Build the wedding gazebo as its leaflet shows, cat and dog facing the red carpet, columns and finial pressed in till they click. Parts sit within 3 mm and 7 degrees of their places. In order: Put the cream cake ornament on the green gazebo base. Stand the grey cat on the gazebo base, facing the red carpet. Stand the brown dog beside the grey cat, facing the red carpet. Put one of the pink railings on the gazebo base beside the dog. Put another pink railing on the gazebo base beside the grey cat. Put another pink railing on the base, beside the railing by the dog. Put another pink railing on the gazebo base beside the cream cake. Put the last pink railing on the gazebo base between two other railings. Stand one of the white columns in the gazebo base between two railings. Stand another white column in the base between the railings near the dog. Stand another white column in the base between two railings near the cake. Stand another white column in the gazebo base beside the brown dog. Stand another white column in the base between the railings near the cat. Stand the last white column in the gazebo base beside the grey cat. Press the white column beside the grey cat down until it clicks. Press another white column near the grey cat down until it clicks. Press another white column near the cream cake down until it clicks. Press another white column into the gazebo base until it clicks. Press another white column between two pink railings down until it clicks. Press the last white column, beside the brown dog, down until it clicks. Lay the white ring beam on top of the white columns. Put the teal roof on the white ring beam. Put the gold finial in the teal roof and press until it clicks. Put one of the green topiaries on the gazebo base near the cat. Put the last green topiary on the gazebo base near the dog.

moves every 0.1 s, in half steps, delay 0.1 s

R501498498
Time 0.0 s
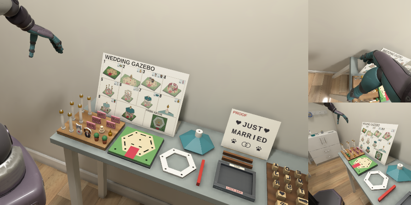C534 R393614501500600500571500570096t515488623i521606624m504606625r487607622l472604602e376542393

hold
Ri501500500r500489501l500498501
Ri502500500m501500500r500458494l502476507
Ri502500500m502500500r502437467l506446496
Rm502500500r503451448l507440468
Rl505463455
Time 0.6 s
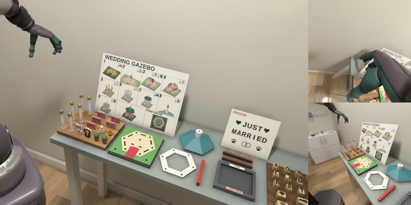C534 R393615501500600500571500570096t515488623i523605624m505606625r488561612l474575609e376542393

Rl501490466
Rl500500486
R501498496t500501500i500499500m500499500r500501495l500501494
R514504488t500512501i500485501m500488500
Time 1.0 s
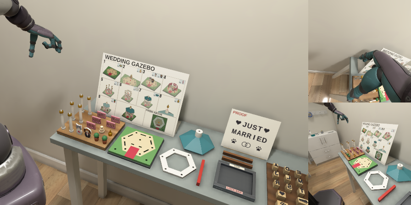C534 R393615501500600500571500570096t515488623i523605624m506606625r490540570l478538562e376542393

R537510474500498500500
R583524448500496500500t500514501i501487500m500488500r500500499
R633542419500492500500t500512500i501489500m500488500
R669558397500490500500t500513500i500488500m500488500
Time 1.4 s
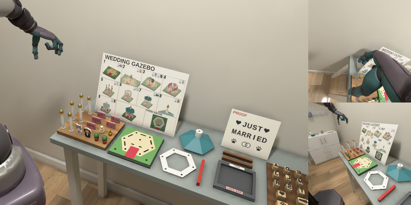C534 R398616498500600500571500571076t515501624i523590625m506594625r490541566l479539560e378539391

R688570384500490500500t500512500i500488500m500488500
R684574385500490500500t500511500i500488500m500488500
R674578390500490500500t500510500i500488500m500488500
R654578401500492500500t500509500i500495500m500488500
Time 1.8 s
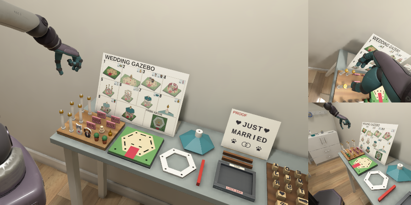C534 R426626482500600500567500574045t515516625i524575625m506578625r490540566l479539560e389530385

R638578410500492500500t500509500i500495500m500495500
R618576423t500503500m500495500
R601576435502494499500t500504500
R581576447t500505499i499497499m500496499l500500499
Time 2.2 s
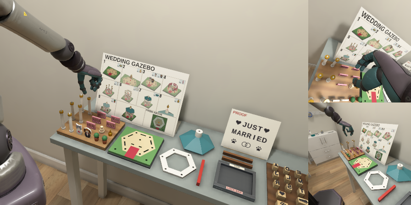C534 R449639468500600499563501577026t515526625i524567626m506568626r490540566l479539560e403527388

R565576457t501515496i499492498m500492497r500500497l501501498
R545576470500498500500t500501500i500500501m501500500r500499500l501500500
R529576480t500496501i501503501m500503501r500500501l500500501
R514572488
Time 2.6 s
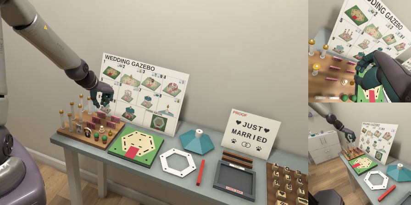C534 R461651461500600500562500579011t516535623i523561625m506561624r490540565l479539558e414530394

R506568494i500501500
R501558496
R501548498
R501534498
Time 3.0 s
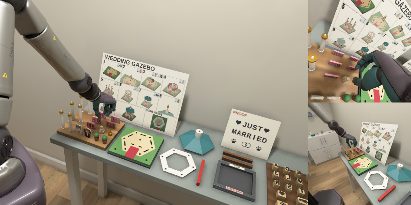C534 R463663460500600500561500579022t515529624i524565626m506566625r490540566l478539560e417536402

R501524496
hold
hold
hold
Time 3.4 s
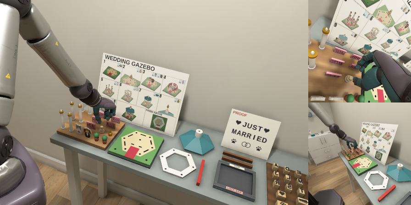C534 R463668460500600500561500579022t515528624i524565626m506566625r490540566l478539560e417539406

R499500498
hold
hold
R501498498
hold
R501496496
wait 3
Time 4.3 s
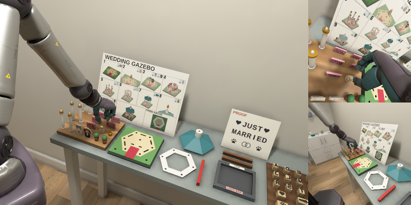C534 R463668459500600500561500579022t515528624i524565626m506566625r490540566l478539560e417539406

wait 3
Re501498511
R501500498e501496517
Re503494524
Re502494528
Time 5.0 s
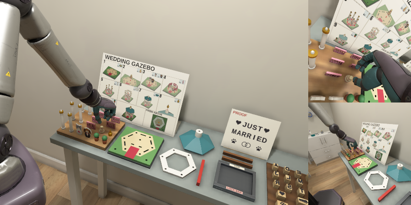C534 R463668460500600500561500579022t515528624i524565626m506566625r490540566l478539560e417539408

Re501492532
Re500492534
Re502492536
Re502492536
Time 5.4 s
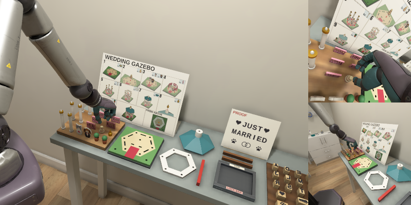C534 R463668460500600500561500579022t515528624i524565626m506566625r490540566l478539560e417537411

Re502492536
Re502494536
Re502494536
Re502494534
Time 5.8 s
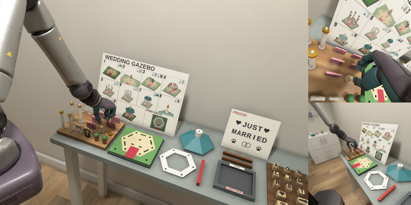C534 R463668460500600500561500579022t515528624i524565626m506566625r490540566l478539560e418536417

Re501496532
Re499496529
Re500496527
Re501496525
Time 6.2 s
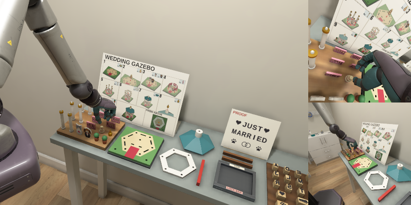C534 R463668459500600500561500579022t515528624i524565626m506566625r490540566l478539560e418535422

Re500498521
R499498496e499498516
Re498498512
R499496498
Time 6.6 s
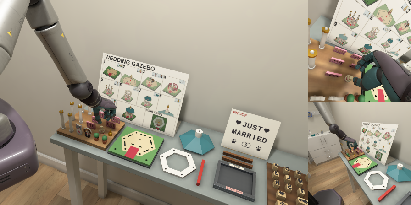C534 R463668459500600500561500579022t515528624i524565626m506566625r490540566l478539560e418534426

hold
hold
hold
R497512491
R492528485
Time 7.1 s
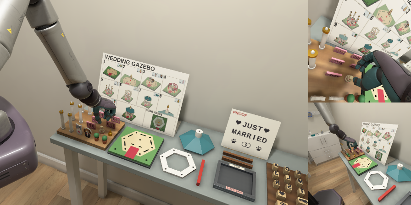C534 R463668460500600500561500579022t515528624i524565626m506566625r490540566l478539560e418534427

R492546485
R494554492
R497550495
R499538498
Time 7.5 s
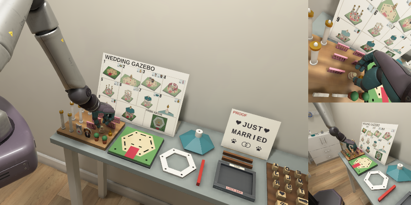C534 R462674458500600500561500579022t515528624i524565626m506566625r490540566l478539560e418540429

R501522496
R501510498
hold
hold
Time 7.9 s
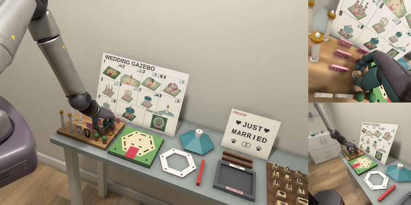C534 R462679458500600500561500579022t515528624i524565626m506566625r490540566l478539560e418545430

hold
Rt500505500i500494500m500495500
hold
Rt500505500i500494500m500495500
Rt500502500i500493500m500495500
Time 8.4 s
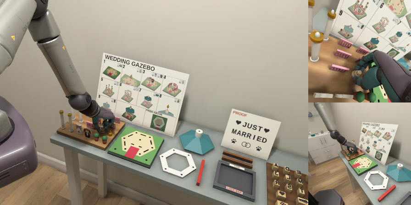C534 R462679458500600500561500579015t515532624i524561626m506562625r490540566l478539560e418545430

Rt500499500i500499499m500495500
Rt500501500i499498499m500499500
Rt501508498i499496499m500499499r500500499l500500499
Rt501513497i499494499m500497498r500500497l501500497
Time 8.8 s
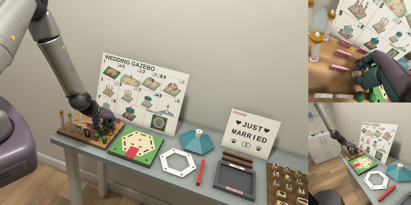C534 R462679458500600500561500579013t515531625i524559626m506559626r490540566l478539560e418545430

Rt501511497
Ri499494498m500496498r500500497l501501497
R501494496t501509498r500500497l501500497
R501478496r500500497l500500498
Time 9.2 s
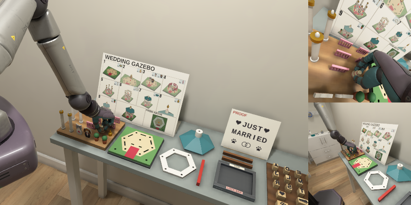C534 R462679458500600500561500579011t515533625i524558626m506560626r490540563l479540556e418545430

R503458497r500500497l500500498
R521428494500496500500
R547410489500490500500t502509497i498493498r500501497l500501498e556414467
R589424481502482501500t502510497l500501498
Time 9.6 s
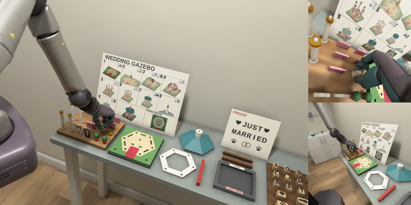C534 R462674458500600500561500579010t515533625i524558626m506558625r490540560l479540554e419540429

R627452474502474501500
R656486470502468501500i499492497m500496498r499501498l500501499
R665508467500466500500t502512496l500501499
R656532468500470500500r499501499e678540437
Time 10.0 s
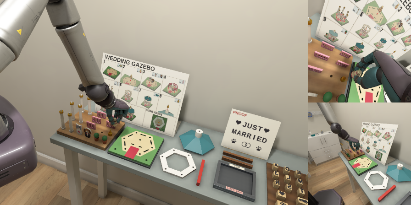C534 R483665455500600500549500587010t515533625i524558626m506558625r490541557l478541552e448531419

R635552470502474501500r500502499
R592554478502482501500
R555544485502488501500
R525526493
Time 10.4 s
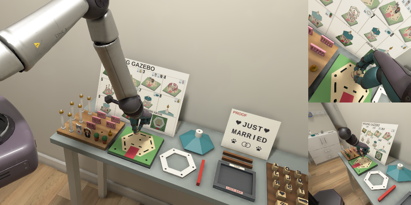C534 R502672451500600500538500593009t515533624i525558626m506558625r490543556l478542551e465538413

hold
hold
hold
hold
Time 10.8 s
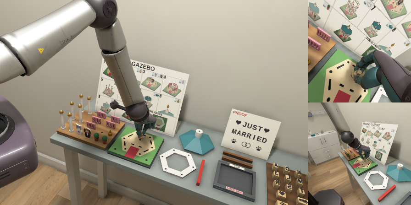C534 R505675450500600501535499594009t515533624i525558626m506558625r490543556l478542551e469541412

R499500496501500498500
R499506496503500497500
R499508496505500497500
R499510498t503512496i497492497
R499510498
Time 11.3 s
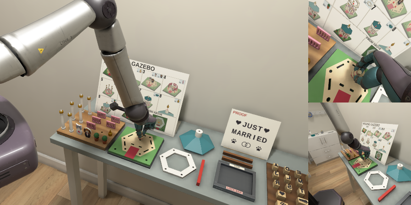C534 R505676450501600502535498594009t515533624i525558626m506558625r490543556l478542551e469542413

R501508498
R501508498
R501510498
R499514498
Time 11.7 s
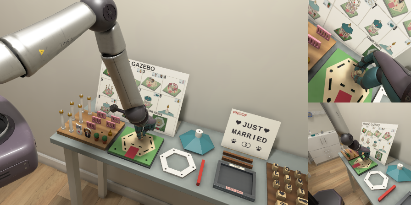C534 R505677450501600503535497594010t515533624i524558626m506558624r490543556l478542551e469544413

R499498498
hold
hold
hold
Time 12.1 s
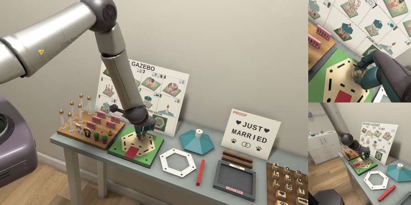C534 R505677450501600503535497594010t515533624i524558626m506557624r490543556l478542551e469544413

hold
hold
R499494498
R499492498
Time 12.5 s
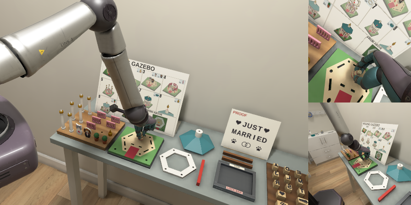C534 R505677450501600503535497594010t515533624i524558626m506558624r490543556l478542551e469544413

R501490498
hold
R501496498
hold
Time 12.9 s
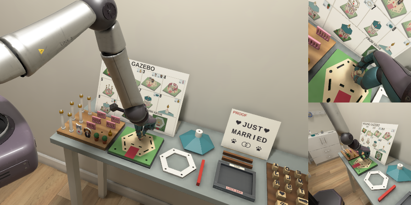C534 R505676450501600503535497594010t515533624i524558626m506558624r490543556l478542551e469543413

Rt502512497i499491497m500498500
hold
hold
hold
R499500498m499496498
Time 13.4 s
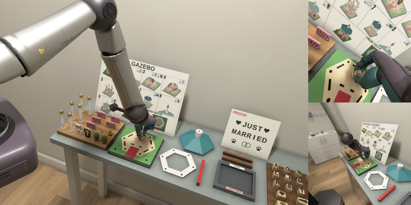C534 R505676450501600503535497594010t515533624i525558626m506558625r490543556l478542551e469543413

hold
hold
R499498498
hold
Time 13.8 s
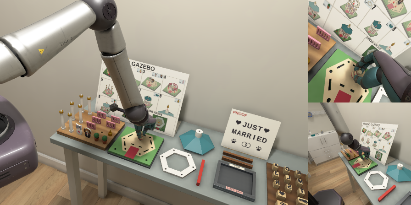C534 R505676450501600503535497594009t515534624i525558626m506558625r490543556l478542551e469543413

hold
R499498498
R499498498504500499500
R497500497
R497504495
R499506498
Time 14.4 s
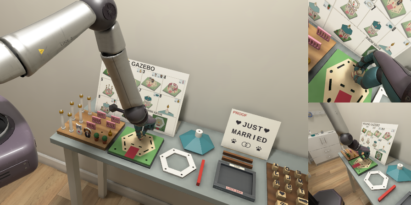C534 R505676450501600504535495594009t515534624i525558626m505558625r490543556l478542551e469543413

R501508498
R501508498
R499510498
R499512496m501497499
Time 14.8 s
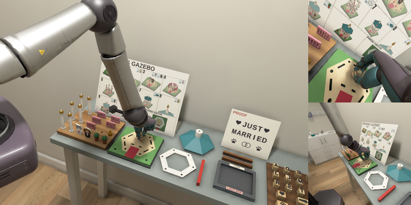C534 R505678450501600505535495594009t515534624i525558626m505558625r490543556l478542551e469544413

R499512498
hold
R499504498
hold
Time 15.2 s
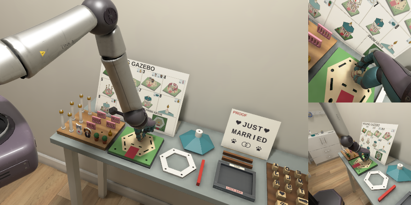C534 R505679450502600505535495593009t515534624i525558626m506558625r490543556l478542551e469546413

hold
Rt501506499i499495499m500499500
R499500498t500501500i500500501m500500501
Rt500498500i500502500m500502500
Rt500496500i500504499m500505500
Ri500504499
Rt500498500
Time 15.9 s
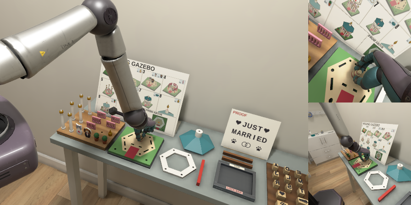C534 R505679450501600505535495593015t515530625i525561626m506560624r490543556l478542551e469546413

Rm500503501
Ri499502500r500499502l500499501
Ri499501500r500498506l501498505
R501496498r500498504l500499504
R501486498t500501500r500497504l500499503
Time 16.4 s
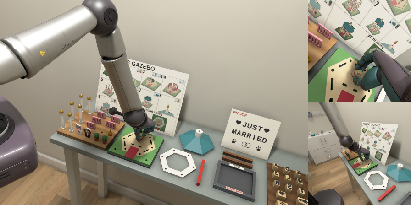C534 R505679450501600505535495594019t515529625i524564626m506564625r490541560l478540555e469546413

R499470498r500498504l500500502
R486448498i499500500
R463428497l501500502
R427430501r500501502
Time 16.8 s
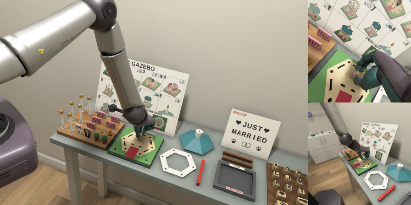C534 R503673450502600505535495593019t515530625i524564626m506564625r490539564l478540557e467540413

R389448502l500500502
R360474501e394464545
R343490500
R339496501
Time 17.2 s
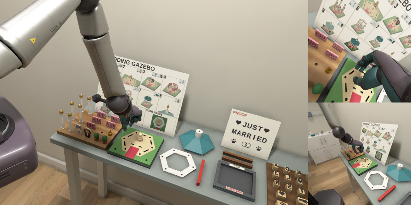C534 R487667451501600505535495593019t515530625i523564626m506564625r490540566l478540559e458533416

R337498500l501499501
R337498500502500499500
R337500500
R349500500
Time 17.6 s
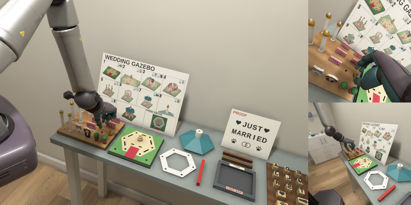C534 R461667451502600505535494593019t515530625i523564626m506564625r490540566l479539560e437531423

R371500498
R407500497
R442502497
R471502498
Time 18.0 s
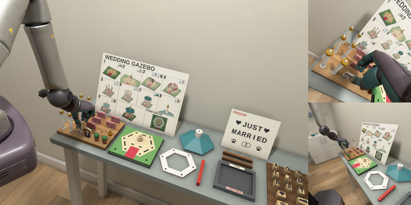C534 R441667452502600506535494593019t515530625i523564626m506564625r490540566l479539560e419531425

hold
hold
hold
hold
R499516498t500505500i500494500m500496501e491518508
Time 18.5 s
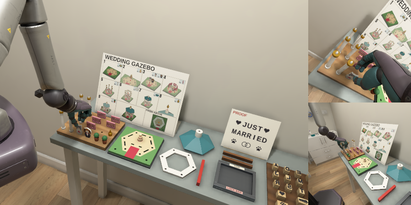C534 R439667452502600506535494593019t515530625i523564626m506564625r490540566l479539560e416531425

R498532499e492534514
R498542499498500499500t500505500i500493500m500495500e493544517
R500540500t500505500i500493500m500494500e497540516
R501526498t500505500i500493500m500494500e499528510
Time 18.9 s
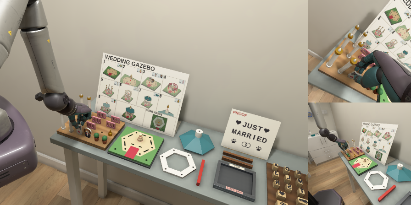C534 R438672452502600505535494593007t515535625i524557626m506559626r490540566l479539560e415535427

R501514496t500505499i500494499m500494499e500516506
Rt500503499m500498499e499508502
Rt501509497i499495498m500497498r500500499l500501498
Rt501515495i498493497m499495497r500500497l500500497
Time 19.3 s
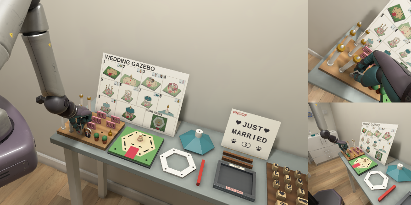C534 R439674452502600505535495593001t515537625i524553626m506554626r490540566l479539559e415538428

Rt502516494m499494497l501500497
R501498498i498491497m499493497r500500497l501500497
R501494498r500500497
R501482498r500500497l500500498
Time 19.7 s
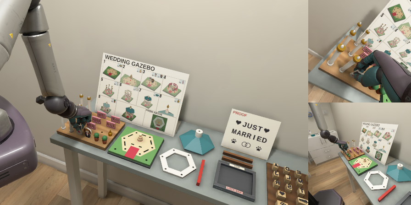C534 R439675452502600505535495593000t515539624i524553626m506554625r490540562l479539556e415539428

R501462498r500500497l500500498
R507426496
R521396492r500501497l500501498
R556388488
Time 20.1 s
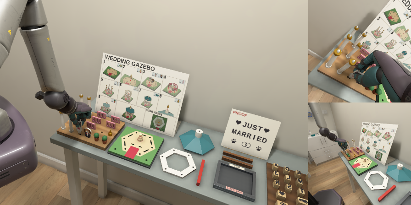C534 R439668452502600505535495593000t515538624i525552626m506554625r491540559l479539554e415534426

R591402482e578408442
R624436477m500494497r499501499l500501499e606442455
R646466473502500501500e624474465
R655494472e632502471
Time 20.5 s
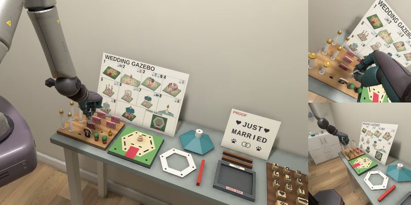C534 R453653450502600505535494593000t515538624i525552626m506554625r490541557l478541552e425518418

R658516469i497491496r500502499l500501499e635524474
R658546469e636554485
R654572469
R636584472
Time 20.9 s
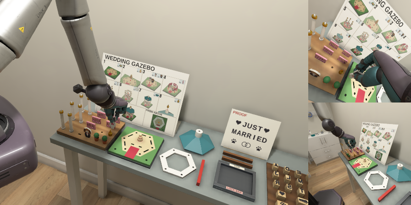C534 R478657446502600506535494593000t515538624i524552626m506554625r490543556l478542551e446520414

R612578476502502501500
R576560483
R543540488
R519522493
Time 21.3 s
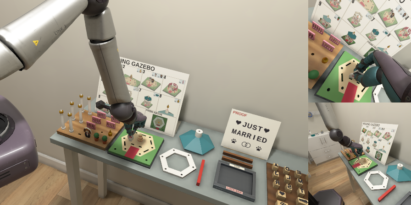C534 R496670443501600506536494593000t515538624i524552626m506554625r490543556l478542551e465535412

hold
R502502499
hold
hold
hold
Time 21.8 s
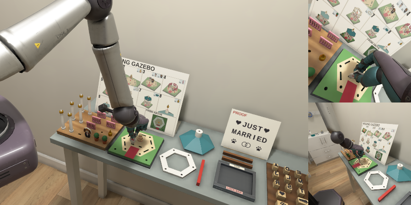C534 R497671443502600506536493593000t515538624i524552626m506554625r490543556l478542551e466537412

R500500500501504498500
R500502500501510496500
R500506500501512496500
R500506500
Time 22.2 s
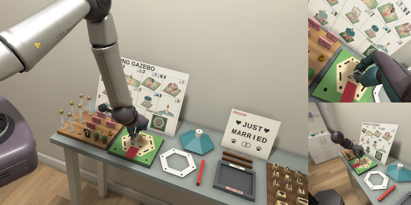C534 R497671443503600507539493592000t515538624i524552626m506554625r490543556l478542551e465537413

R500508500
R501508498
R501508498
R501510498
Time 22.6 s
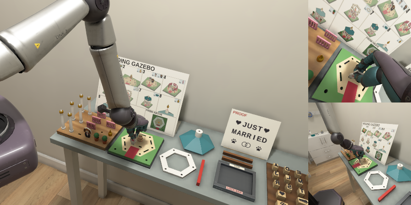C534 R497673443504600507541492591000t515538624i524552626m506554625r490543556l478542551e464539415

R501510498
R499510498
R499508498t503515495
hold
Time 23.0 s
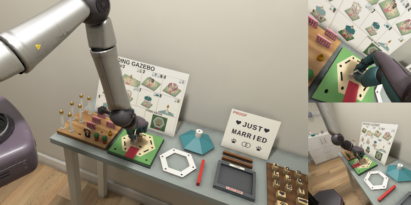C534 R497675443504600507541492591000t515538624i524552626m506554625r490543556l478542551e464541415

hold
hold
Rt502508498i499495499m500497499
Rt500501500i500500501m500500501
Rt500498500i500502500m500502500
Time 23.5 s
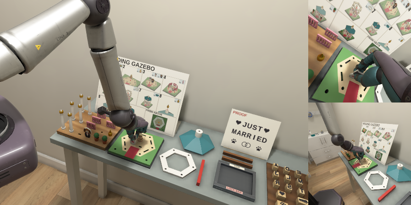C534 R497675443504600507541492591001t515538625i524553626m506554626r490543556l478542551e464541415

Rt500496499i500506500m500504499
R501498498t500491499i500513499m500509499r500499502l500499501
Rt500491500i501516499r500497503l501497503
Rt500496500i500511499r500498506l500499504
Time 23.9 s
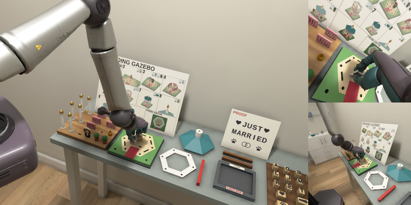C534 R497675443504600507541492591014t515531624i524560627m506561625r490542557l478541551e464541415

Ri500502499r500499504l500499503
Rt500502500l500501504
R499496498i500497499r500500502l501499504
R499488498l501499504
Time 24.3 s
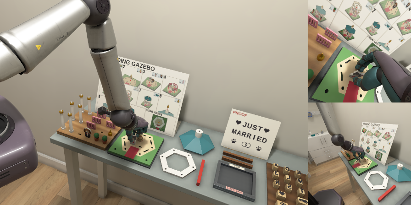C534 R497675443504600507541492591020t515529624i524565625m506564625r490540562l478540556e464541415

R499472498r500500502
R492456498r500500502
R479442500r500500502
R449446503500498500500r500500502
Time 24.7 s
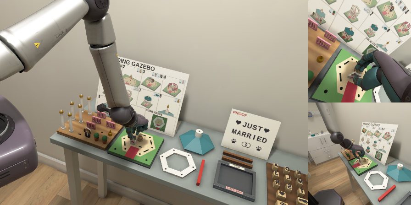C534 R497671443504600507541492591019t515530624i524564625m506564625r490540564l479539559e463538414

R410462508499496502500e434460518
R376482510499494502500
R354494512499494502500
R345498513499494502500
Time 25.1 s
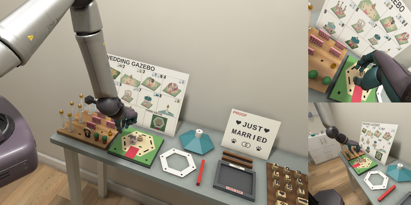C534 R483665445503600507539493592019t515530624i524564625m506564625r490540566l479539560e455530416

R343498513498494501500
R352502511498494501500
R372508507498494501500
R405516504
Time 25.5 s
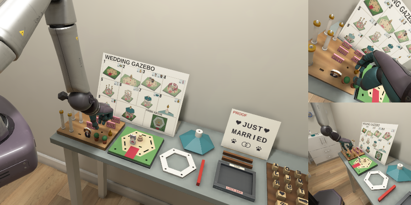C534 R456665447502600506536494593019t515530624i524564625m506564625r490540566l479539560e434529423

R441520503
R471518499
R487510500
R494504498
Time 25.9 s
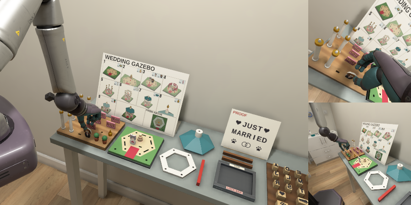C534 R449668448502600505535494593019t515530624i524564625m506564625r490540566l479539560e428532425

hold
hold
hold
R501514498t500504500i500496500m500495500
R501528498e496532513
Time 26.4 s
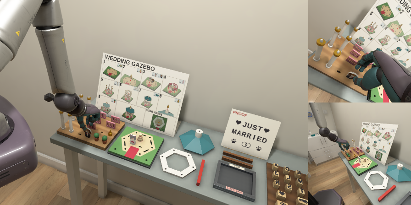C534 R448668448502600505535494593019t515530624i524564625m506564625r490540566l479539560e428532425

R501536498t500504500i500496500m500495500
R501532498t500504500i500496500m500495500
R501522498t500504500i500496500m500495500
Rt500504500i500496500m500495500
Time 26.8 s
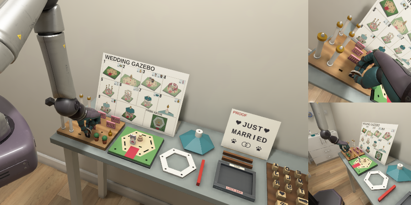C534 R448673448502600505535494594007t515535624i524558625m506557626r490540566l479539560e428537427

Rt500504500i500496500m500495500
Rt500501500i500496500m500499500
Rt500499500i499495500
Rt500506498i499499499m500496498
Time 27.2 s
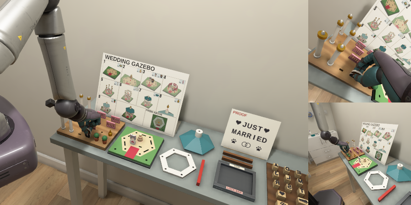C534 R448674448502600505535494593003t515536625i524554626m506554626r490540566l479539560e428538428

R501498498t501513496i499498498m499493497r500500497l500500498
R501494498t502517494i499496497m499492496l501500497
R501480498r500500497
R503460497t501514495i498494498r500500497l501501497
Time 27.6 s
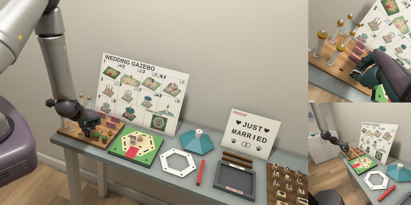C534 R448674448502600505535494593000t515539624i524555625m506553626r490540563l479539557e428538427

R516422495r500500497
R536390492r500500497l500500498
R574374485r500500497l500500498
R609380479
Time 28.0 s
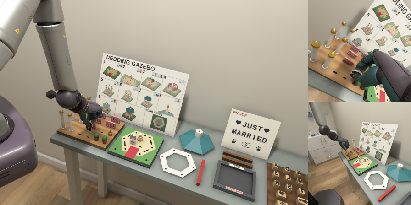C534 R451662448502600506535494593000t515539624i523555625m506553625r490540560l479540554e429528423

R640414474r500501498l500501498e601424416
R655448472e614460428
R661476472502500501500e619490438
R661492472r499501499l500501499
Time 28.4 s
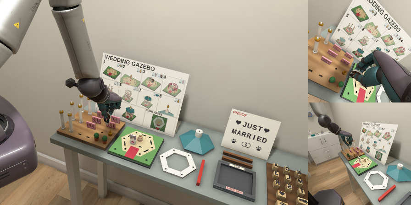C534 R473649445502600505535494593000t515539624i523555625m506553625r490541558l479541552e443514410

R657514471
R647538472499502502500
R618570475r500501499
R585592482
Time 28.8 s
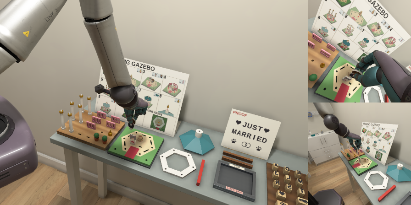C534 R497652441501600506535494593000t515539624i523555625m506553625r490542557l478541552e462517402

R550596488
R523586494
R507564496
R501544498
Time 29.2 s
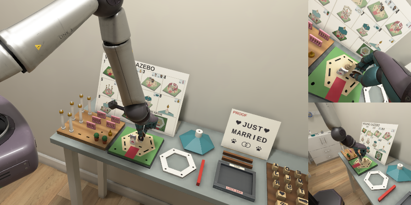C534 R506668439500600505536495593000t515539624i523555625m506553625r490542556l478541551e474533403

hold
R499510498
hold
R499500498t500513496r500501499
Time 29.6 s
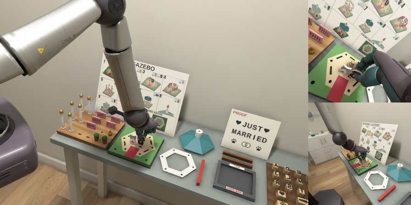C534 R506671439501600506536495593000t515539624i523555625m506553625r490542556l478541551e475536404

hold
hold
R499500498501496498500
R498504499501488498500
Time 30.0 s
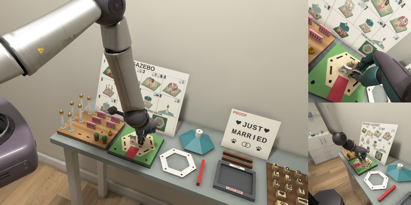C534 R506671439501600506536494593000t515539624i523555625m506553625r490543556l478541551e475536405

R498506499502486499500e506512502
R498508499
R499508498
R498508499500498500500
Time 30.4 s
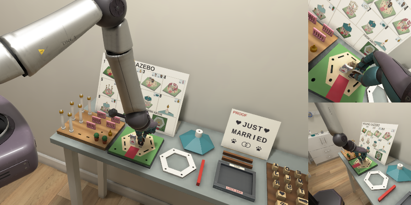C534 R505672439501600506530494595000t515539624i523555625m506553625r490543556l478541551e476538405

R498508499
R499510498
R499510498
R501510498
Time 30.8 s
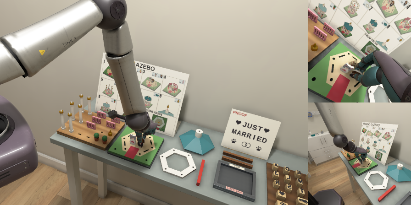C534 R505674439501600506530494595000t515539624i523555625m506553625r490543556l478541551e476539405

R501508498
hold
hold
Rt499513495
hold
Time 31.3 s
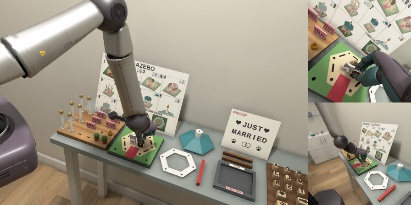C534 R505675439501600506530494595000t515539624i523555625m506553625r490543556l478541551e476541406

hold
Rt500507498i500497499m500496499
Rt501500500i500500501m500499500
R499500498t500498500i500502500m500502500
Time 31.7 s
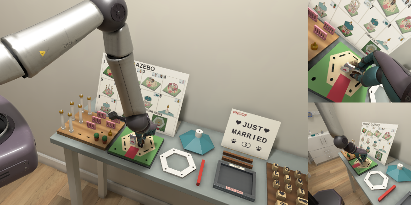C534 R505675440501600506530494595001t515538624i524556626m506554626r490543556l478541551e476541406

Rt500496500i500504500m500504500
Rt500492499i500510499m500511499r500499502l500499502
Rt500493500i500508500r500497503l500499504
Ri500504500m500505500r500498506l500499503
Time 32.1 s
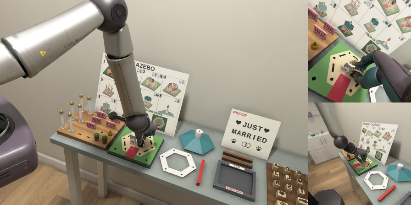C534 R505675439501600506530494595014t515532624i523562625m506561625r490542557l478541552e476541406

Rt500499500r500499504l501499505
hold
R501496498r500500502l501499504
R499490498r500500502l500500502
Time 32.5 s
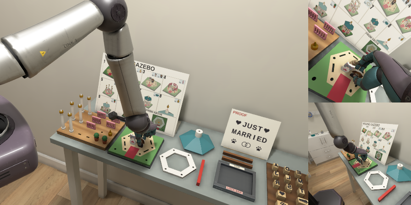C534 R505675439501600506530494595019t515530624i523564625m506564626r490541562l479539558e476541406

R499478498r500500502l500500501
R499462498r500500502
R501446498r500500502
R501448498r500500502
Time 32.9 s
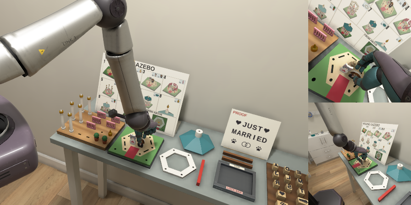C534 R505671439501600506530494595019t515530624i523564625m506564626r490540565l478539559e476538405

R499464498
hold
R499494498
hold
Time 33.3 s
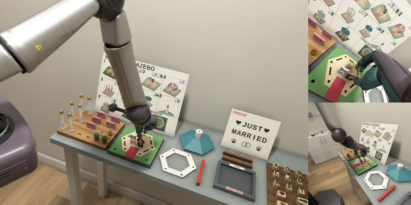C534 R505666439501600506530494595019t515530624i523564625m506564626r490540566l479539559e474532403

hold
Rt500498501i500502501m500500499
Rt499490502i499512502m499493494
Rt499476502i497527502m499481476
Rt500466499i496534499m500482463
Rt501469497i495528496m501491462
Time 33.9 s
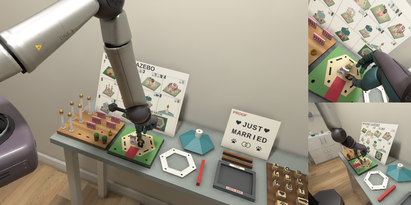C534 R505666439501600506530494595031t514519626i522578628m505553616r490540566l479539559e474532403

Ri494514496m501497478
Ri496505498m500498491
Rm500500495
Rm500501496
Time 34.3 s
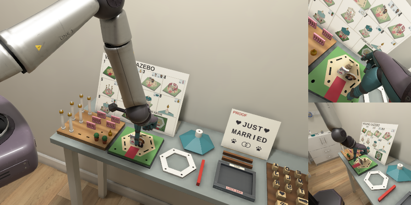C534 R505666439501600506530494595070t515489623i516605624m506543578r490540566l479539559e474532403

R498490499501498498500t500511501i500489501
R495476503501494498500
R482470511501478498500t500514501i500486501
R465476525498456499500t500511500i500488500
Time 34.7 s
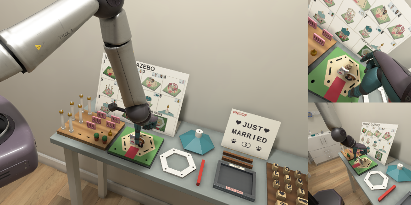C534 R505665440502600506529494596057t515497624i515596625m506544575r490540566l479539559e474531403

R448486539498436499500t500505500i500494500
R439494548496422499500t500505500i500496500e489510515
R432498552496414499500t500502500i500497500e478518531
R427498555496410499500t500506500i500493500m500500498r500500499l500500499
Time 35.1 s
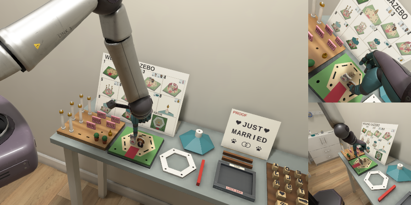C534 R499662445501600506500494600043t515507625i515586625m506544575r490540566l479539559e473530402

R425498554496410499500t500501500i500498500m500500499r499500500l501500500
R425498554496410499500t500507500i500494500m500500499r500500499l500500499
R427504553494410498500t500499500i500503500m500500501r500500501l500500501
R427512553494408498500t500499500
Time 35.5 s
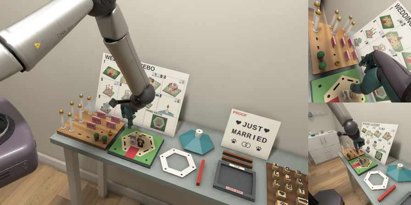C534 R487662454499600504453496588036t515511625i515580625m506544573r490540566l479539559e468533409

R430530552494410498500
R430550552496414499500
R443558541496430499500
R460552528498452499500
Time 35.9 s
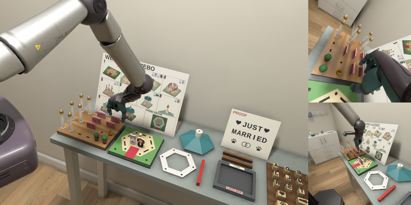C534 R476666463500600501416499555038t515510625i515583625m506544574r490540566l478539560e461543418

R477534514500472500500
hold
hold
hold
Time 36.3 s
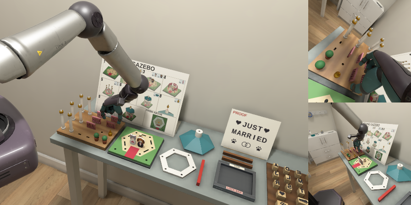C534 R471672467500600500406500535038t515510625i515584625m506544574r490540566l478539560e458553422

hold
hold
R498510499t500505500i500495500
R498520501
R498524501i500495500
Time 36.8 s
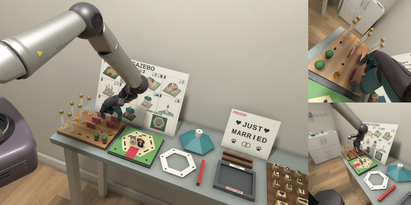C534 R470673467500600500406500535037t515511625i515582625m506544574r490540566l478539560e458553422

R499522502t500504500i500495500
Ri500495500
R501508498t500504500i500495500
Rt500504500i500495500
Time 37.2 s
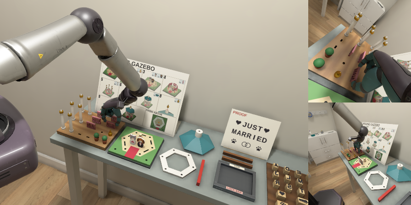C534 R470677468500600500406500535028t515517625i515575625m506544574r490540566l478539560e458557423

Rt500501500i499500500
Rt500504499i500496499r500500499
Rt500508498i501491498m500500497r500500497l501500498
Rt500511498i501488498
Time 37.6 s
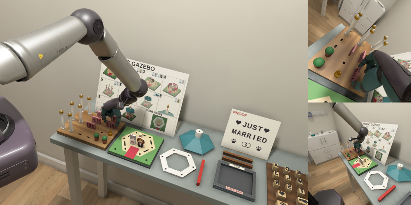C534 R470677468500600500406500535026t515518625i515574625m506544574r490540566l478539560e458557423

R499494498m500500497r500500497l501500497
R499478498t501511498i501488498m500500497r500500497
R501454496501502498500m500500497r500500497l501500498
R509414490501514498500m500500497r500500497l500500498e498420485
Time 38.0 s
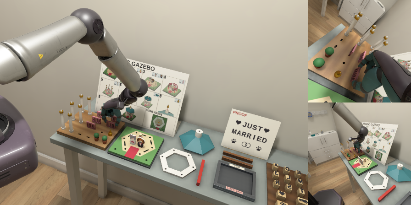C534 R470677468500600500406500535024t515519624i515573625m506544570r490540562l479539557e458557423

R521384479500532500500
R538388466502554501500m500500497r500500497l500500498
R549416454502572501500
R558454449502584501500m500500497r500501498l500501498
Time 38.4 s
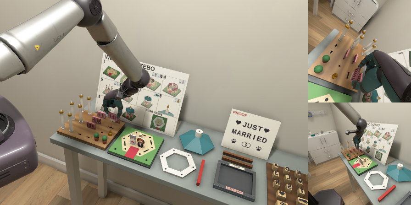C534 R473662466500600500412500547024t515519624i515573625m506544567r490540559l479539554e458541419

R563478446499590502500
R563492444499592502500
R563496444500592500500m500501498r500501499l500501499
R563498444500592500500
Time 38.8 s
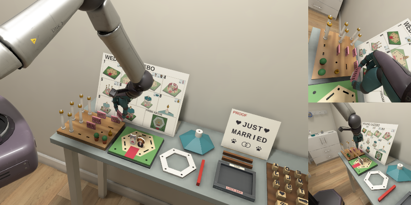C534 R484656457500600501449499586024t515519624i515573625m506544564r490541558l478540552e463529410

R563498444500592500500
R563498444500592500500t500511498r499501499l500501499
R564498442500592500500
R563498444500592500500
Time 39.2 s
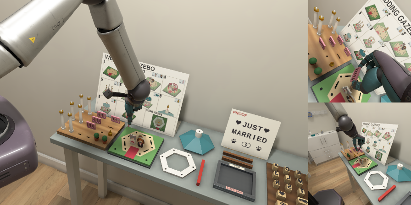C534 R492656450500600501491499600025t515519624i515573625m506545562r490542557l478542551e466525405

R563500444500592500500
R563500444500592500500
R561506445501590498500
R557530450501584498500
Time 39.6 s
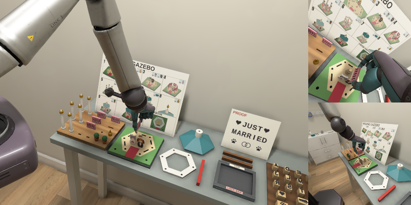C534 R504656440500600501546499589025t515519624i515573625m506545562r490542556l478542551e464523405

R548560458499572498500e462568570
R533580473499550498500e475588568
R519584485e487590557
R508570494501512498500e497572537
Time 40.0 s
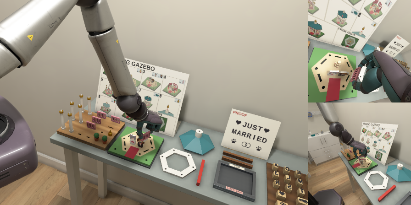C534 R511663434500600501574500567025t515519624i515573625m506545562r490542556l478542551e460530413

R503550497e499554525
R501528496
R501512498
hold
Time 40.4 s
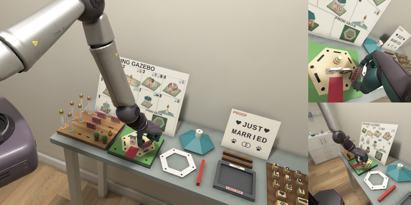C534 R512673434500600501577499563025t515519624i515573625m506545562r490542556l478542551e460540417

hold
hold
hold
R500502500
R502504501
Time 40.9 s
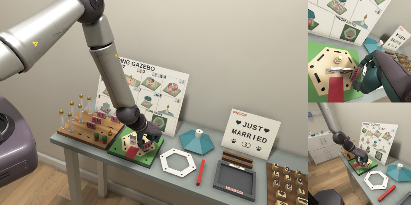C534 R512674434501600501577499563025t515519624i515573625m506545562r490542556l478542551e460541418

R502508501
R501508498
R501508498
R501508498
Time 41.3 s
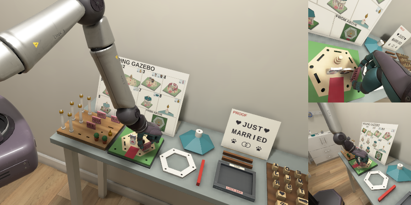C534 R512675434501600501577499563025t515519624i515573625m506545562r490542556l478542551e460542418

R501510498
R499510498
R499510498
R499508498
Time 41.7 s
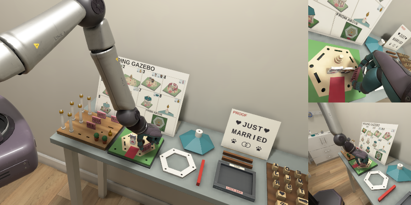C534 R512677434501600501577499563025t515519624i515573625m506545562r490542556l478542551e460544419

R501506498
hold
hold
hold
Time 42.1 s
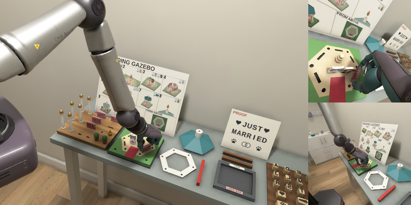C534 R512678434501600501577499563025t514519624i515573625m506545562r490542556l478542551e460545419

Rt501506499i501494499
Rt500501500i500500501
Rt500498500i500502500
Rt500496500i500504500
Rt500491500i500509499m500499503r500499502l500499501
Ri500509500m500499507r501497503l501498505
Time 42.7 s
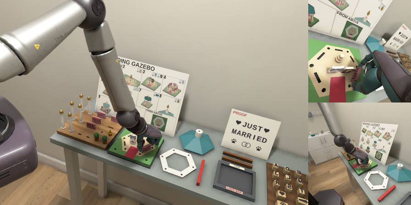C534 R512678434501600501577499563030t514515624i515577625m506545562r490542556l478542551e460545419

R499498498t500496500m500498507r500499506l500499503
Ri500502500m500500506r500499504l501499505
Rm500500505r500500503l501499504
Rr500500502
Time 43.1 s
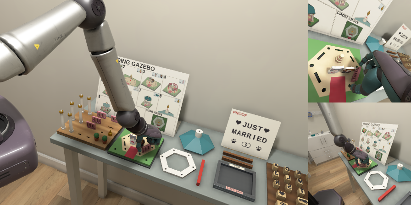C534 R512678434501600501577499563039t514510624i515584625m506543572r490540562l479540557e460545419

Rm500500502r500500502l500499502
R501496498r500500502
R501486498r500500502l500500501
R499468498m500500501
R493450504500490500500r500500501
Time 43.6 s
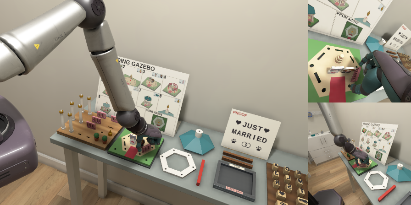C534 R512677434501600501577499563039t514510624i515584625m506543574r490540565l478539559e460544419

R485434516500474500500
R472438531500452500500
R459456544500434500500e529454459
R450478554500422500500e536476463
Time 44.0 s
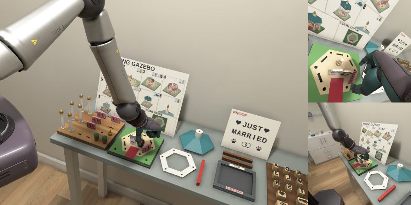C534 R509668438501600501567499575039t514510624i515584625m506543574r490540566l478539559e462533413

R446492559500414500500e539492468
R446496561500412500500e540500470
R446496561501412502500e534508479
R444498560501412502500
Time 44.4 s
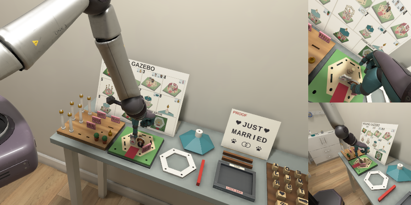C534 R501666447501600500527499596039t514510624i515584625m506543574r490540566l479539559e467533409

R444498560499412502500
R444500560500412500500
R444500560500412500500
R445500558500412500500
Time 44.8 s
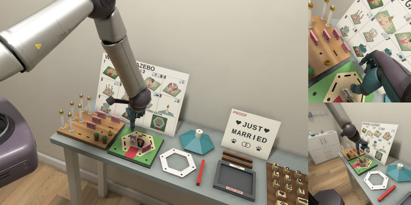C534 R492666458500600501479499598039t514510624i515584625m506543574r490540566l479539559e467537411

R445500558498412501500
R445500558498412501500
R443500558498412501500
R445508556500414500500
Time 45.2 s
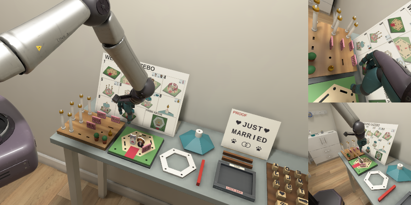C534 R484666466500600500440500580039t514510624i515584625m506543574r490540566l479539559e463542416

R448524555500418500500
R457536543500432500500
R470538529500452500500
R483528514500474500500
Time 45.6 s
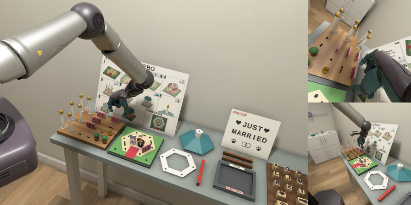C534 R476669476500600500411500546039t514510624i515584625m506543574r490540566l479539559e458555422

R493514504500488500500
hold
hold
hold
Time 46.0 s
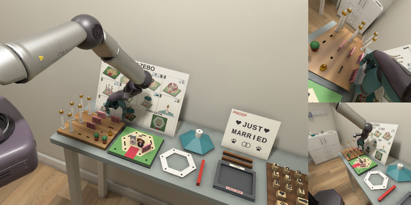C534 R474673478500600499406500535039t514510624i515584625m506543574r490540566l479539559e457562424

hold
R500508500t500505500i500495500
R501518502502500499500
R501524502t500505500i500495500
R502524501t500504500i500495500
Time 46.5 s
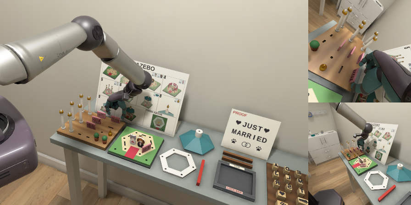C534 R474674478500600500406500535032t515514624i515580625m506543574r490540566l479539559e458564424

Ri500495500
Rt501503500i500495500
R499502498t501504500i500495500
Ri500500501
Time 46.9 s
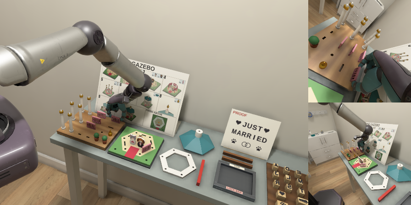C534 R474677478500600500406500535027t515517624i515575625m506543574r490540566l479539559e458566424

Rt500501500i500498500
Rt500504500i501493499m500500498r500501499l500500499
Rt500508499i501488498m500500497r500500497l501500497
R499494496t500510499i501488498m500500497
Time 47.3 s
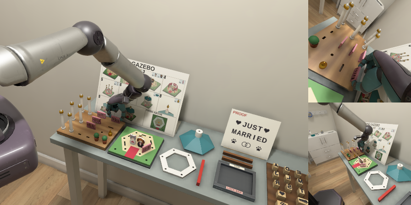C534 R474677478500600500406500535025t515518624i515574626m506543574r490540565l478539559e458566424

R501480496t501513498i501487498m500500497r500500497l501501497
R502464494500502500500m500500497r500500497
R507452485500512500500m500500497r500500497l500500498
R512452468500526500500i502487497m500500497r500500497l500500498
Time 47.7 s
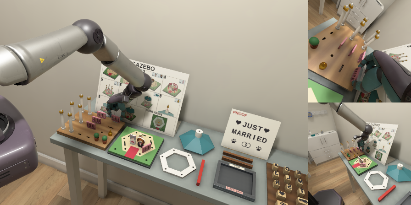C534 R474675478500600500406500535023t515520624i515572626m506543570r490540561l479540556e458564424

R521466444499546502500
R531480419499564502500m500500497r500501497l500501498e531412466
R538492403499578502500
R540496397500584500500
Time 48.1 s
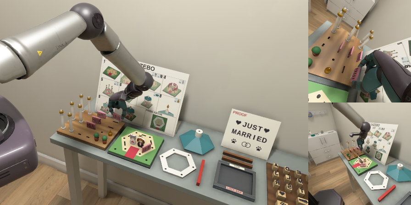C534 R477670472500600500415500553024t515519624i515572626m506543566r490540558l479540553e459552421

R541498393498586499500m500501498r499501499l500501499
R538500395498586499500
R537508398498582501500
R535516406498574501500m500501499r500502499l500500499
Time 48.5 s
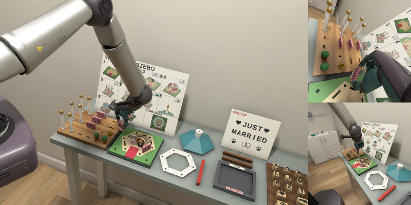C534 R484669456500600500449500586024t515519624i515572626m506544564r490541557l478542552e467540413

R526522428498556499500
R517524453498536499500
hold
hold
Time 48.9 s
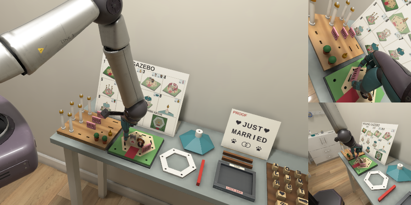C534 R488672444499600500481500598025t515519624i515572625m506545563r490543556l478542551e473537407

R501502496
hold
hold
R501500498
R502504501501500498500
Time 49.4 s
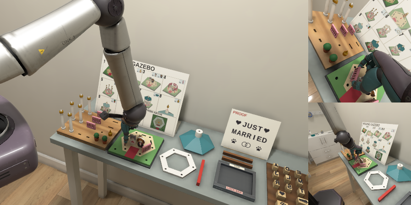C534 R489674442499600499484501599025t515519624i515572626m506545563r490543556l478542551e474538406

R503506503
R503508503
R502506501
R501508498
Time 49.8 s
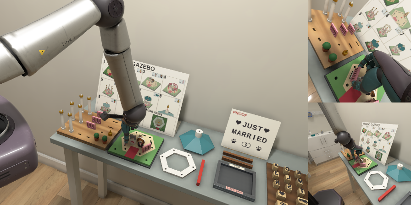C534 R489675443500600499484501599025t515519624i515572626m506545563r490543556l478542551e474539407

R499508498
R499510498
R499512498
R499512498
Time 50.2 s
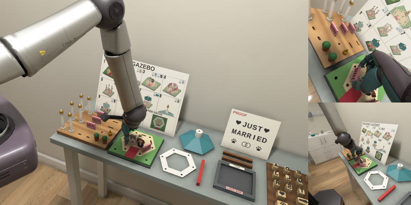C534 R489676443500600499484501599025t515519624i515572625m506545563r490543556l478542551e474540407

hold
R501504498
hold
hold
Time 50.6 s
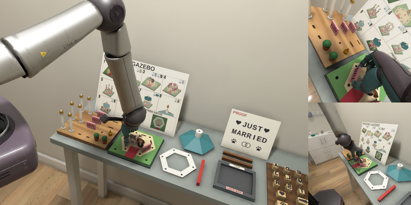C534 R489678443500600499484501599025t515519624i515572625m506545563r490543556l478542551e475541407

hold
Rt500507499i500494499
Rt500499500i500499500
R499498498t500498500i500502500
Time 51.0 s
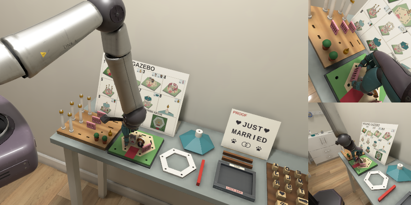C534 R489678443500600499484501599025t515519624i515573625m506545563r490543556l478542551e475541407

Rt500496500i500504500
Rt500491500i500510500m500499503r500499502l500499501
Rt500493500i500510500m500499507r500497504l501497503
Ri500506500m500498507r500499505l501498505
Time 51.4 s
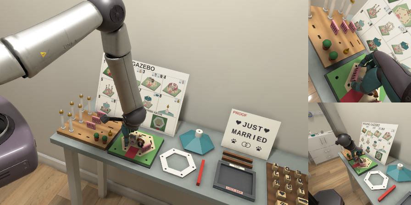C534 R489678443500600499484501599036t515512625i515581626m506544564r490542557l478541551e475541407

Ri500501500m500500506r500499503
Rm500500505r500501504
Rl500500502
R499490498r500500503
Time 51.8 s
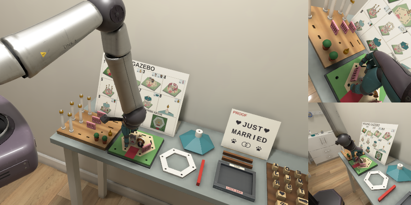C534 R489678443500600499484501599039t515509624i515584626m506543572r490541561l478539556e475541407

R499474498t500501500m500500501l500500502
R499452498r500500502
R501432498r500499501l501500502
R499432498r500499501
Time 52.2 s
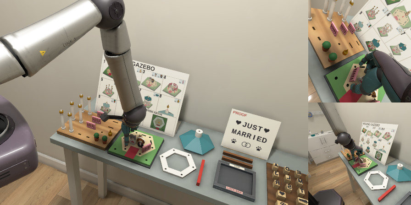C534 R489673443500600499484501599039t515510624i515584626m506543574r490541565l478539558e473536406

R501450498r500499501
hold
hold
hold
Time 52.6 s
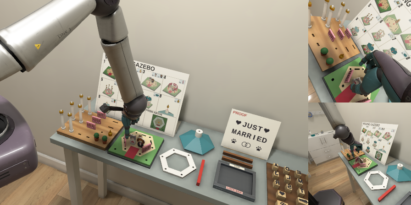C534 R489666443500600499484501599039t515510624i515584626m506543574r490540566l479539559e471531405

R499498498
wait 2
Rt500499500i500501500m500500501
Rt500495501i502507501m499501512
Rt500487501i505515501m498515535
Rt500482499i506517499m499537546
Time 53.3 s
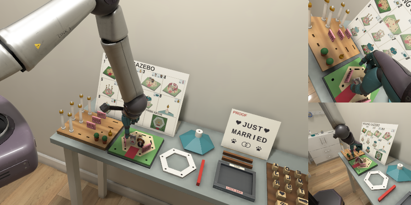C534 R489666443500600499484501599041t515508625i516586626m506543578r490540566l479539559e471531405

Rt500484498i506513498m501557535
Rm502546515
Rm501527501
hold
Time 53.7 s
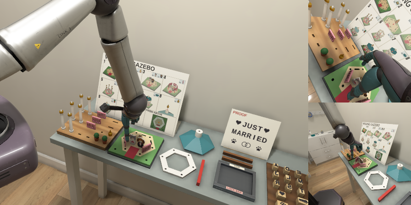C534 R489666443500600499484501599096t515489623i523604625m506597626r490540566l479539559e471531405

hold
Rm500501500
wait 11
R499494498t500516501i501490500m500489500
R499490498t500517501i501488500m500488500
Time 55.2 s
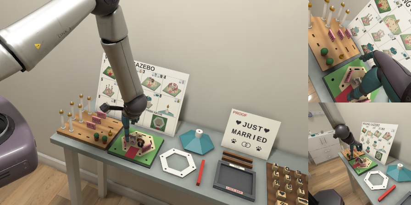C534 R489666443500600499484501599096t515488623i523604625m506606625r490540566l479539559e471531405

R496482501500502500500t500514501i500489500m500488500
R492476506502504501500t500513500i500489500m500488500
R485478516502506501500t500515500i500487500m500488500
R477484527502510501500t500513500i500489500m500488500
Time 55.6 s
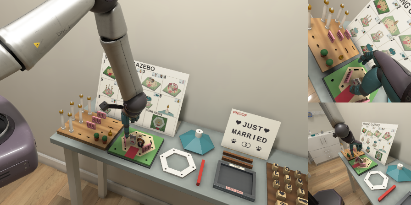C534 R489663444500600500485500599062t515510624i524586626m506588625r490540566l479539559e470528404

R467490538502514499500t500511500i500488500m500488500
R461494547502518499500t500509500i500488500m500488500
R452498554502520499500t500509500i500488500m500488500
R451498558502522501500t500504500i500494500m500489500
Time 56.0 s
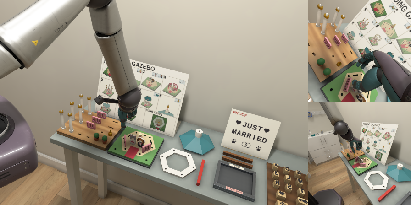C534 R484662450500600501493499600033t515524624i524570626m506573625r490540566l479539559e466527407

R448500560502524501500t500503500i500495500m500495500
R448498560504524499500t500501500i500498500m501500500
R446500559504524499500t501506499i500496499m500499499r500500499l500500499
R446498559504522499500t500502499i500498499r499500500l500500501
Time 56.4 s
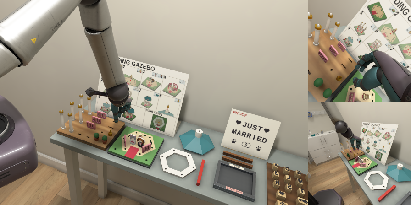C534 R477662459500600502504498600023t515527625i524565626m506566625r490540566l479539559e460527411

R448500561502522499500t501505498i499497499m500496499r500500499l500500499
R448502561502524499500t500501500i500500501m500500501r500500501l500500501
R448512561502524499500t500504500i500499500m500499500r500500499l500500499
R448522560504524499500t500507499i500497499m500497499r500500497l501500497
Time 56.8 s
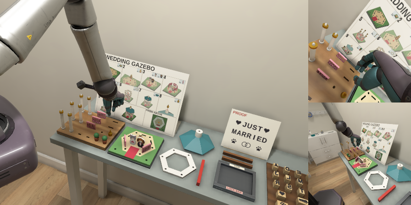C534 R469662469501600503516497599015t515532623i523562625m506564625r490540566l479539559e448528418

R451532556504520499500t500497501i500502500m501500500r500500501l501500500
R458536550504518499500m500501501r500500502l500500501
R464536541502516499500r500500502
R471532533502514499500l500500501
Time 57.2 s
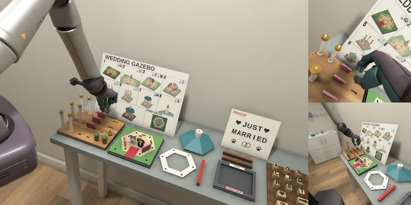C534 R461667479501600505528495596016t515532624i524563625m507563625r490540566l479539559e435534425

R478526523
R485520514502506501500
R492514506
R498510501500502500500
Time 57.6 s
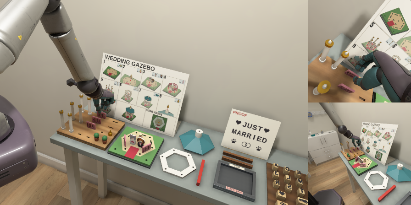C534 R457671483502600506534494594019t515530624i524564625m506564625r490540566l479539560e428540428

hold
hold
hold
hold
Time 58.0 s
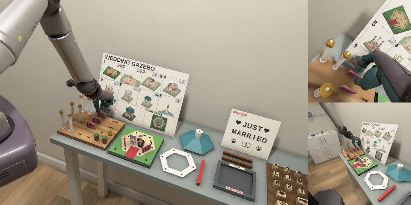C534 R456673484502600505535494594019t515530624i524564625m506564625r490540566l479539560e427541429

R501510498t500506500i500495500m500495500
R501520498501500498500
R501526498i500495500m500495500e484530510
R501524498t500505500i500495500m500495500
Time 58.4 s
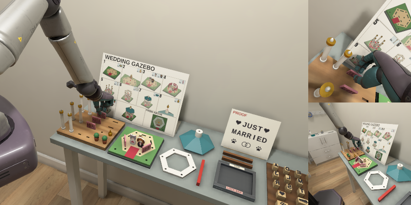C534 R457675484502600505535494594010t515535625i524560625m506559625r490540566l479539560e427543429

Rt500505500i500495500m500495500
Rt500505500i500495500m500494500
Rt499500500i500496500m500499500
Rt500506498i499498499m500498498r500500499l500500499
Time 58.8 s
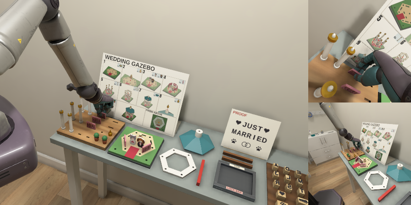C534 R457677484503600506535494594002t515538625i524555626m506555626r490540566l479539560e425546430

Rt501512496i499496498m500496497r500500497l500500498
Rt502516494i498494497m500494497l501500497
Rr500500497l501501497
R499494498i498493497m499492496r500500497
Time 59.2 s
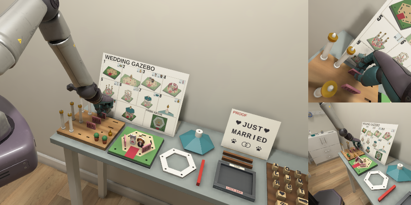C534 R457678484503600505535494594000t515540624i523555625m507555625r490540563l479539557e425546430

R499478498t501514495i499492497r500500497l501501498
R503460497500502500500r500500497l500500498
R519440491500510500500
R545434482500520500500m500493497r500501497l500500498
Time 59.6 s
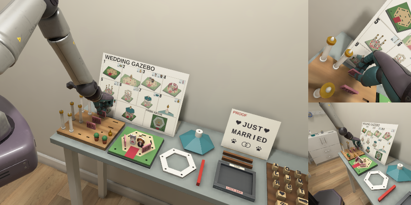C534 R457673484503600505536494593000t515539624i524555625m506555625r490540560l479540554e425542429

R585446469500538500500
R621468453500554500500
R643486437499566502500r500501498l500501498
R652494425502572501500
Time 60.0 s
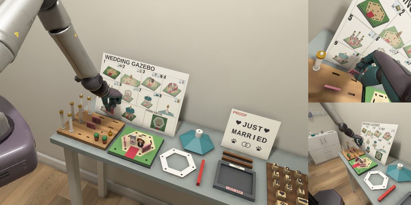C534 R470666479504600505554494584000t515539624i524554625m507555625r490541558l479540553e426537427

R651498416502574501500
R647498409500574500500t502514495r499502499l500501499
R643498401500574500500
R637502395500572500500
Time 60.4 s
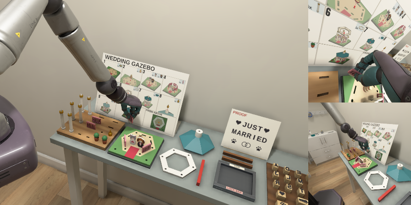C534 R494666466504600504583495556000t516539624i524554625m507555625r490542556l478542551e429540428

R619518398501566498500
R599538407501556498500
R567544431499540498500
R541538456500524500500
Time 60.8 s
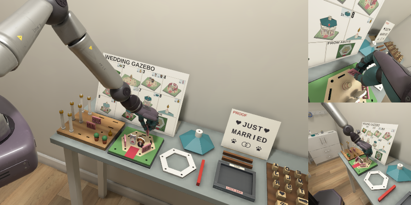C534 R513670451505600502597494524000t516539624i524555625m507555625r490543556l478542550e432548430

R517522478500512500500
R507510490
hold
hold
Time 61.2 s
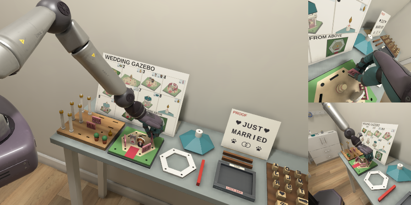C534 R516674448505600502598495516000t516539624i524555625m507555625r490543556l478542550e433554431

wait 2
R501502496498500499500
R502504494
R502506494
R501506496
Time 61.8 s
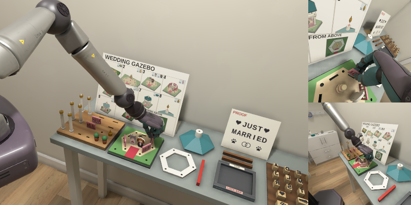C534 R517674447506600501598494516000t516539624i524555625m507555625r490543556l478542550e432555431

R501508496
R499508498
R499510498
R499510498
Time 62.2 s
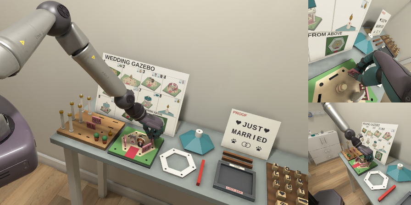C534 R517676447506600501598494516000t516539624i524555625m507555625r490543556l478542550e433557431

R501510498
R501510498
hold
hold
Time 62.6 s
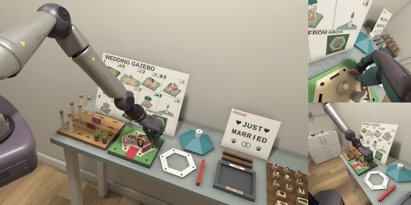C534 R517677447506600501598494516000t516539624i524555625m507555625r490543556l478542550e433558432

hold
Rt502511496i499495498m499494497
Rt501504499i499498499m500498499
Rt500499500i500501500m500501500
Rt500497500i500503500m500503500
Rt500495500i500505500m500505500
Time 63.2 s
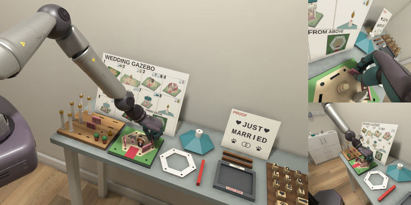C534 R517678447506600501598494516002t516538625i524555625m507555625r490543556l478542550e433559432

Rt500491500i500509500m500509500r500498504l500498504
Rt499493500i500506500m499507500r500499504l500499503
Rt499496500m499503500r500498507l501498505
Rr500500504l501499503
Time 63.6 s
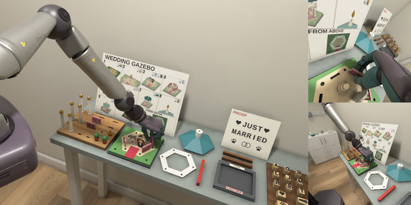C534 R517678447506600501598494516018t515530625i524563625m507564625r490542559l478540553e433559432

Rr500500504
Rr500500502l500500502
R501496498r500500502
R499492498r500500502l500500502
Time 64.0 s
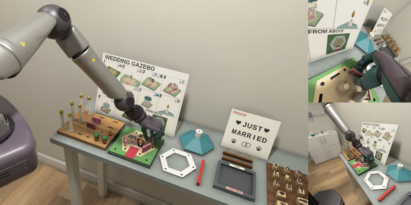C534 R517678447506600501598494516019t515529625i524564625m506564625r490541564l478539557e433559432

R499478498l501500502
R494462498500498500500r500499501
R475452507500488500500
R446454519500476500500
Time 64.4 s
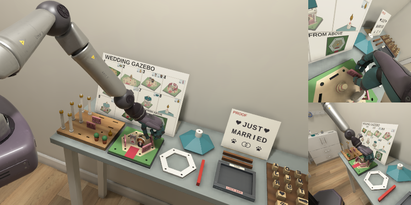C534 R516675447506600501598494517019t515529625i524564625m506564625r490541566l479539559e432557431

R408466535500458500500
R377482548500444500500e472440489
R355492556500434500500e469448491
R346498560499428502500e467458492
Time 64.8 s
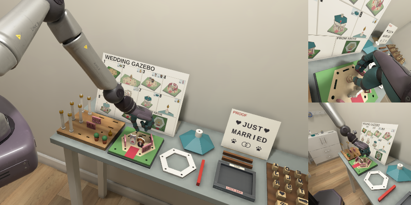C534 R502670453506600502592494539019t515529625i524564625m506564625r490540566l479539559e429546430

R341498560501428502500e471464491
R341498562501426502500
R341498560502426501500
R345498562502428501500
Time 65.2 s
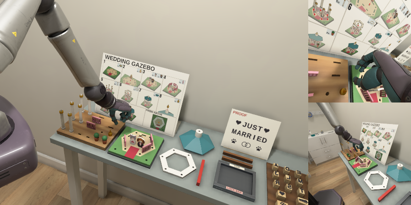C534 R477669463504600503570494571019t515529625i524564625m506564625r490540566l479539559e424540429

R360504554502436501500
R382510545501446502500
R418516529501462502500
R450520518501476502500
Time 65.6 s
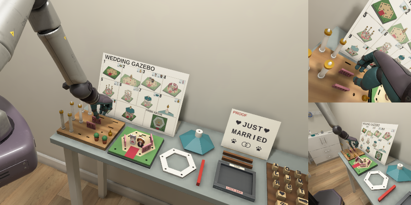C534 R455670472503600505542494591019t515529625i524564625m506564625r490540566l479539559e419538428

hold
R491508501
hold
hold
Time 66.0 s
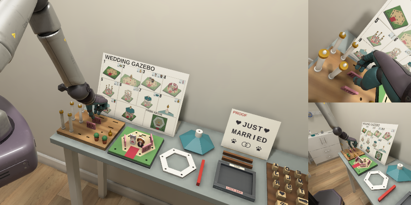C534 R451673474502600506535494594019t515529625i524564625m506564625r490540566l479539559e419540429

hold
R501510498t500506500i500495500m500495500
R502520499501500498500
R501526498t500505500i500495500m500495500
R501524498t500505500i499495500m500495500
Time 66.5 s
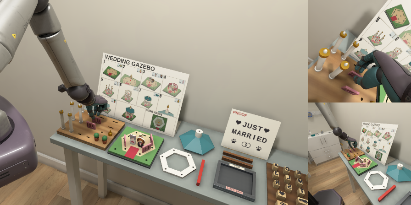C534 R451675474502600506535494594010t515534625i524559625m506559625r490540566l479539559e419542430

Rt500505500i500495500m500495500
R501508498500502500500t500505500i500495500m500495500
Rt500501500i500494500
Rt501506498i499498499m500498499
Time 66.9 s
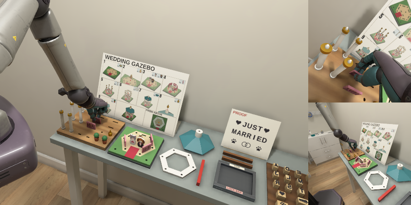C534 R451677474502600506535494594002t515538625i524555626m506555626r490540566l479539559e419544430

Rt501512495i498496497m500496497r500500497l500500498
Rt502517494i498495497m499494497
R501496498t502515494m499494496r500500497l501500497
R501492498t502514495i498493497m499493496r500500497
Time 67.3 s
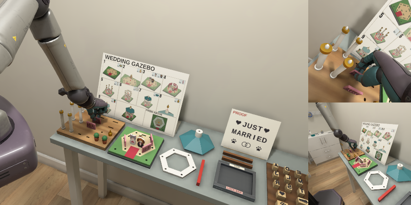C534 R451678474502600505535494593000t515540624i524555625m506555625r490540563l479539557e419545430

R501478498i498492497l501501498
R503462497m500493497r500500497l500500498
R519454491e512460487
R545456484t502513495r500501497l500500498e536460486
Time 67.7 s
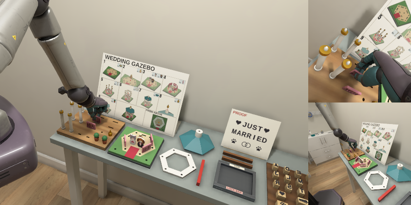C534 R451675474502600505535494593000t515540624i523555625m506555625r490540561l479540555e419542430

R586468472e576474485
R622482462r500501498l500501498e612486482
R649492456
R663496452
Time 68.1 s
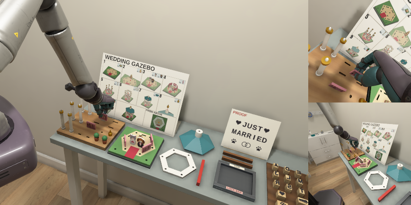C534 R462670471503600505535494593000t515539624i523555625m507555625r490541558l479540553e428537427

R666498450r500501499l500501499
R664500448
R651506452e625520448
R630514458r499501499
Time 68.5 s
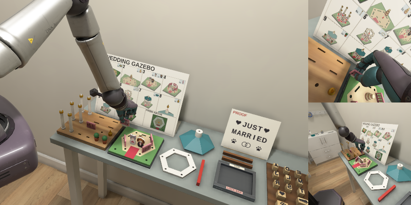C534 R488670464502600505535494593000t515539624i523555625m507555625r490542557l478541551e452538421

R590520471
R554524481
R526516491
R510510495
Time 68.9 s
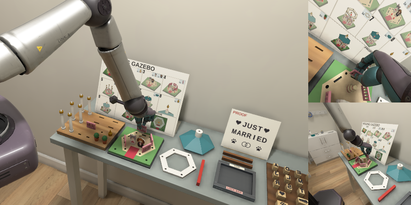C534 R505673459502600505535494593000t515539624i523555625m507555625r489543556l478541551e466543415

hold
hold
hold
hold
hold
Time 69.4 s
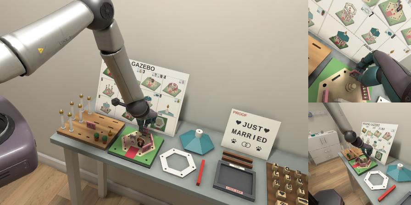C534 R506674459502600505535494593000t515539624i523555625m507555625r489543556l478541551e467543415

R500502500
R500504500
R500506500
R501506498
R501506498
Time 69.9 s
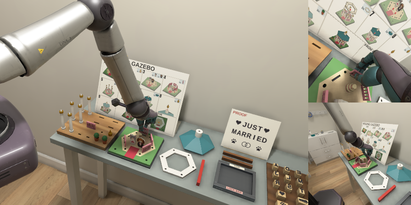C534 R506675459502600505535494593000t515539624i523555625m507555625r489543556l478541551e467544415

R501508498
R499510498
R499512498
R499510498
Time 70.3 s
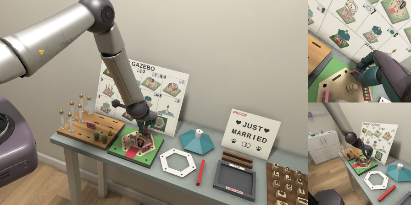C534 R506676459502600505535494593000t515539624i523555625m507555625r489543556l478541551e467545415

R501508498
Rt501513496
hold
hold
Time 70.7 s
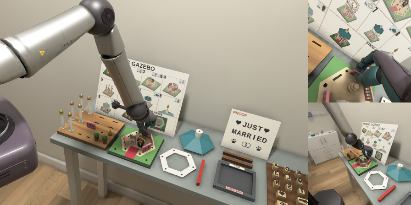C534 R506678459502600505535494593000t515539624i523555625m507555625r489543556l478541551e467547415

hold
Rt501507498i500496499m500496499
Rt500500499i500499500m500499500
R499498496t500498500i500502500m500502500
Rt500496500i500504500m500504500
Rt500492500i500509500m500509500r500499502l500500501
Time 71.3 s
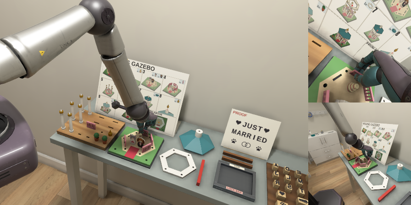C534 R506678459502600505535494593003t515537624i524556626m507555626r489543556l478541551e467547415

Rr501497503l500499504
Ri500504500r500498506l500499503
Rr500499504l501498505
Rr500500503l501500503
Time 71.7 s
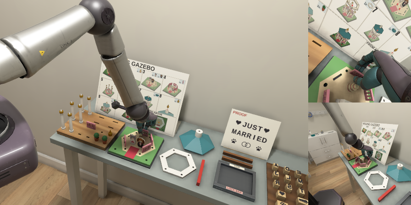C534 R506678459502600505535494593019t515530624i524564626m507564626r490540560l478540554e467547415

Rr500500502l500500503
Rr500500502l500500502
Rr500500502
R499488498r500500502
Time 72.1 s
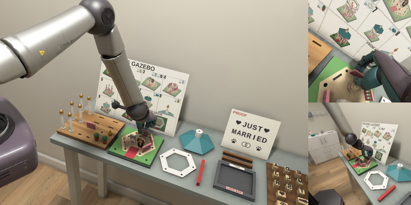C534 R506678459502600505535494593019t515530624i524564626m507564626r490540564l478540559e467547415

R498470499r500500502l501500501
R484456499
R458450502
R419458505
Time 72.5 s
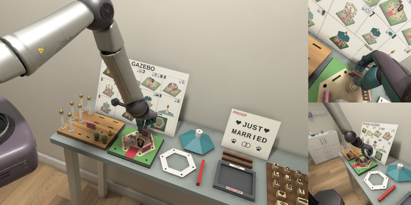C534 R505674459502600506535494593019t515530624i524564626m507564626r490540566l479540559e466544415

R381474507
R351488509e382476550
R336496509e367484551
R331498507e358488547
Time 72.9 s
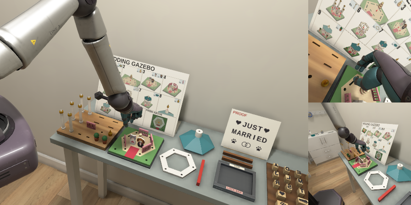C534 R483669461502600506535494593019t515530624i524564626m507564626r490540566l479540559e449536422

R331498507e355492537
R341502506e362496527
R358506507500498500500e377504519
R391512502e404512513
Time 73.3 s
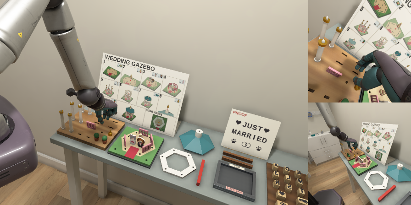C534 R460670462502600506535494593019t515530624i524564626m507564626r490540566l479540559e432535426

R429518501e438518510
R463518499e466520508
R484514499e486514506
R494506498e495508503
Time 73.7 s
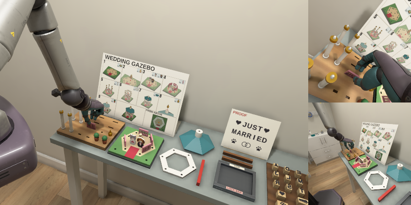C534 R449672463502600505535494594019t515530624i524564626m507564626r490540566l479540559e419537428

Re498504501
hold
hold
R501510498t500505500i500494500m500494500
R502520501
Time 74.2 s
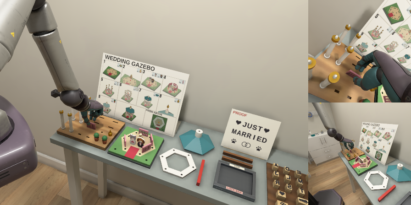C534 R448673463502600506535494594019t515530624i524563626m507564626r490540566l479540559e419538428

R502526499t500505500i500494500m500494500
R501524498t500504500i500494500m500494500
R501514498t500504500i500494500m500494500
Rt500504500i500494499m500494499
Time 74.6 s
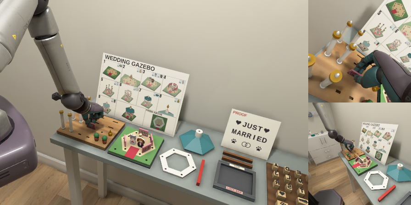C534 R449677463502600506535494594004t515536624i524555626m507556626r490540566l479540559e419542429

Rt500501500i500498499m499498499
Rt501507497i499497498m499497498r500500499l500500499
Rt502513495i498495498m499496497r500500497l500500497
Rt502515495i498493498m500494497
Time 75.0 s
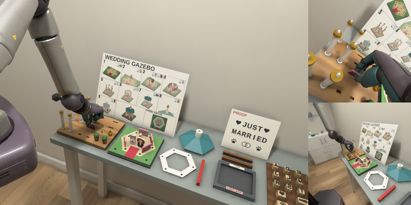C534 R449677463502600506535494594001t515537624i524553625m506553625r490540565l479540559e419543430

Ri498493497r500500497l501500497
R501494498i498492497r500500497
R499480498l501501498
R503464497m499494497r500500497l500500498
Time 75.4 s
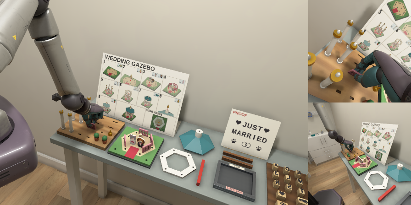C534 R449677463502600506535494594000t515538624i523553626m507553625r490540561l479540555e419543430

R516454495499490502500
R538454493499476502500t501513495r500501497l500500498
R571468488499454502500e621470474
R600482482502436501500
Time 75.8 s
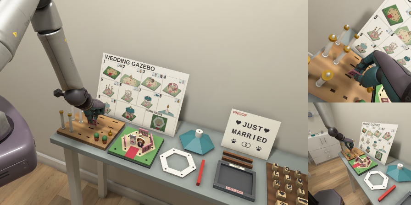C534 R452671463501600505528495596000t515538624i523553626m507553625r490540558l479540553e423537427

R617492479502424501500i499493497r500501499l500501499
R625496475502418501500e663518452
R629496475502416501500e634534457
R632500471500414500500r499501499l500501499
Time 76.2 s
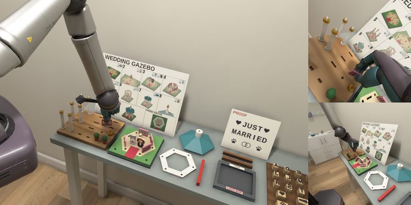C534 R469669461499600507488493599000t515538624i524552625m507553625r490541557l478541552e448536422

R628508470498418499500
R618518469498422501500
R587524474498442501500
R556526481498462501500
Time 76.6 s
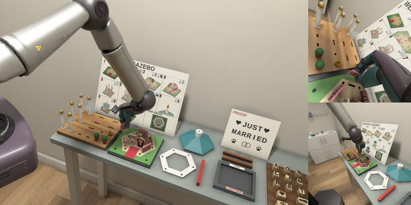C534 R489671458497600506447493584000t515538624i524552625m507553625r490542556l478542551e463545418

R526518489
R511510493
hold
hold
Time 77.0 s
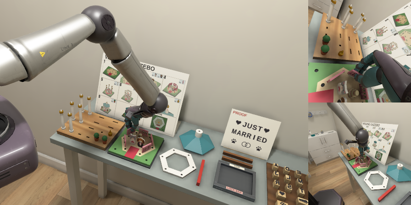C534 R494674456496600504437494578000t515538624i524552625m507553625r490542556l478542551e467553417

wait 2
R498502501501502498500
R496504505501504498500
R496506507501504498500
R499506504
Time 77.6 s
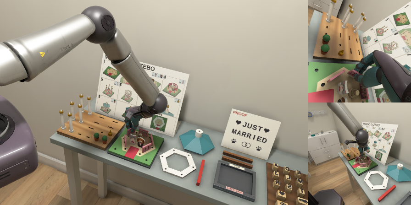C534 R494674456496600504438494578000t515538624i524552625m507553625r490542556l478542551e467553417

R500506500
R501508498
R501508498
R499510498
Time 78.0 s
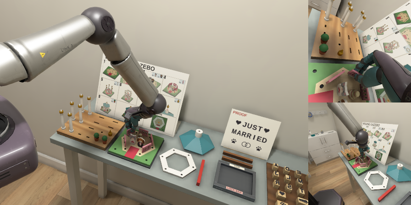C534 R494676457497600504439494579000t515538624i524552625m507553625r490542556l478542551e467554417

R499510498
R499510498
R501508498
hold
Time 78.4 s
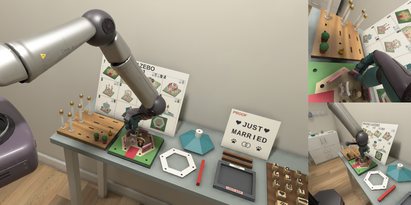C534 R494677457497600504439494579000t515538624i524552625m507553625r490542556l478542551e467556417

hold
R501498498
hold
hold
hold
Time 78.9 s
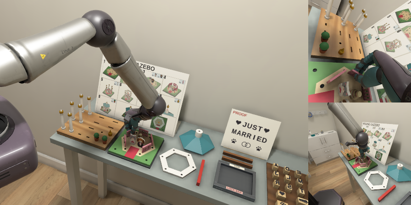C534 R494678457497600505439494579000t515538624i524552625m507553625r490542556l478542551e467556417

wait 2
Rt502512496i498494498m499495498r500501500
Rt501506498i499497499m500498499
Rt500499500i500501500m500501500r500499500
Rt500497500i500502500m500502500r500499500
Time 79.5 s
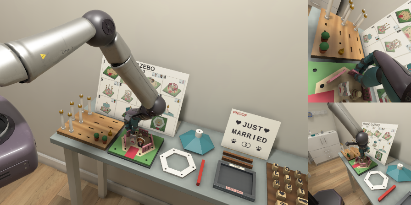C534 R494678457497600504439494579002t515537624i524553626m507554625r490542556l478542551e467556417

Rt500496500i500504500m500504500
Rt500492500i500510500m500509500r500499502l500499501
Rt500495500i500508500r500499506l501498505
Rt500498500m500504500r500499505l500499503
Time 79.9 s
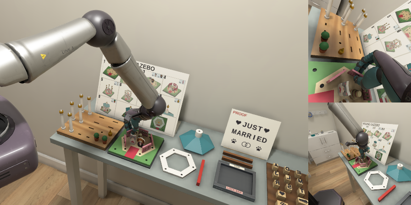C534 R494678457497600504439494579014t515531624i524560625m507561625r490541557l478541552e467556417

Rm500501500l501499505
Rr500500502l501499504
R499496498r500500502
R499484498r500500502l500500502
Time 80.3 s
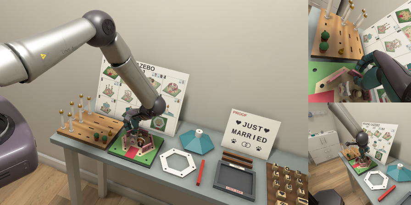C534 R494678457497600504439494579017t515530624i524563625m507563625r490540563l479539558e467556417

R499468498500502500500r500500502
R482434497500508500500r500500502l500500501
R459400496500518500500r500500502
R421386497500536500500
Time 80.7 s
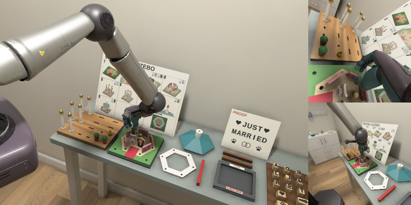C534 R492670457497600505442495581017t515530624i524563625m507563625r490540565l478539559e465548417

R384392496500552500500
R356424494500564500500
R342456491498568501500e400398492
R336482490498570501500e385432507
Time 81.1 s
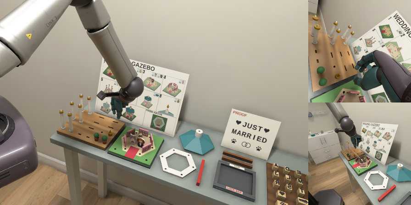C534 R475656457499600506465494593017t515530624i524563625m507563625r490540566l478539560e455530416

R335494487495572503500e358456519
R335500485496572501500e327472525
R340500484496572501500e299486520
R358500486498566499500e300494506
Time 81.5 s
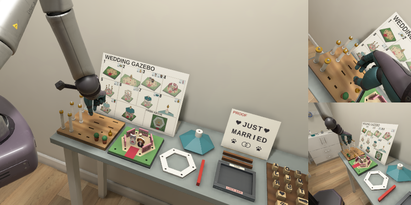C534 R449655456499600504503496600017t515530624i524563625m507563625r490540566l478539560e434520418

R382498489498556499500
R418500494501540498500
R451502496501524498500
hold
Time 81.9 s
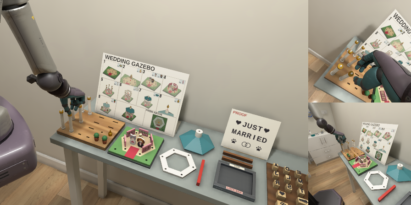C534 R430655455501600503533496594017t515530624i524563625m507563625r490540566l478539560e402520417

R492502498500504500500
R498500499
hold
hold
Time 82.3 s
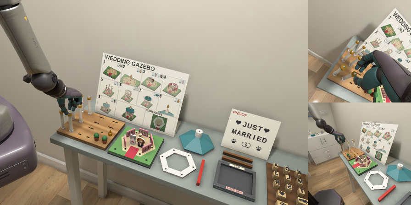C534 R429656455501600503535497594017t515530624i524563625m507563625r490540566l478539560e400520417

hold
R500510500
R500522500500502500500
R500528500
R498526499
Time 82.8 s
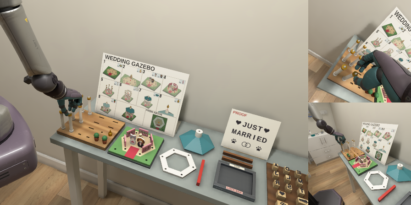C534 R429658455501600503535497593017t515530624i524563625m507563625r490540566l478539560e400523419

R499518498
hold
hold
hold
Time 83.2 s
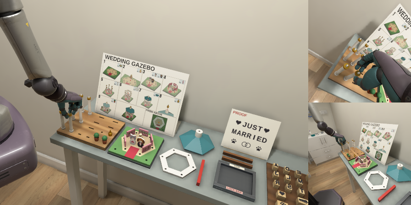C534 R429661455501600503535497593017t515530624i524563625m507563625r490540566l478539560e400525420

hold
Rt500504501i500495500m500495500
hold
Rt500504500i500494500m500495500
Rt500501500i500494500m500499500
Rt501506498i499498499m500498499
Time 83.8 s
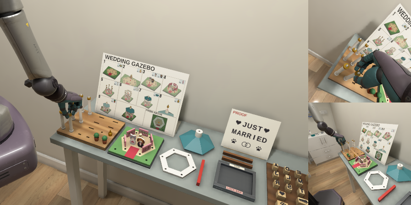C534 R429661455501600503535497593011t515533625i524559626m507560626r490540566l478539560e400525420

Rt501511497i499497498m499496498r500500498l501500498
Rt501513496m499495497r500500497
Rt501509497m500496498r500500497l501500497
Ri499495498r500500497
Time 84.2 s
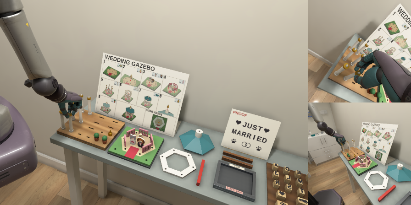C534 R429661455501600503536497593009t515534624i524558625m506559625r490540564l479539558e400525420

Rm500495498r500500497l500500498
R501486496r500500497l500500498
R501470496
R507436490t501509498r500501497l501501498
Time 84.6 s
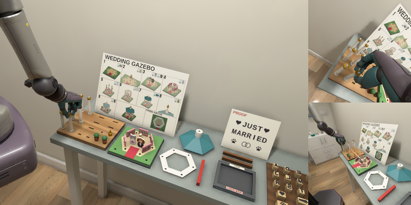C534 R429660455501600503535497593009t515534624i524558625m506559625r490540560l479539555e400524419

R517400478l500501498
R544386453t500510498r500501498l500501498
R580402422t500510497r500501498l500501498
R614434401t501511496e608434454
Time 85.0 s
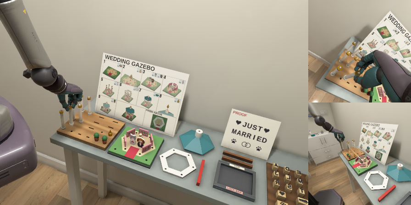C534 R431648453501600503535496593009t515534625i524558625m506559625r490541558l479541553e403513412

R634466397t501512496i498495498m500495498r500501499l500501499e625464473
R641486407r499501499e631486483
R642496424i498494498m500494498e633498482
R645498444r500502499e628504478
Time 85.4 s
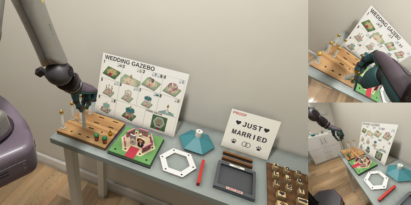C534 R450640438501600503535496593009t515535624i524558625m506559625r490542556l478542551e421504406

R647498465e619508474
R646498486e608512474
R648498510e600516474
R647498532500500500500e591522477
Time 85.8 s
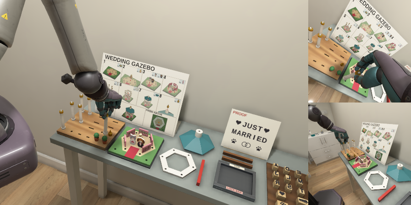C534 R476640432501600503535497593009t515535624i524559625m506559625r490543556l478542551e445506402

R647498553e585530482
R645500573e579540488
R643500594500500500500e576550498
R629518598e569568515
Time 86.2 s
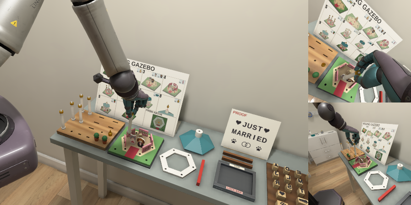C534 R496640439500600503535497594009t515535624i524559625m506559625r490543556l478542551e455509399

R604546590
R571572568
R538582539
R516576517
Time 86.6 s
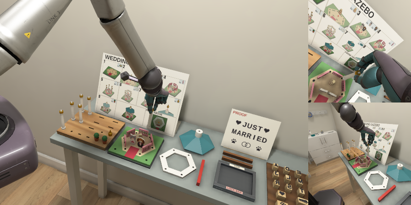C534 R515646454500600503535498594009t515535624i524559625m506559625r490543556l478542551e465521403

R503558505
R498536499
R499518498
hold
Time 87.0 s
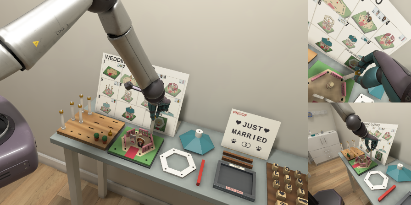C534 R517656456500600503535497594009t515535624i524559625m506559625r490543556l478542551e469530406

R499502498
Rt500511497m500494497
hold
Rl501499501
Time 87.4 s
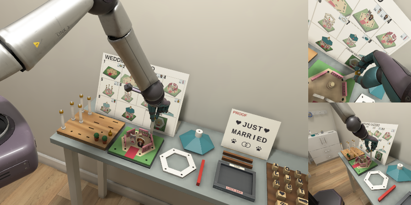C534 R517657456500600503535497594009t515535624i524558625m506559625r490543556l478542551e470531406

Rm500496498
hold
Rl501499501
Ri499495499
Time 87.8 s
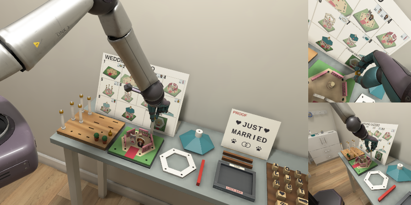C534 R517657456500600503535497594009t514534624i523558625m507559625r490544556l479541552e469531406

Rm499495498
hold
hold
hold
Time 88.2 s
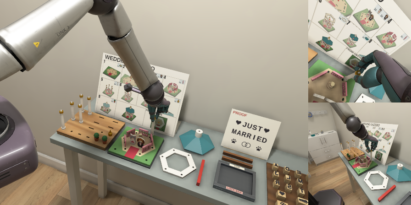C534 R517657456500600503535497594009t514535624i524559626m506560625r490544556l479540552e469531406

hold
R497498497
R495500496
R491500495
R490500493502500501500
R492502493
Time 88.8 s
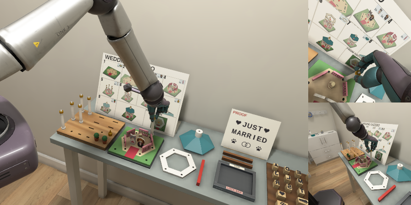C534 R516657456500600503535497594009t514535624i524559626m506560625r490544556l479540552e469531406

R494504494
R497506497
R499506498
R499506498
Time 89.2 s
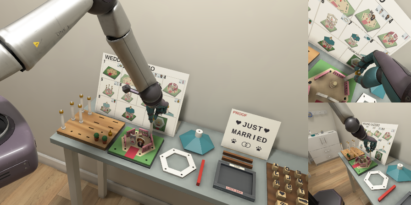C534 R515658456500600504535496593009t514535624i524559626m506560625r490544556l479540552e469531407

hold
R499504498
R499506498
R499508498
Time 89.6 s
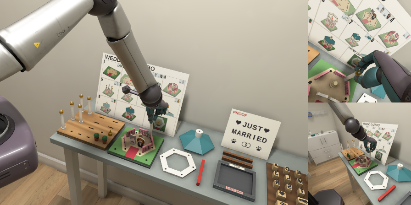C534 R515659456500600504535496594009t514535624i524559626m506560625r490544556l479540552e469532407

R499508498
hold
hold
hold
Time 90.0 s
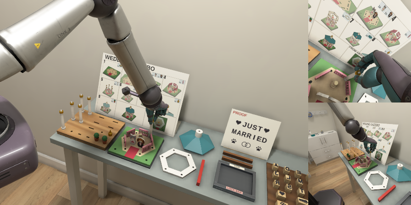C534 R515660456500600504535496594009t514535624i524559626m506560625r490544556l479540552e470533407

Rt501508498i499496499m500496499l500499501
Rt500503499i500499499m500499499l500500501
Rt500499500i500501500m500501500l500501500
R501498498t500497500i500503500m500503500l500501500
Rt500496500i500504500m500504500
hold
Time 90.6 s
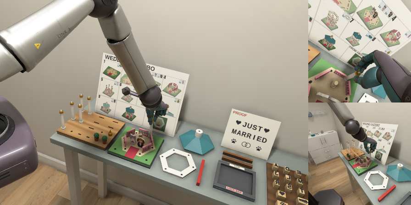C534 R515660456500600504535496594013t514533624i524560626m506561626r490544556l479541553e470533407

Ri500502500m500501500r500498502l500500501
Rt501499500r500499503l500500502
Rt501500500r500498506l501498503
R499498498r500499504l501498503
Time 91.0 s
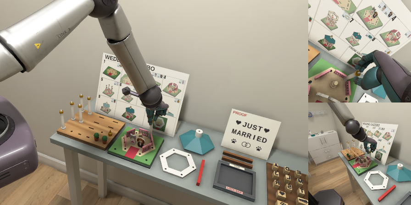C534 R515660456500600504535496594018t514530624i524564626m506564625r490542558l478540554e470533407

R499494498l501499503
R499482498m501500500r500500502
R494468498l500500502
R474466503r500500502
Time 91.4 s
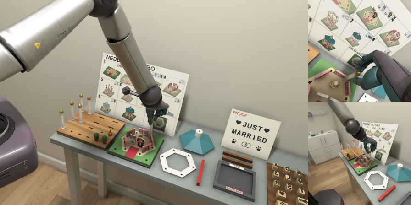C534 R515660456500600504535496594018t515530624i524564626m506564625r490541562l479539557e470532407

R445472508r499500502l500500502
R404484519
R369492525r500500502e409474545
R347496529r500499501e384478557
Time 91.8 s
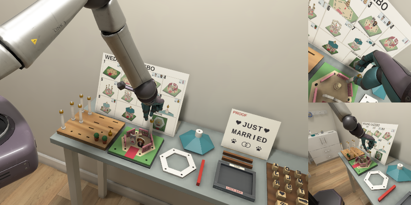C534 R508655457500600504535496593018t515530624i524564626m507564625r490541564l479539559e465527408

R336498530r500499501
R336498530
R334500529499500498500
R334500529
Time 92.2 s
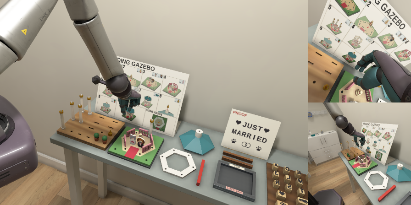C534 R484655462500600504535496593018t515530624i524564626m507564625r490540566l479539560e446524416

R334498529
R336498530e345502513
R341498529e346506503
R356498525e361508495
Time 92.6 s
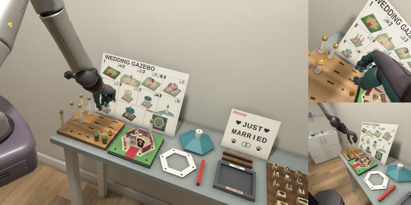C534 R457655467501600503535496594018t515530624i524564626m507564625r490540566l479539560e422523421

R381500520e386508490
R421500513e423508491
R456502507
hold
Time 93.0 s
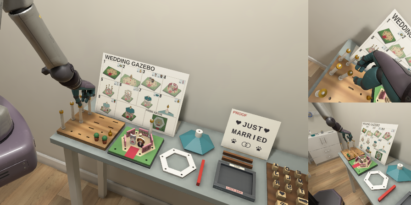C534 R437655471501600503535497594018t515530624i524564626m507564625r490540566l479539560e403524420

R492502498
R497500497
hold
hold
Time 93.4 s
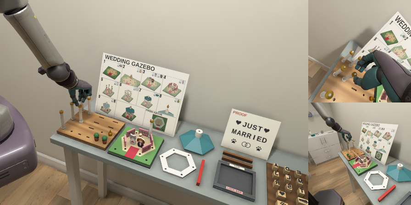C534 R435656472501600503535497594018t515530624i524564626m507564625r490540566l479539560e400525420

hold
R501510498
R501522498
R501528498
R500526500
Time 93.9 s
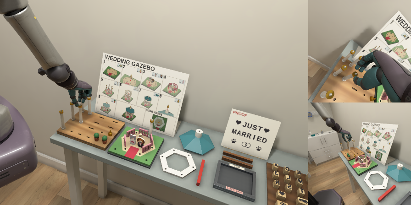C534 R435657472501600503535497594018t515530624i524564626m507564625r490540566l479539560e400526420

R499518498
hold
hold
hold
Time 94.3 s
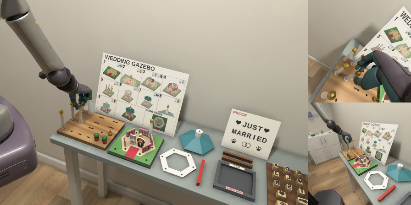C534 R435661472501600503535497594018t515530624i524564626m507564625r490540566l479539560e400529422

hold
Rt500505500i500494500m500495500
hold
Rt500505500i500493500m500494500
Rt501500500i500493500m500499500
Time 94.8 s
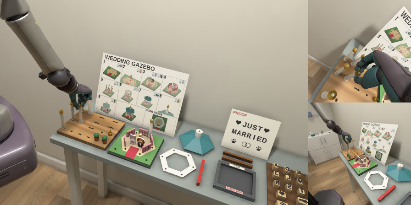C534 R435661472501600503535497594011t515533625i524559626m507561626r490540566l479539560e399529422

Rt501504499i500498499m500498499
Rt501509497i499498498m499496498r500500499l500501499
Rt501511497i499498498r500500497l501500497
Rl501500497
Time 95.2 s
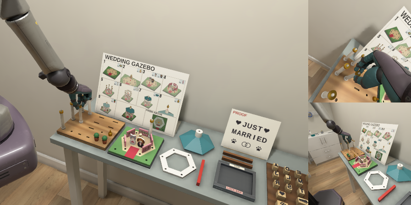C534 R435661472501600503535497594010t515534624i524557626m506560626r490540565l478539559e399529422

Ri499496499m500495498r500500497l501501497
R501496498t500508498r500500497l501501497
R501486498
R501470498r500500497l500500498
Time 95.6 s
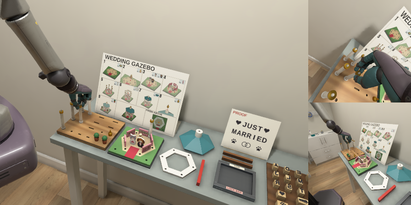C534 R435660472501600503535497594009t515534625i524557626m506560626r490540561l479540555e400529422

R508440494
R520408489r500501497l500500498
R549402477
R589424462
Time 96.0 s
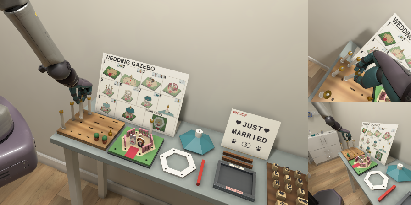C534 R436651472501600503535496594009t515534625i524557626m506560626r490541558l479540553e401522419

R625454448r500501499l500501499e618452475
R648478439e637472483
R656490435e646484480
R659496431t500509497r499501499l500501499e651492473
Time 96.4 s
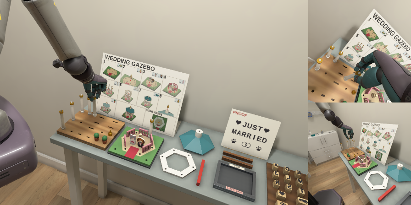C534 R455644464501600503535496594009t515534625i524557626m506560626r490542557l478541552e418513414

R661498430e649498464
R663498431e643504456
R663498431501500502500e639508448
R661498430e631512442
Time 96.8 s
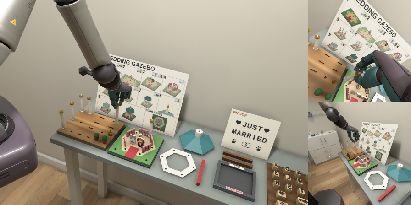C534 R481643454501600503535497594009t515534624i524557626m506560626r489542556l478542551e441512409

R661498430e621516441
R659498431
R643508437i499496498r500501500
R616526448t500510497i499495498m500494497
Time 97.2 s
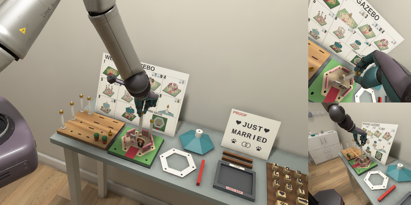C534 R509644443500600504535497594009t515534624i524557625m506560626r490542556l478542551e465515398

R578548463t500512496m500493497
R544566480
R517566491
R506554495
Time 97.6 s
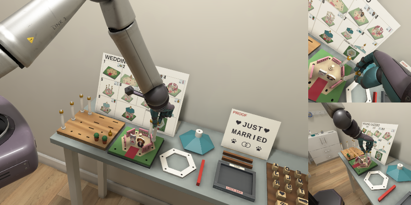C534 R519652438500600504535497594008t514535624i524557625m507560626r490543556l478542551e474524397

R501534496
R499518498
hold
hold
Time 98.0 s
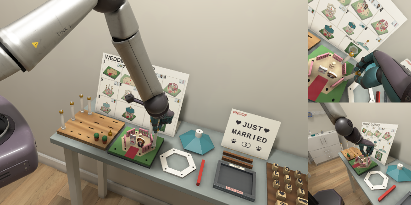C534 R520657438500600504535497594008t514535624i524557625m507560626r490543556l478542551e475527398

hold
hold
Rt501511497m500495498l501499501
hold
hold
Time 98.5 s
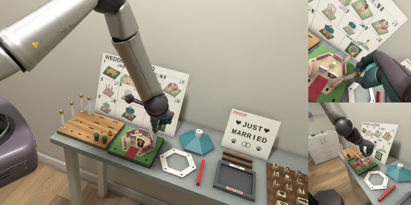C534 R519657438500600504535497594008t514535624i524557625m507560626r490543556l478541551e475528399

Rr500500499l501499501
hold
Rm499496498l501499501
hold
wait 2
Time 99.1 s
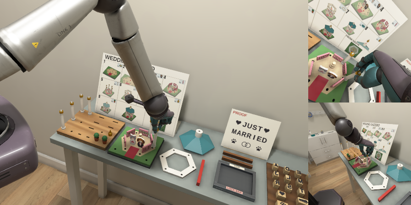C534 R519657438500600504535497594008t514535624i524557625m506561626r490543556l479540552e475528399

R498498499
R494500500499500496500
R491500503500500494500
R486500504499500491500
R489502503
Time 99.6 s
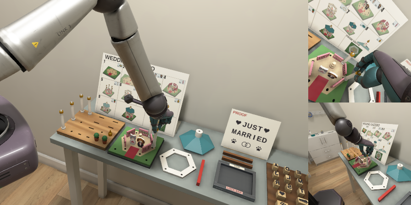C534 R519657439502600503535496594008t514536624i524557625m506561626r490543556l479540552e474527400

R493504502499500496500
R496506499
R499506498
R499504498
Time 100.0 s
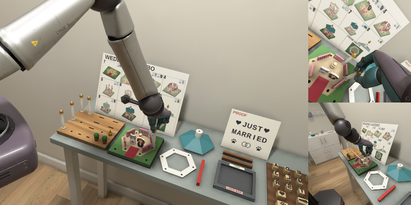C534 R518658439504600503535496594008t514536624i524557625m506561626r490543556l479540552e473528401

R499504498
R499504498
R499508498
R499510498
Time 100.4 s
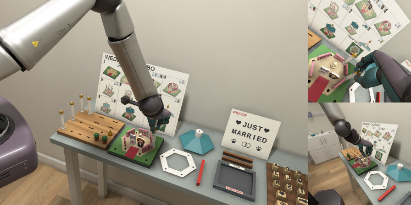C534 R518659439504600503535496594008t514536624i524557625m506561626r490543556l479540552e473528402

R499498498
hold
hold
hold
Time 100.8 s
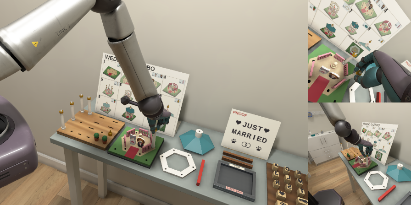C534 R518659439504600503535496594008t514536624i524556625m506561626r490543556l479540552e473528402

hold
hold
R501494498
R501490498
hold
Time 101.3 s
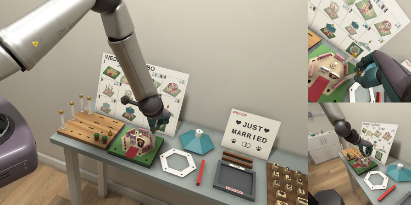C534 R518659439504600503535496594008t514536624i524556625m506561626r490543556l479540552e473528401

hold
R499496498
hold
hold
hold
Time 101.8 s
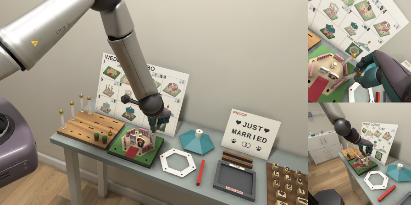C534 R518657439504600503535496594008t514536624i524556625m506561626r490543556l479540552e473527401

R496500499
R496502499
R496506499
R499506498
R499506498
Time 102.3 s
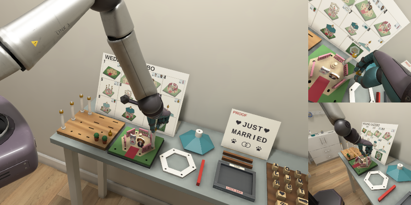C534 R517658439504600503535496594008t514536624i524556625m506561626r490543556l479540552e473528401

R499504498
R499504498
R499504498
R499508498
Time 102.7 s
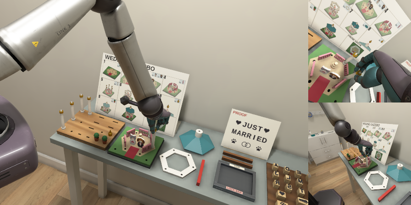C534 R517659439504600503535496594008t514536624i524556625m506561626r490543556l479540552e473528402

R499508498
R499508498
hold
R500502500501500498500
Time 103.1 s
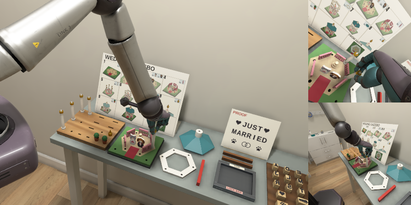C534 R517660439504600503535496594008t514536624i524556625m506561626r490543556l479540552e473530402

hold
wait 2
R499498498
Rt501507498i499497499m500496499l500499501
Rt500503500i500499500m500499500l500500501
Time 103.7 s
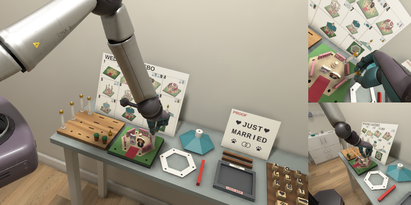C534 R517661439505600503535495594008t514536624i524556625m506561626r490543556l479540552e473530403

Rt500499500i500501500m500501500l500501500
Rt500497500i500503500m500503500l500501500
Rt500496500i500504500m500504500
Rt500497500i500503500
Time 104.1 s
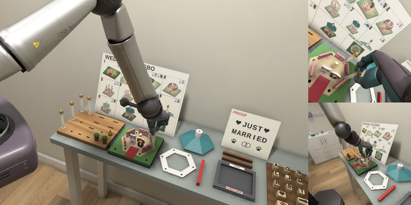C534 R517661439505600503535495594013t514533624i524559625m506564626r490543556l478540552e473530402

Ri500503500m500499500r500499502l501500502
Rt501499500m500498499r500498506l501500503
Ri500502500r500499505l501499503
Rl500500502
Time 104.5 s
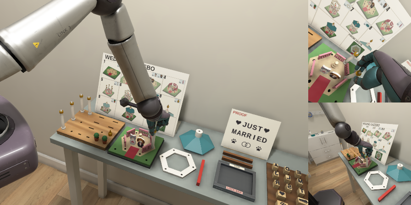C534 R517661439505600503535495594017t514531624i524562625m506564626r490541560l478540555e473530402

R499494498r500500502l500500502
R499480498r500500502
R496468501r500500502l500500502
R480464511r500500502
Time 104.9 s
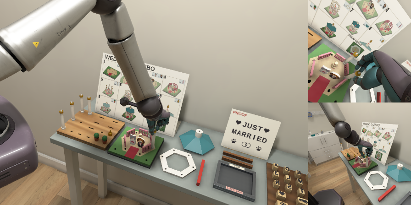C534 R517659439505600503535495594017t515531624i524563625m506564625r490541563l478540557e473529402

R457470525r500500502l501500502
R425480548501500502500
R397490565r500499501
R375496579r500499501e412488557
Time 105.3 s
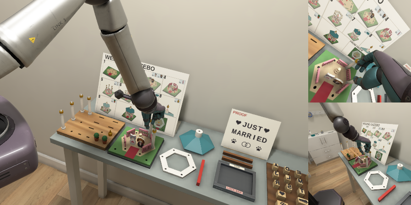C534 R508655446504600504535495593017t515531624i524563625m506564625r490541565l479539559e466524404

R366498584499500502500e397494563
R363498586e389496562
R363498586499500502500e387498555
R363498586e387502549
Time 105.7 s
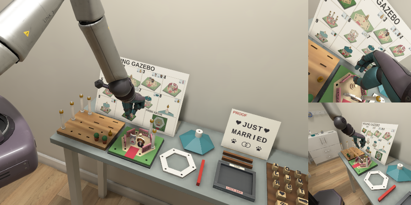C534 R487655460504600503535496593017t515531624i524563625m506564625r490540566l479539559e449523414

R361500585e384506544
R361498585501500502500e382510537
R361498585e377512532
R363498586e380516524
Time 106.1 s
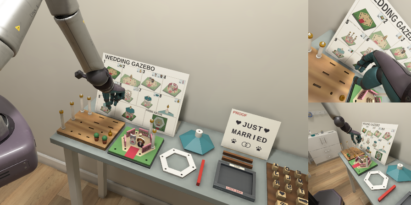C534 R467655472503600503535496593017t515531624i524563625m506564625r490540566l479539559e435523419

R368498583499500502500e383520519
R384500571e400520513
R405498557e418520508
R436500537e446516506
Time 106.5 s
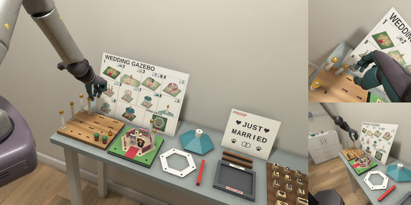C534 R447655485502600503535497593017t515531624i524563625m506564625r490540566l479539559e417526423

R465502519e467512505
R486502506e484508504
R496500501e493506502
Re498504501
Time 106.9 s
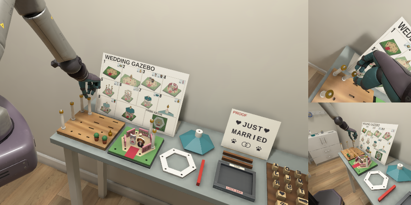C534 R441655489502600503535497593017t515531624i524563625m506564625r490540566l479539559e410528423

hold
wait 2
R501510498502498501500
R501520498
R501528498
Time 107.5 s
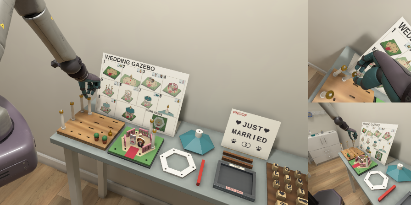C534 R441656489501600503535496594017t515531624i524563625m506564625r490540566l479539559e410528424

R501526498
R501518498
hold
hold
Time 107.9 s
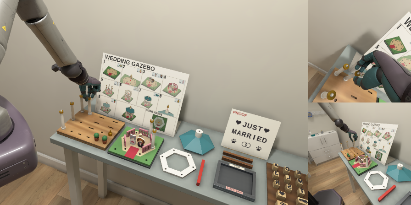C534 R441660489501600504535496594017t515531624i524563625m506564625r490540566l479539559e411532425

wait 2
Rt500505500i500495500m501495500
hold
Rt500505500i499495500m500495500
Rt500500499i499495500m499500500
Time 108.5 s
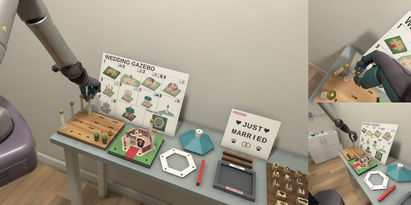C534 R441660489501600504535496594012t515533625i524560625m507561626r490540566l479539559e411532425

Rt500505498i499498499m500498499
Rt501510497i499497498m500496498r500500498l500500498
Rr500500497
Rr500500497l501500497
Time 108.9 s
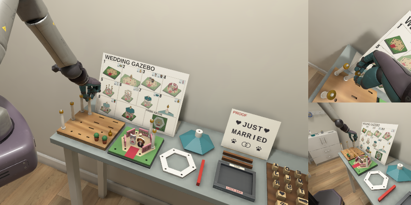C534 R441661489501600504535496594010t515534624i524558625m506560625r490540564l479540558e411532425

Rr500500497
R501496498r500500497l501501498
R501486498m500495498r500500497l500500498
R501470498
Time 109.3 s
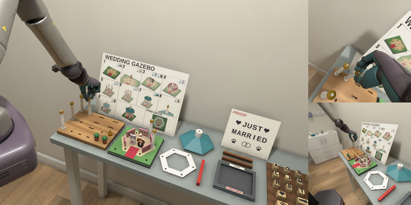C534 R441660489501600504535496594010t515535624i524559625m506560625r490540561l479540555e411532425

R506454495t500508498r500501497l500500498
R516442495
R545446491
R585464482499500502500r500501499l500501498
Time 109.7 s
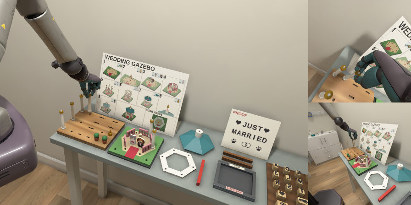C534 R442655489501600504535496594010t515534624i524559625m507560625r490541558l479540553e412527423

R622482470e622480483
R646492459e645488477
R654494449t500509497r499501499l500501499e651492464
R653496438e657494452
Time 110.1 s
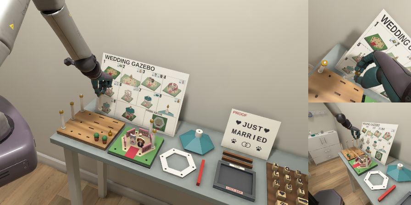C534 R458651486501600503535497594010t515534624i524559625m507560625r490542557l478541552e428523420

R650496427e655496438
R647498417i500496499
R635506414t500509497m499494497
R616524416
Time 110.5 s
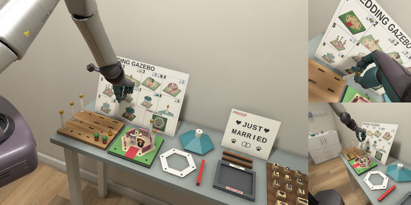C534 R482650475501600503535497594009t515535624i524559625m507560625r490543556l478542551e452522412

R586534432t500510497i499496499
R554536454
R528526475
hold
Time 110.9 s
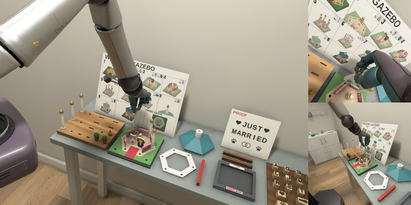C534 R498655464501600503535497594009t514535624i524558625m506560625r490543556l478542551e468525403

R504506495t501511497
hold
hold
hold
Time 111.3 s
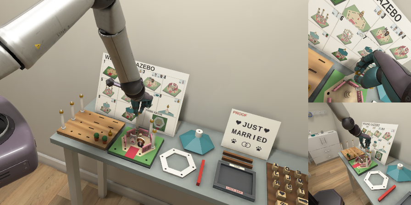C534 R499657463500600504535496594009t515535624i524558625m506560625r490543556l478542551e470527403

Rl501499501
hold
hold
Rl501499501
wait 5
R499498496
R500500492
R500500487
R500500485
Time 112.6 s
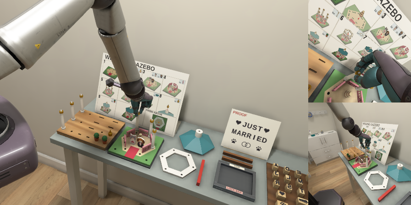C534 R499657463501600503535497594009t515535624i524558625m506560625r490543557l479540552e470527403

R500502487
R500504492
R499506496
R499506498
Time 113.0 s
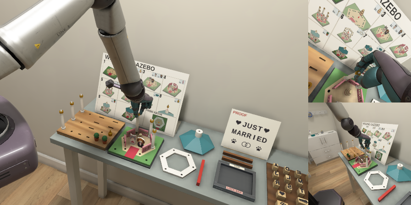C534 R499658461501600504535496594009t515535624i524558625m506560625r490543557l479540552e470527403

R499506498
hold
R501504498
R501506498
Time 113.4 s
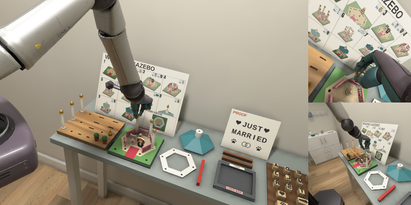C534 R499659461501600503535497594009t515535624i524558625m506560625r490543557l479540552e470528404

R501508498
R499506498
R499504498
hold
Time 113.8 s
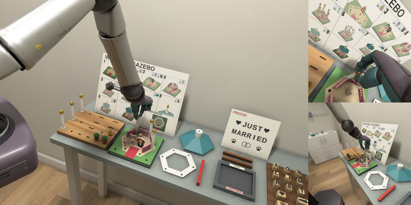C534 R500660461501600503535497594009t515535624i524558625m506560625r490543557l479540552e470529404

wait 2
Rt501508498i499497499m500496498l500499501
Rt500503499i500499499m500498499l500500501
Rt500499500i500501500m500501500l500501500
Rt500497500i500503500m500503500l500501500
Rt500497500i500503500m500503500
hold
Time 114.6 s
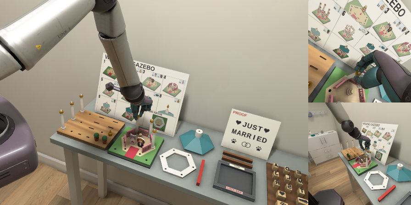C534 R499660461501600504535497594012t514533624i524560625m506562625r489543557l478541552e470529404

Ri500502500m501500500r500498502l501499502
R499496498m500499500r500498504l501498503
R499494498t501499500r500499503l501498503
R499480498r500499506l501500504
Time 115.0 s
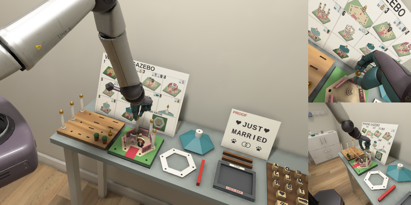C534 R499660461501600503535497594016t514531624i524562625m506563625r490541559l478539554e470529404

R495468496l500501503
R476464497m500501500r500500504l500501503
R447472496r500500502
R405484496
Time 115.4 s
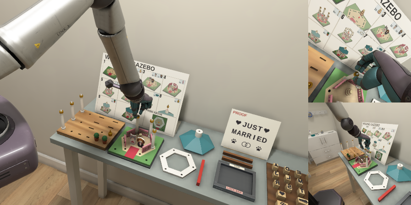C534 R498656461500600504535496594017t515530624i524563625m506563625r490540565l478539559e467524404

R370492494
R347496493
R337498492
R335498492e346488551
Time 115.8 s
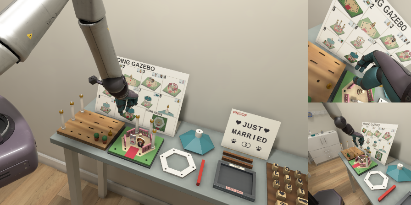C534 R481655461500600504535496594018t515530624i524563625m506564625r490540566l478539559e454521411

R333498491
R333498491
R333498491
R335498492
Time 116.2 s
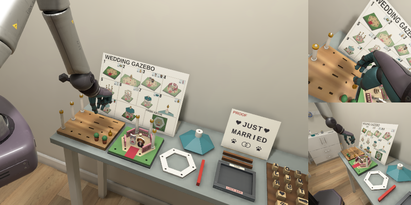C534 R454655460500600504535496594018t515530624i524563625m506564625r490540566l478539559e430519418

R337500492
R356500492
R383500492
R423500493
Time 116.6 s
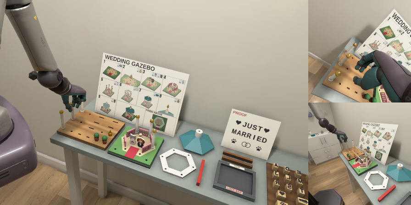C534 R429655459501600504535496594018t515530624i524563625m506564625r490540566l478539559e406519417

R456502495
hold
hold
hold
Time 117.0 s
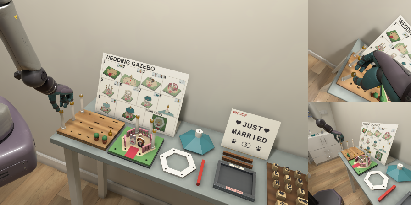C534 R419655459501600504535496594018t515530624i524563625m506564625r490540566l478539559e396519415

hold
R498512499501502498500
R500524500
R500530500
R501528498
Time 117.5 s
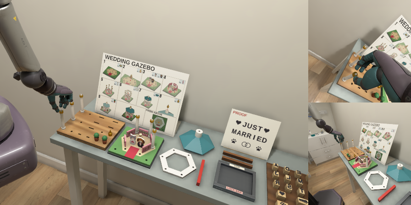C534 R418657459501600503535496594018t515530624i524563625m506564625r490540566l478539559e395521416

R501518498
hold
hold
hold
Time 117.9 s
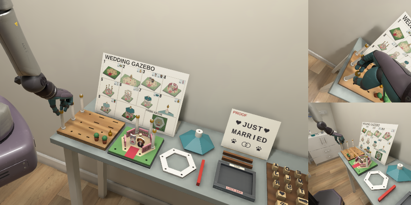C534 R419660459502600504535496593018t515530624i524563625m506564625r490540566l478539559e395524418

hold
Rt500505500i500496500m500495500
hold
Rt500505500i500495500m500495500
Rt500499500i500495500m501500500
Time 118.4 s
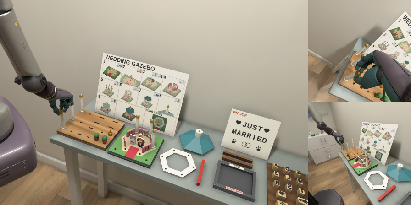C534 R419661459502600504535496593011t515533625i524559625m506561626r490540566l478539559e395525418

Ri500495500
Rt500504499i499500500m500498499
Rt501510497i499500499m499495498r500500499l501500499
Rr500500497l501500497
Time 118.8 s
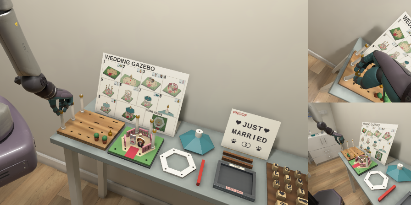C534 R419660459502600504535496593011t515533625i524557626m506560625r490540566l478539559e395525418

Rt500509498i499497499
Ri499496499m500495498r500500497l501500497
R501488496r500500497
R501472496l500500498
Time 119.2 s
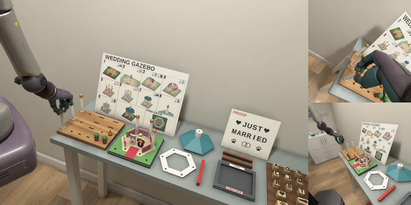C534 R419661459502600504535496593009t515535625i523557625m506560625r490540562l479539556e395525418

R506444495t500509497r500501497l500500498
R517412493l500501498
R544404480
R584422465m500494498r500501498l500501498
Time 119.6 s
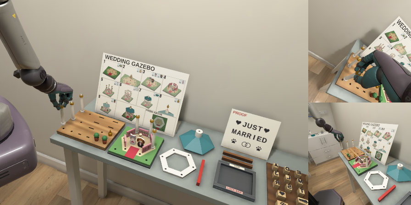C534 R420652459502600504535496593009t515535624i523557625m506560625r490541559l479540553e396518414

R619454453
R642478445e634472493
R654490440r500501499l500501499e644486494
R657496437e648494489
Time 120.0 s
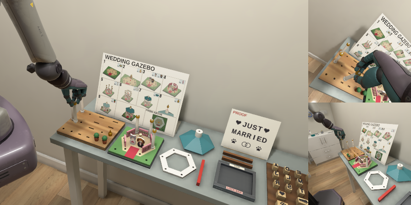C534 R441644451502600504535496593009t515535624i523557625m506560626r490542557l478541551e417508410

R657498437499500502500e649498478
R658498435r499501499
R660498436t499509497i499496498
R660498436
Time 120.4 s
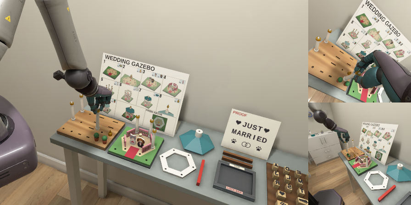C534 R466644442501600503535497593009t515535624i523557625m506560626r490543556l478542551e440507405

R660508436t500510497m500493497
R660526436e629536454
R650548439t501511497e621556466
R632564444e609572479
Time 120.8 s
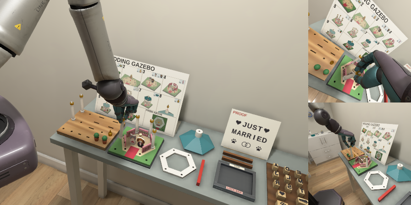C534 R492647432501600503535497593009t515535624i523557625m506560626r489543556l478542551e461512398

R601564458e585570488
R563552471502500501500e557556497
R532534483
hold
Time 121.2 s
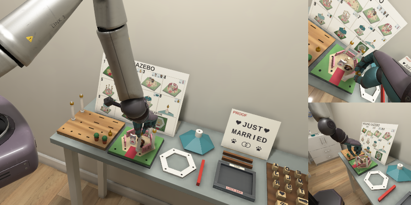C534 R504655427500600503535497594009t515535624i523557625m506560626r489543556l478542551e471520396

hold
hold
hold
Rt500511497m499492497l501499501
Rm500494498
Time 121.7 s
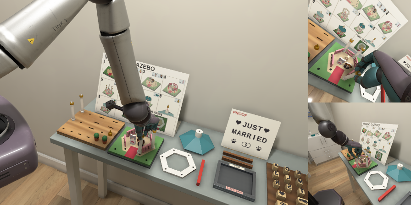C534 R505657427500600504535496593009t515535624i523557625m506560626r489543556l478542551e473522396

hold
Rl501499501
hold
Rl501499501
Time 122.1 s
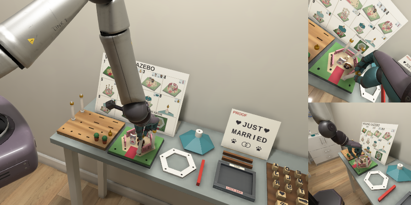C534 R505657427500600504535496593009t515535624i523557625m507561626r489543556l479540552e473522396

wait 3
R499500502499500498500
R498500506498500493500
R497502510495500488500
R495502511496500486500
R495504509495500488500
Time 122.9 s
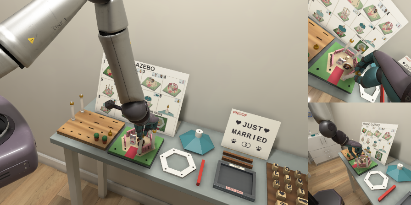C534 R505657428504600502535496594009t515535624i523557625m507561626r489543556l479540552e470523399

R496504505
R498506501
R500506500
R500506500
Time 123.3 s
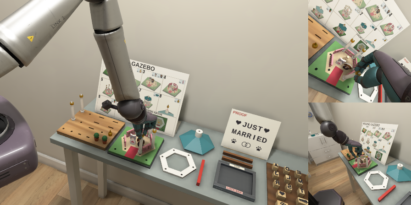C534 R505658429508600501535497594009t515535624i523557625m507561626r489543556l479540552e469523402

hold
R499504498
R499506498
R499508498
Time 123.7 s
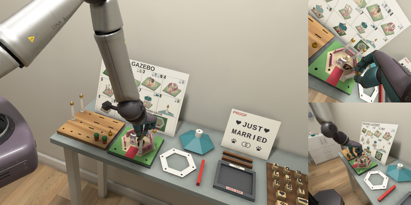C534 R505659429508600501535496594009t515535624i523557625m507561626r489543556l479540552e469524402

R499508498
hold
hold
R501500498
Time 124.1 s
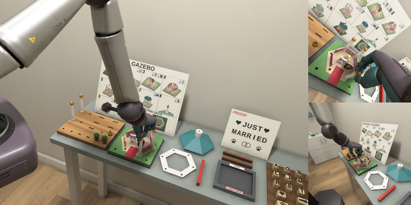C534 R505660429508600501535497594009t515535624i523557625m507561626r489543556l479540552e469525403

hold
hold
hold
Rt500508498i499497499m500495498l500499501
Rt500503499i500499499m500498499l500500501
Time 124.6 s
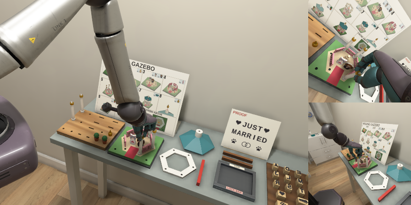C534 R505660429508600501535496594009t515535624i523557625m507561626r489543556l479540552e469525403

Rt500499500i500501500m500501500l500501500
R499498498t500497500i500503500m500503500l500501500
Rt500496500i500504500m500504500
hold
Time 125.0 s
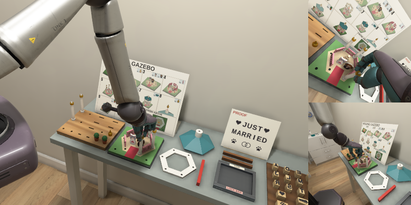C534 R505660429508600501535496594012t514533625i523559625m507562626r489543556l478540552e469525403

Rm500501500r500498502l501500502
Ri500501501r501497504l501500503
Ri500501501m499499500r501498506l501499503
Rt501500500l500500502
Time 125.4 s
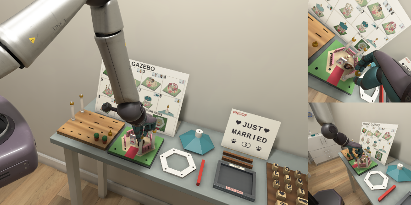C534 R505660429508600501535496594018t514530625i523562625m507565626r490540559l478540555e469525403

R501494498i500501500m500499499l500500502
R499482498r500500502
R496468501r500500502l500500502
R478466510r500500502
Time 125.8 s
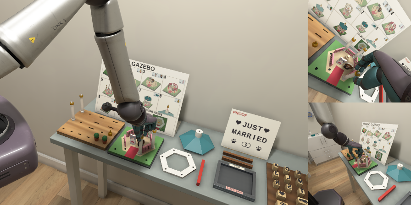C534 R505659429508600501535496594018t515530625i523563625m507563625r490540563l478540557e469523402

R455472524r500500502l501500502
R420484544501500502500l501499502
R389492562
R368496575501500504500
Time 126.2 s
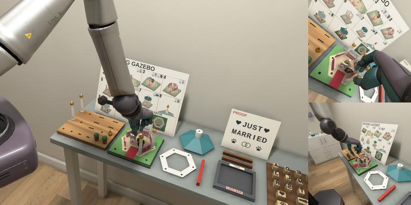C534 R499655432508600501535496594018t515530625i523563625m507563625r490540565l479539559e464520403

R359498578
R357498580501500504500e383496554
R357498580
R357498580503500505500
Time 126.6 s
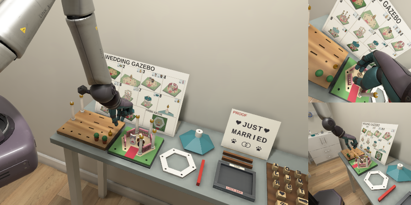C534 R475655446506600501535497594018t515530625i523563625m507563625r490540566l479539560e443519414

R357498580
R358498580
R357500580501498502500
R357498580503498505500
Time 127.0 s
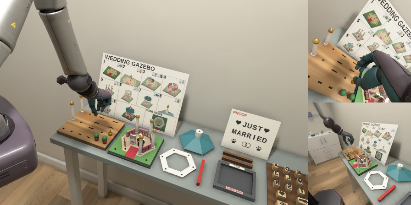C534 R453655460504600502535497593018t515530625i523563625m507563625r490540566l479539560e423519418

R362498577
R377498567
R400498555501500502500
R433500536
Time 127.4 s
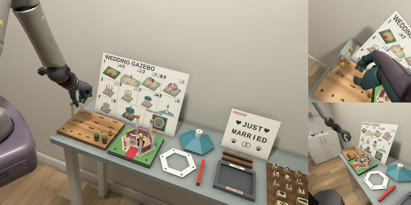C534 R434655471502600503535497594018t515530625i523563625m507563625r490540566l479539560e409521419

R463502520
hold
hold
hold
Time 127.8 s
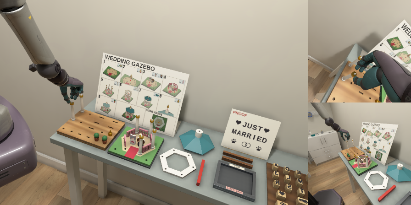C534 R425655476501600503535497594018t515530625i523563625m507563625r490540566l479539560e401523419

R499498498
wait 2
R501510498
R501522498
R501528498
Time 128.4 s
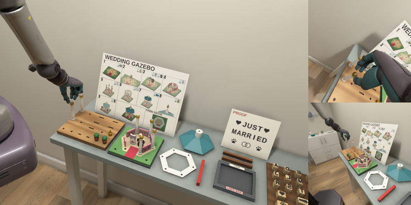C534 R425656476501600503535497594018t515530625i523563625m507563625r490540566l479539560e401524420

R501526498
R501518496
hold
hold
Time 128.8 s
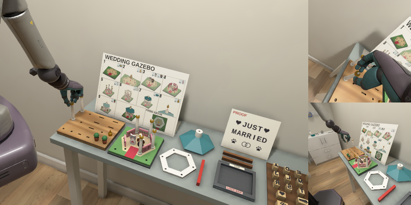C534 R425660476501600503535497594018t515530625i523563625m507563625r490540566l479539560e401527421

hold
hold
Rt500506500i500495500m500495500
hold
Rt500506500i500495500m500495500
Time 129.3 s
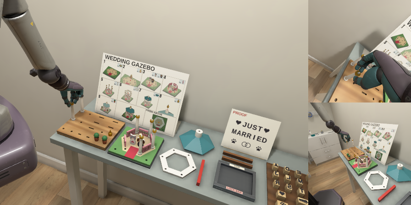C534 R425660476501600503535497594013t515533625i524561626m507561625r490540566l479539560e401527421

Rt500501500i500494500m499500500
Rt500506498i500498499m499498499
Rt501510497i499497499m500496498r500500498l500501498
Rm500495498r500500497l501500497
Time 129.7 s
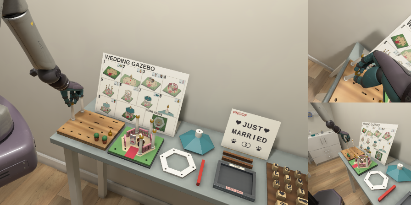C534 R425660476501600503535497594010t515534625i524558626m506560626r490540566l479539560e401527421

Ri499497498l501500497
Rr500500497l501500497
R501496498t500508497r500500497
R501486498l500500498
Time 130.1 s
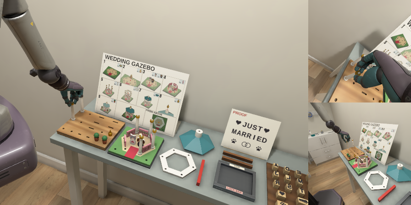C534 R425660476501600503535497594009t515535625i524559625m506560625r491540561l479539555e401527421

R501470498r499500497l500500498
R505454497
R516442495r500501498l500501498
R547446489
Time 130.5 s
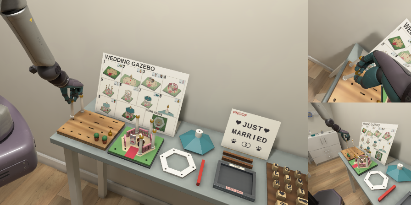C534 R425656476501600503535496594009t515535624i524558625m506560625r490540559l479539553e401524420

R589464483e585466490
R625482473t500508498r499501499l500501499e623478496
R650494462e648486493
R657496452501500502500e662490483
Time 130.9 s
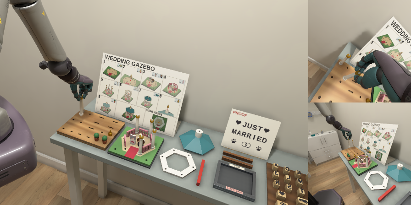C534 R442651473502600503535497594009t515535624i524558625m506560625r490541557l478541552e418518417

R656498441r500502499
R653498430
R650498420
R638506417
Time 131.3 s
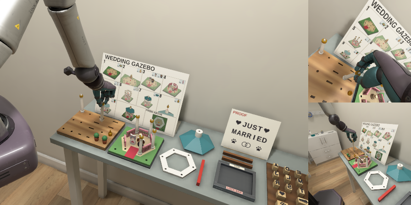C534 R464651465501600503535497594009t515535624i524558625m506560625r490543556l478541552e437517414

R621522420
R591534434499500502500
R558536455
R529526473
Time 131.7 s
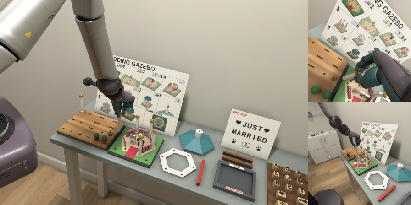C534 R482654453500600503535497594009t515535624i524558625m506560625r490543556l478541552e458518406

hold
R504506495
hold
hold
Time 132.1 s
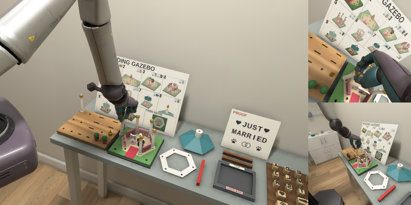C534 R485657451500600503535497594009t515535624i524558625m506560625r490543556l478541552e463521405

hold
Ri499497500m500495498l501499501
hold
hold
Rl501499501
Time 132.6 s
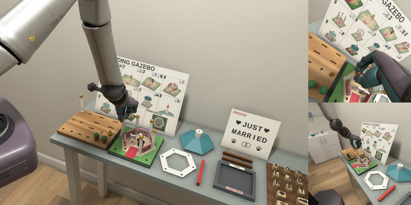C534 R485657451500600503535497594009t515535624i523559626m506560625r490543557l479540552e463521405

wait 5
R501498496
R506500495502500499500
R509500497
R512502495503500497500
R509502497
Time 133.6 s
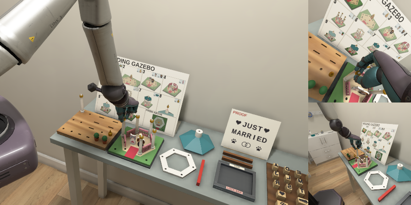C534 R485657451500600504535496594009t515535624i523559626m506560625r490543557l479539553e463522405

R506504495502500499500
R503506497
R501506496
R501506498
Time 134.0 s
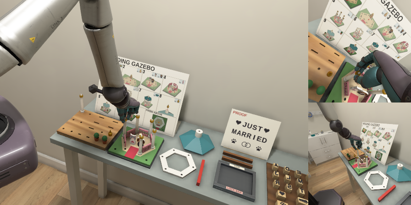C534 R487658451501600505535495594009t515535624i523559626m506560625r490543557l479539553e464523405

hold
R499504498
R499506498
R499508498
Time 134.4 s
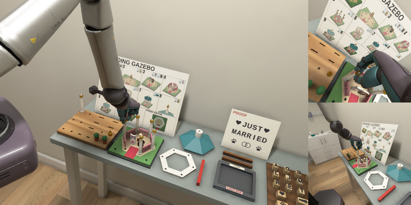C534 R487659451501600505535495594009t515535624i523559626m506560625r490543557l479539553e464524406

hold
R501504498
hold
hold
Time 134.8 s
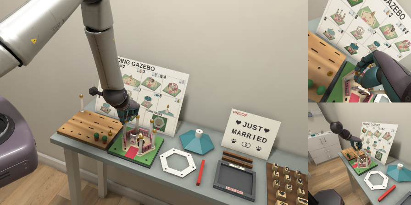C534 R487660451501600505535495594009t515535624i523559626m506560625r490543557l479539553e464524406

hold
Rt500506498i500498499m500496498l500499501
Rt500502500i500499500m500499500l500500501
Rt500499500i500501500m500501500l500501500
Rt500497500i500503500m500503500l500501500
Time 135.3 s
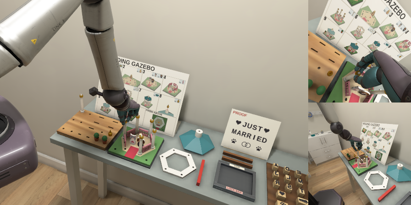C534 R487660451501600505535495594011t515534625i524559626m506561626r490543557l479539553e465525406

Rt500497500i500504500m500504500
hold
Ri500502500m500501500r500499502l501500502
Rm500499500r500496504l501499504
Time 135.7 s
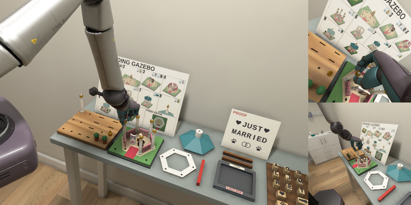C534 R487660451501600505535495594018t515531625i524563626m506565626r490543557l478540553e465525406

R499498496r500497504
Rr500500502l500500504
R499494498r500500502
R499480498r500500502l500500502
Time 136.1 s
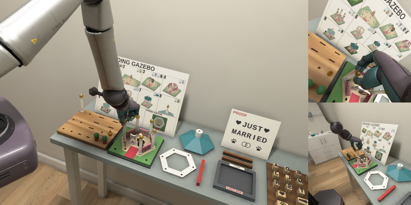C534 R487660451501600505535495594017t515531625i524563626m506563626r490541561l478539558e464525406

R496468501r500500502
R479466514r500500502
R455472532r500500502
R420484557r500500502
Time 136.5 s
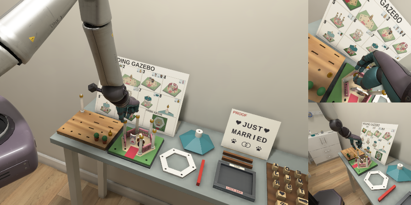C534 R485656452501600505535495594017t515531625i524563626m506563626r490540564l478539559e463522405

R393492578r500500502
R374496591498500499500
R366498597
R363498598
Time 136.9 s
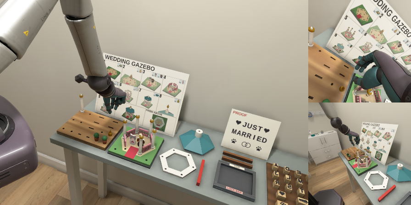C534 R469655464501600505535495594017t515531625i524563626m506563626r490540566l478539559e450520412

R361498598e349518548
R363498600500500500500e346524539
R364498596
R379498587500500500500
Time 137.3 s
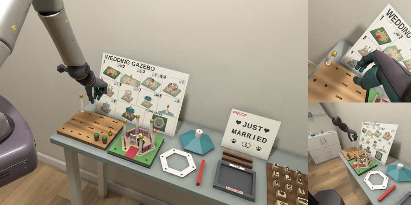C534 R445655483501600504535496594017t515531625i524563626m506563626r490540566l478539559e421524422

R399496570
R433498547
R461500526
hold
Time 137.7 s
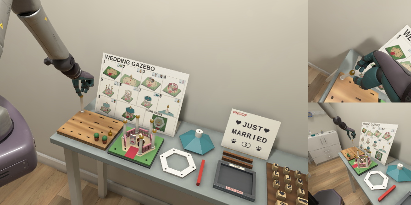C534 R432655492501600503535496594017t515531625i524563626m506563626r490540566l478539559e408527423

hold
hold
hold
R501510498
R502522499
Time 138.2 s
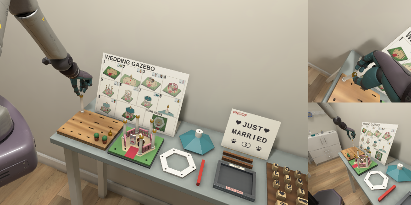C534 R431655493501600504535496594017t515531625i524563626m506563626r490540566l478539559e406528423

R502530499
R501528498
R499518498
hold
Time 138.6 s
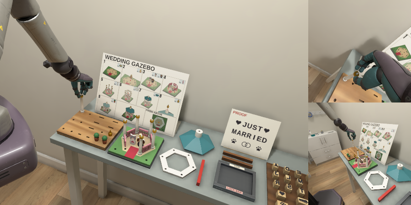C534 R431659493501600504535496594017t515531625i524563626m506563626r490540566l478539559e406531425

hold
hold
hold
Rt500506500i500494500m500494500
hold
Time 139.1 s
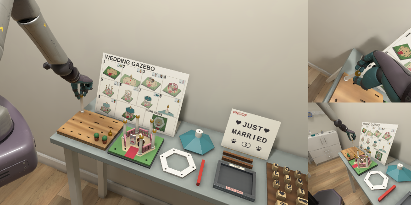C534 R431660493501600504535496594017t515531625i524563626m506563626r490540566l478539559e406533425

Rt500506500i500494500m500494500
Rt500501499i500495500m500499499
Rt500507498i500497499m500496498
Rt501512496i499496498m500494497r500500497l501501498
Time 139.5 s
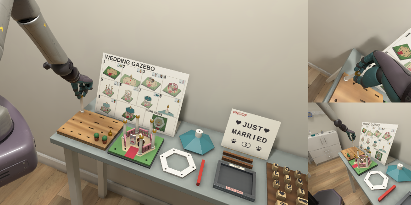C534 R431660493501600504535496594010t515533625i524557626m506560626r490540566l478539559e406533425

Rt501514496
Rt501511497r500500497l501500497
Rt501510497r500500497l500500498
R501496498r500500497l500500498
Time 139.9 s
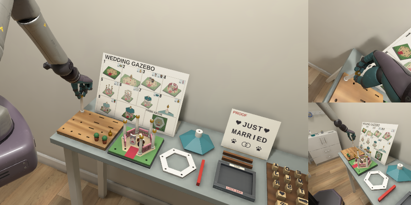C534 R431661493501600504535496594009t515534625i524557626m507560626r490540563l479539556e406533425

R501486498r500500497l500500498
R501470498
R501444490t501511497r500501497l501501498
R501414475l501501498
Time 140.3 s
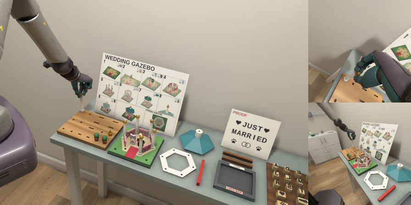C534 R431658493501600504535496594009t515534625i524558626m507560626r490540560l479540554e406531425

R506404445l500501498
R513422402r499501498
R526452368i499495498m499493497l500501499
R538478347t501513496r500501499l500501499
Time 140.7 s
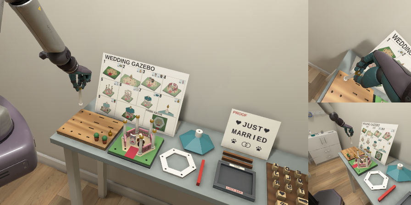C534 R433644481501600504535496594009t515534625i524557626m507560626r490541557l479541552e408515415

R551490346r500502499
R564496352
R577498365i499495498e589472475
R590500375e600480474
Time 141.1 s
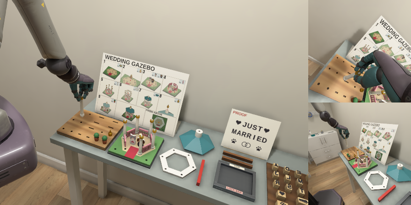C534 R441643460501600504535496594008t516535625i524557625m506559626r490543556l478542551e416509411

R605500388499500502500e611488471
R620498401e621492466
R634508416499500502500e631506467
R647528428e640528472
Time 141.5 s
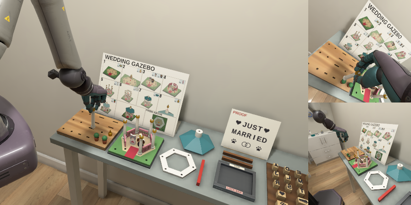C534 R461643442501600504535496594008t516535625i524557625m506559626r490543556l478542551e438507405

R648550441499500502500e640552480
R639564455499500502500e629568487
R612564469
R575552481
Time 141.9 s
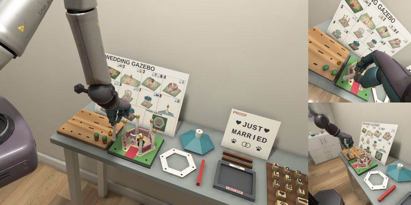C534 R481651435500600503535497594008t516535625i524557625m506559626r490543556l478542551e455513403

R539534489
hold
R505506497
hold
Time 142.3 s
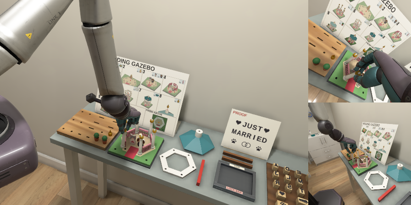C534 R488657433500600503535497594008t516535625i524557625m506559626r490543556l478542551e464520403

hold
hold
Rt500513496l501499501
Rm500494498
hold
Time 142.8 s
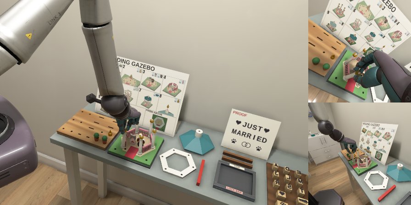C534 R488657433500600503535497594008t515535625i524557625m506560626r490543556l479541552e464520403

Rm500494497l501499501
Rm500493497
Rl501499501
hold
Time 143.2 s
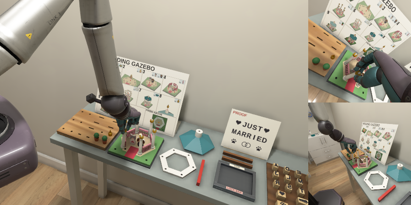C534 R488657433500600503535497594008t515535625i524557625m506560626r490543556l479540552e464520403

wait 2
R501498498
R504500501499500496500
R507500504500500494500
R508502507499500491500
R508504507
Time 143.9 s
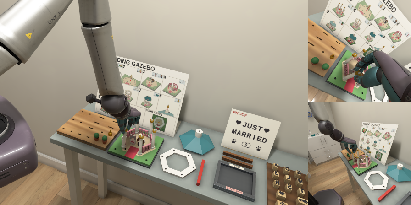C534 R489657434502600503535496594008t515535625i524557625m507560626r490543556l479540552e463520404

R505506504
R502506501499500498500
R501506498
R499506498
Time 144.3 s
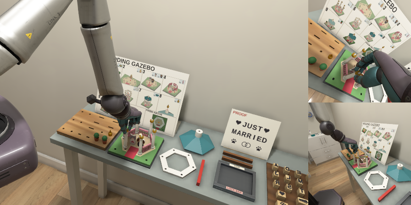C534 R490658435504600502535496594008t515535625i524557625m507560626r490543556l479540552e462522406

hold
R499504496
R501506496
R501508498
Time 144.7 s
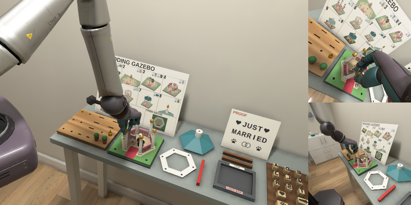C534 R490659434504600502535497594008t515535625i524557625m507560626r490543556l479540552e462522407

R501508498
hold
hold
hold
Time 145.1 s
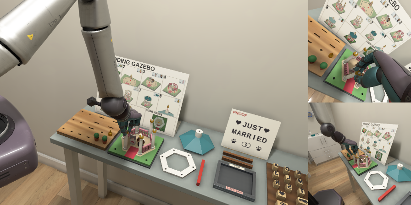C534 R490660434504600502535497594008t515535625i524557625m507560626r490543556l479540552e462524407

Rt500510497i499496499m500495498l500499501
Rt500503499i500499499m500498499l500500501
Rt500499500i500501500m500501500l500501500
Rt500497500i500503500m500503500l500501500
Rt500496500i500505500m500505500
hold
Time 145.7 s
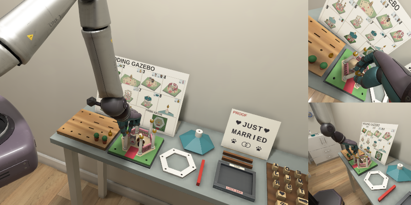C534 R490660434504600502535497594013t515532625i524560625m507563626r490543556l478540553e462524407

Ri500502500m500501500r500498502l501500502
Rm500499499r500499503l501499504
Rr500498507l500500503
R499496498i499501500r500500504l500500503
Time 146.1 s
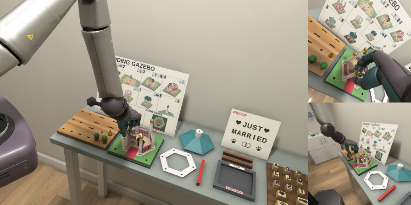C534 R490660434504600502535497594018t515530625i524563625m507565626r490542558l479540555e462524407

R499494498m500499500r500500504l500500503
R499486498r500500502l500500502
R501478498r500500502l500500502
R501472498r500500502
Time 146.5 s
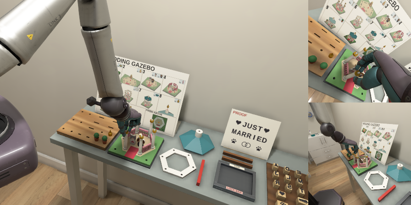C534 R490660434504600502535497594018t515530625i523564625m507563625r490541564l478539558e462523407

R501470498r500499501
R499478498r500499501
Rr500499501
hold
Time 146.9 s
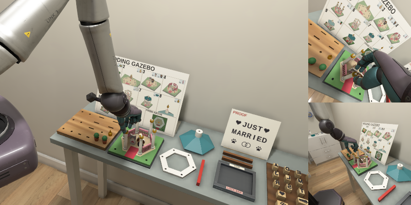C534 R490656435505600502535496594018t515530625i523564625m507563625r490541565l478539559e461519405

hold
hold
Rt500506500i500496500m500495500
hold
Rt500506500i500496501m500495500
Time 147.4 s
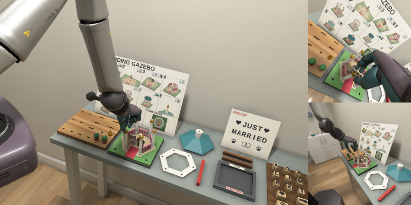C534 R490655434504600502535497594011t515534625i523561625m507559625r490540566l478540559e461519404

Rt500506500i500496500m500495500
Rt500506500i500495500m500495500
Rt500506500i500494500m500494500
R501500496i500495500m500495500
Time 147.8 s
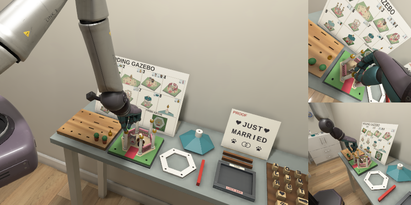C534 R490655434504600502535497594000t515541625i523555626m507553626r490540566l478540559e461519404

Rt500502499i500498499m500499499
Rt501508497i500497498m499496498r500500499l501500499
R501500498r500500497l501500497
Rt500505499i500498500m500497499
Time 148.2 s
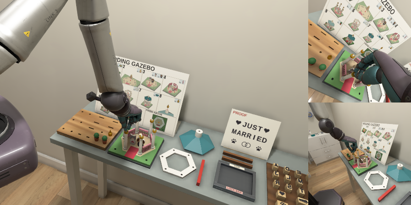C534 R490655434504600502535497594000t515543624i524553625m506552625r490540565l479540559e461519404

Rr500500497l500500498
R499502498499500502500r500501498l500501498
R501502498498500508500r500501498
R501508496497500510500
R503514497
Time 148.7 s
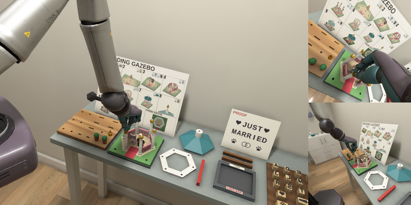C534 R490656434502600501535498594000t515543625i524552625m507552625r490541561l479541555e463519403

R501520496
R499522498
R499520498t500507497i499498499m499497498l500499500
R499520496m499498499
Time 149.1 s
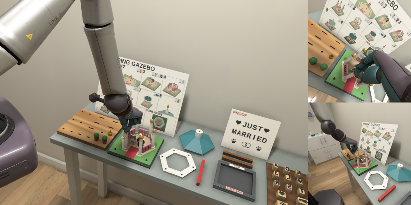C534 R490658435500600501535499594000t515544624i524551625m507550625r490541561l479541555e464521403

hold
R502518494i500499500
R500512494
R500502494
R500490494
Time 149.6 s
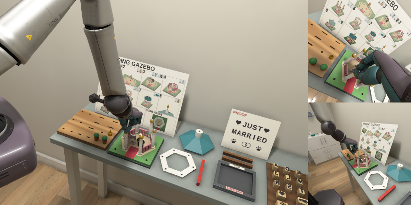C534 R490658435500600502535498594000t515543624i523549624m506549624r490541561l478540555e465521404

R499478496
R501472498
Rt500507498
Rt500507498m500497499
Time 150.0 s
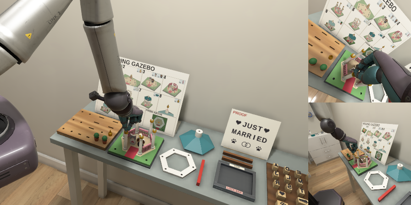C534 R490655434500600501535499594000t516545624i524551625m506550625r490541561l478540555e464518402

Rt500508497i499498499r500501499l501501499
Rt500509496i499496498m500496498r500501498
Rt501511496l500501499
R499496498t501511496i498495498m500495498l500500499
R498486499t500509497i499496498m500497498r499501497l500500498
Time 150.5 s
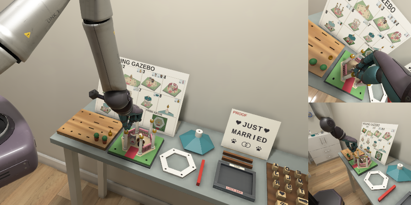C534 R490655434500600501535499594000t516545624i524552625m506550625r490542559l479541554e464518401

R497476510t500503499i499499499m500499499l500501498
R493474536t500502499i500499500m499500500r499500500l500500499e477482501
R489480564r500499502l500499501
R484496581l501499502
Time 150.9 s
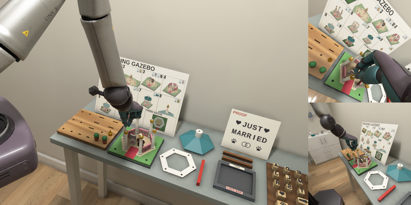C534 R489652437500600501535499594000t516545624i524553625m506551625r489542558l478541552e462516400

R484512581r500500502
R488524559r500500501
R493530536l500500501
R496532513
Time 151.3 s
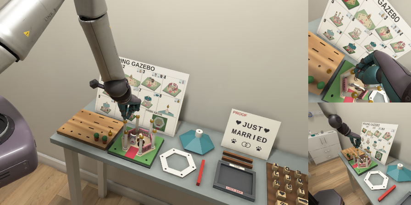C534 R487653449500600500535500594000t516544624i524553626m505551625r490542560l479540554e459518405

R499530504
R499526498
R499522498
R499520496498500499500t501505498i499498499m500498499r500500501
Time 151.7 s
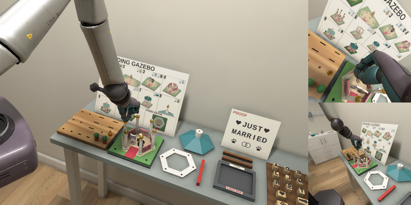C534 R487658451500600501535499594000t515544624i524552625m505550625r490542560l478540555e459522409

R500522494t501506498i499498499
hold
Rt501507498m501499500
R500508492
R500498492
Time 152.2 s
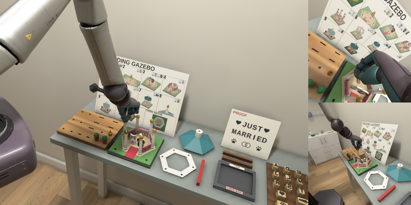C534 R487658451500600501535499594000t514543624i523551624m505548624r490542561l478540555e459523409

R500484494
R501474496
R501474498i499497499
Rt501506498
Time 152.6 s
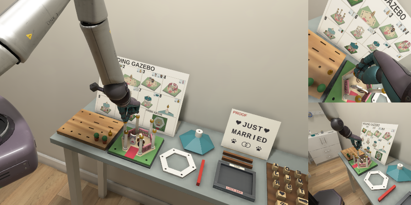C534 R487657451500600500535500594000t515545624i524552625m506549624r490542561l478540555e459521408

Rt501507498m500498499
Rt500508497i499495498r500500499
Rt500510496m499497498l501500499
Rt500511496i499494498m499496498r500500498
R501492498t500507497i499496498m500497498r500501497l500501498
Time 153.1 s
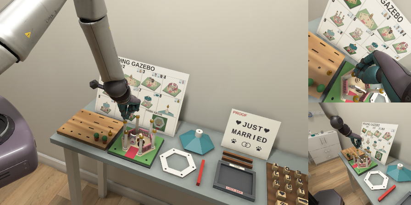C534 R487655451500600500535500594000t516546624i524553625m506549625r490542560l479540554e458520407

R504478499t499502499i499498499m500500499
R519472512t500501499i499499500m500501500r500500499
R541474531r500499501l501499501
R559488545r500499502
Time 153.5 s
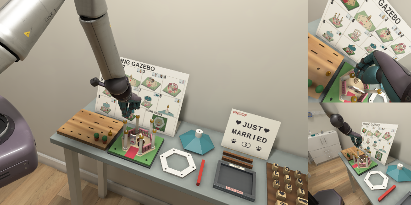C534 R488652452500600500535500594000t516545624i524554626m506550624r490542558l478541553e459518405

R568504552502500501500l501499502e560532481
R560518543t500502499r500500501l500500501
R541526529
R521530515i500498499
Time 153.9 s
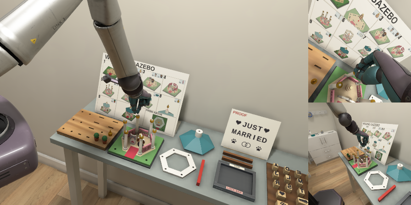C534 R499653460500600500535500594000t516545623i524554626m506550625r490541560l478540554e469523401

R507530504
R502528501
R501526498m499500500
R501520498t500502499
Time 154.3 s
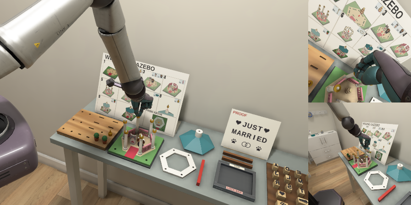C534 R500658461500600501535499594000t515545623i524553625m506550624r490541560l478540554e469527404

R499520496t501505498i499498499m500499499r500500501l501500501
R498520493
Ri499498500m500499500
R500512492t501507498m500499500
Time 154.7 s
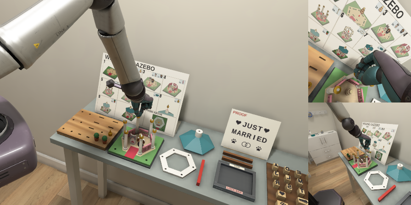C534 R500658462500600502535498594000t515544623i524551624m505549624r490541561l479540555e469528404

R500502492t501507499
R500490492m501499500
R500478494
R499474496
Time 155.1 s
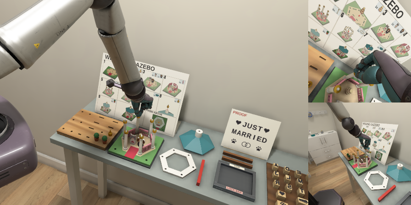C534 R500658461500600501535499594000t515545624i524552626m506549624r490541561l479540555e470527404

R499476498
hold
Rt500507497i499496498m500497499
Rt500508497r500500499l500500499
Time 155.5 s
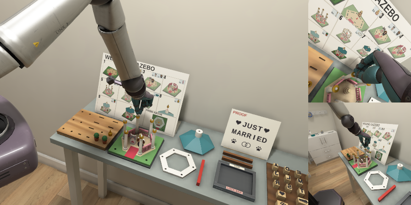C534 R500655461500600500535500594000t516545624i524553626m506550625r490541561l479540555e470524402

Rt500509496i499495498m499496498
Rt500511495i498494497m499495497r500500498l500501499
Rt500508497i499495498m500497498r500501497l500501498
R501494496t499502500i499498500m501500500
R504482495t500501499i500499500m500501500r500500499
R518474489m499500500r500500501l500500501
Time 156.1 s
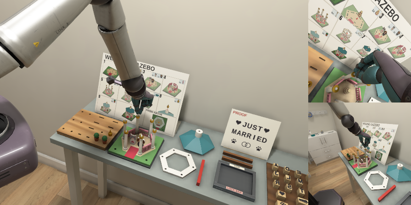C534 R500654461500600500535500594000t516545624i524553626m506550625r490542558l478541553e470524402

R544476478r500499502l500499502
R569486471
R581504466
R574516470500500500500r500500501
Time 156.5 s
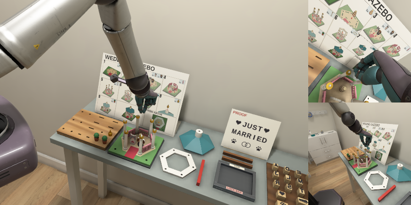C534 R505651459500600500535500594000t516544623i524553626m505550625r490541560l478540554e476523394

R551526478i499498499l501500500
R529528488
R510530495
R502528499
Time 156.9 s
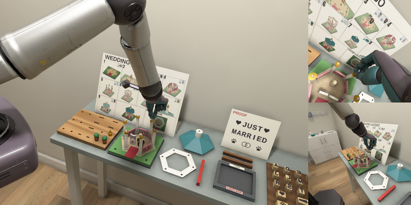C534 R515655455500600500535500594000t516544623i524553625m505550625r490541560l479540555e487530383

R498526499
R499522498
R497520495t500505499i499498500m500499500
R500522494t501507498i499498499m500498499l500500501
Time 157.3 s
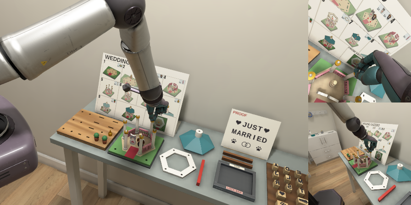C534 R515658456500600501535499594000t515544623i524552625m505550624r490541561l479540555e487532387

hold
R500514492t501508498i500498499
R500504492
R500492492e494490498
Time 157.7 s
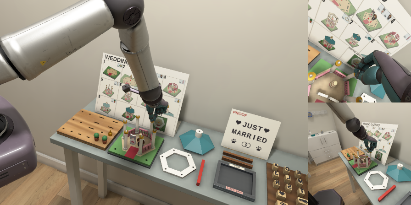C534 R515658456500600501535499594000t515544624i524552624m505548624r490541561l479540555e487532387

R500480494e497484489
R499474496e501484482
R497476497t500506498e504486480
R497484497t500507498m500497499e504494489
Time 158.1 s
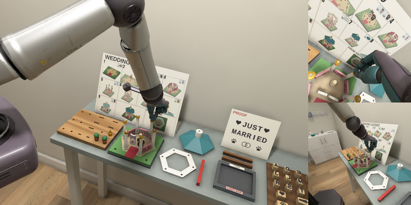C534 R515656455500600500535500594000t516545624i524553625m505550624r490541561l479540555e487531385

Rt500508497i498495499l500500499e502498494
Rt500509496i498495498m500496498r500500499e502502499
Rt500510496i498494498r500501498l500501498e502502499
Rt500511496m500496498e502502499
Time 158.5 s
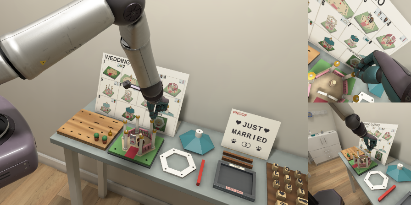C534 R515655455500600500535500594000t516546624i524553625m505549624r490541560l478540555e487529384

R499500498t500504499i499497499m500499500r499501497l501501498e502504499
Rt500502499i499498499m501500500r499500499e502504499
Rt500501499i500498499m501500500r500500501l500500501e502504501
Rm500500499r500499502l500499502
R497498497m499500500
R494486494
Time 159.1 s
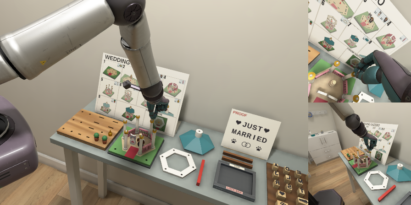C534 R515655455500600500535500594000t516544624i524553625m506550624r490542559l478541554e487529384

R490474486r500500501
R481472459
R477480430
R497496415
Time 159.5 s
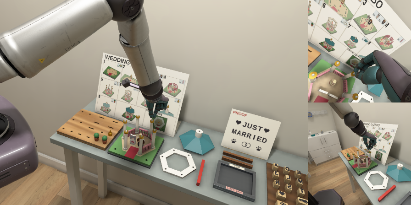C534 R514652453500600500535500594000t516545624i524553625m505550625r490541560l478540554e485526383

R523510417500502500500
R534524437e521514479
R529534459e520526496
R514536481e514528510
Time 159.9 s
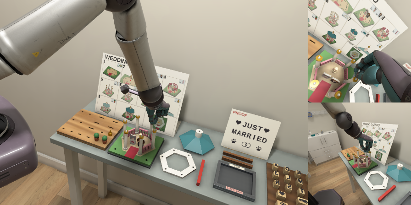C534 R516652441500600500535500594000t516545624i524553625m505550625r490541560l478540554e484523381

R506532494e509526513
R501528496e506524514
R501522498e504520514
R497520495t501506498i499497499m500498499l501500501e502516513
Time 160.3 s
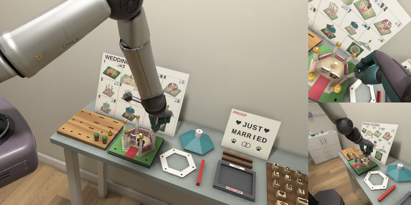C534 R518658439500600500535500594000t515545624i524553625m505550625r490541560l478540554e486527383

R497522495e505518510
R497522495498500499500m501498499e504516507
R500520494t501507498
R500510494
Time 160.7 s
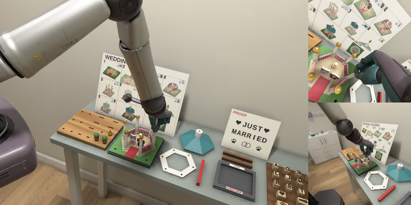C534 R518658440500600501535499594000t515544624i524551624m506548624r490541561l479540555e486528384

R498500493
R499488496
R499476496
R499474498
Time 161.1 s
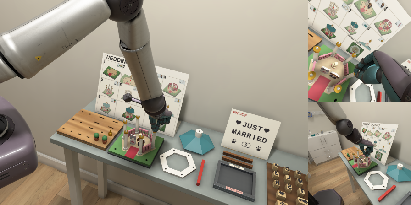C534 R518658439500600500535499594000t515545624i524552625m506549624r490541561l479540555e486527383

Ri499497499
Rt500507498i499496499
Rt500508497m499498499l500500499
Rt500509496i498494498m499497498r500500499
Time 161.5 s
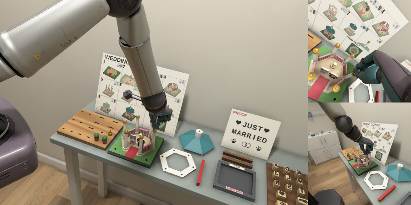C534 R518655439500600500535500594000t516545624i524553626m506549624r490541561l479540555e485525381

Rl500500499
Rt500511496i498493497m500496498r500501498l500501499
R497492497t499504499i499497499m500499500r500501497l500501498
R495482496t499502499i499498499m500500501r500501498
R481474486t500501499m500501500r500500501l501500500
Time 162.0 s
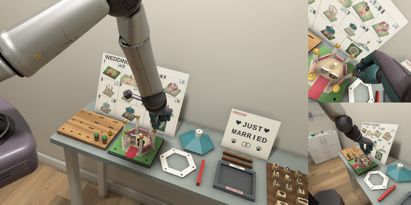C534 R518654439500600500535500594000t516545624i524553626m506549624r490542558l478541553e485524381

R460476467i500498499r500499502l501499501
R442486451l501499502
R433502444
R442516451r500500501l500500501
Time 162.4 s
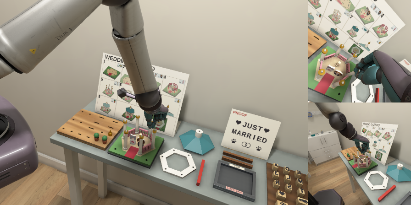C534 R512651434500600500535500594000t516545624i524553625m506550624r490541560l479540554e482519381

R458528466
R477532480
R488532490
R497528495
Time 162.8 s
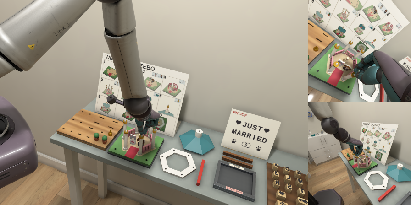C534 R505656429500600500536500593000t516545624i525553625m506550624r490541560l479540555e479520386

R499526498
R499522498m499500501
R499518498t501505498i499497499m499500500
R497518495
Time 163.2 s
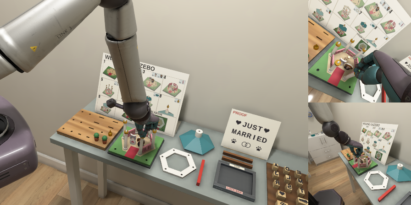C534 R505658429501600501535499594000t515545623i524553625m505548623r490541560l479540555e480522388

Ri499497499m501500501
R499512498
R499502498t500506499i498496499m501499501
R499490498
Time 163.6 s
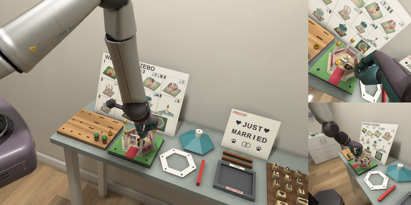C534 R505658429501600500535499594000t516545623i525553625m506548623r490541560l479540555e480522388

R499478498
R499472498
hold
R499484498t500504498i499496498r500500501l500500501
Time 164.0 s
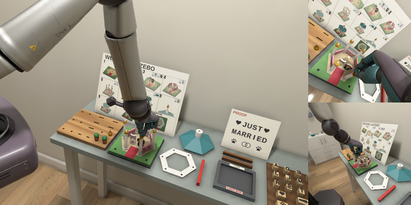C534 R505655429500600500535500593000t516546624i524553626m506548624r490541560l479540555e479519386

Rt500505498
Rt500507497i499495498m500498499
Rt500509496i499494498m500497498r500500499l501500499
Rt500510496r500500498
R501496496t499502499i499499499m500504500r500500499
R506492495t498486501i500511500m501516501r500500502l500500502
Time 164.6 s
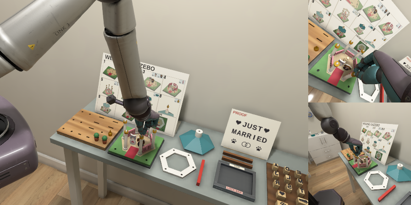C534 R505655429500600500535500593000t517546623i524554626m506548624r490541560l479540555e479519385

R529494482t499473501i500519500m501525502r499500504l500499504
R558502468t499473501i501517500m500519501l500499504e537512455
R595532448t499484500i499512500m499512500r500500502e564546442
R621566432i499505500m499505500r500500502e581580441
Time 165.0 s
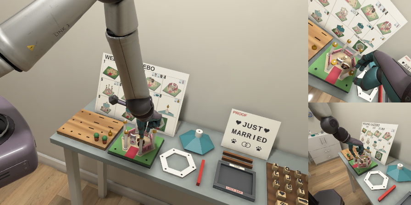C534 R509654427501600500535500594031t516524625i525570626m507570625r490541564l479539558e481519382

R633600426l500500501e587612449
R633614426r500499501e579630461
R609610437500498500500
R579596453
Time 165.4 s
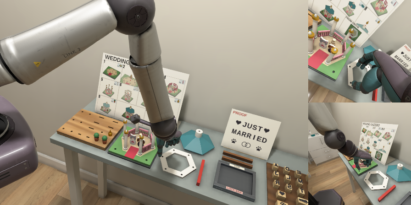C534 R529667417500600500535500593042t515518624i524575626m506575625r490541566l478539560e494533374

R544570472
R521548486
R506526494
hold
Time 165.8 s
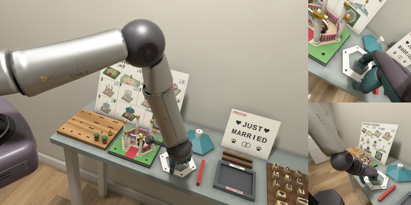C534 R539680411500600500534500594042t515518624i524575626m506575625r490540566l478539560e499548372

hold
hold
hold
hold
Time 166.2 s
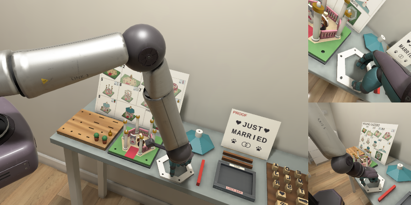C534 R539682410500600500535500594042t515518624i524575626m506575625r490540566l478539560e500549372

hold
R498498501
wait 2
R495484494
R493474488
R486480471
R477496458500498500500
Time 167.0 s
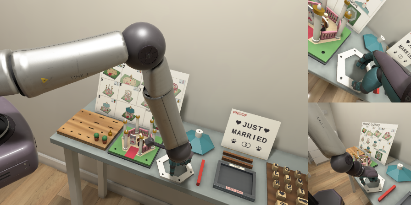C534 R539679410500600500535500594042t515518624i524575626m506575625r490540566l478539560e499547371

R479512460
R485518473
R491516487
hold
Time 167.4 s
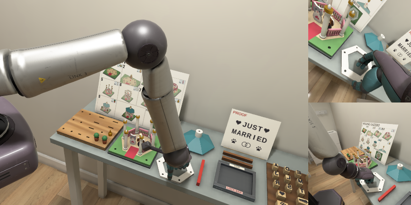C534 R536681404500600500534500594042t515518624i524575626m506575625r490540566l478539560e500547368

hold
hold
hold
R500510500t500505500i500495500m500495500
R500520500
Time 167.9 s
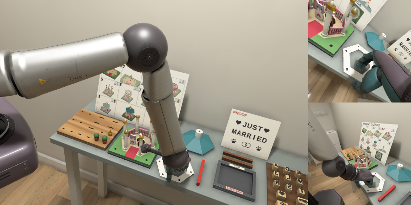C534 R536682404500600500534500594042t515518624i524575626m506575625r490540566l478539560e500548368

R500526500t500505500i500494500m500495500
R500522500t500504500i500494500m500495500
R500516500t500504500i500494500m500495500
Rt500504500i500494500m500495500
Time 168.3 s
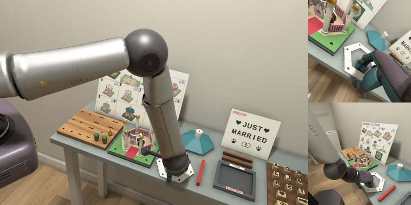C534 R536685404500600500534500594029t515524624i524568626m506569625r490540566l478539560e501551369

Rt500504500i500494500m500495500
R497502497500500500500t500504500i500494500m500495500
Rt500499500i500493499m500495500
Rt500505499i499496499m500498499
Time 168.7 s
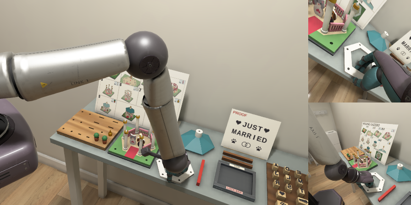C534 R537686405500600501534499594021t515527625i524563626m506563626r490540566l478539560e501552369

Rt501514496i499494497m500496497r500500498l501500498
R497500495t502522493i498492496m500493496r500500497
R499482498t502522493i498490496m500492496r500500497l501501497
R499456498t502520494i498489497m500491496r500500497
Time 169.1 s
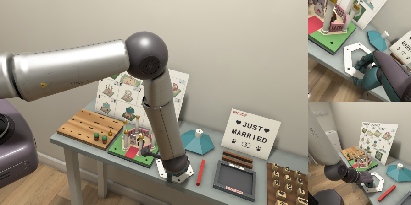C534 R536686404500600501534499594018t515528624i524562625m506562625r490540564l479539558e501552368

R498412499r500500497l501500498e480420496
R493372504r500500497l500500498
R471344520l500500498
R442336541r500501497l500500498
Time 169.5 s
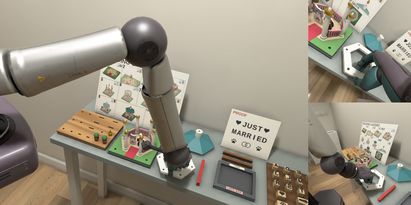C534 R536672404500600500534500594018t515529624i524562626m507562625r490540560l479540555e497536368

R405356565502500499500
R376388584r500501498l500501498
R359432593502502499500
R355468598502502499500
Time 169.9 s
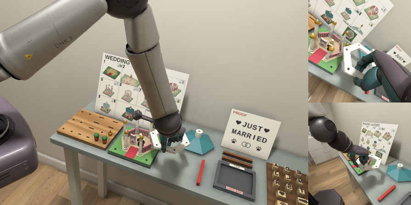C534 R525652413501600501534498594018t515529624i524562626m507562625r490541558l479540553e487520371

R366506589t503520494m499491496r500501499l500501499
R385530576
R420538551501500498500
R451534529
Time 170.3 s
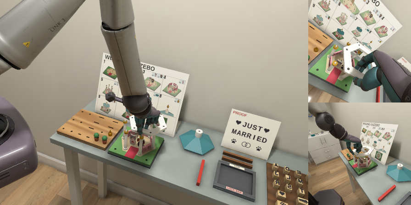C534 R503650428502600502535497594018t515529624i524562626m507562625r490542557l478541552e477515383

R478522512
hold
hold
hold
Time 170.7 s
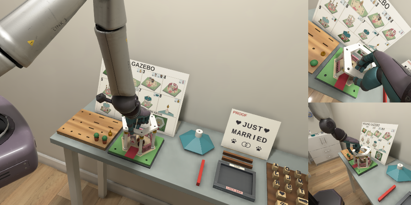C534 R497655432502600502535497594018t515529624i524562626m507562625r490542556l478542551e474518391

hold
R500500500502502501500
R504504501505502504500
R505506504506502506500
R504508501
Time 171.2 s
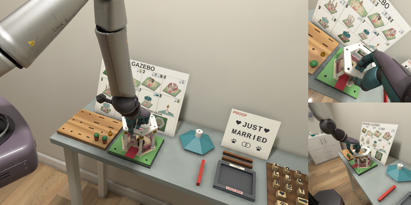C534 R498655432501600504536496593018t515529624i524562626m507562625r490542556l478542551e476519390

R502508501
R500508500
R498508499
R499508498
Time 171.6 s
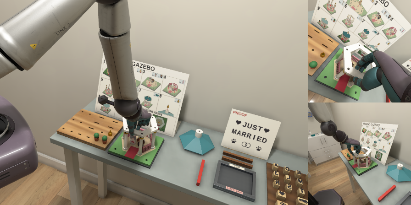C534 R498657433500600505536495593018t515529624i524562626m507562625r490542556l478542551e477521390

R499508498
R501508498
hold
R499504498
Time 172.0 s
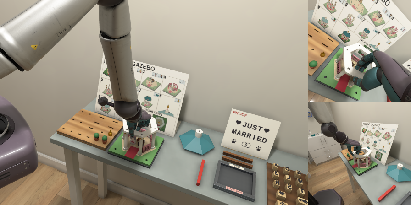C534 R498658433500600505536495593018t515529624i524562626m507562625r490542556l478542551e478522391

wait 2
R499502498t502517495i499491497m499492497r500501499
R499500498t501507498i500496499m500497499
R499498498t500499500i500501500m500501500r500499500
R499494498t500497500i499503500m500503500r500499501
R499480498t500496500i499505500m500505500
R502466501500502500500t500491500i500512499m500510500r500499502l501498502
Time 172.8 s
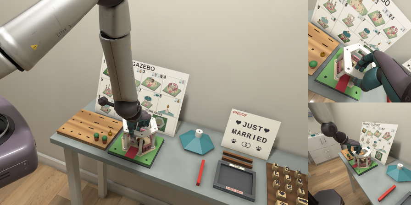C534 R498658433500600505536495593022t515527624i524564626m506564625r490542556l478542551e478522390

R516460517500504500500t500494500i500509499m500508500r500499506l501498503
R535466536500510500500t500497500i500505500l500498505
R566478564500516500500l500499504
R594488583498524501500r500500502
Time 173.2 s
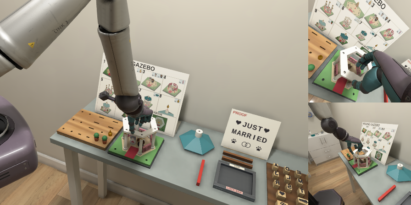C534 R501652436500600505539496592038t515520624i523574625m506573625r490541562l478539556e476518388

R614494591498528499500r500500502l501500502
R626494587498530499500
R634496574498530499500r500500502l500500502
R640496562498532499500
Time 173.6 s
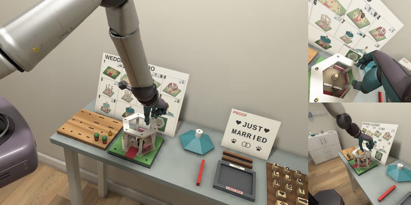C534 R516652449500600504550497587038t515520624i523574626m506573625r490541564l479539558e480523389

R647500545499532498500
R651506533499532498500
R655530518501532498500
R655556506501530498500
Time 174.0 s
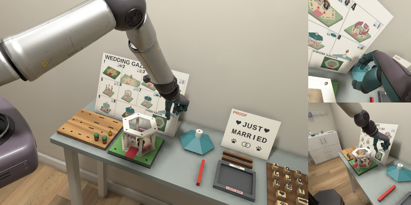C534 R539652458501600502564498577038t515520624i523573626m506573625r490541565l478539559e489535386

R643572491500526500500
R620574484499522498500
R582560483499516498500
R546544487
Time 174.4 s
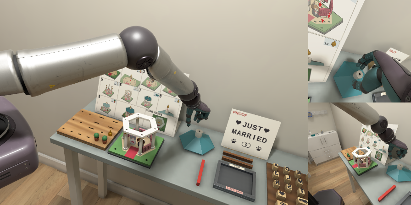C534 R562661458500600502575499566038t515520624i523573626m506573625r490541565l478539559e497557383

R519524493501504498500
hold
hold
hold
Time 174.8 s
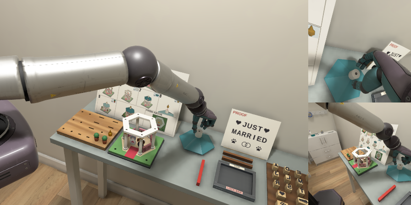C534 R568667457501600501577498563038t515520624i523573626m506573625r490541565l478539559e497566383

hold
R502512499t500504500i500494500m500496500
R504522499
R502530499t500504500i500494499m500495500
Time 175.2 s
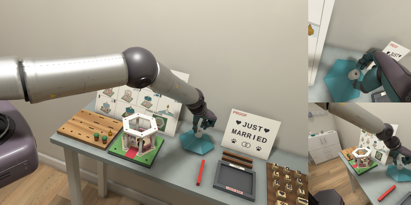C534 R569669457501600501577498563032t515523624i523569626m506570625r490541565l478539559e497568383

R502526501t500503500i500494499m500495500
R498518499t500503500i500495500m500496500
Rt500503500m500495500
Rt500499500i500502500m500495500
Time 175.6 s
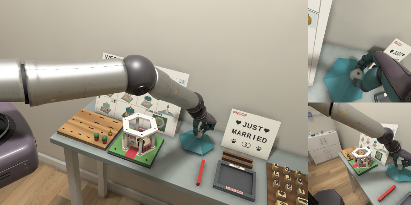C534 R569672457501600501577498563024t515525624i524564626m506565625r490541565l478539559e497572384

Rm500495500
Rt500504499i500497499m500499499
Rt501513497i499492498m500498498r500500498l501501498
Rt501514497m500498498r500500497
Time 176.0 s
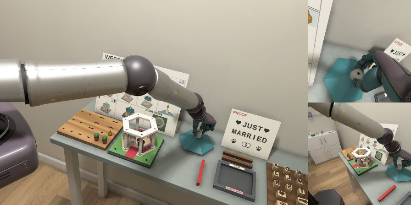C534 R569672457501600501577498563023t515525624i524564625m506563625r490541565l478539559e497572384

R499494498t501510498i499495499l501501497
R499478498t501511498i499494499m500496499r499500497
R497452497t502513497i499492498m499495498r499500497l500500498e507460492
R491408495m499494498l500500498e504414487
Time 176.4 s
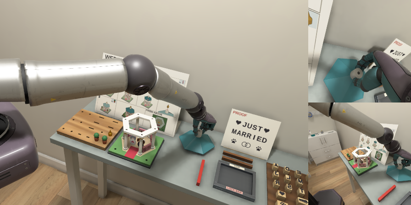C534 R569671457501600501577498563021t515527624i524564625m507563625r490541562l479540556e497571384

R478368489t502514497i499491498r500501497l500500498e498368480
R444342477l500501498e479318481
R407336461t502518495i499489497m500493498r500501497l500501498e453290482
R371358450t502519494i498488496m500492497l500501498e421288499
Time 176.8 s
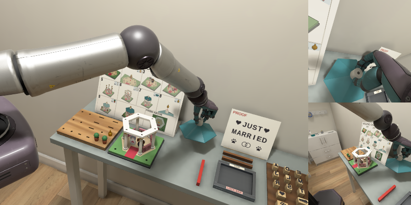C534 R565652455502600502577497563021t515527624i524564626m506562625r490541558l478541553e497553381

R345388446r500501498l500501498e391308521
R329430450498500501500m500493497
R323464456
R320486468
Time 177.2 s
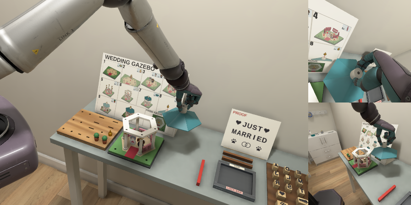C534 R538634447502600501577497564020t514528624i524564626m506562625r490542556l478542551e475516388

R320494479499500502500
R332508488
R351526494
R392536498
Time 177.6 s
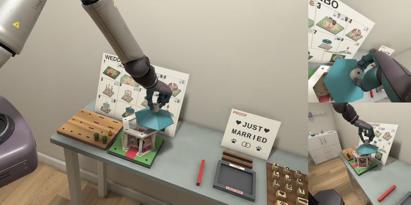C534 R514635445501600501577498564020t514528624i524564626m506562625r490542556l478542551e454510400

R433534500
R469522499
hold
R495504496
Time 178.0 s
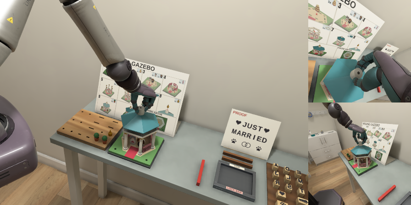C534 R503640445501600501577498564020t514528624i524564626m506562625r490542556l478542551e441512410

hold
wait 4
R501500496
hold
hold
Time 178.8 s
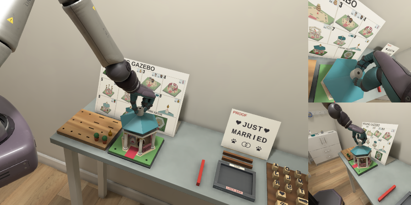C534 R502640445501600501577498564020t514528624i524564626m506562625r490542556l478542551e440513410

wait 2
R502498494504504499500
R504498493508510500500
R507500492508510500500
R506504494t503519495i498487496m500494498r500501499
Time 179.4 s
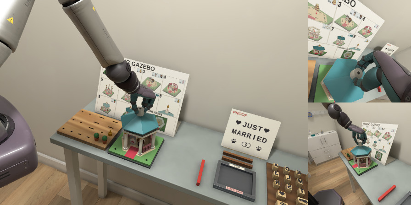C534 R503641445501600503579497562020t514528624i524564626m506562625r490542556l478542551e440514411

R504506495
R501508498
R499508498
R499508498
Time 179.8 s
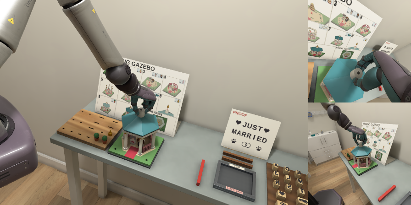C534 R503641445501600505580496560020t515528624i524564626m506562625r490543556l478542551e440515412

R499508498
R501508496
R501506496
hold
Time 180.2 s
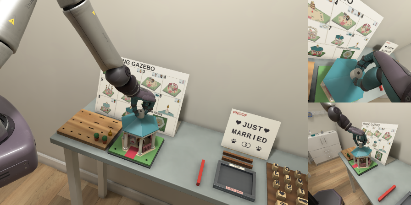C534 R503643445501600505580496560020t515528624i524564626m506562625r490543556l478542551e440516413

hold
R499500498
hold
hold
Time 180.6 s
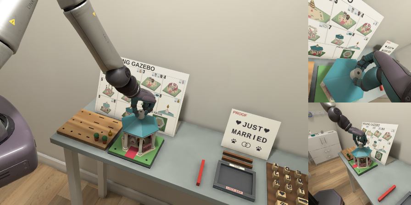C534 R503644445501600505580496560020t515528624i524564626m506562625r490543556l478542551e440517413

hold
Rt502511497i498492497m500496498
Rt500502500i500499500m500499500
Rt500498500i500502500m500502500
Rt500497500i500504500m500504500
Rt500497500
hold
Rt500501500i500501500m500502500r500499502l500500502
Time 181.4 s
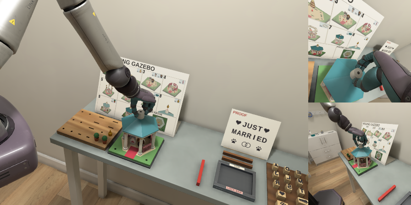C534 R503644445501600505580496560028t514524624i524568626m506566625r490543556l478542551e440517413

R501496496m500502500r500498506l501498505
R501490496r500498504l500499503
R501474496r500497504l501498505
R495460503501498498500r500498503
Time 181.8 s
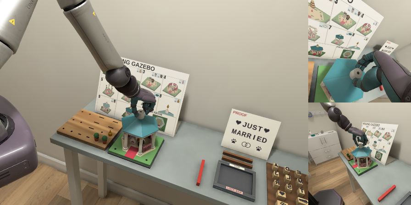C534 R503643445501600505580496560028t515525624i524568626m506568625r490541560l478540555e440516413

R483452514499492498500r500499503
R460468530497478497500l500500502
R427506547494460494500r500500502e459506517
R395556556490444491500
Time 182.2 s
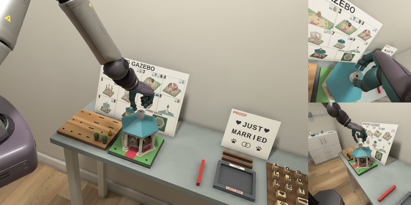C534 R500637447502600504576496565028t515525624i524569626m506568625r490539564l479539559e438511410

R370604548488434490500r500501501
R363630531488434490500r500501501
R376636508490442491500
R404626494494456492500
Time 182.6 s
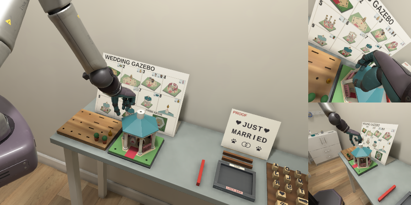C534 R480653455507600499549497587028t515525624i524569626m506568625r490540565l478539559e428521419

R441606488497474495500e456606549
R471584491e475588534
R489558495500494500500e489562522
R497538497
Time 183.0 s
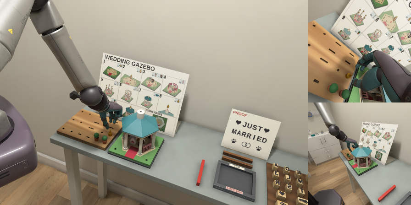C534 R471671454510599498535498594028t515525624i524569626m506568625r490540566l478539559e420541429

hold
hold
hold
hold
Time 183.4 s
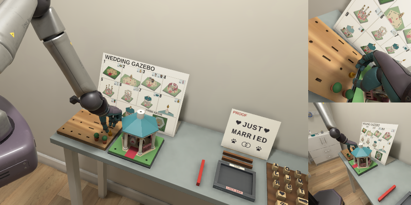C534 R471673454510599498535498594028t515525624i524569626m506568625r490540566l478539559e420543430

R501516498500502500500t501502500i500498500
R502534499t501509498i499495499m500497499r500500499l500500499
R501544496t501504499i500497499m500498499r499500500l501500500
R501542496t501509498i499495499m500495499r500500499l501500499
R501528496t500500501i500499500m500500501r500500501l500500501
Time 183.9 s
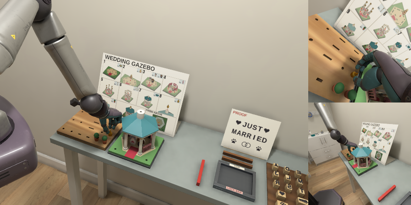C534 R471677454510599498535498594019t516531623i523565625m506566624r490540565l479539559e420547431

Rt500507498i500496499m500497499r500501498l500500499
Rt499494502i501503501m500502501r500500501l500500501
Rt499494501
Rt499493502m500502501
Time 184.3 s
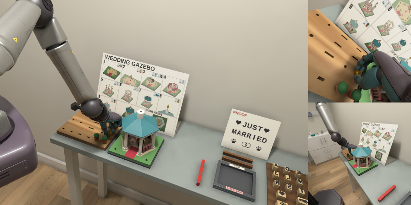C534 R471681454510599498535498593017t515532624i524564625m506565625r490540565l479539559e420551432

Rt500497500i500501500
Rt500499500
Rt500507500i500494500m500495500
Rt500506500i500495500
Rt500505500i500494500m500495500
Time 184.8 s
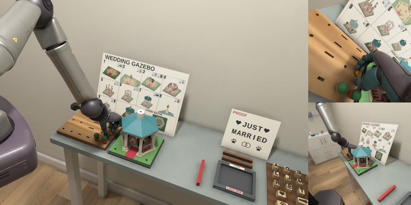C534 R471681454510599498535498593021t515529625i524564626m506565625r490540566l479539560e420551432

Rt500505500i500494500m500495500
Rt501500500i500494500m500499500
Rt501504499i499498499m500499499
Rt501508497i499498498m500497498r500500498l500500498
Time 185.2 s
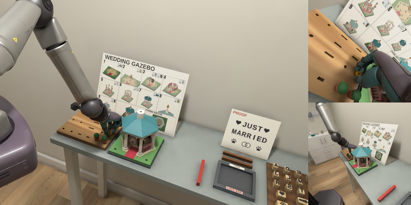C534 R471681454510599498535498594011t515533625i525558626m506560626r490540566l479539560e420551432

Rt501509497i499498498r500500497l501500497
Ri499496499r500500497
Ri499495499m500495499r500500497l501501497
R501494498t500507498r500500497
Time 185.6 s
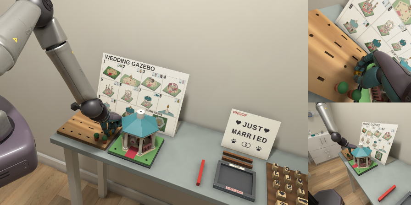C534 R471681454510599498535498593010t515534624i524559626m506561625r490540563l479539557e420551432

R501482498r500500497l500500498
R499464498r500500497l500500498
R499428498
R503394497t500508498r500501498l500501498e497400470
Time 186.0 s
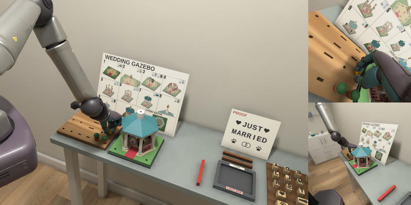C534 R471679454510599498535498593010t515534624i524559626m507560626r490540560l479540554e420549431

R517366493
R538352484
R575344473t500509498m499496498r499501499l500501499
R607344464502500501500t500510497i499495498m499495497
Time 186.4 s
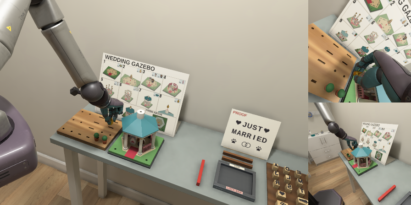C534 R473661454510599498535498593010t515534624i524558626m507560626r490541558l479541552e422531425

R630356456t501511497r500501499l500501499e607378390
R633378455t501512496m500494497r500501499
R615420460
R587462468i499495498r500501499
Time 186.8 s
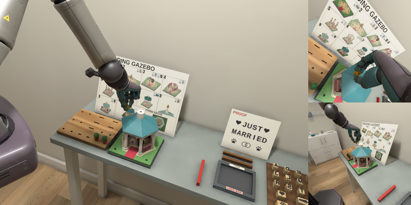C534 R491638448510599499535497593009t515534624i524558625m506560625r490542557l478542551e437510409

R552496480t501511497
R526512489
hold
hold
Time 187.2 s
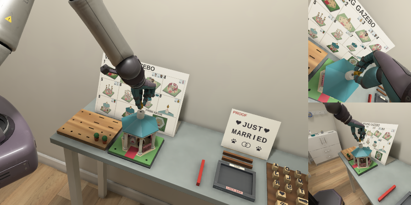C534 R502634445510599499535498593009t515534624i524558625m506560625r490543556l478542551e446508404

hold
hold
hold
R499504498
R499510498
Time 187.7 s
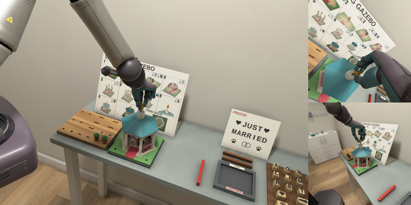C534 R502635444510599499535497593009t515534624i524558625m506560625r490543556l478542551e446509404

R499512498
R499510498
R499508498
R499508498
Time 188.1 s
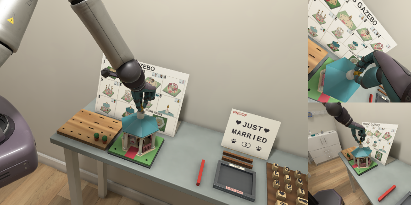C534 R502637445510599499535498593009t515534624i524558625m506560625r490543556l478542551e446510406

R499510498
R501512498
R501510498
R501506496
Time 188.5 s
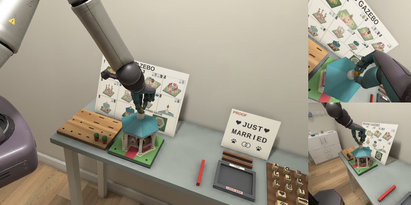C534 R502639445510599499535498593009t515534624i524558625m506560625r490543556l478542551e446512407

hold
R499502496
hold
hold
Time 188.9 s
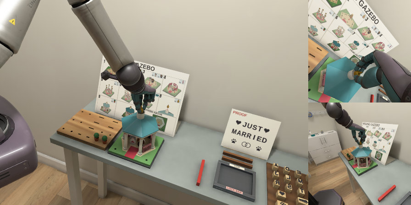C534 R502639445510599499535497593009t515534624i524558625m506560625r490543556l478542551e447512407

Rt501513496i498494499
Rt502521492i498490497m500490496r500500501
Rt503527488i497487495m499487494
R501506496i497486494r499500500
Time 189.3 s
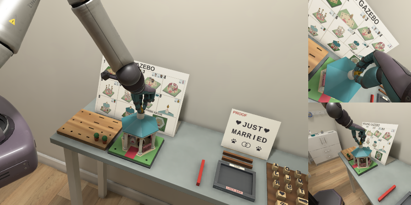C534 R502639445510599499535497593008t515536624i524558625m506560625r490543557l478542551e447512407

R501510496t503527488m499486493
R501514496t504526489r500501499
R501518496
R501522496
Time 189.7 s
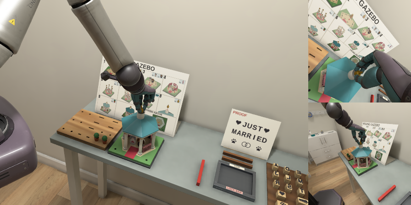C534 R502639445510599499535497593007t514536624i523558625m505559624r490543556l478542551e447513408

R499524496
R499524496
hold
R501500498
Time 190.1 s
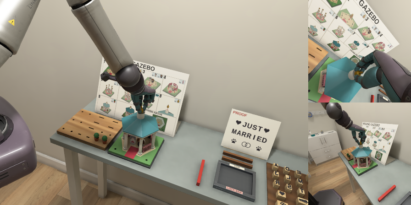C534 R502640445511599500536496593007t514536624i523557625m505559624r490543556l478542551e447514408

R501500496
hold
R501502496500500500500
hold
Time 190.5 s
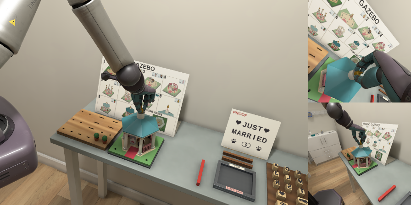C534 R502639445510599499535497593007t514536624i523557625m505559624r490543556l478542551e447513407

hold
R501498498
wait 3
R499500496t503519493i499490497m501491497
Rt501506498i500497499m500497499
R499502496t500499500i500501500m500501500
Rt500497500i499503500m499503500
Rt500494500i500505500m500505500r500500501
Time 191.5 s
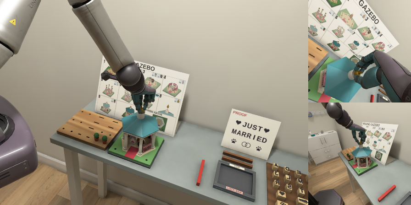C534 R502639445510599499535497593010t514534624i524559625m505561625r490543556l478542551e447513407

Rt500492500i500508500m501508500r500500503l500500503
Rt501494500m501505500r500498506l501498505
Rt501498500i500503500m501501500r500499503l501498506
Rr500498505
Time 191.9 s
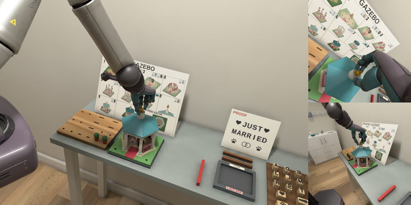C534 R502640445510599499535497593026t515527624i524567625m505568625r490542561l479541555e447513408

R499498496r500498503l500500502
R499494496r500498503l500500502
R499480496r500500502
R494468498500504500500l500499501
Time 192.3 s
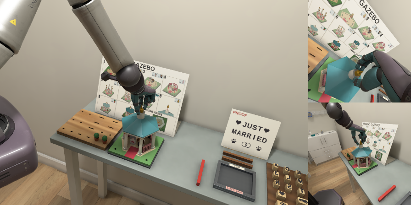C534 R502639445510599499535497593025t515527624i524567625m506567625r490540564l479540559e447512407

R475464505502514501500r500500501
R450476514503530503500
R421512518506546506500
R401552516506560506500e363550578
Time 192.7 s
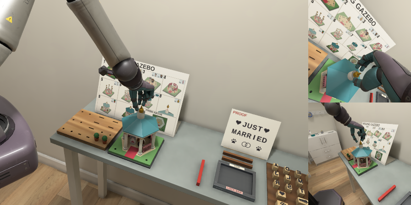C534 R499635445510600499541497591025t515527624i524567625m506567625r490540566l478539559e443509405

R389594502508568507500e329598602
R383620487508576507500e308634602
R386630469511576505500
R394626457509572505500
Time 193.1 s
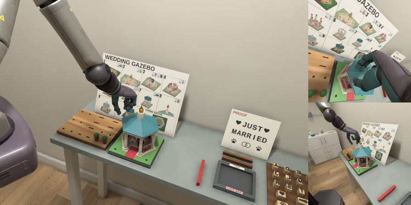C534 R482647447505600500570496571025t515527624i524567625m506567625r490540566l478539559e420520419

R421610457508554502500
R452590466506536502500
R477566480
R490546491
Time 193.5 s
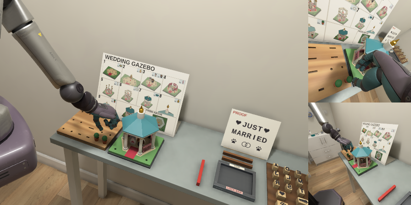C534 R468667441503600504590495543025t515527624i524567625m506567625r490540566l478539559e395544427

R495526496
hold
hold
hold
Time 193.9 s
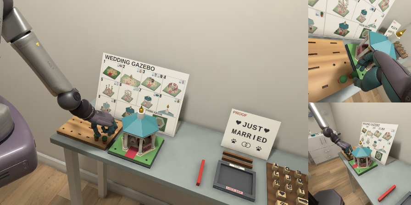C534 R467671441503600504591496541025t515527624i524567625m506567625r490540566l478539559e394547427

R501500498
hold
R501506498
R503520497
R503534497
R503540497
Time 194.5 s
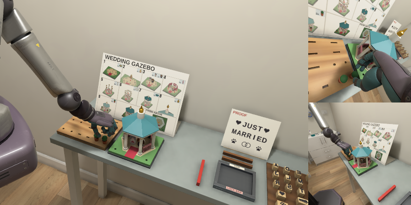C534 R467672441503600504591496541025t515527624i524567625m506567625r490540566l478539559e394548428

R502536499
R501522498500500500500
hold
hold
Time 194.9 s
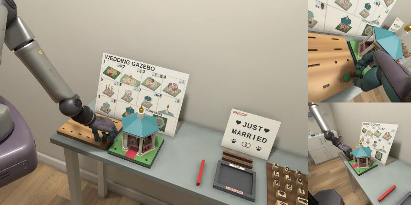C534 R467678441503600504591496541025t515527624i524567625m506567625r490540566l478539559e395554429

R499500498
hold
Rt500502500i500496500m500497500
Rt500504500i500495500m500496500
Ri500495500m500495500
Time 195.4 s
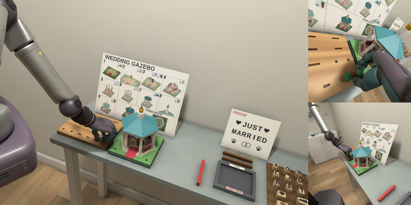C534 R467679441503600504591496541022t515528624i524565626m506565625r490540566l478539559e395555429

Rt500503500i500494500m500495500
Rt500503500i500494500m500495500
Rt500503500i500494500m500495500
Rt500499500i499498499m501500500
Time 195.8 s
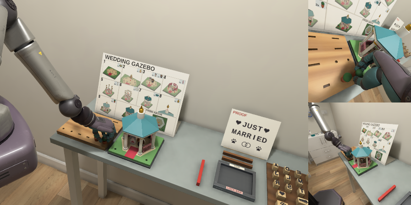C534 R467679441503600504591496541013t515531624i524559626m506559626r490540566l478539559e395555429

Rt500504499i499497499m500499499
Rt501509497i499495498m500497498r500500498l501500498
Rt501512497i499494498m500495498r500500497
Rt501510497r500500497l501501497
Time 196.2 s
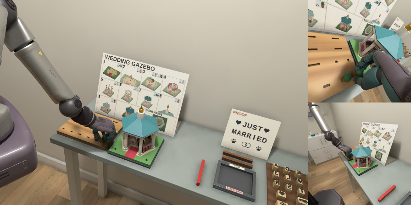C534 R467679441503600504591496541011t515533624i524558626m506559625r490540564l479539558e395555429

Rt501510498i498493498m500495498r500500497
R501496498t501506498i499495498m500496498r500500497l500500498
R501482498r500500497l500500498
R501464496t501507498r500500497l500500498
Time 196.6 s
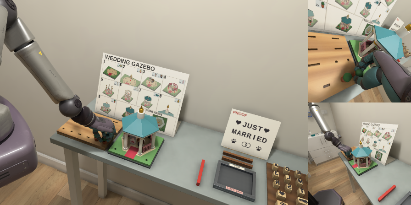C534 R467679441503600504591496541011t515532624i524558626m507559625r491540561l479540555e395555429

R501452490500512500500m499497499l500501498
R501454482500528500500
R504468474501550498500i499496499r499501499l500501498
R509482465501570498500
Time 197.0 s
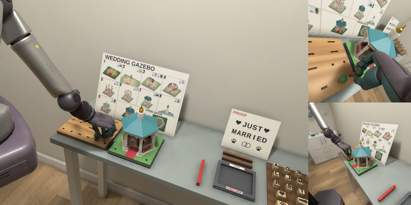C534 R468672440503600504594495534011t515532624i524558625m506559625r491540558l479541553e393549428

R511492464502584499500t501509498i499495499m500496499r500501499
R514496467504590499500i498494498r500501499l500501499e416574474
R518498474504594499500t501510497i498493498m500495498e439578481
R523498480502594499500r500501499e466580489
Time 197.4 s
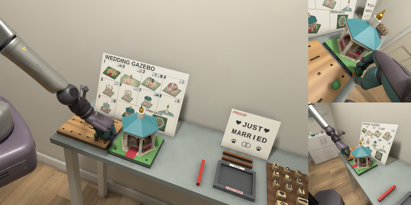C534 R470671434505600503599495490011t515532624i524558626m506558625r490541557l478542551e381555424

R529498488502594499500t501511497r500501499
R531500493502594499500r500501499
R535504500502590499500
R539514503500586500500
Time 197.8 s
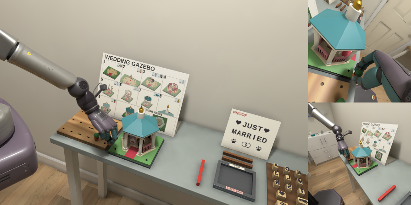C534 R475671433507600502578495437010t515532624i524558626m506558625r490542556l478542551e380569425

R532520504500568500500
R522524503500546500500
R511520499500524500500
Rt501507498i499496498m500497499r499501500
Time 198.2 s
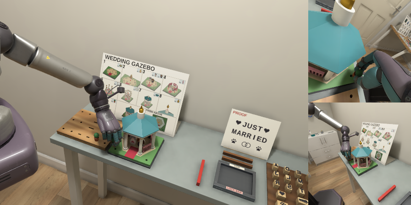C534 R479674434508600499556495417010t515532624i524558626m506558625r490542556l478542551e388574428

hold
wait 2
R501500498
R502502499
R502504499
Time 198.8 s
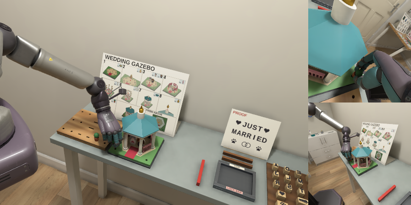C534 R479675434508600499553495416011t515532624i524558625m506558625r489543556l478542551e390576429

R502506499
R501508498
R501508498
R499510496
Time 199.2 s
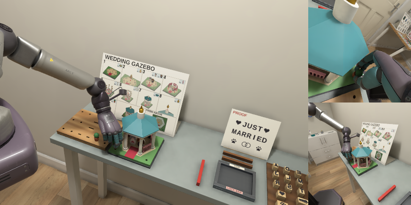C534 R480676434508600499554495416011t515532624i524558625m506558625r489543556l478542551e391576429

R499512496
R501498498t501509498i499495499m500496498
hold
hold
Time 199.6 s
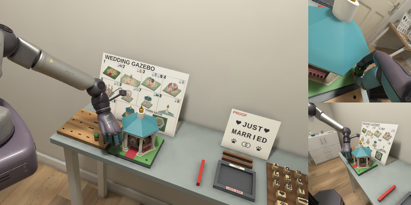C534 R480677434508600499553495416010t515532624i524558625m506558625r489543556l478542551e391577429

hold
hold
hold
R499496496t500507498m500497499
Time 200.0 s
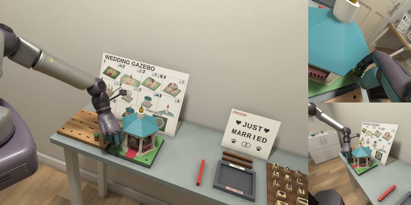C534 R480676434508600499554495416011t515532624i524558626m506558625r489543556l478542551e391576429

R499494496
hold
Ri500496499
hold
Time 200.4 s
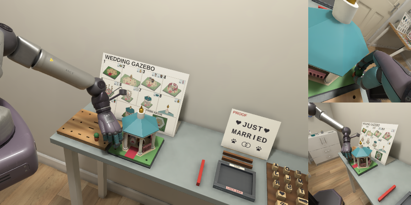C534 R480676434508600499554495416011t515532624i524558626m506559625r489543556l478542551e391576429

hold
R499498498
R499496498
hold
R499500498
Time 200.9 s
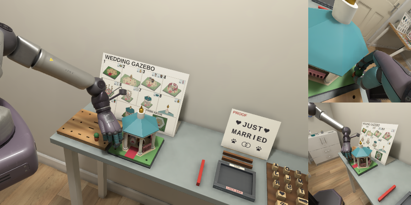C534 R479676434508600499554495416011t515532624i525558626m506559625r489543556l478542551e391576429

R499504496
R499508496
R499510496
R501510498
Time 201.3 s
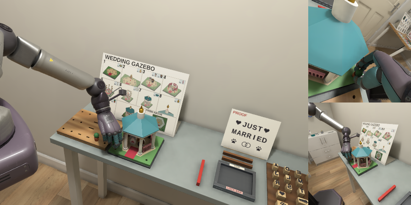C534 R479677433508600499554495416011t515532624i525558626m506559625r489543556l478542551e391576429

R501512498
R501510498
R501508498t502507498
hold
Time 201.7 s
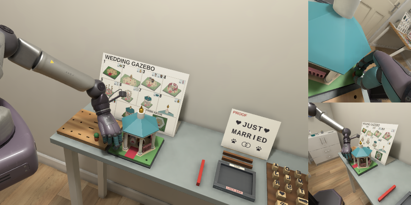C534 R479678434508600499554495416011t515532624i525558626m506559625r489543556l478542551e391577429

hold
R499500498
hold
hold
Rt500504499i499498499m500498499
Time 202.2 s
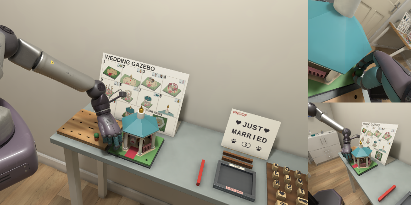C534 R479679434508600499554495416011t516532624i525558626m506559625r489543556l478542551e391578429

Rt499500500i500499500m500499500
Rt500498500i500502500m500502500
Rt500496500i500504500m500505500
Rt500493500i500510499m500508500r500499502l500499501
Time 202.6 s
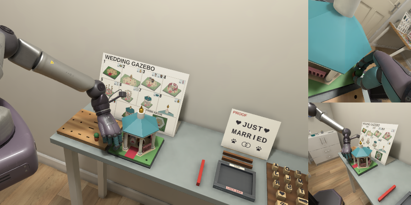C534 R479679434508600499554495416013t515531624i525559626m506559625r489543556l478542551e391578429

Rt500495500i500510499r500500504l501498505
Rt500499500i499505500r500499504l500499503
Ri499500500r501497504l501499505
R501496498r501498504l501499504
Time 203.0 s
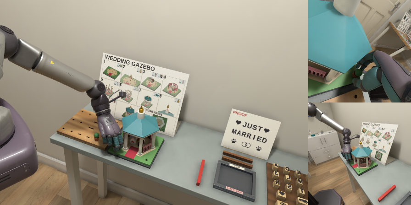C534 R479679434508600499554495416027t515526624i524569625m506567625r490542560l478540555e391578429

Rr500498503
Rr500500502l500500502
R501496496r500500502l500500501
R501486496
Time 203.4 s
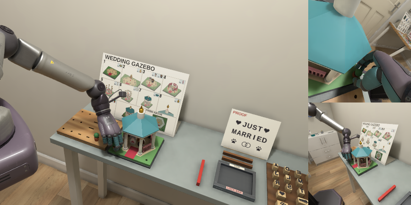C534 R479679434508600499554495416025t515527624i524567625m506567625r490539564l479539558e391578429

R499468498
R490448497500490500500
R475436494500472500500
R458442493500450500500
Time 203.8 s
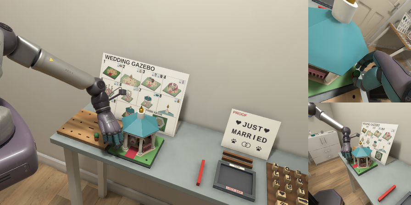C534 R479675434508600499554495416025t515527624i524567625m506567625r490540565l479539559e390575429

R443460495498432501500
R437480502498418501500
R436492510498412501500
R440498519498410501500
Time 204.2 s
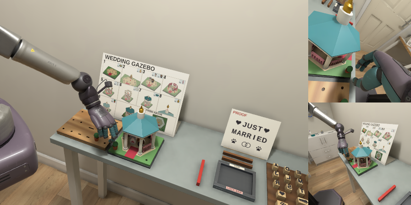C534 R472668434507600501578495438025t515527624i524567625m506567625r490540565l479539559e378565423

R445498529498410501500
R450502539498412499500
R456506547498416499500
R466512544498430499500
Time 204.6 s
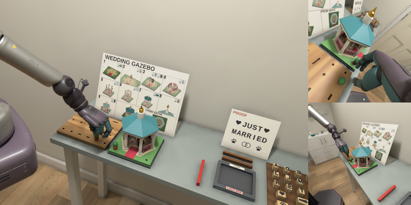C534 R463668438505600502598495482025t515527624i524567625m506567625r490540565l479539559e371557418

R477518533500450500500
R488518517500472500500
R496512507
R498506501
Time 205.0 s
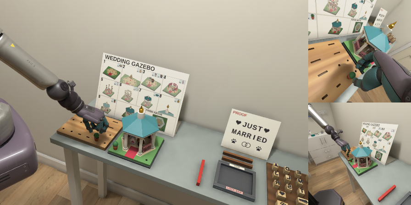C534 R458670444505600503599495515025t515527624i524567625m506567625r490540565l479539559e373554419

hold
hold
hold
R501516496499500502500
R503534497
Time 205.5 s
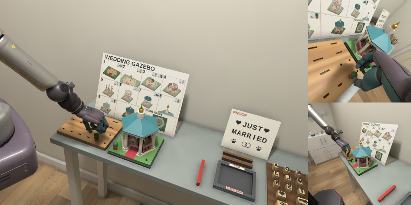C534 R458671445504600503599495516025t515527624i524567625m506567625r490540565l479539559e373554419

R503544497
R501542498
R501528498
hold
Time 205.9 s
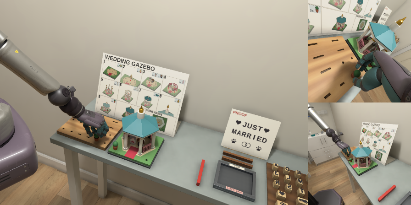C534 R458677444504600503599496516025t515527624i524567625m506567625r490540565l479539559e374559421

hold
hold
hold
Rt500505500i500495500m500495500
hold
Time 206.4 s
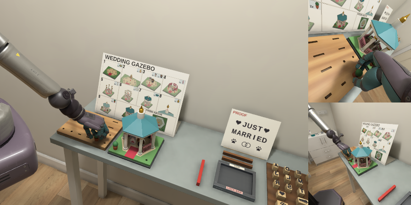C534 R458679444504600503599496516025t515527624i524567625m506567625r490540565l479539559e374561421

Ri500495500m500495500
Rt500504500i500495500m500495500
Rt500504500i500495500m500495500
Rt500499500i500497500m500494500
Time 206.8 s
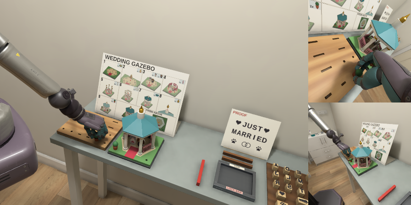C534 R458679444504600503599496516014t515532624i524561625m506561626r490540565l479539559e374561421

Rt500504499m500498499
Rt500509497i499497498m500498497r500501498l500500499
Rt501511496i499497498m500497497r500500497l501500497
R499498498t501508498m500497499
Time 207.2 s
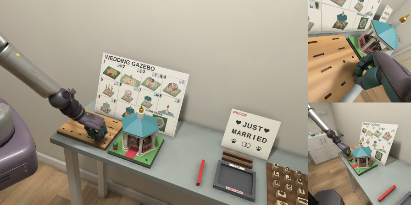C534 R458679444504600503599496516012t515532624i524559626m506559625r490540565l479539559e374561421

R501494498r500500497l501500497
R501478498i499496499m500496499r500500497
R502456494502498501500m500496498r500500497l500500498
R510416480502494501500r500500497l500500498
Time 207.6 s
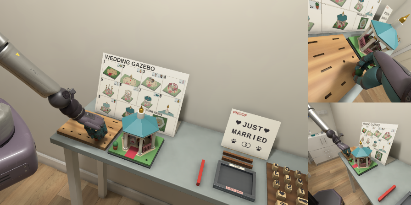C534 R458677444504600503599496516011t516533624i524560625m506559625r491540560l479539555e374558421

R527382458500490500500t500508498l500500498
R556368425500480500500r499501498l500501498
R583378398500472500500i499496499
R607414388500466500500t500509497i499495498l500501499
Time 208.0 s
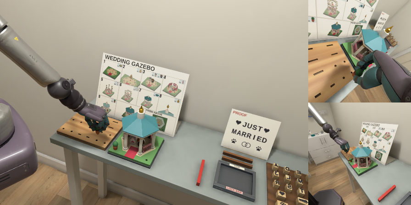C534 R463660438504600503597496523011t515533624i524560625m506559625r490540558l479540552e387536420

R621452397500462500500t501510497m500495498r500501499l500501499
R633478419500460500500e723458503
R641492441502460501500r500502499l500501499e717482493
R651496464502460501500e704494476
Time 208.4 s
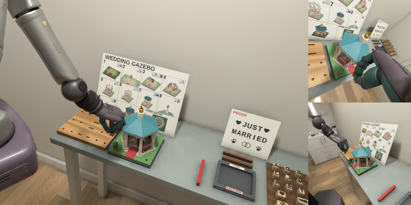C534 R480652424503600503592496540011t515534624i523560625m506559625r490541557l478541552e413526421

R653500480502462501500e686504465
R636516493502468501500
R608536502500476500500
R568570504500484500500
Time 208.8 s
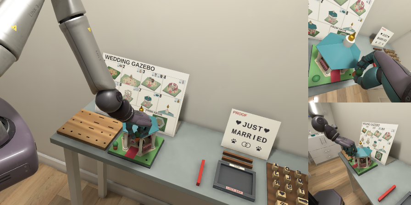C534 R506653420502600504580496560011t516534624i523560625m506559625r490542556l478542551e447527416

R533596502
R511604499
R503594497e518600531
R501570498
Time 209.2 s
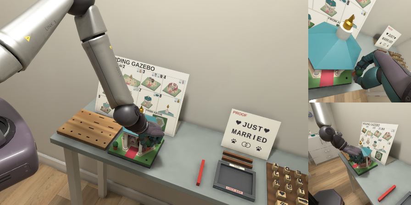C534 R512665421501600504577496564011t516534624i523560625m506559625r490542556l478542551e454538419

R499548498
R499526498
hold
hold
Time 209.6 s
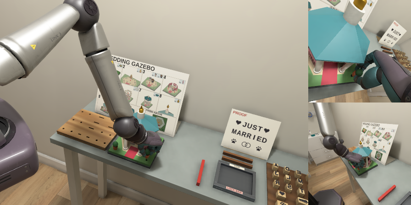C534 R512675421502600504577496564011t516534624i523560625m506559625r490542556l478542551e455549422

hold
hold
R500500500497500497500
R499500502487500494500
R499500504483500495500
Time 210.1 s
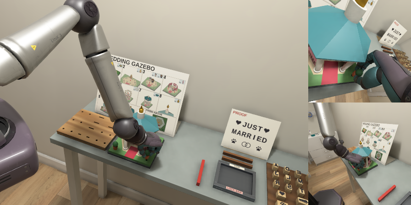C534 R512675421502600503577496564011t516534624i523560625m506559625r490542556l478542551e454549423

R498502501
R498504499
R501508498
R501510498
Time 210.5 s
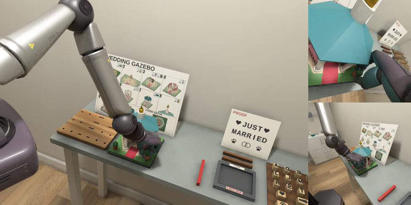C534 R512676421504600497577499564011t516534624i523560625m506559625r490542556l478542551e451549424

R501512498
R499512498
R499510498
R499508498
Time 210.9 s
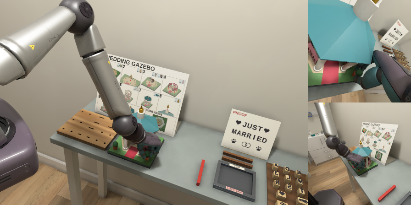C534 R512678421504600496577499564011t516534624i523560625m506559625r490542556l478542551e451551424

hold
hold
hold
hold
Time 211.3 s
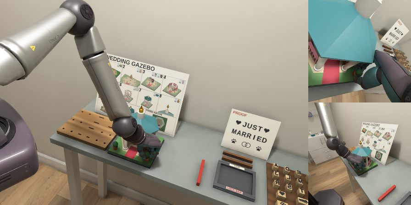C534 R512679421504600497577499564011t516534624i523560625m506559625r490542556l478542551e452552425

Rt500505499i500498500m500497499
Rt501500500i500499500m500499500
R499498498t500498500i500502500m500502500
Rt500496500i500504500m500504500
Rt500490500i500511500m500512500r500499502l500499501
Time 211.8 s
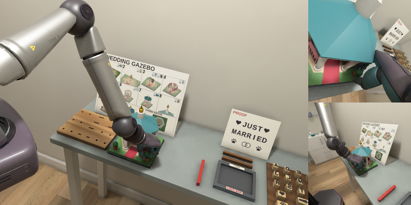C534 R512679421504600496577499564014t516532624i524561625m506561625r490542556l478542551e452552425

Rt500488500i500514500m500515500r500497503l500500503
Ri500509500m500510500r500498506l500499503
Rt499496500r500499504l501498506
Rr500500503
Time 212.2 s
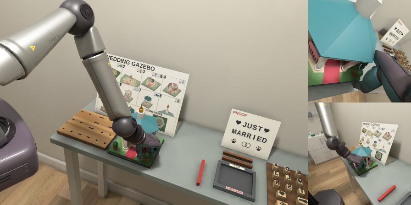C534 R512679421504600496577499564039t516520624i524574625m506575625r490540561l478541554e451552425

Rr500500502l500500503
Rr500500502l500500502
Rr500500502
R501496498r500500502
Rr500500502
R501488496
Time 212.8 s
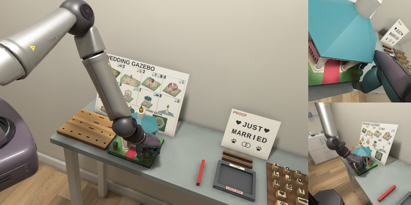C534 R512679421504600496577499564040t515519624i524574625m506575625r490540565l478539559e451552425

R499474496
R504446487500496500500
R510410467502488501500e517416465
R523378438503474503500e545386434
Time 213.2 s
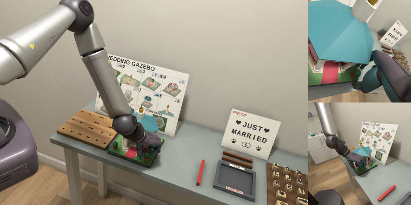C534 R512675421504600496577499564040t515520624i524574625m506575625r490540566l478539559e451548424

R534358404505460506500e570372402
R539362386504452507500e576382389
R536380390503454509500e565406396
R524416413502464507500
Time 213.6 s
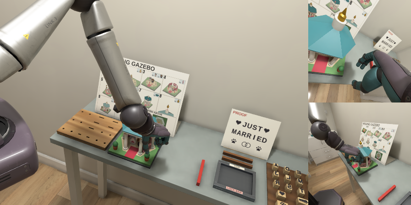C534 R517655410504600499564499577040t515520624i524574625m506575625r490540566l478539559e460530412

R515452444502478507500
R507480471
hold
R500498494500498500500
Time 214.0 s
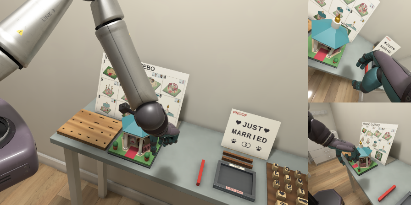C534 R520645399500600500552500586040t515520624i524574625m506575625r490540566l478539559e466523402

hold
R499500498
hold
hold
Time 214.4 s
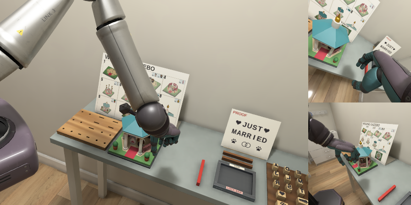C534 R520645398500600500551500586040t515520624i524574625m506575625r490540566l478539559e466523402

hold
hold
hold
hold
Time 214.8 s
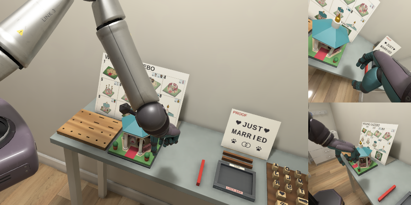C534 R520645399500600500551500586040t515520624i524574625m506575625r490540566l478539559e466523402

hold
hold
hold
hold
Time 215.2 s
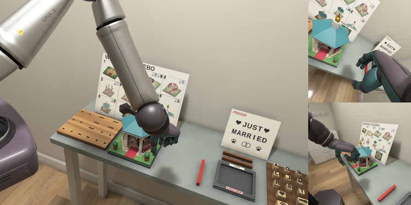C534 R520645399500600500551500586040t515520624i524574625m506575625r490540566l478539559e466523402

done
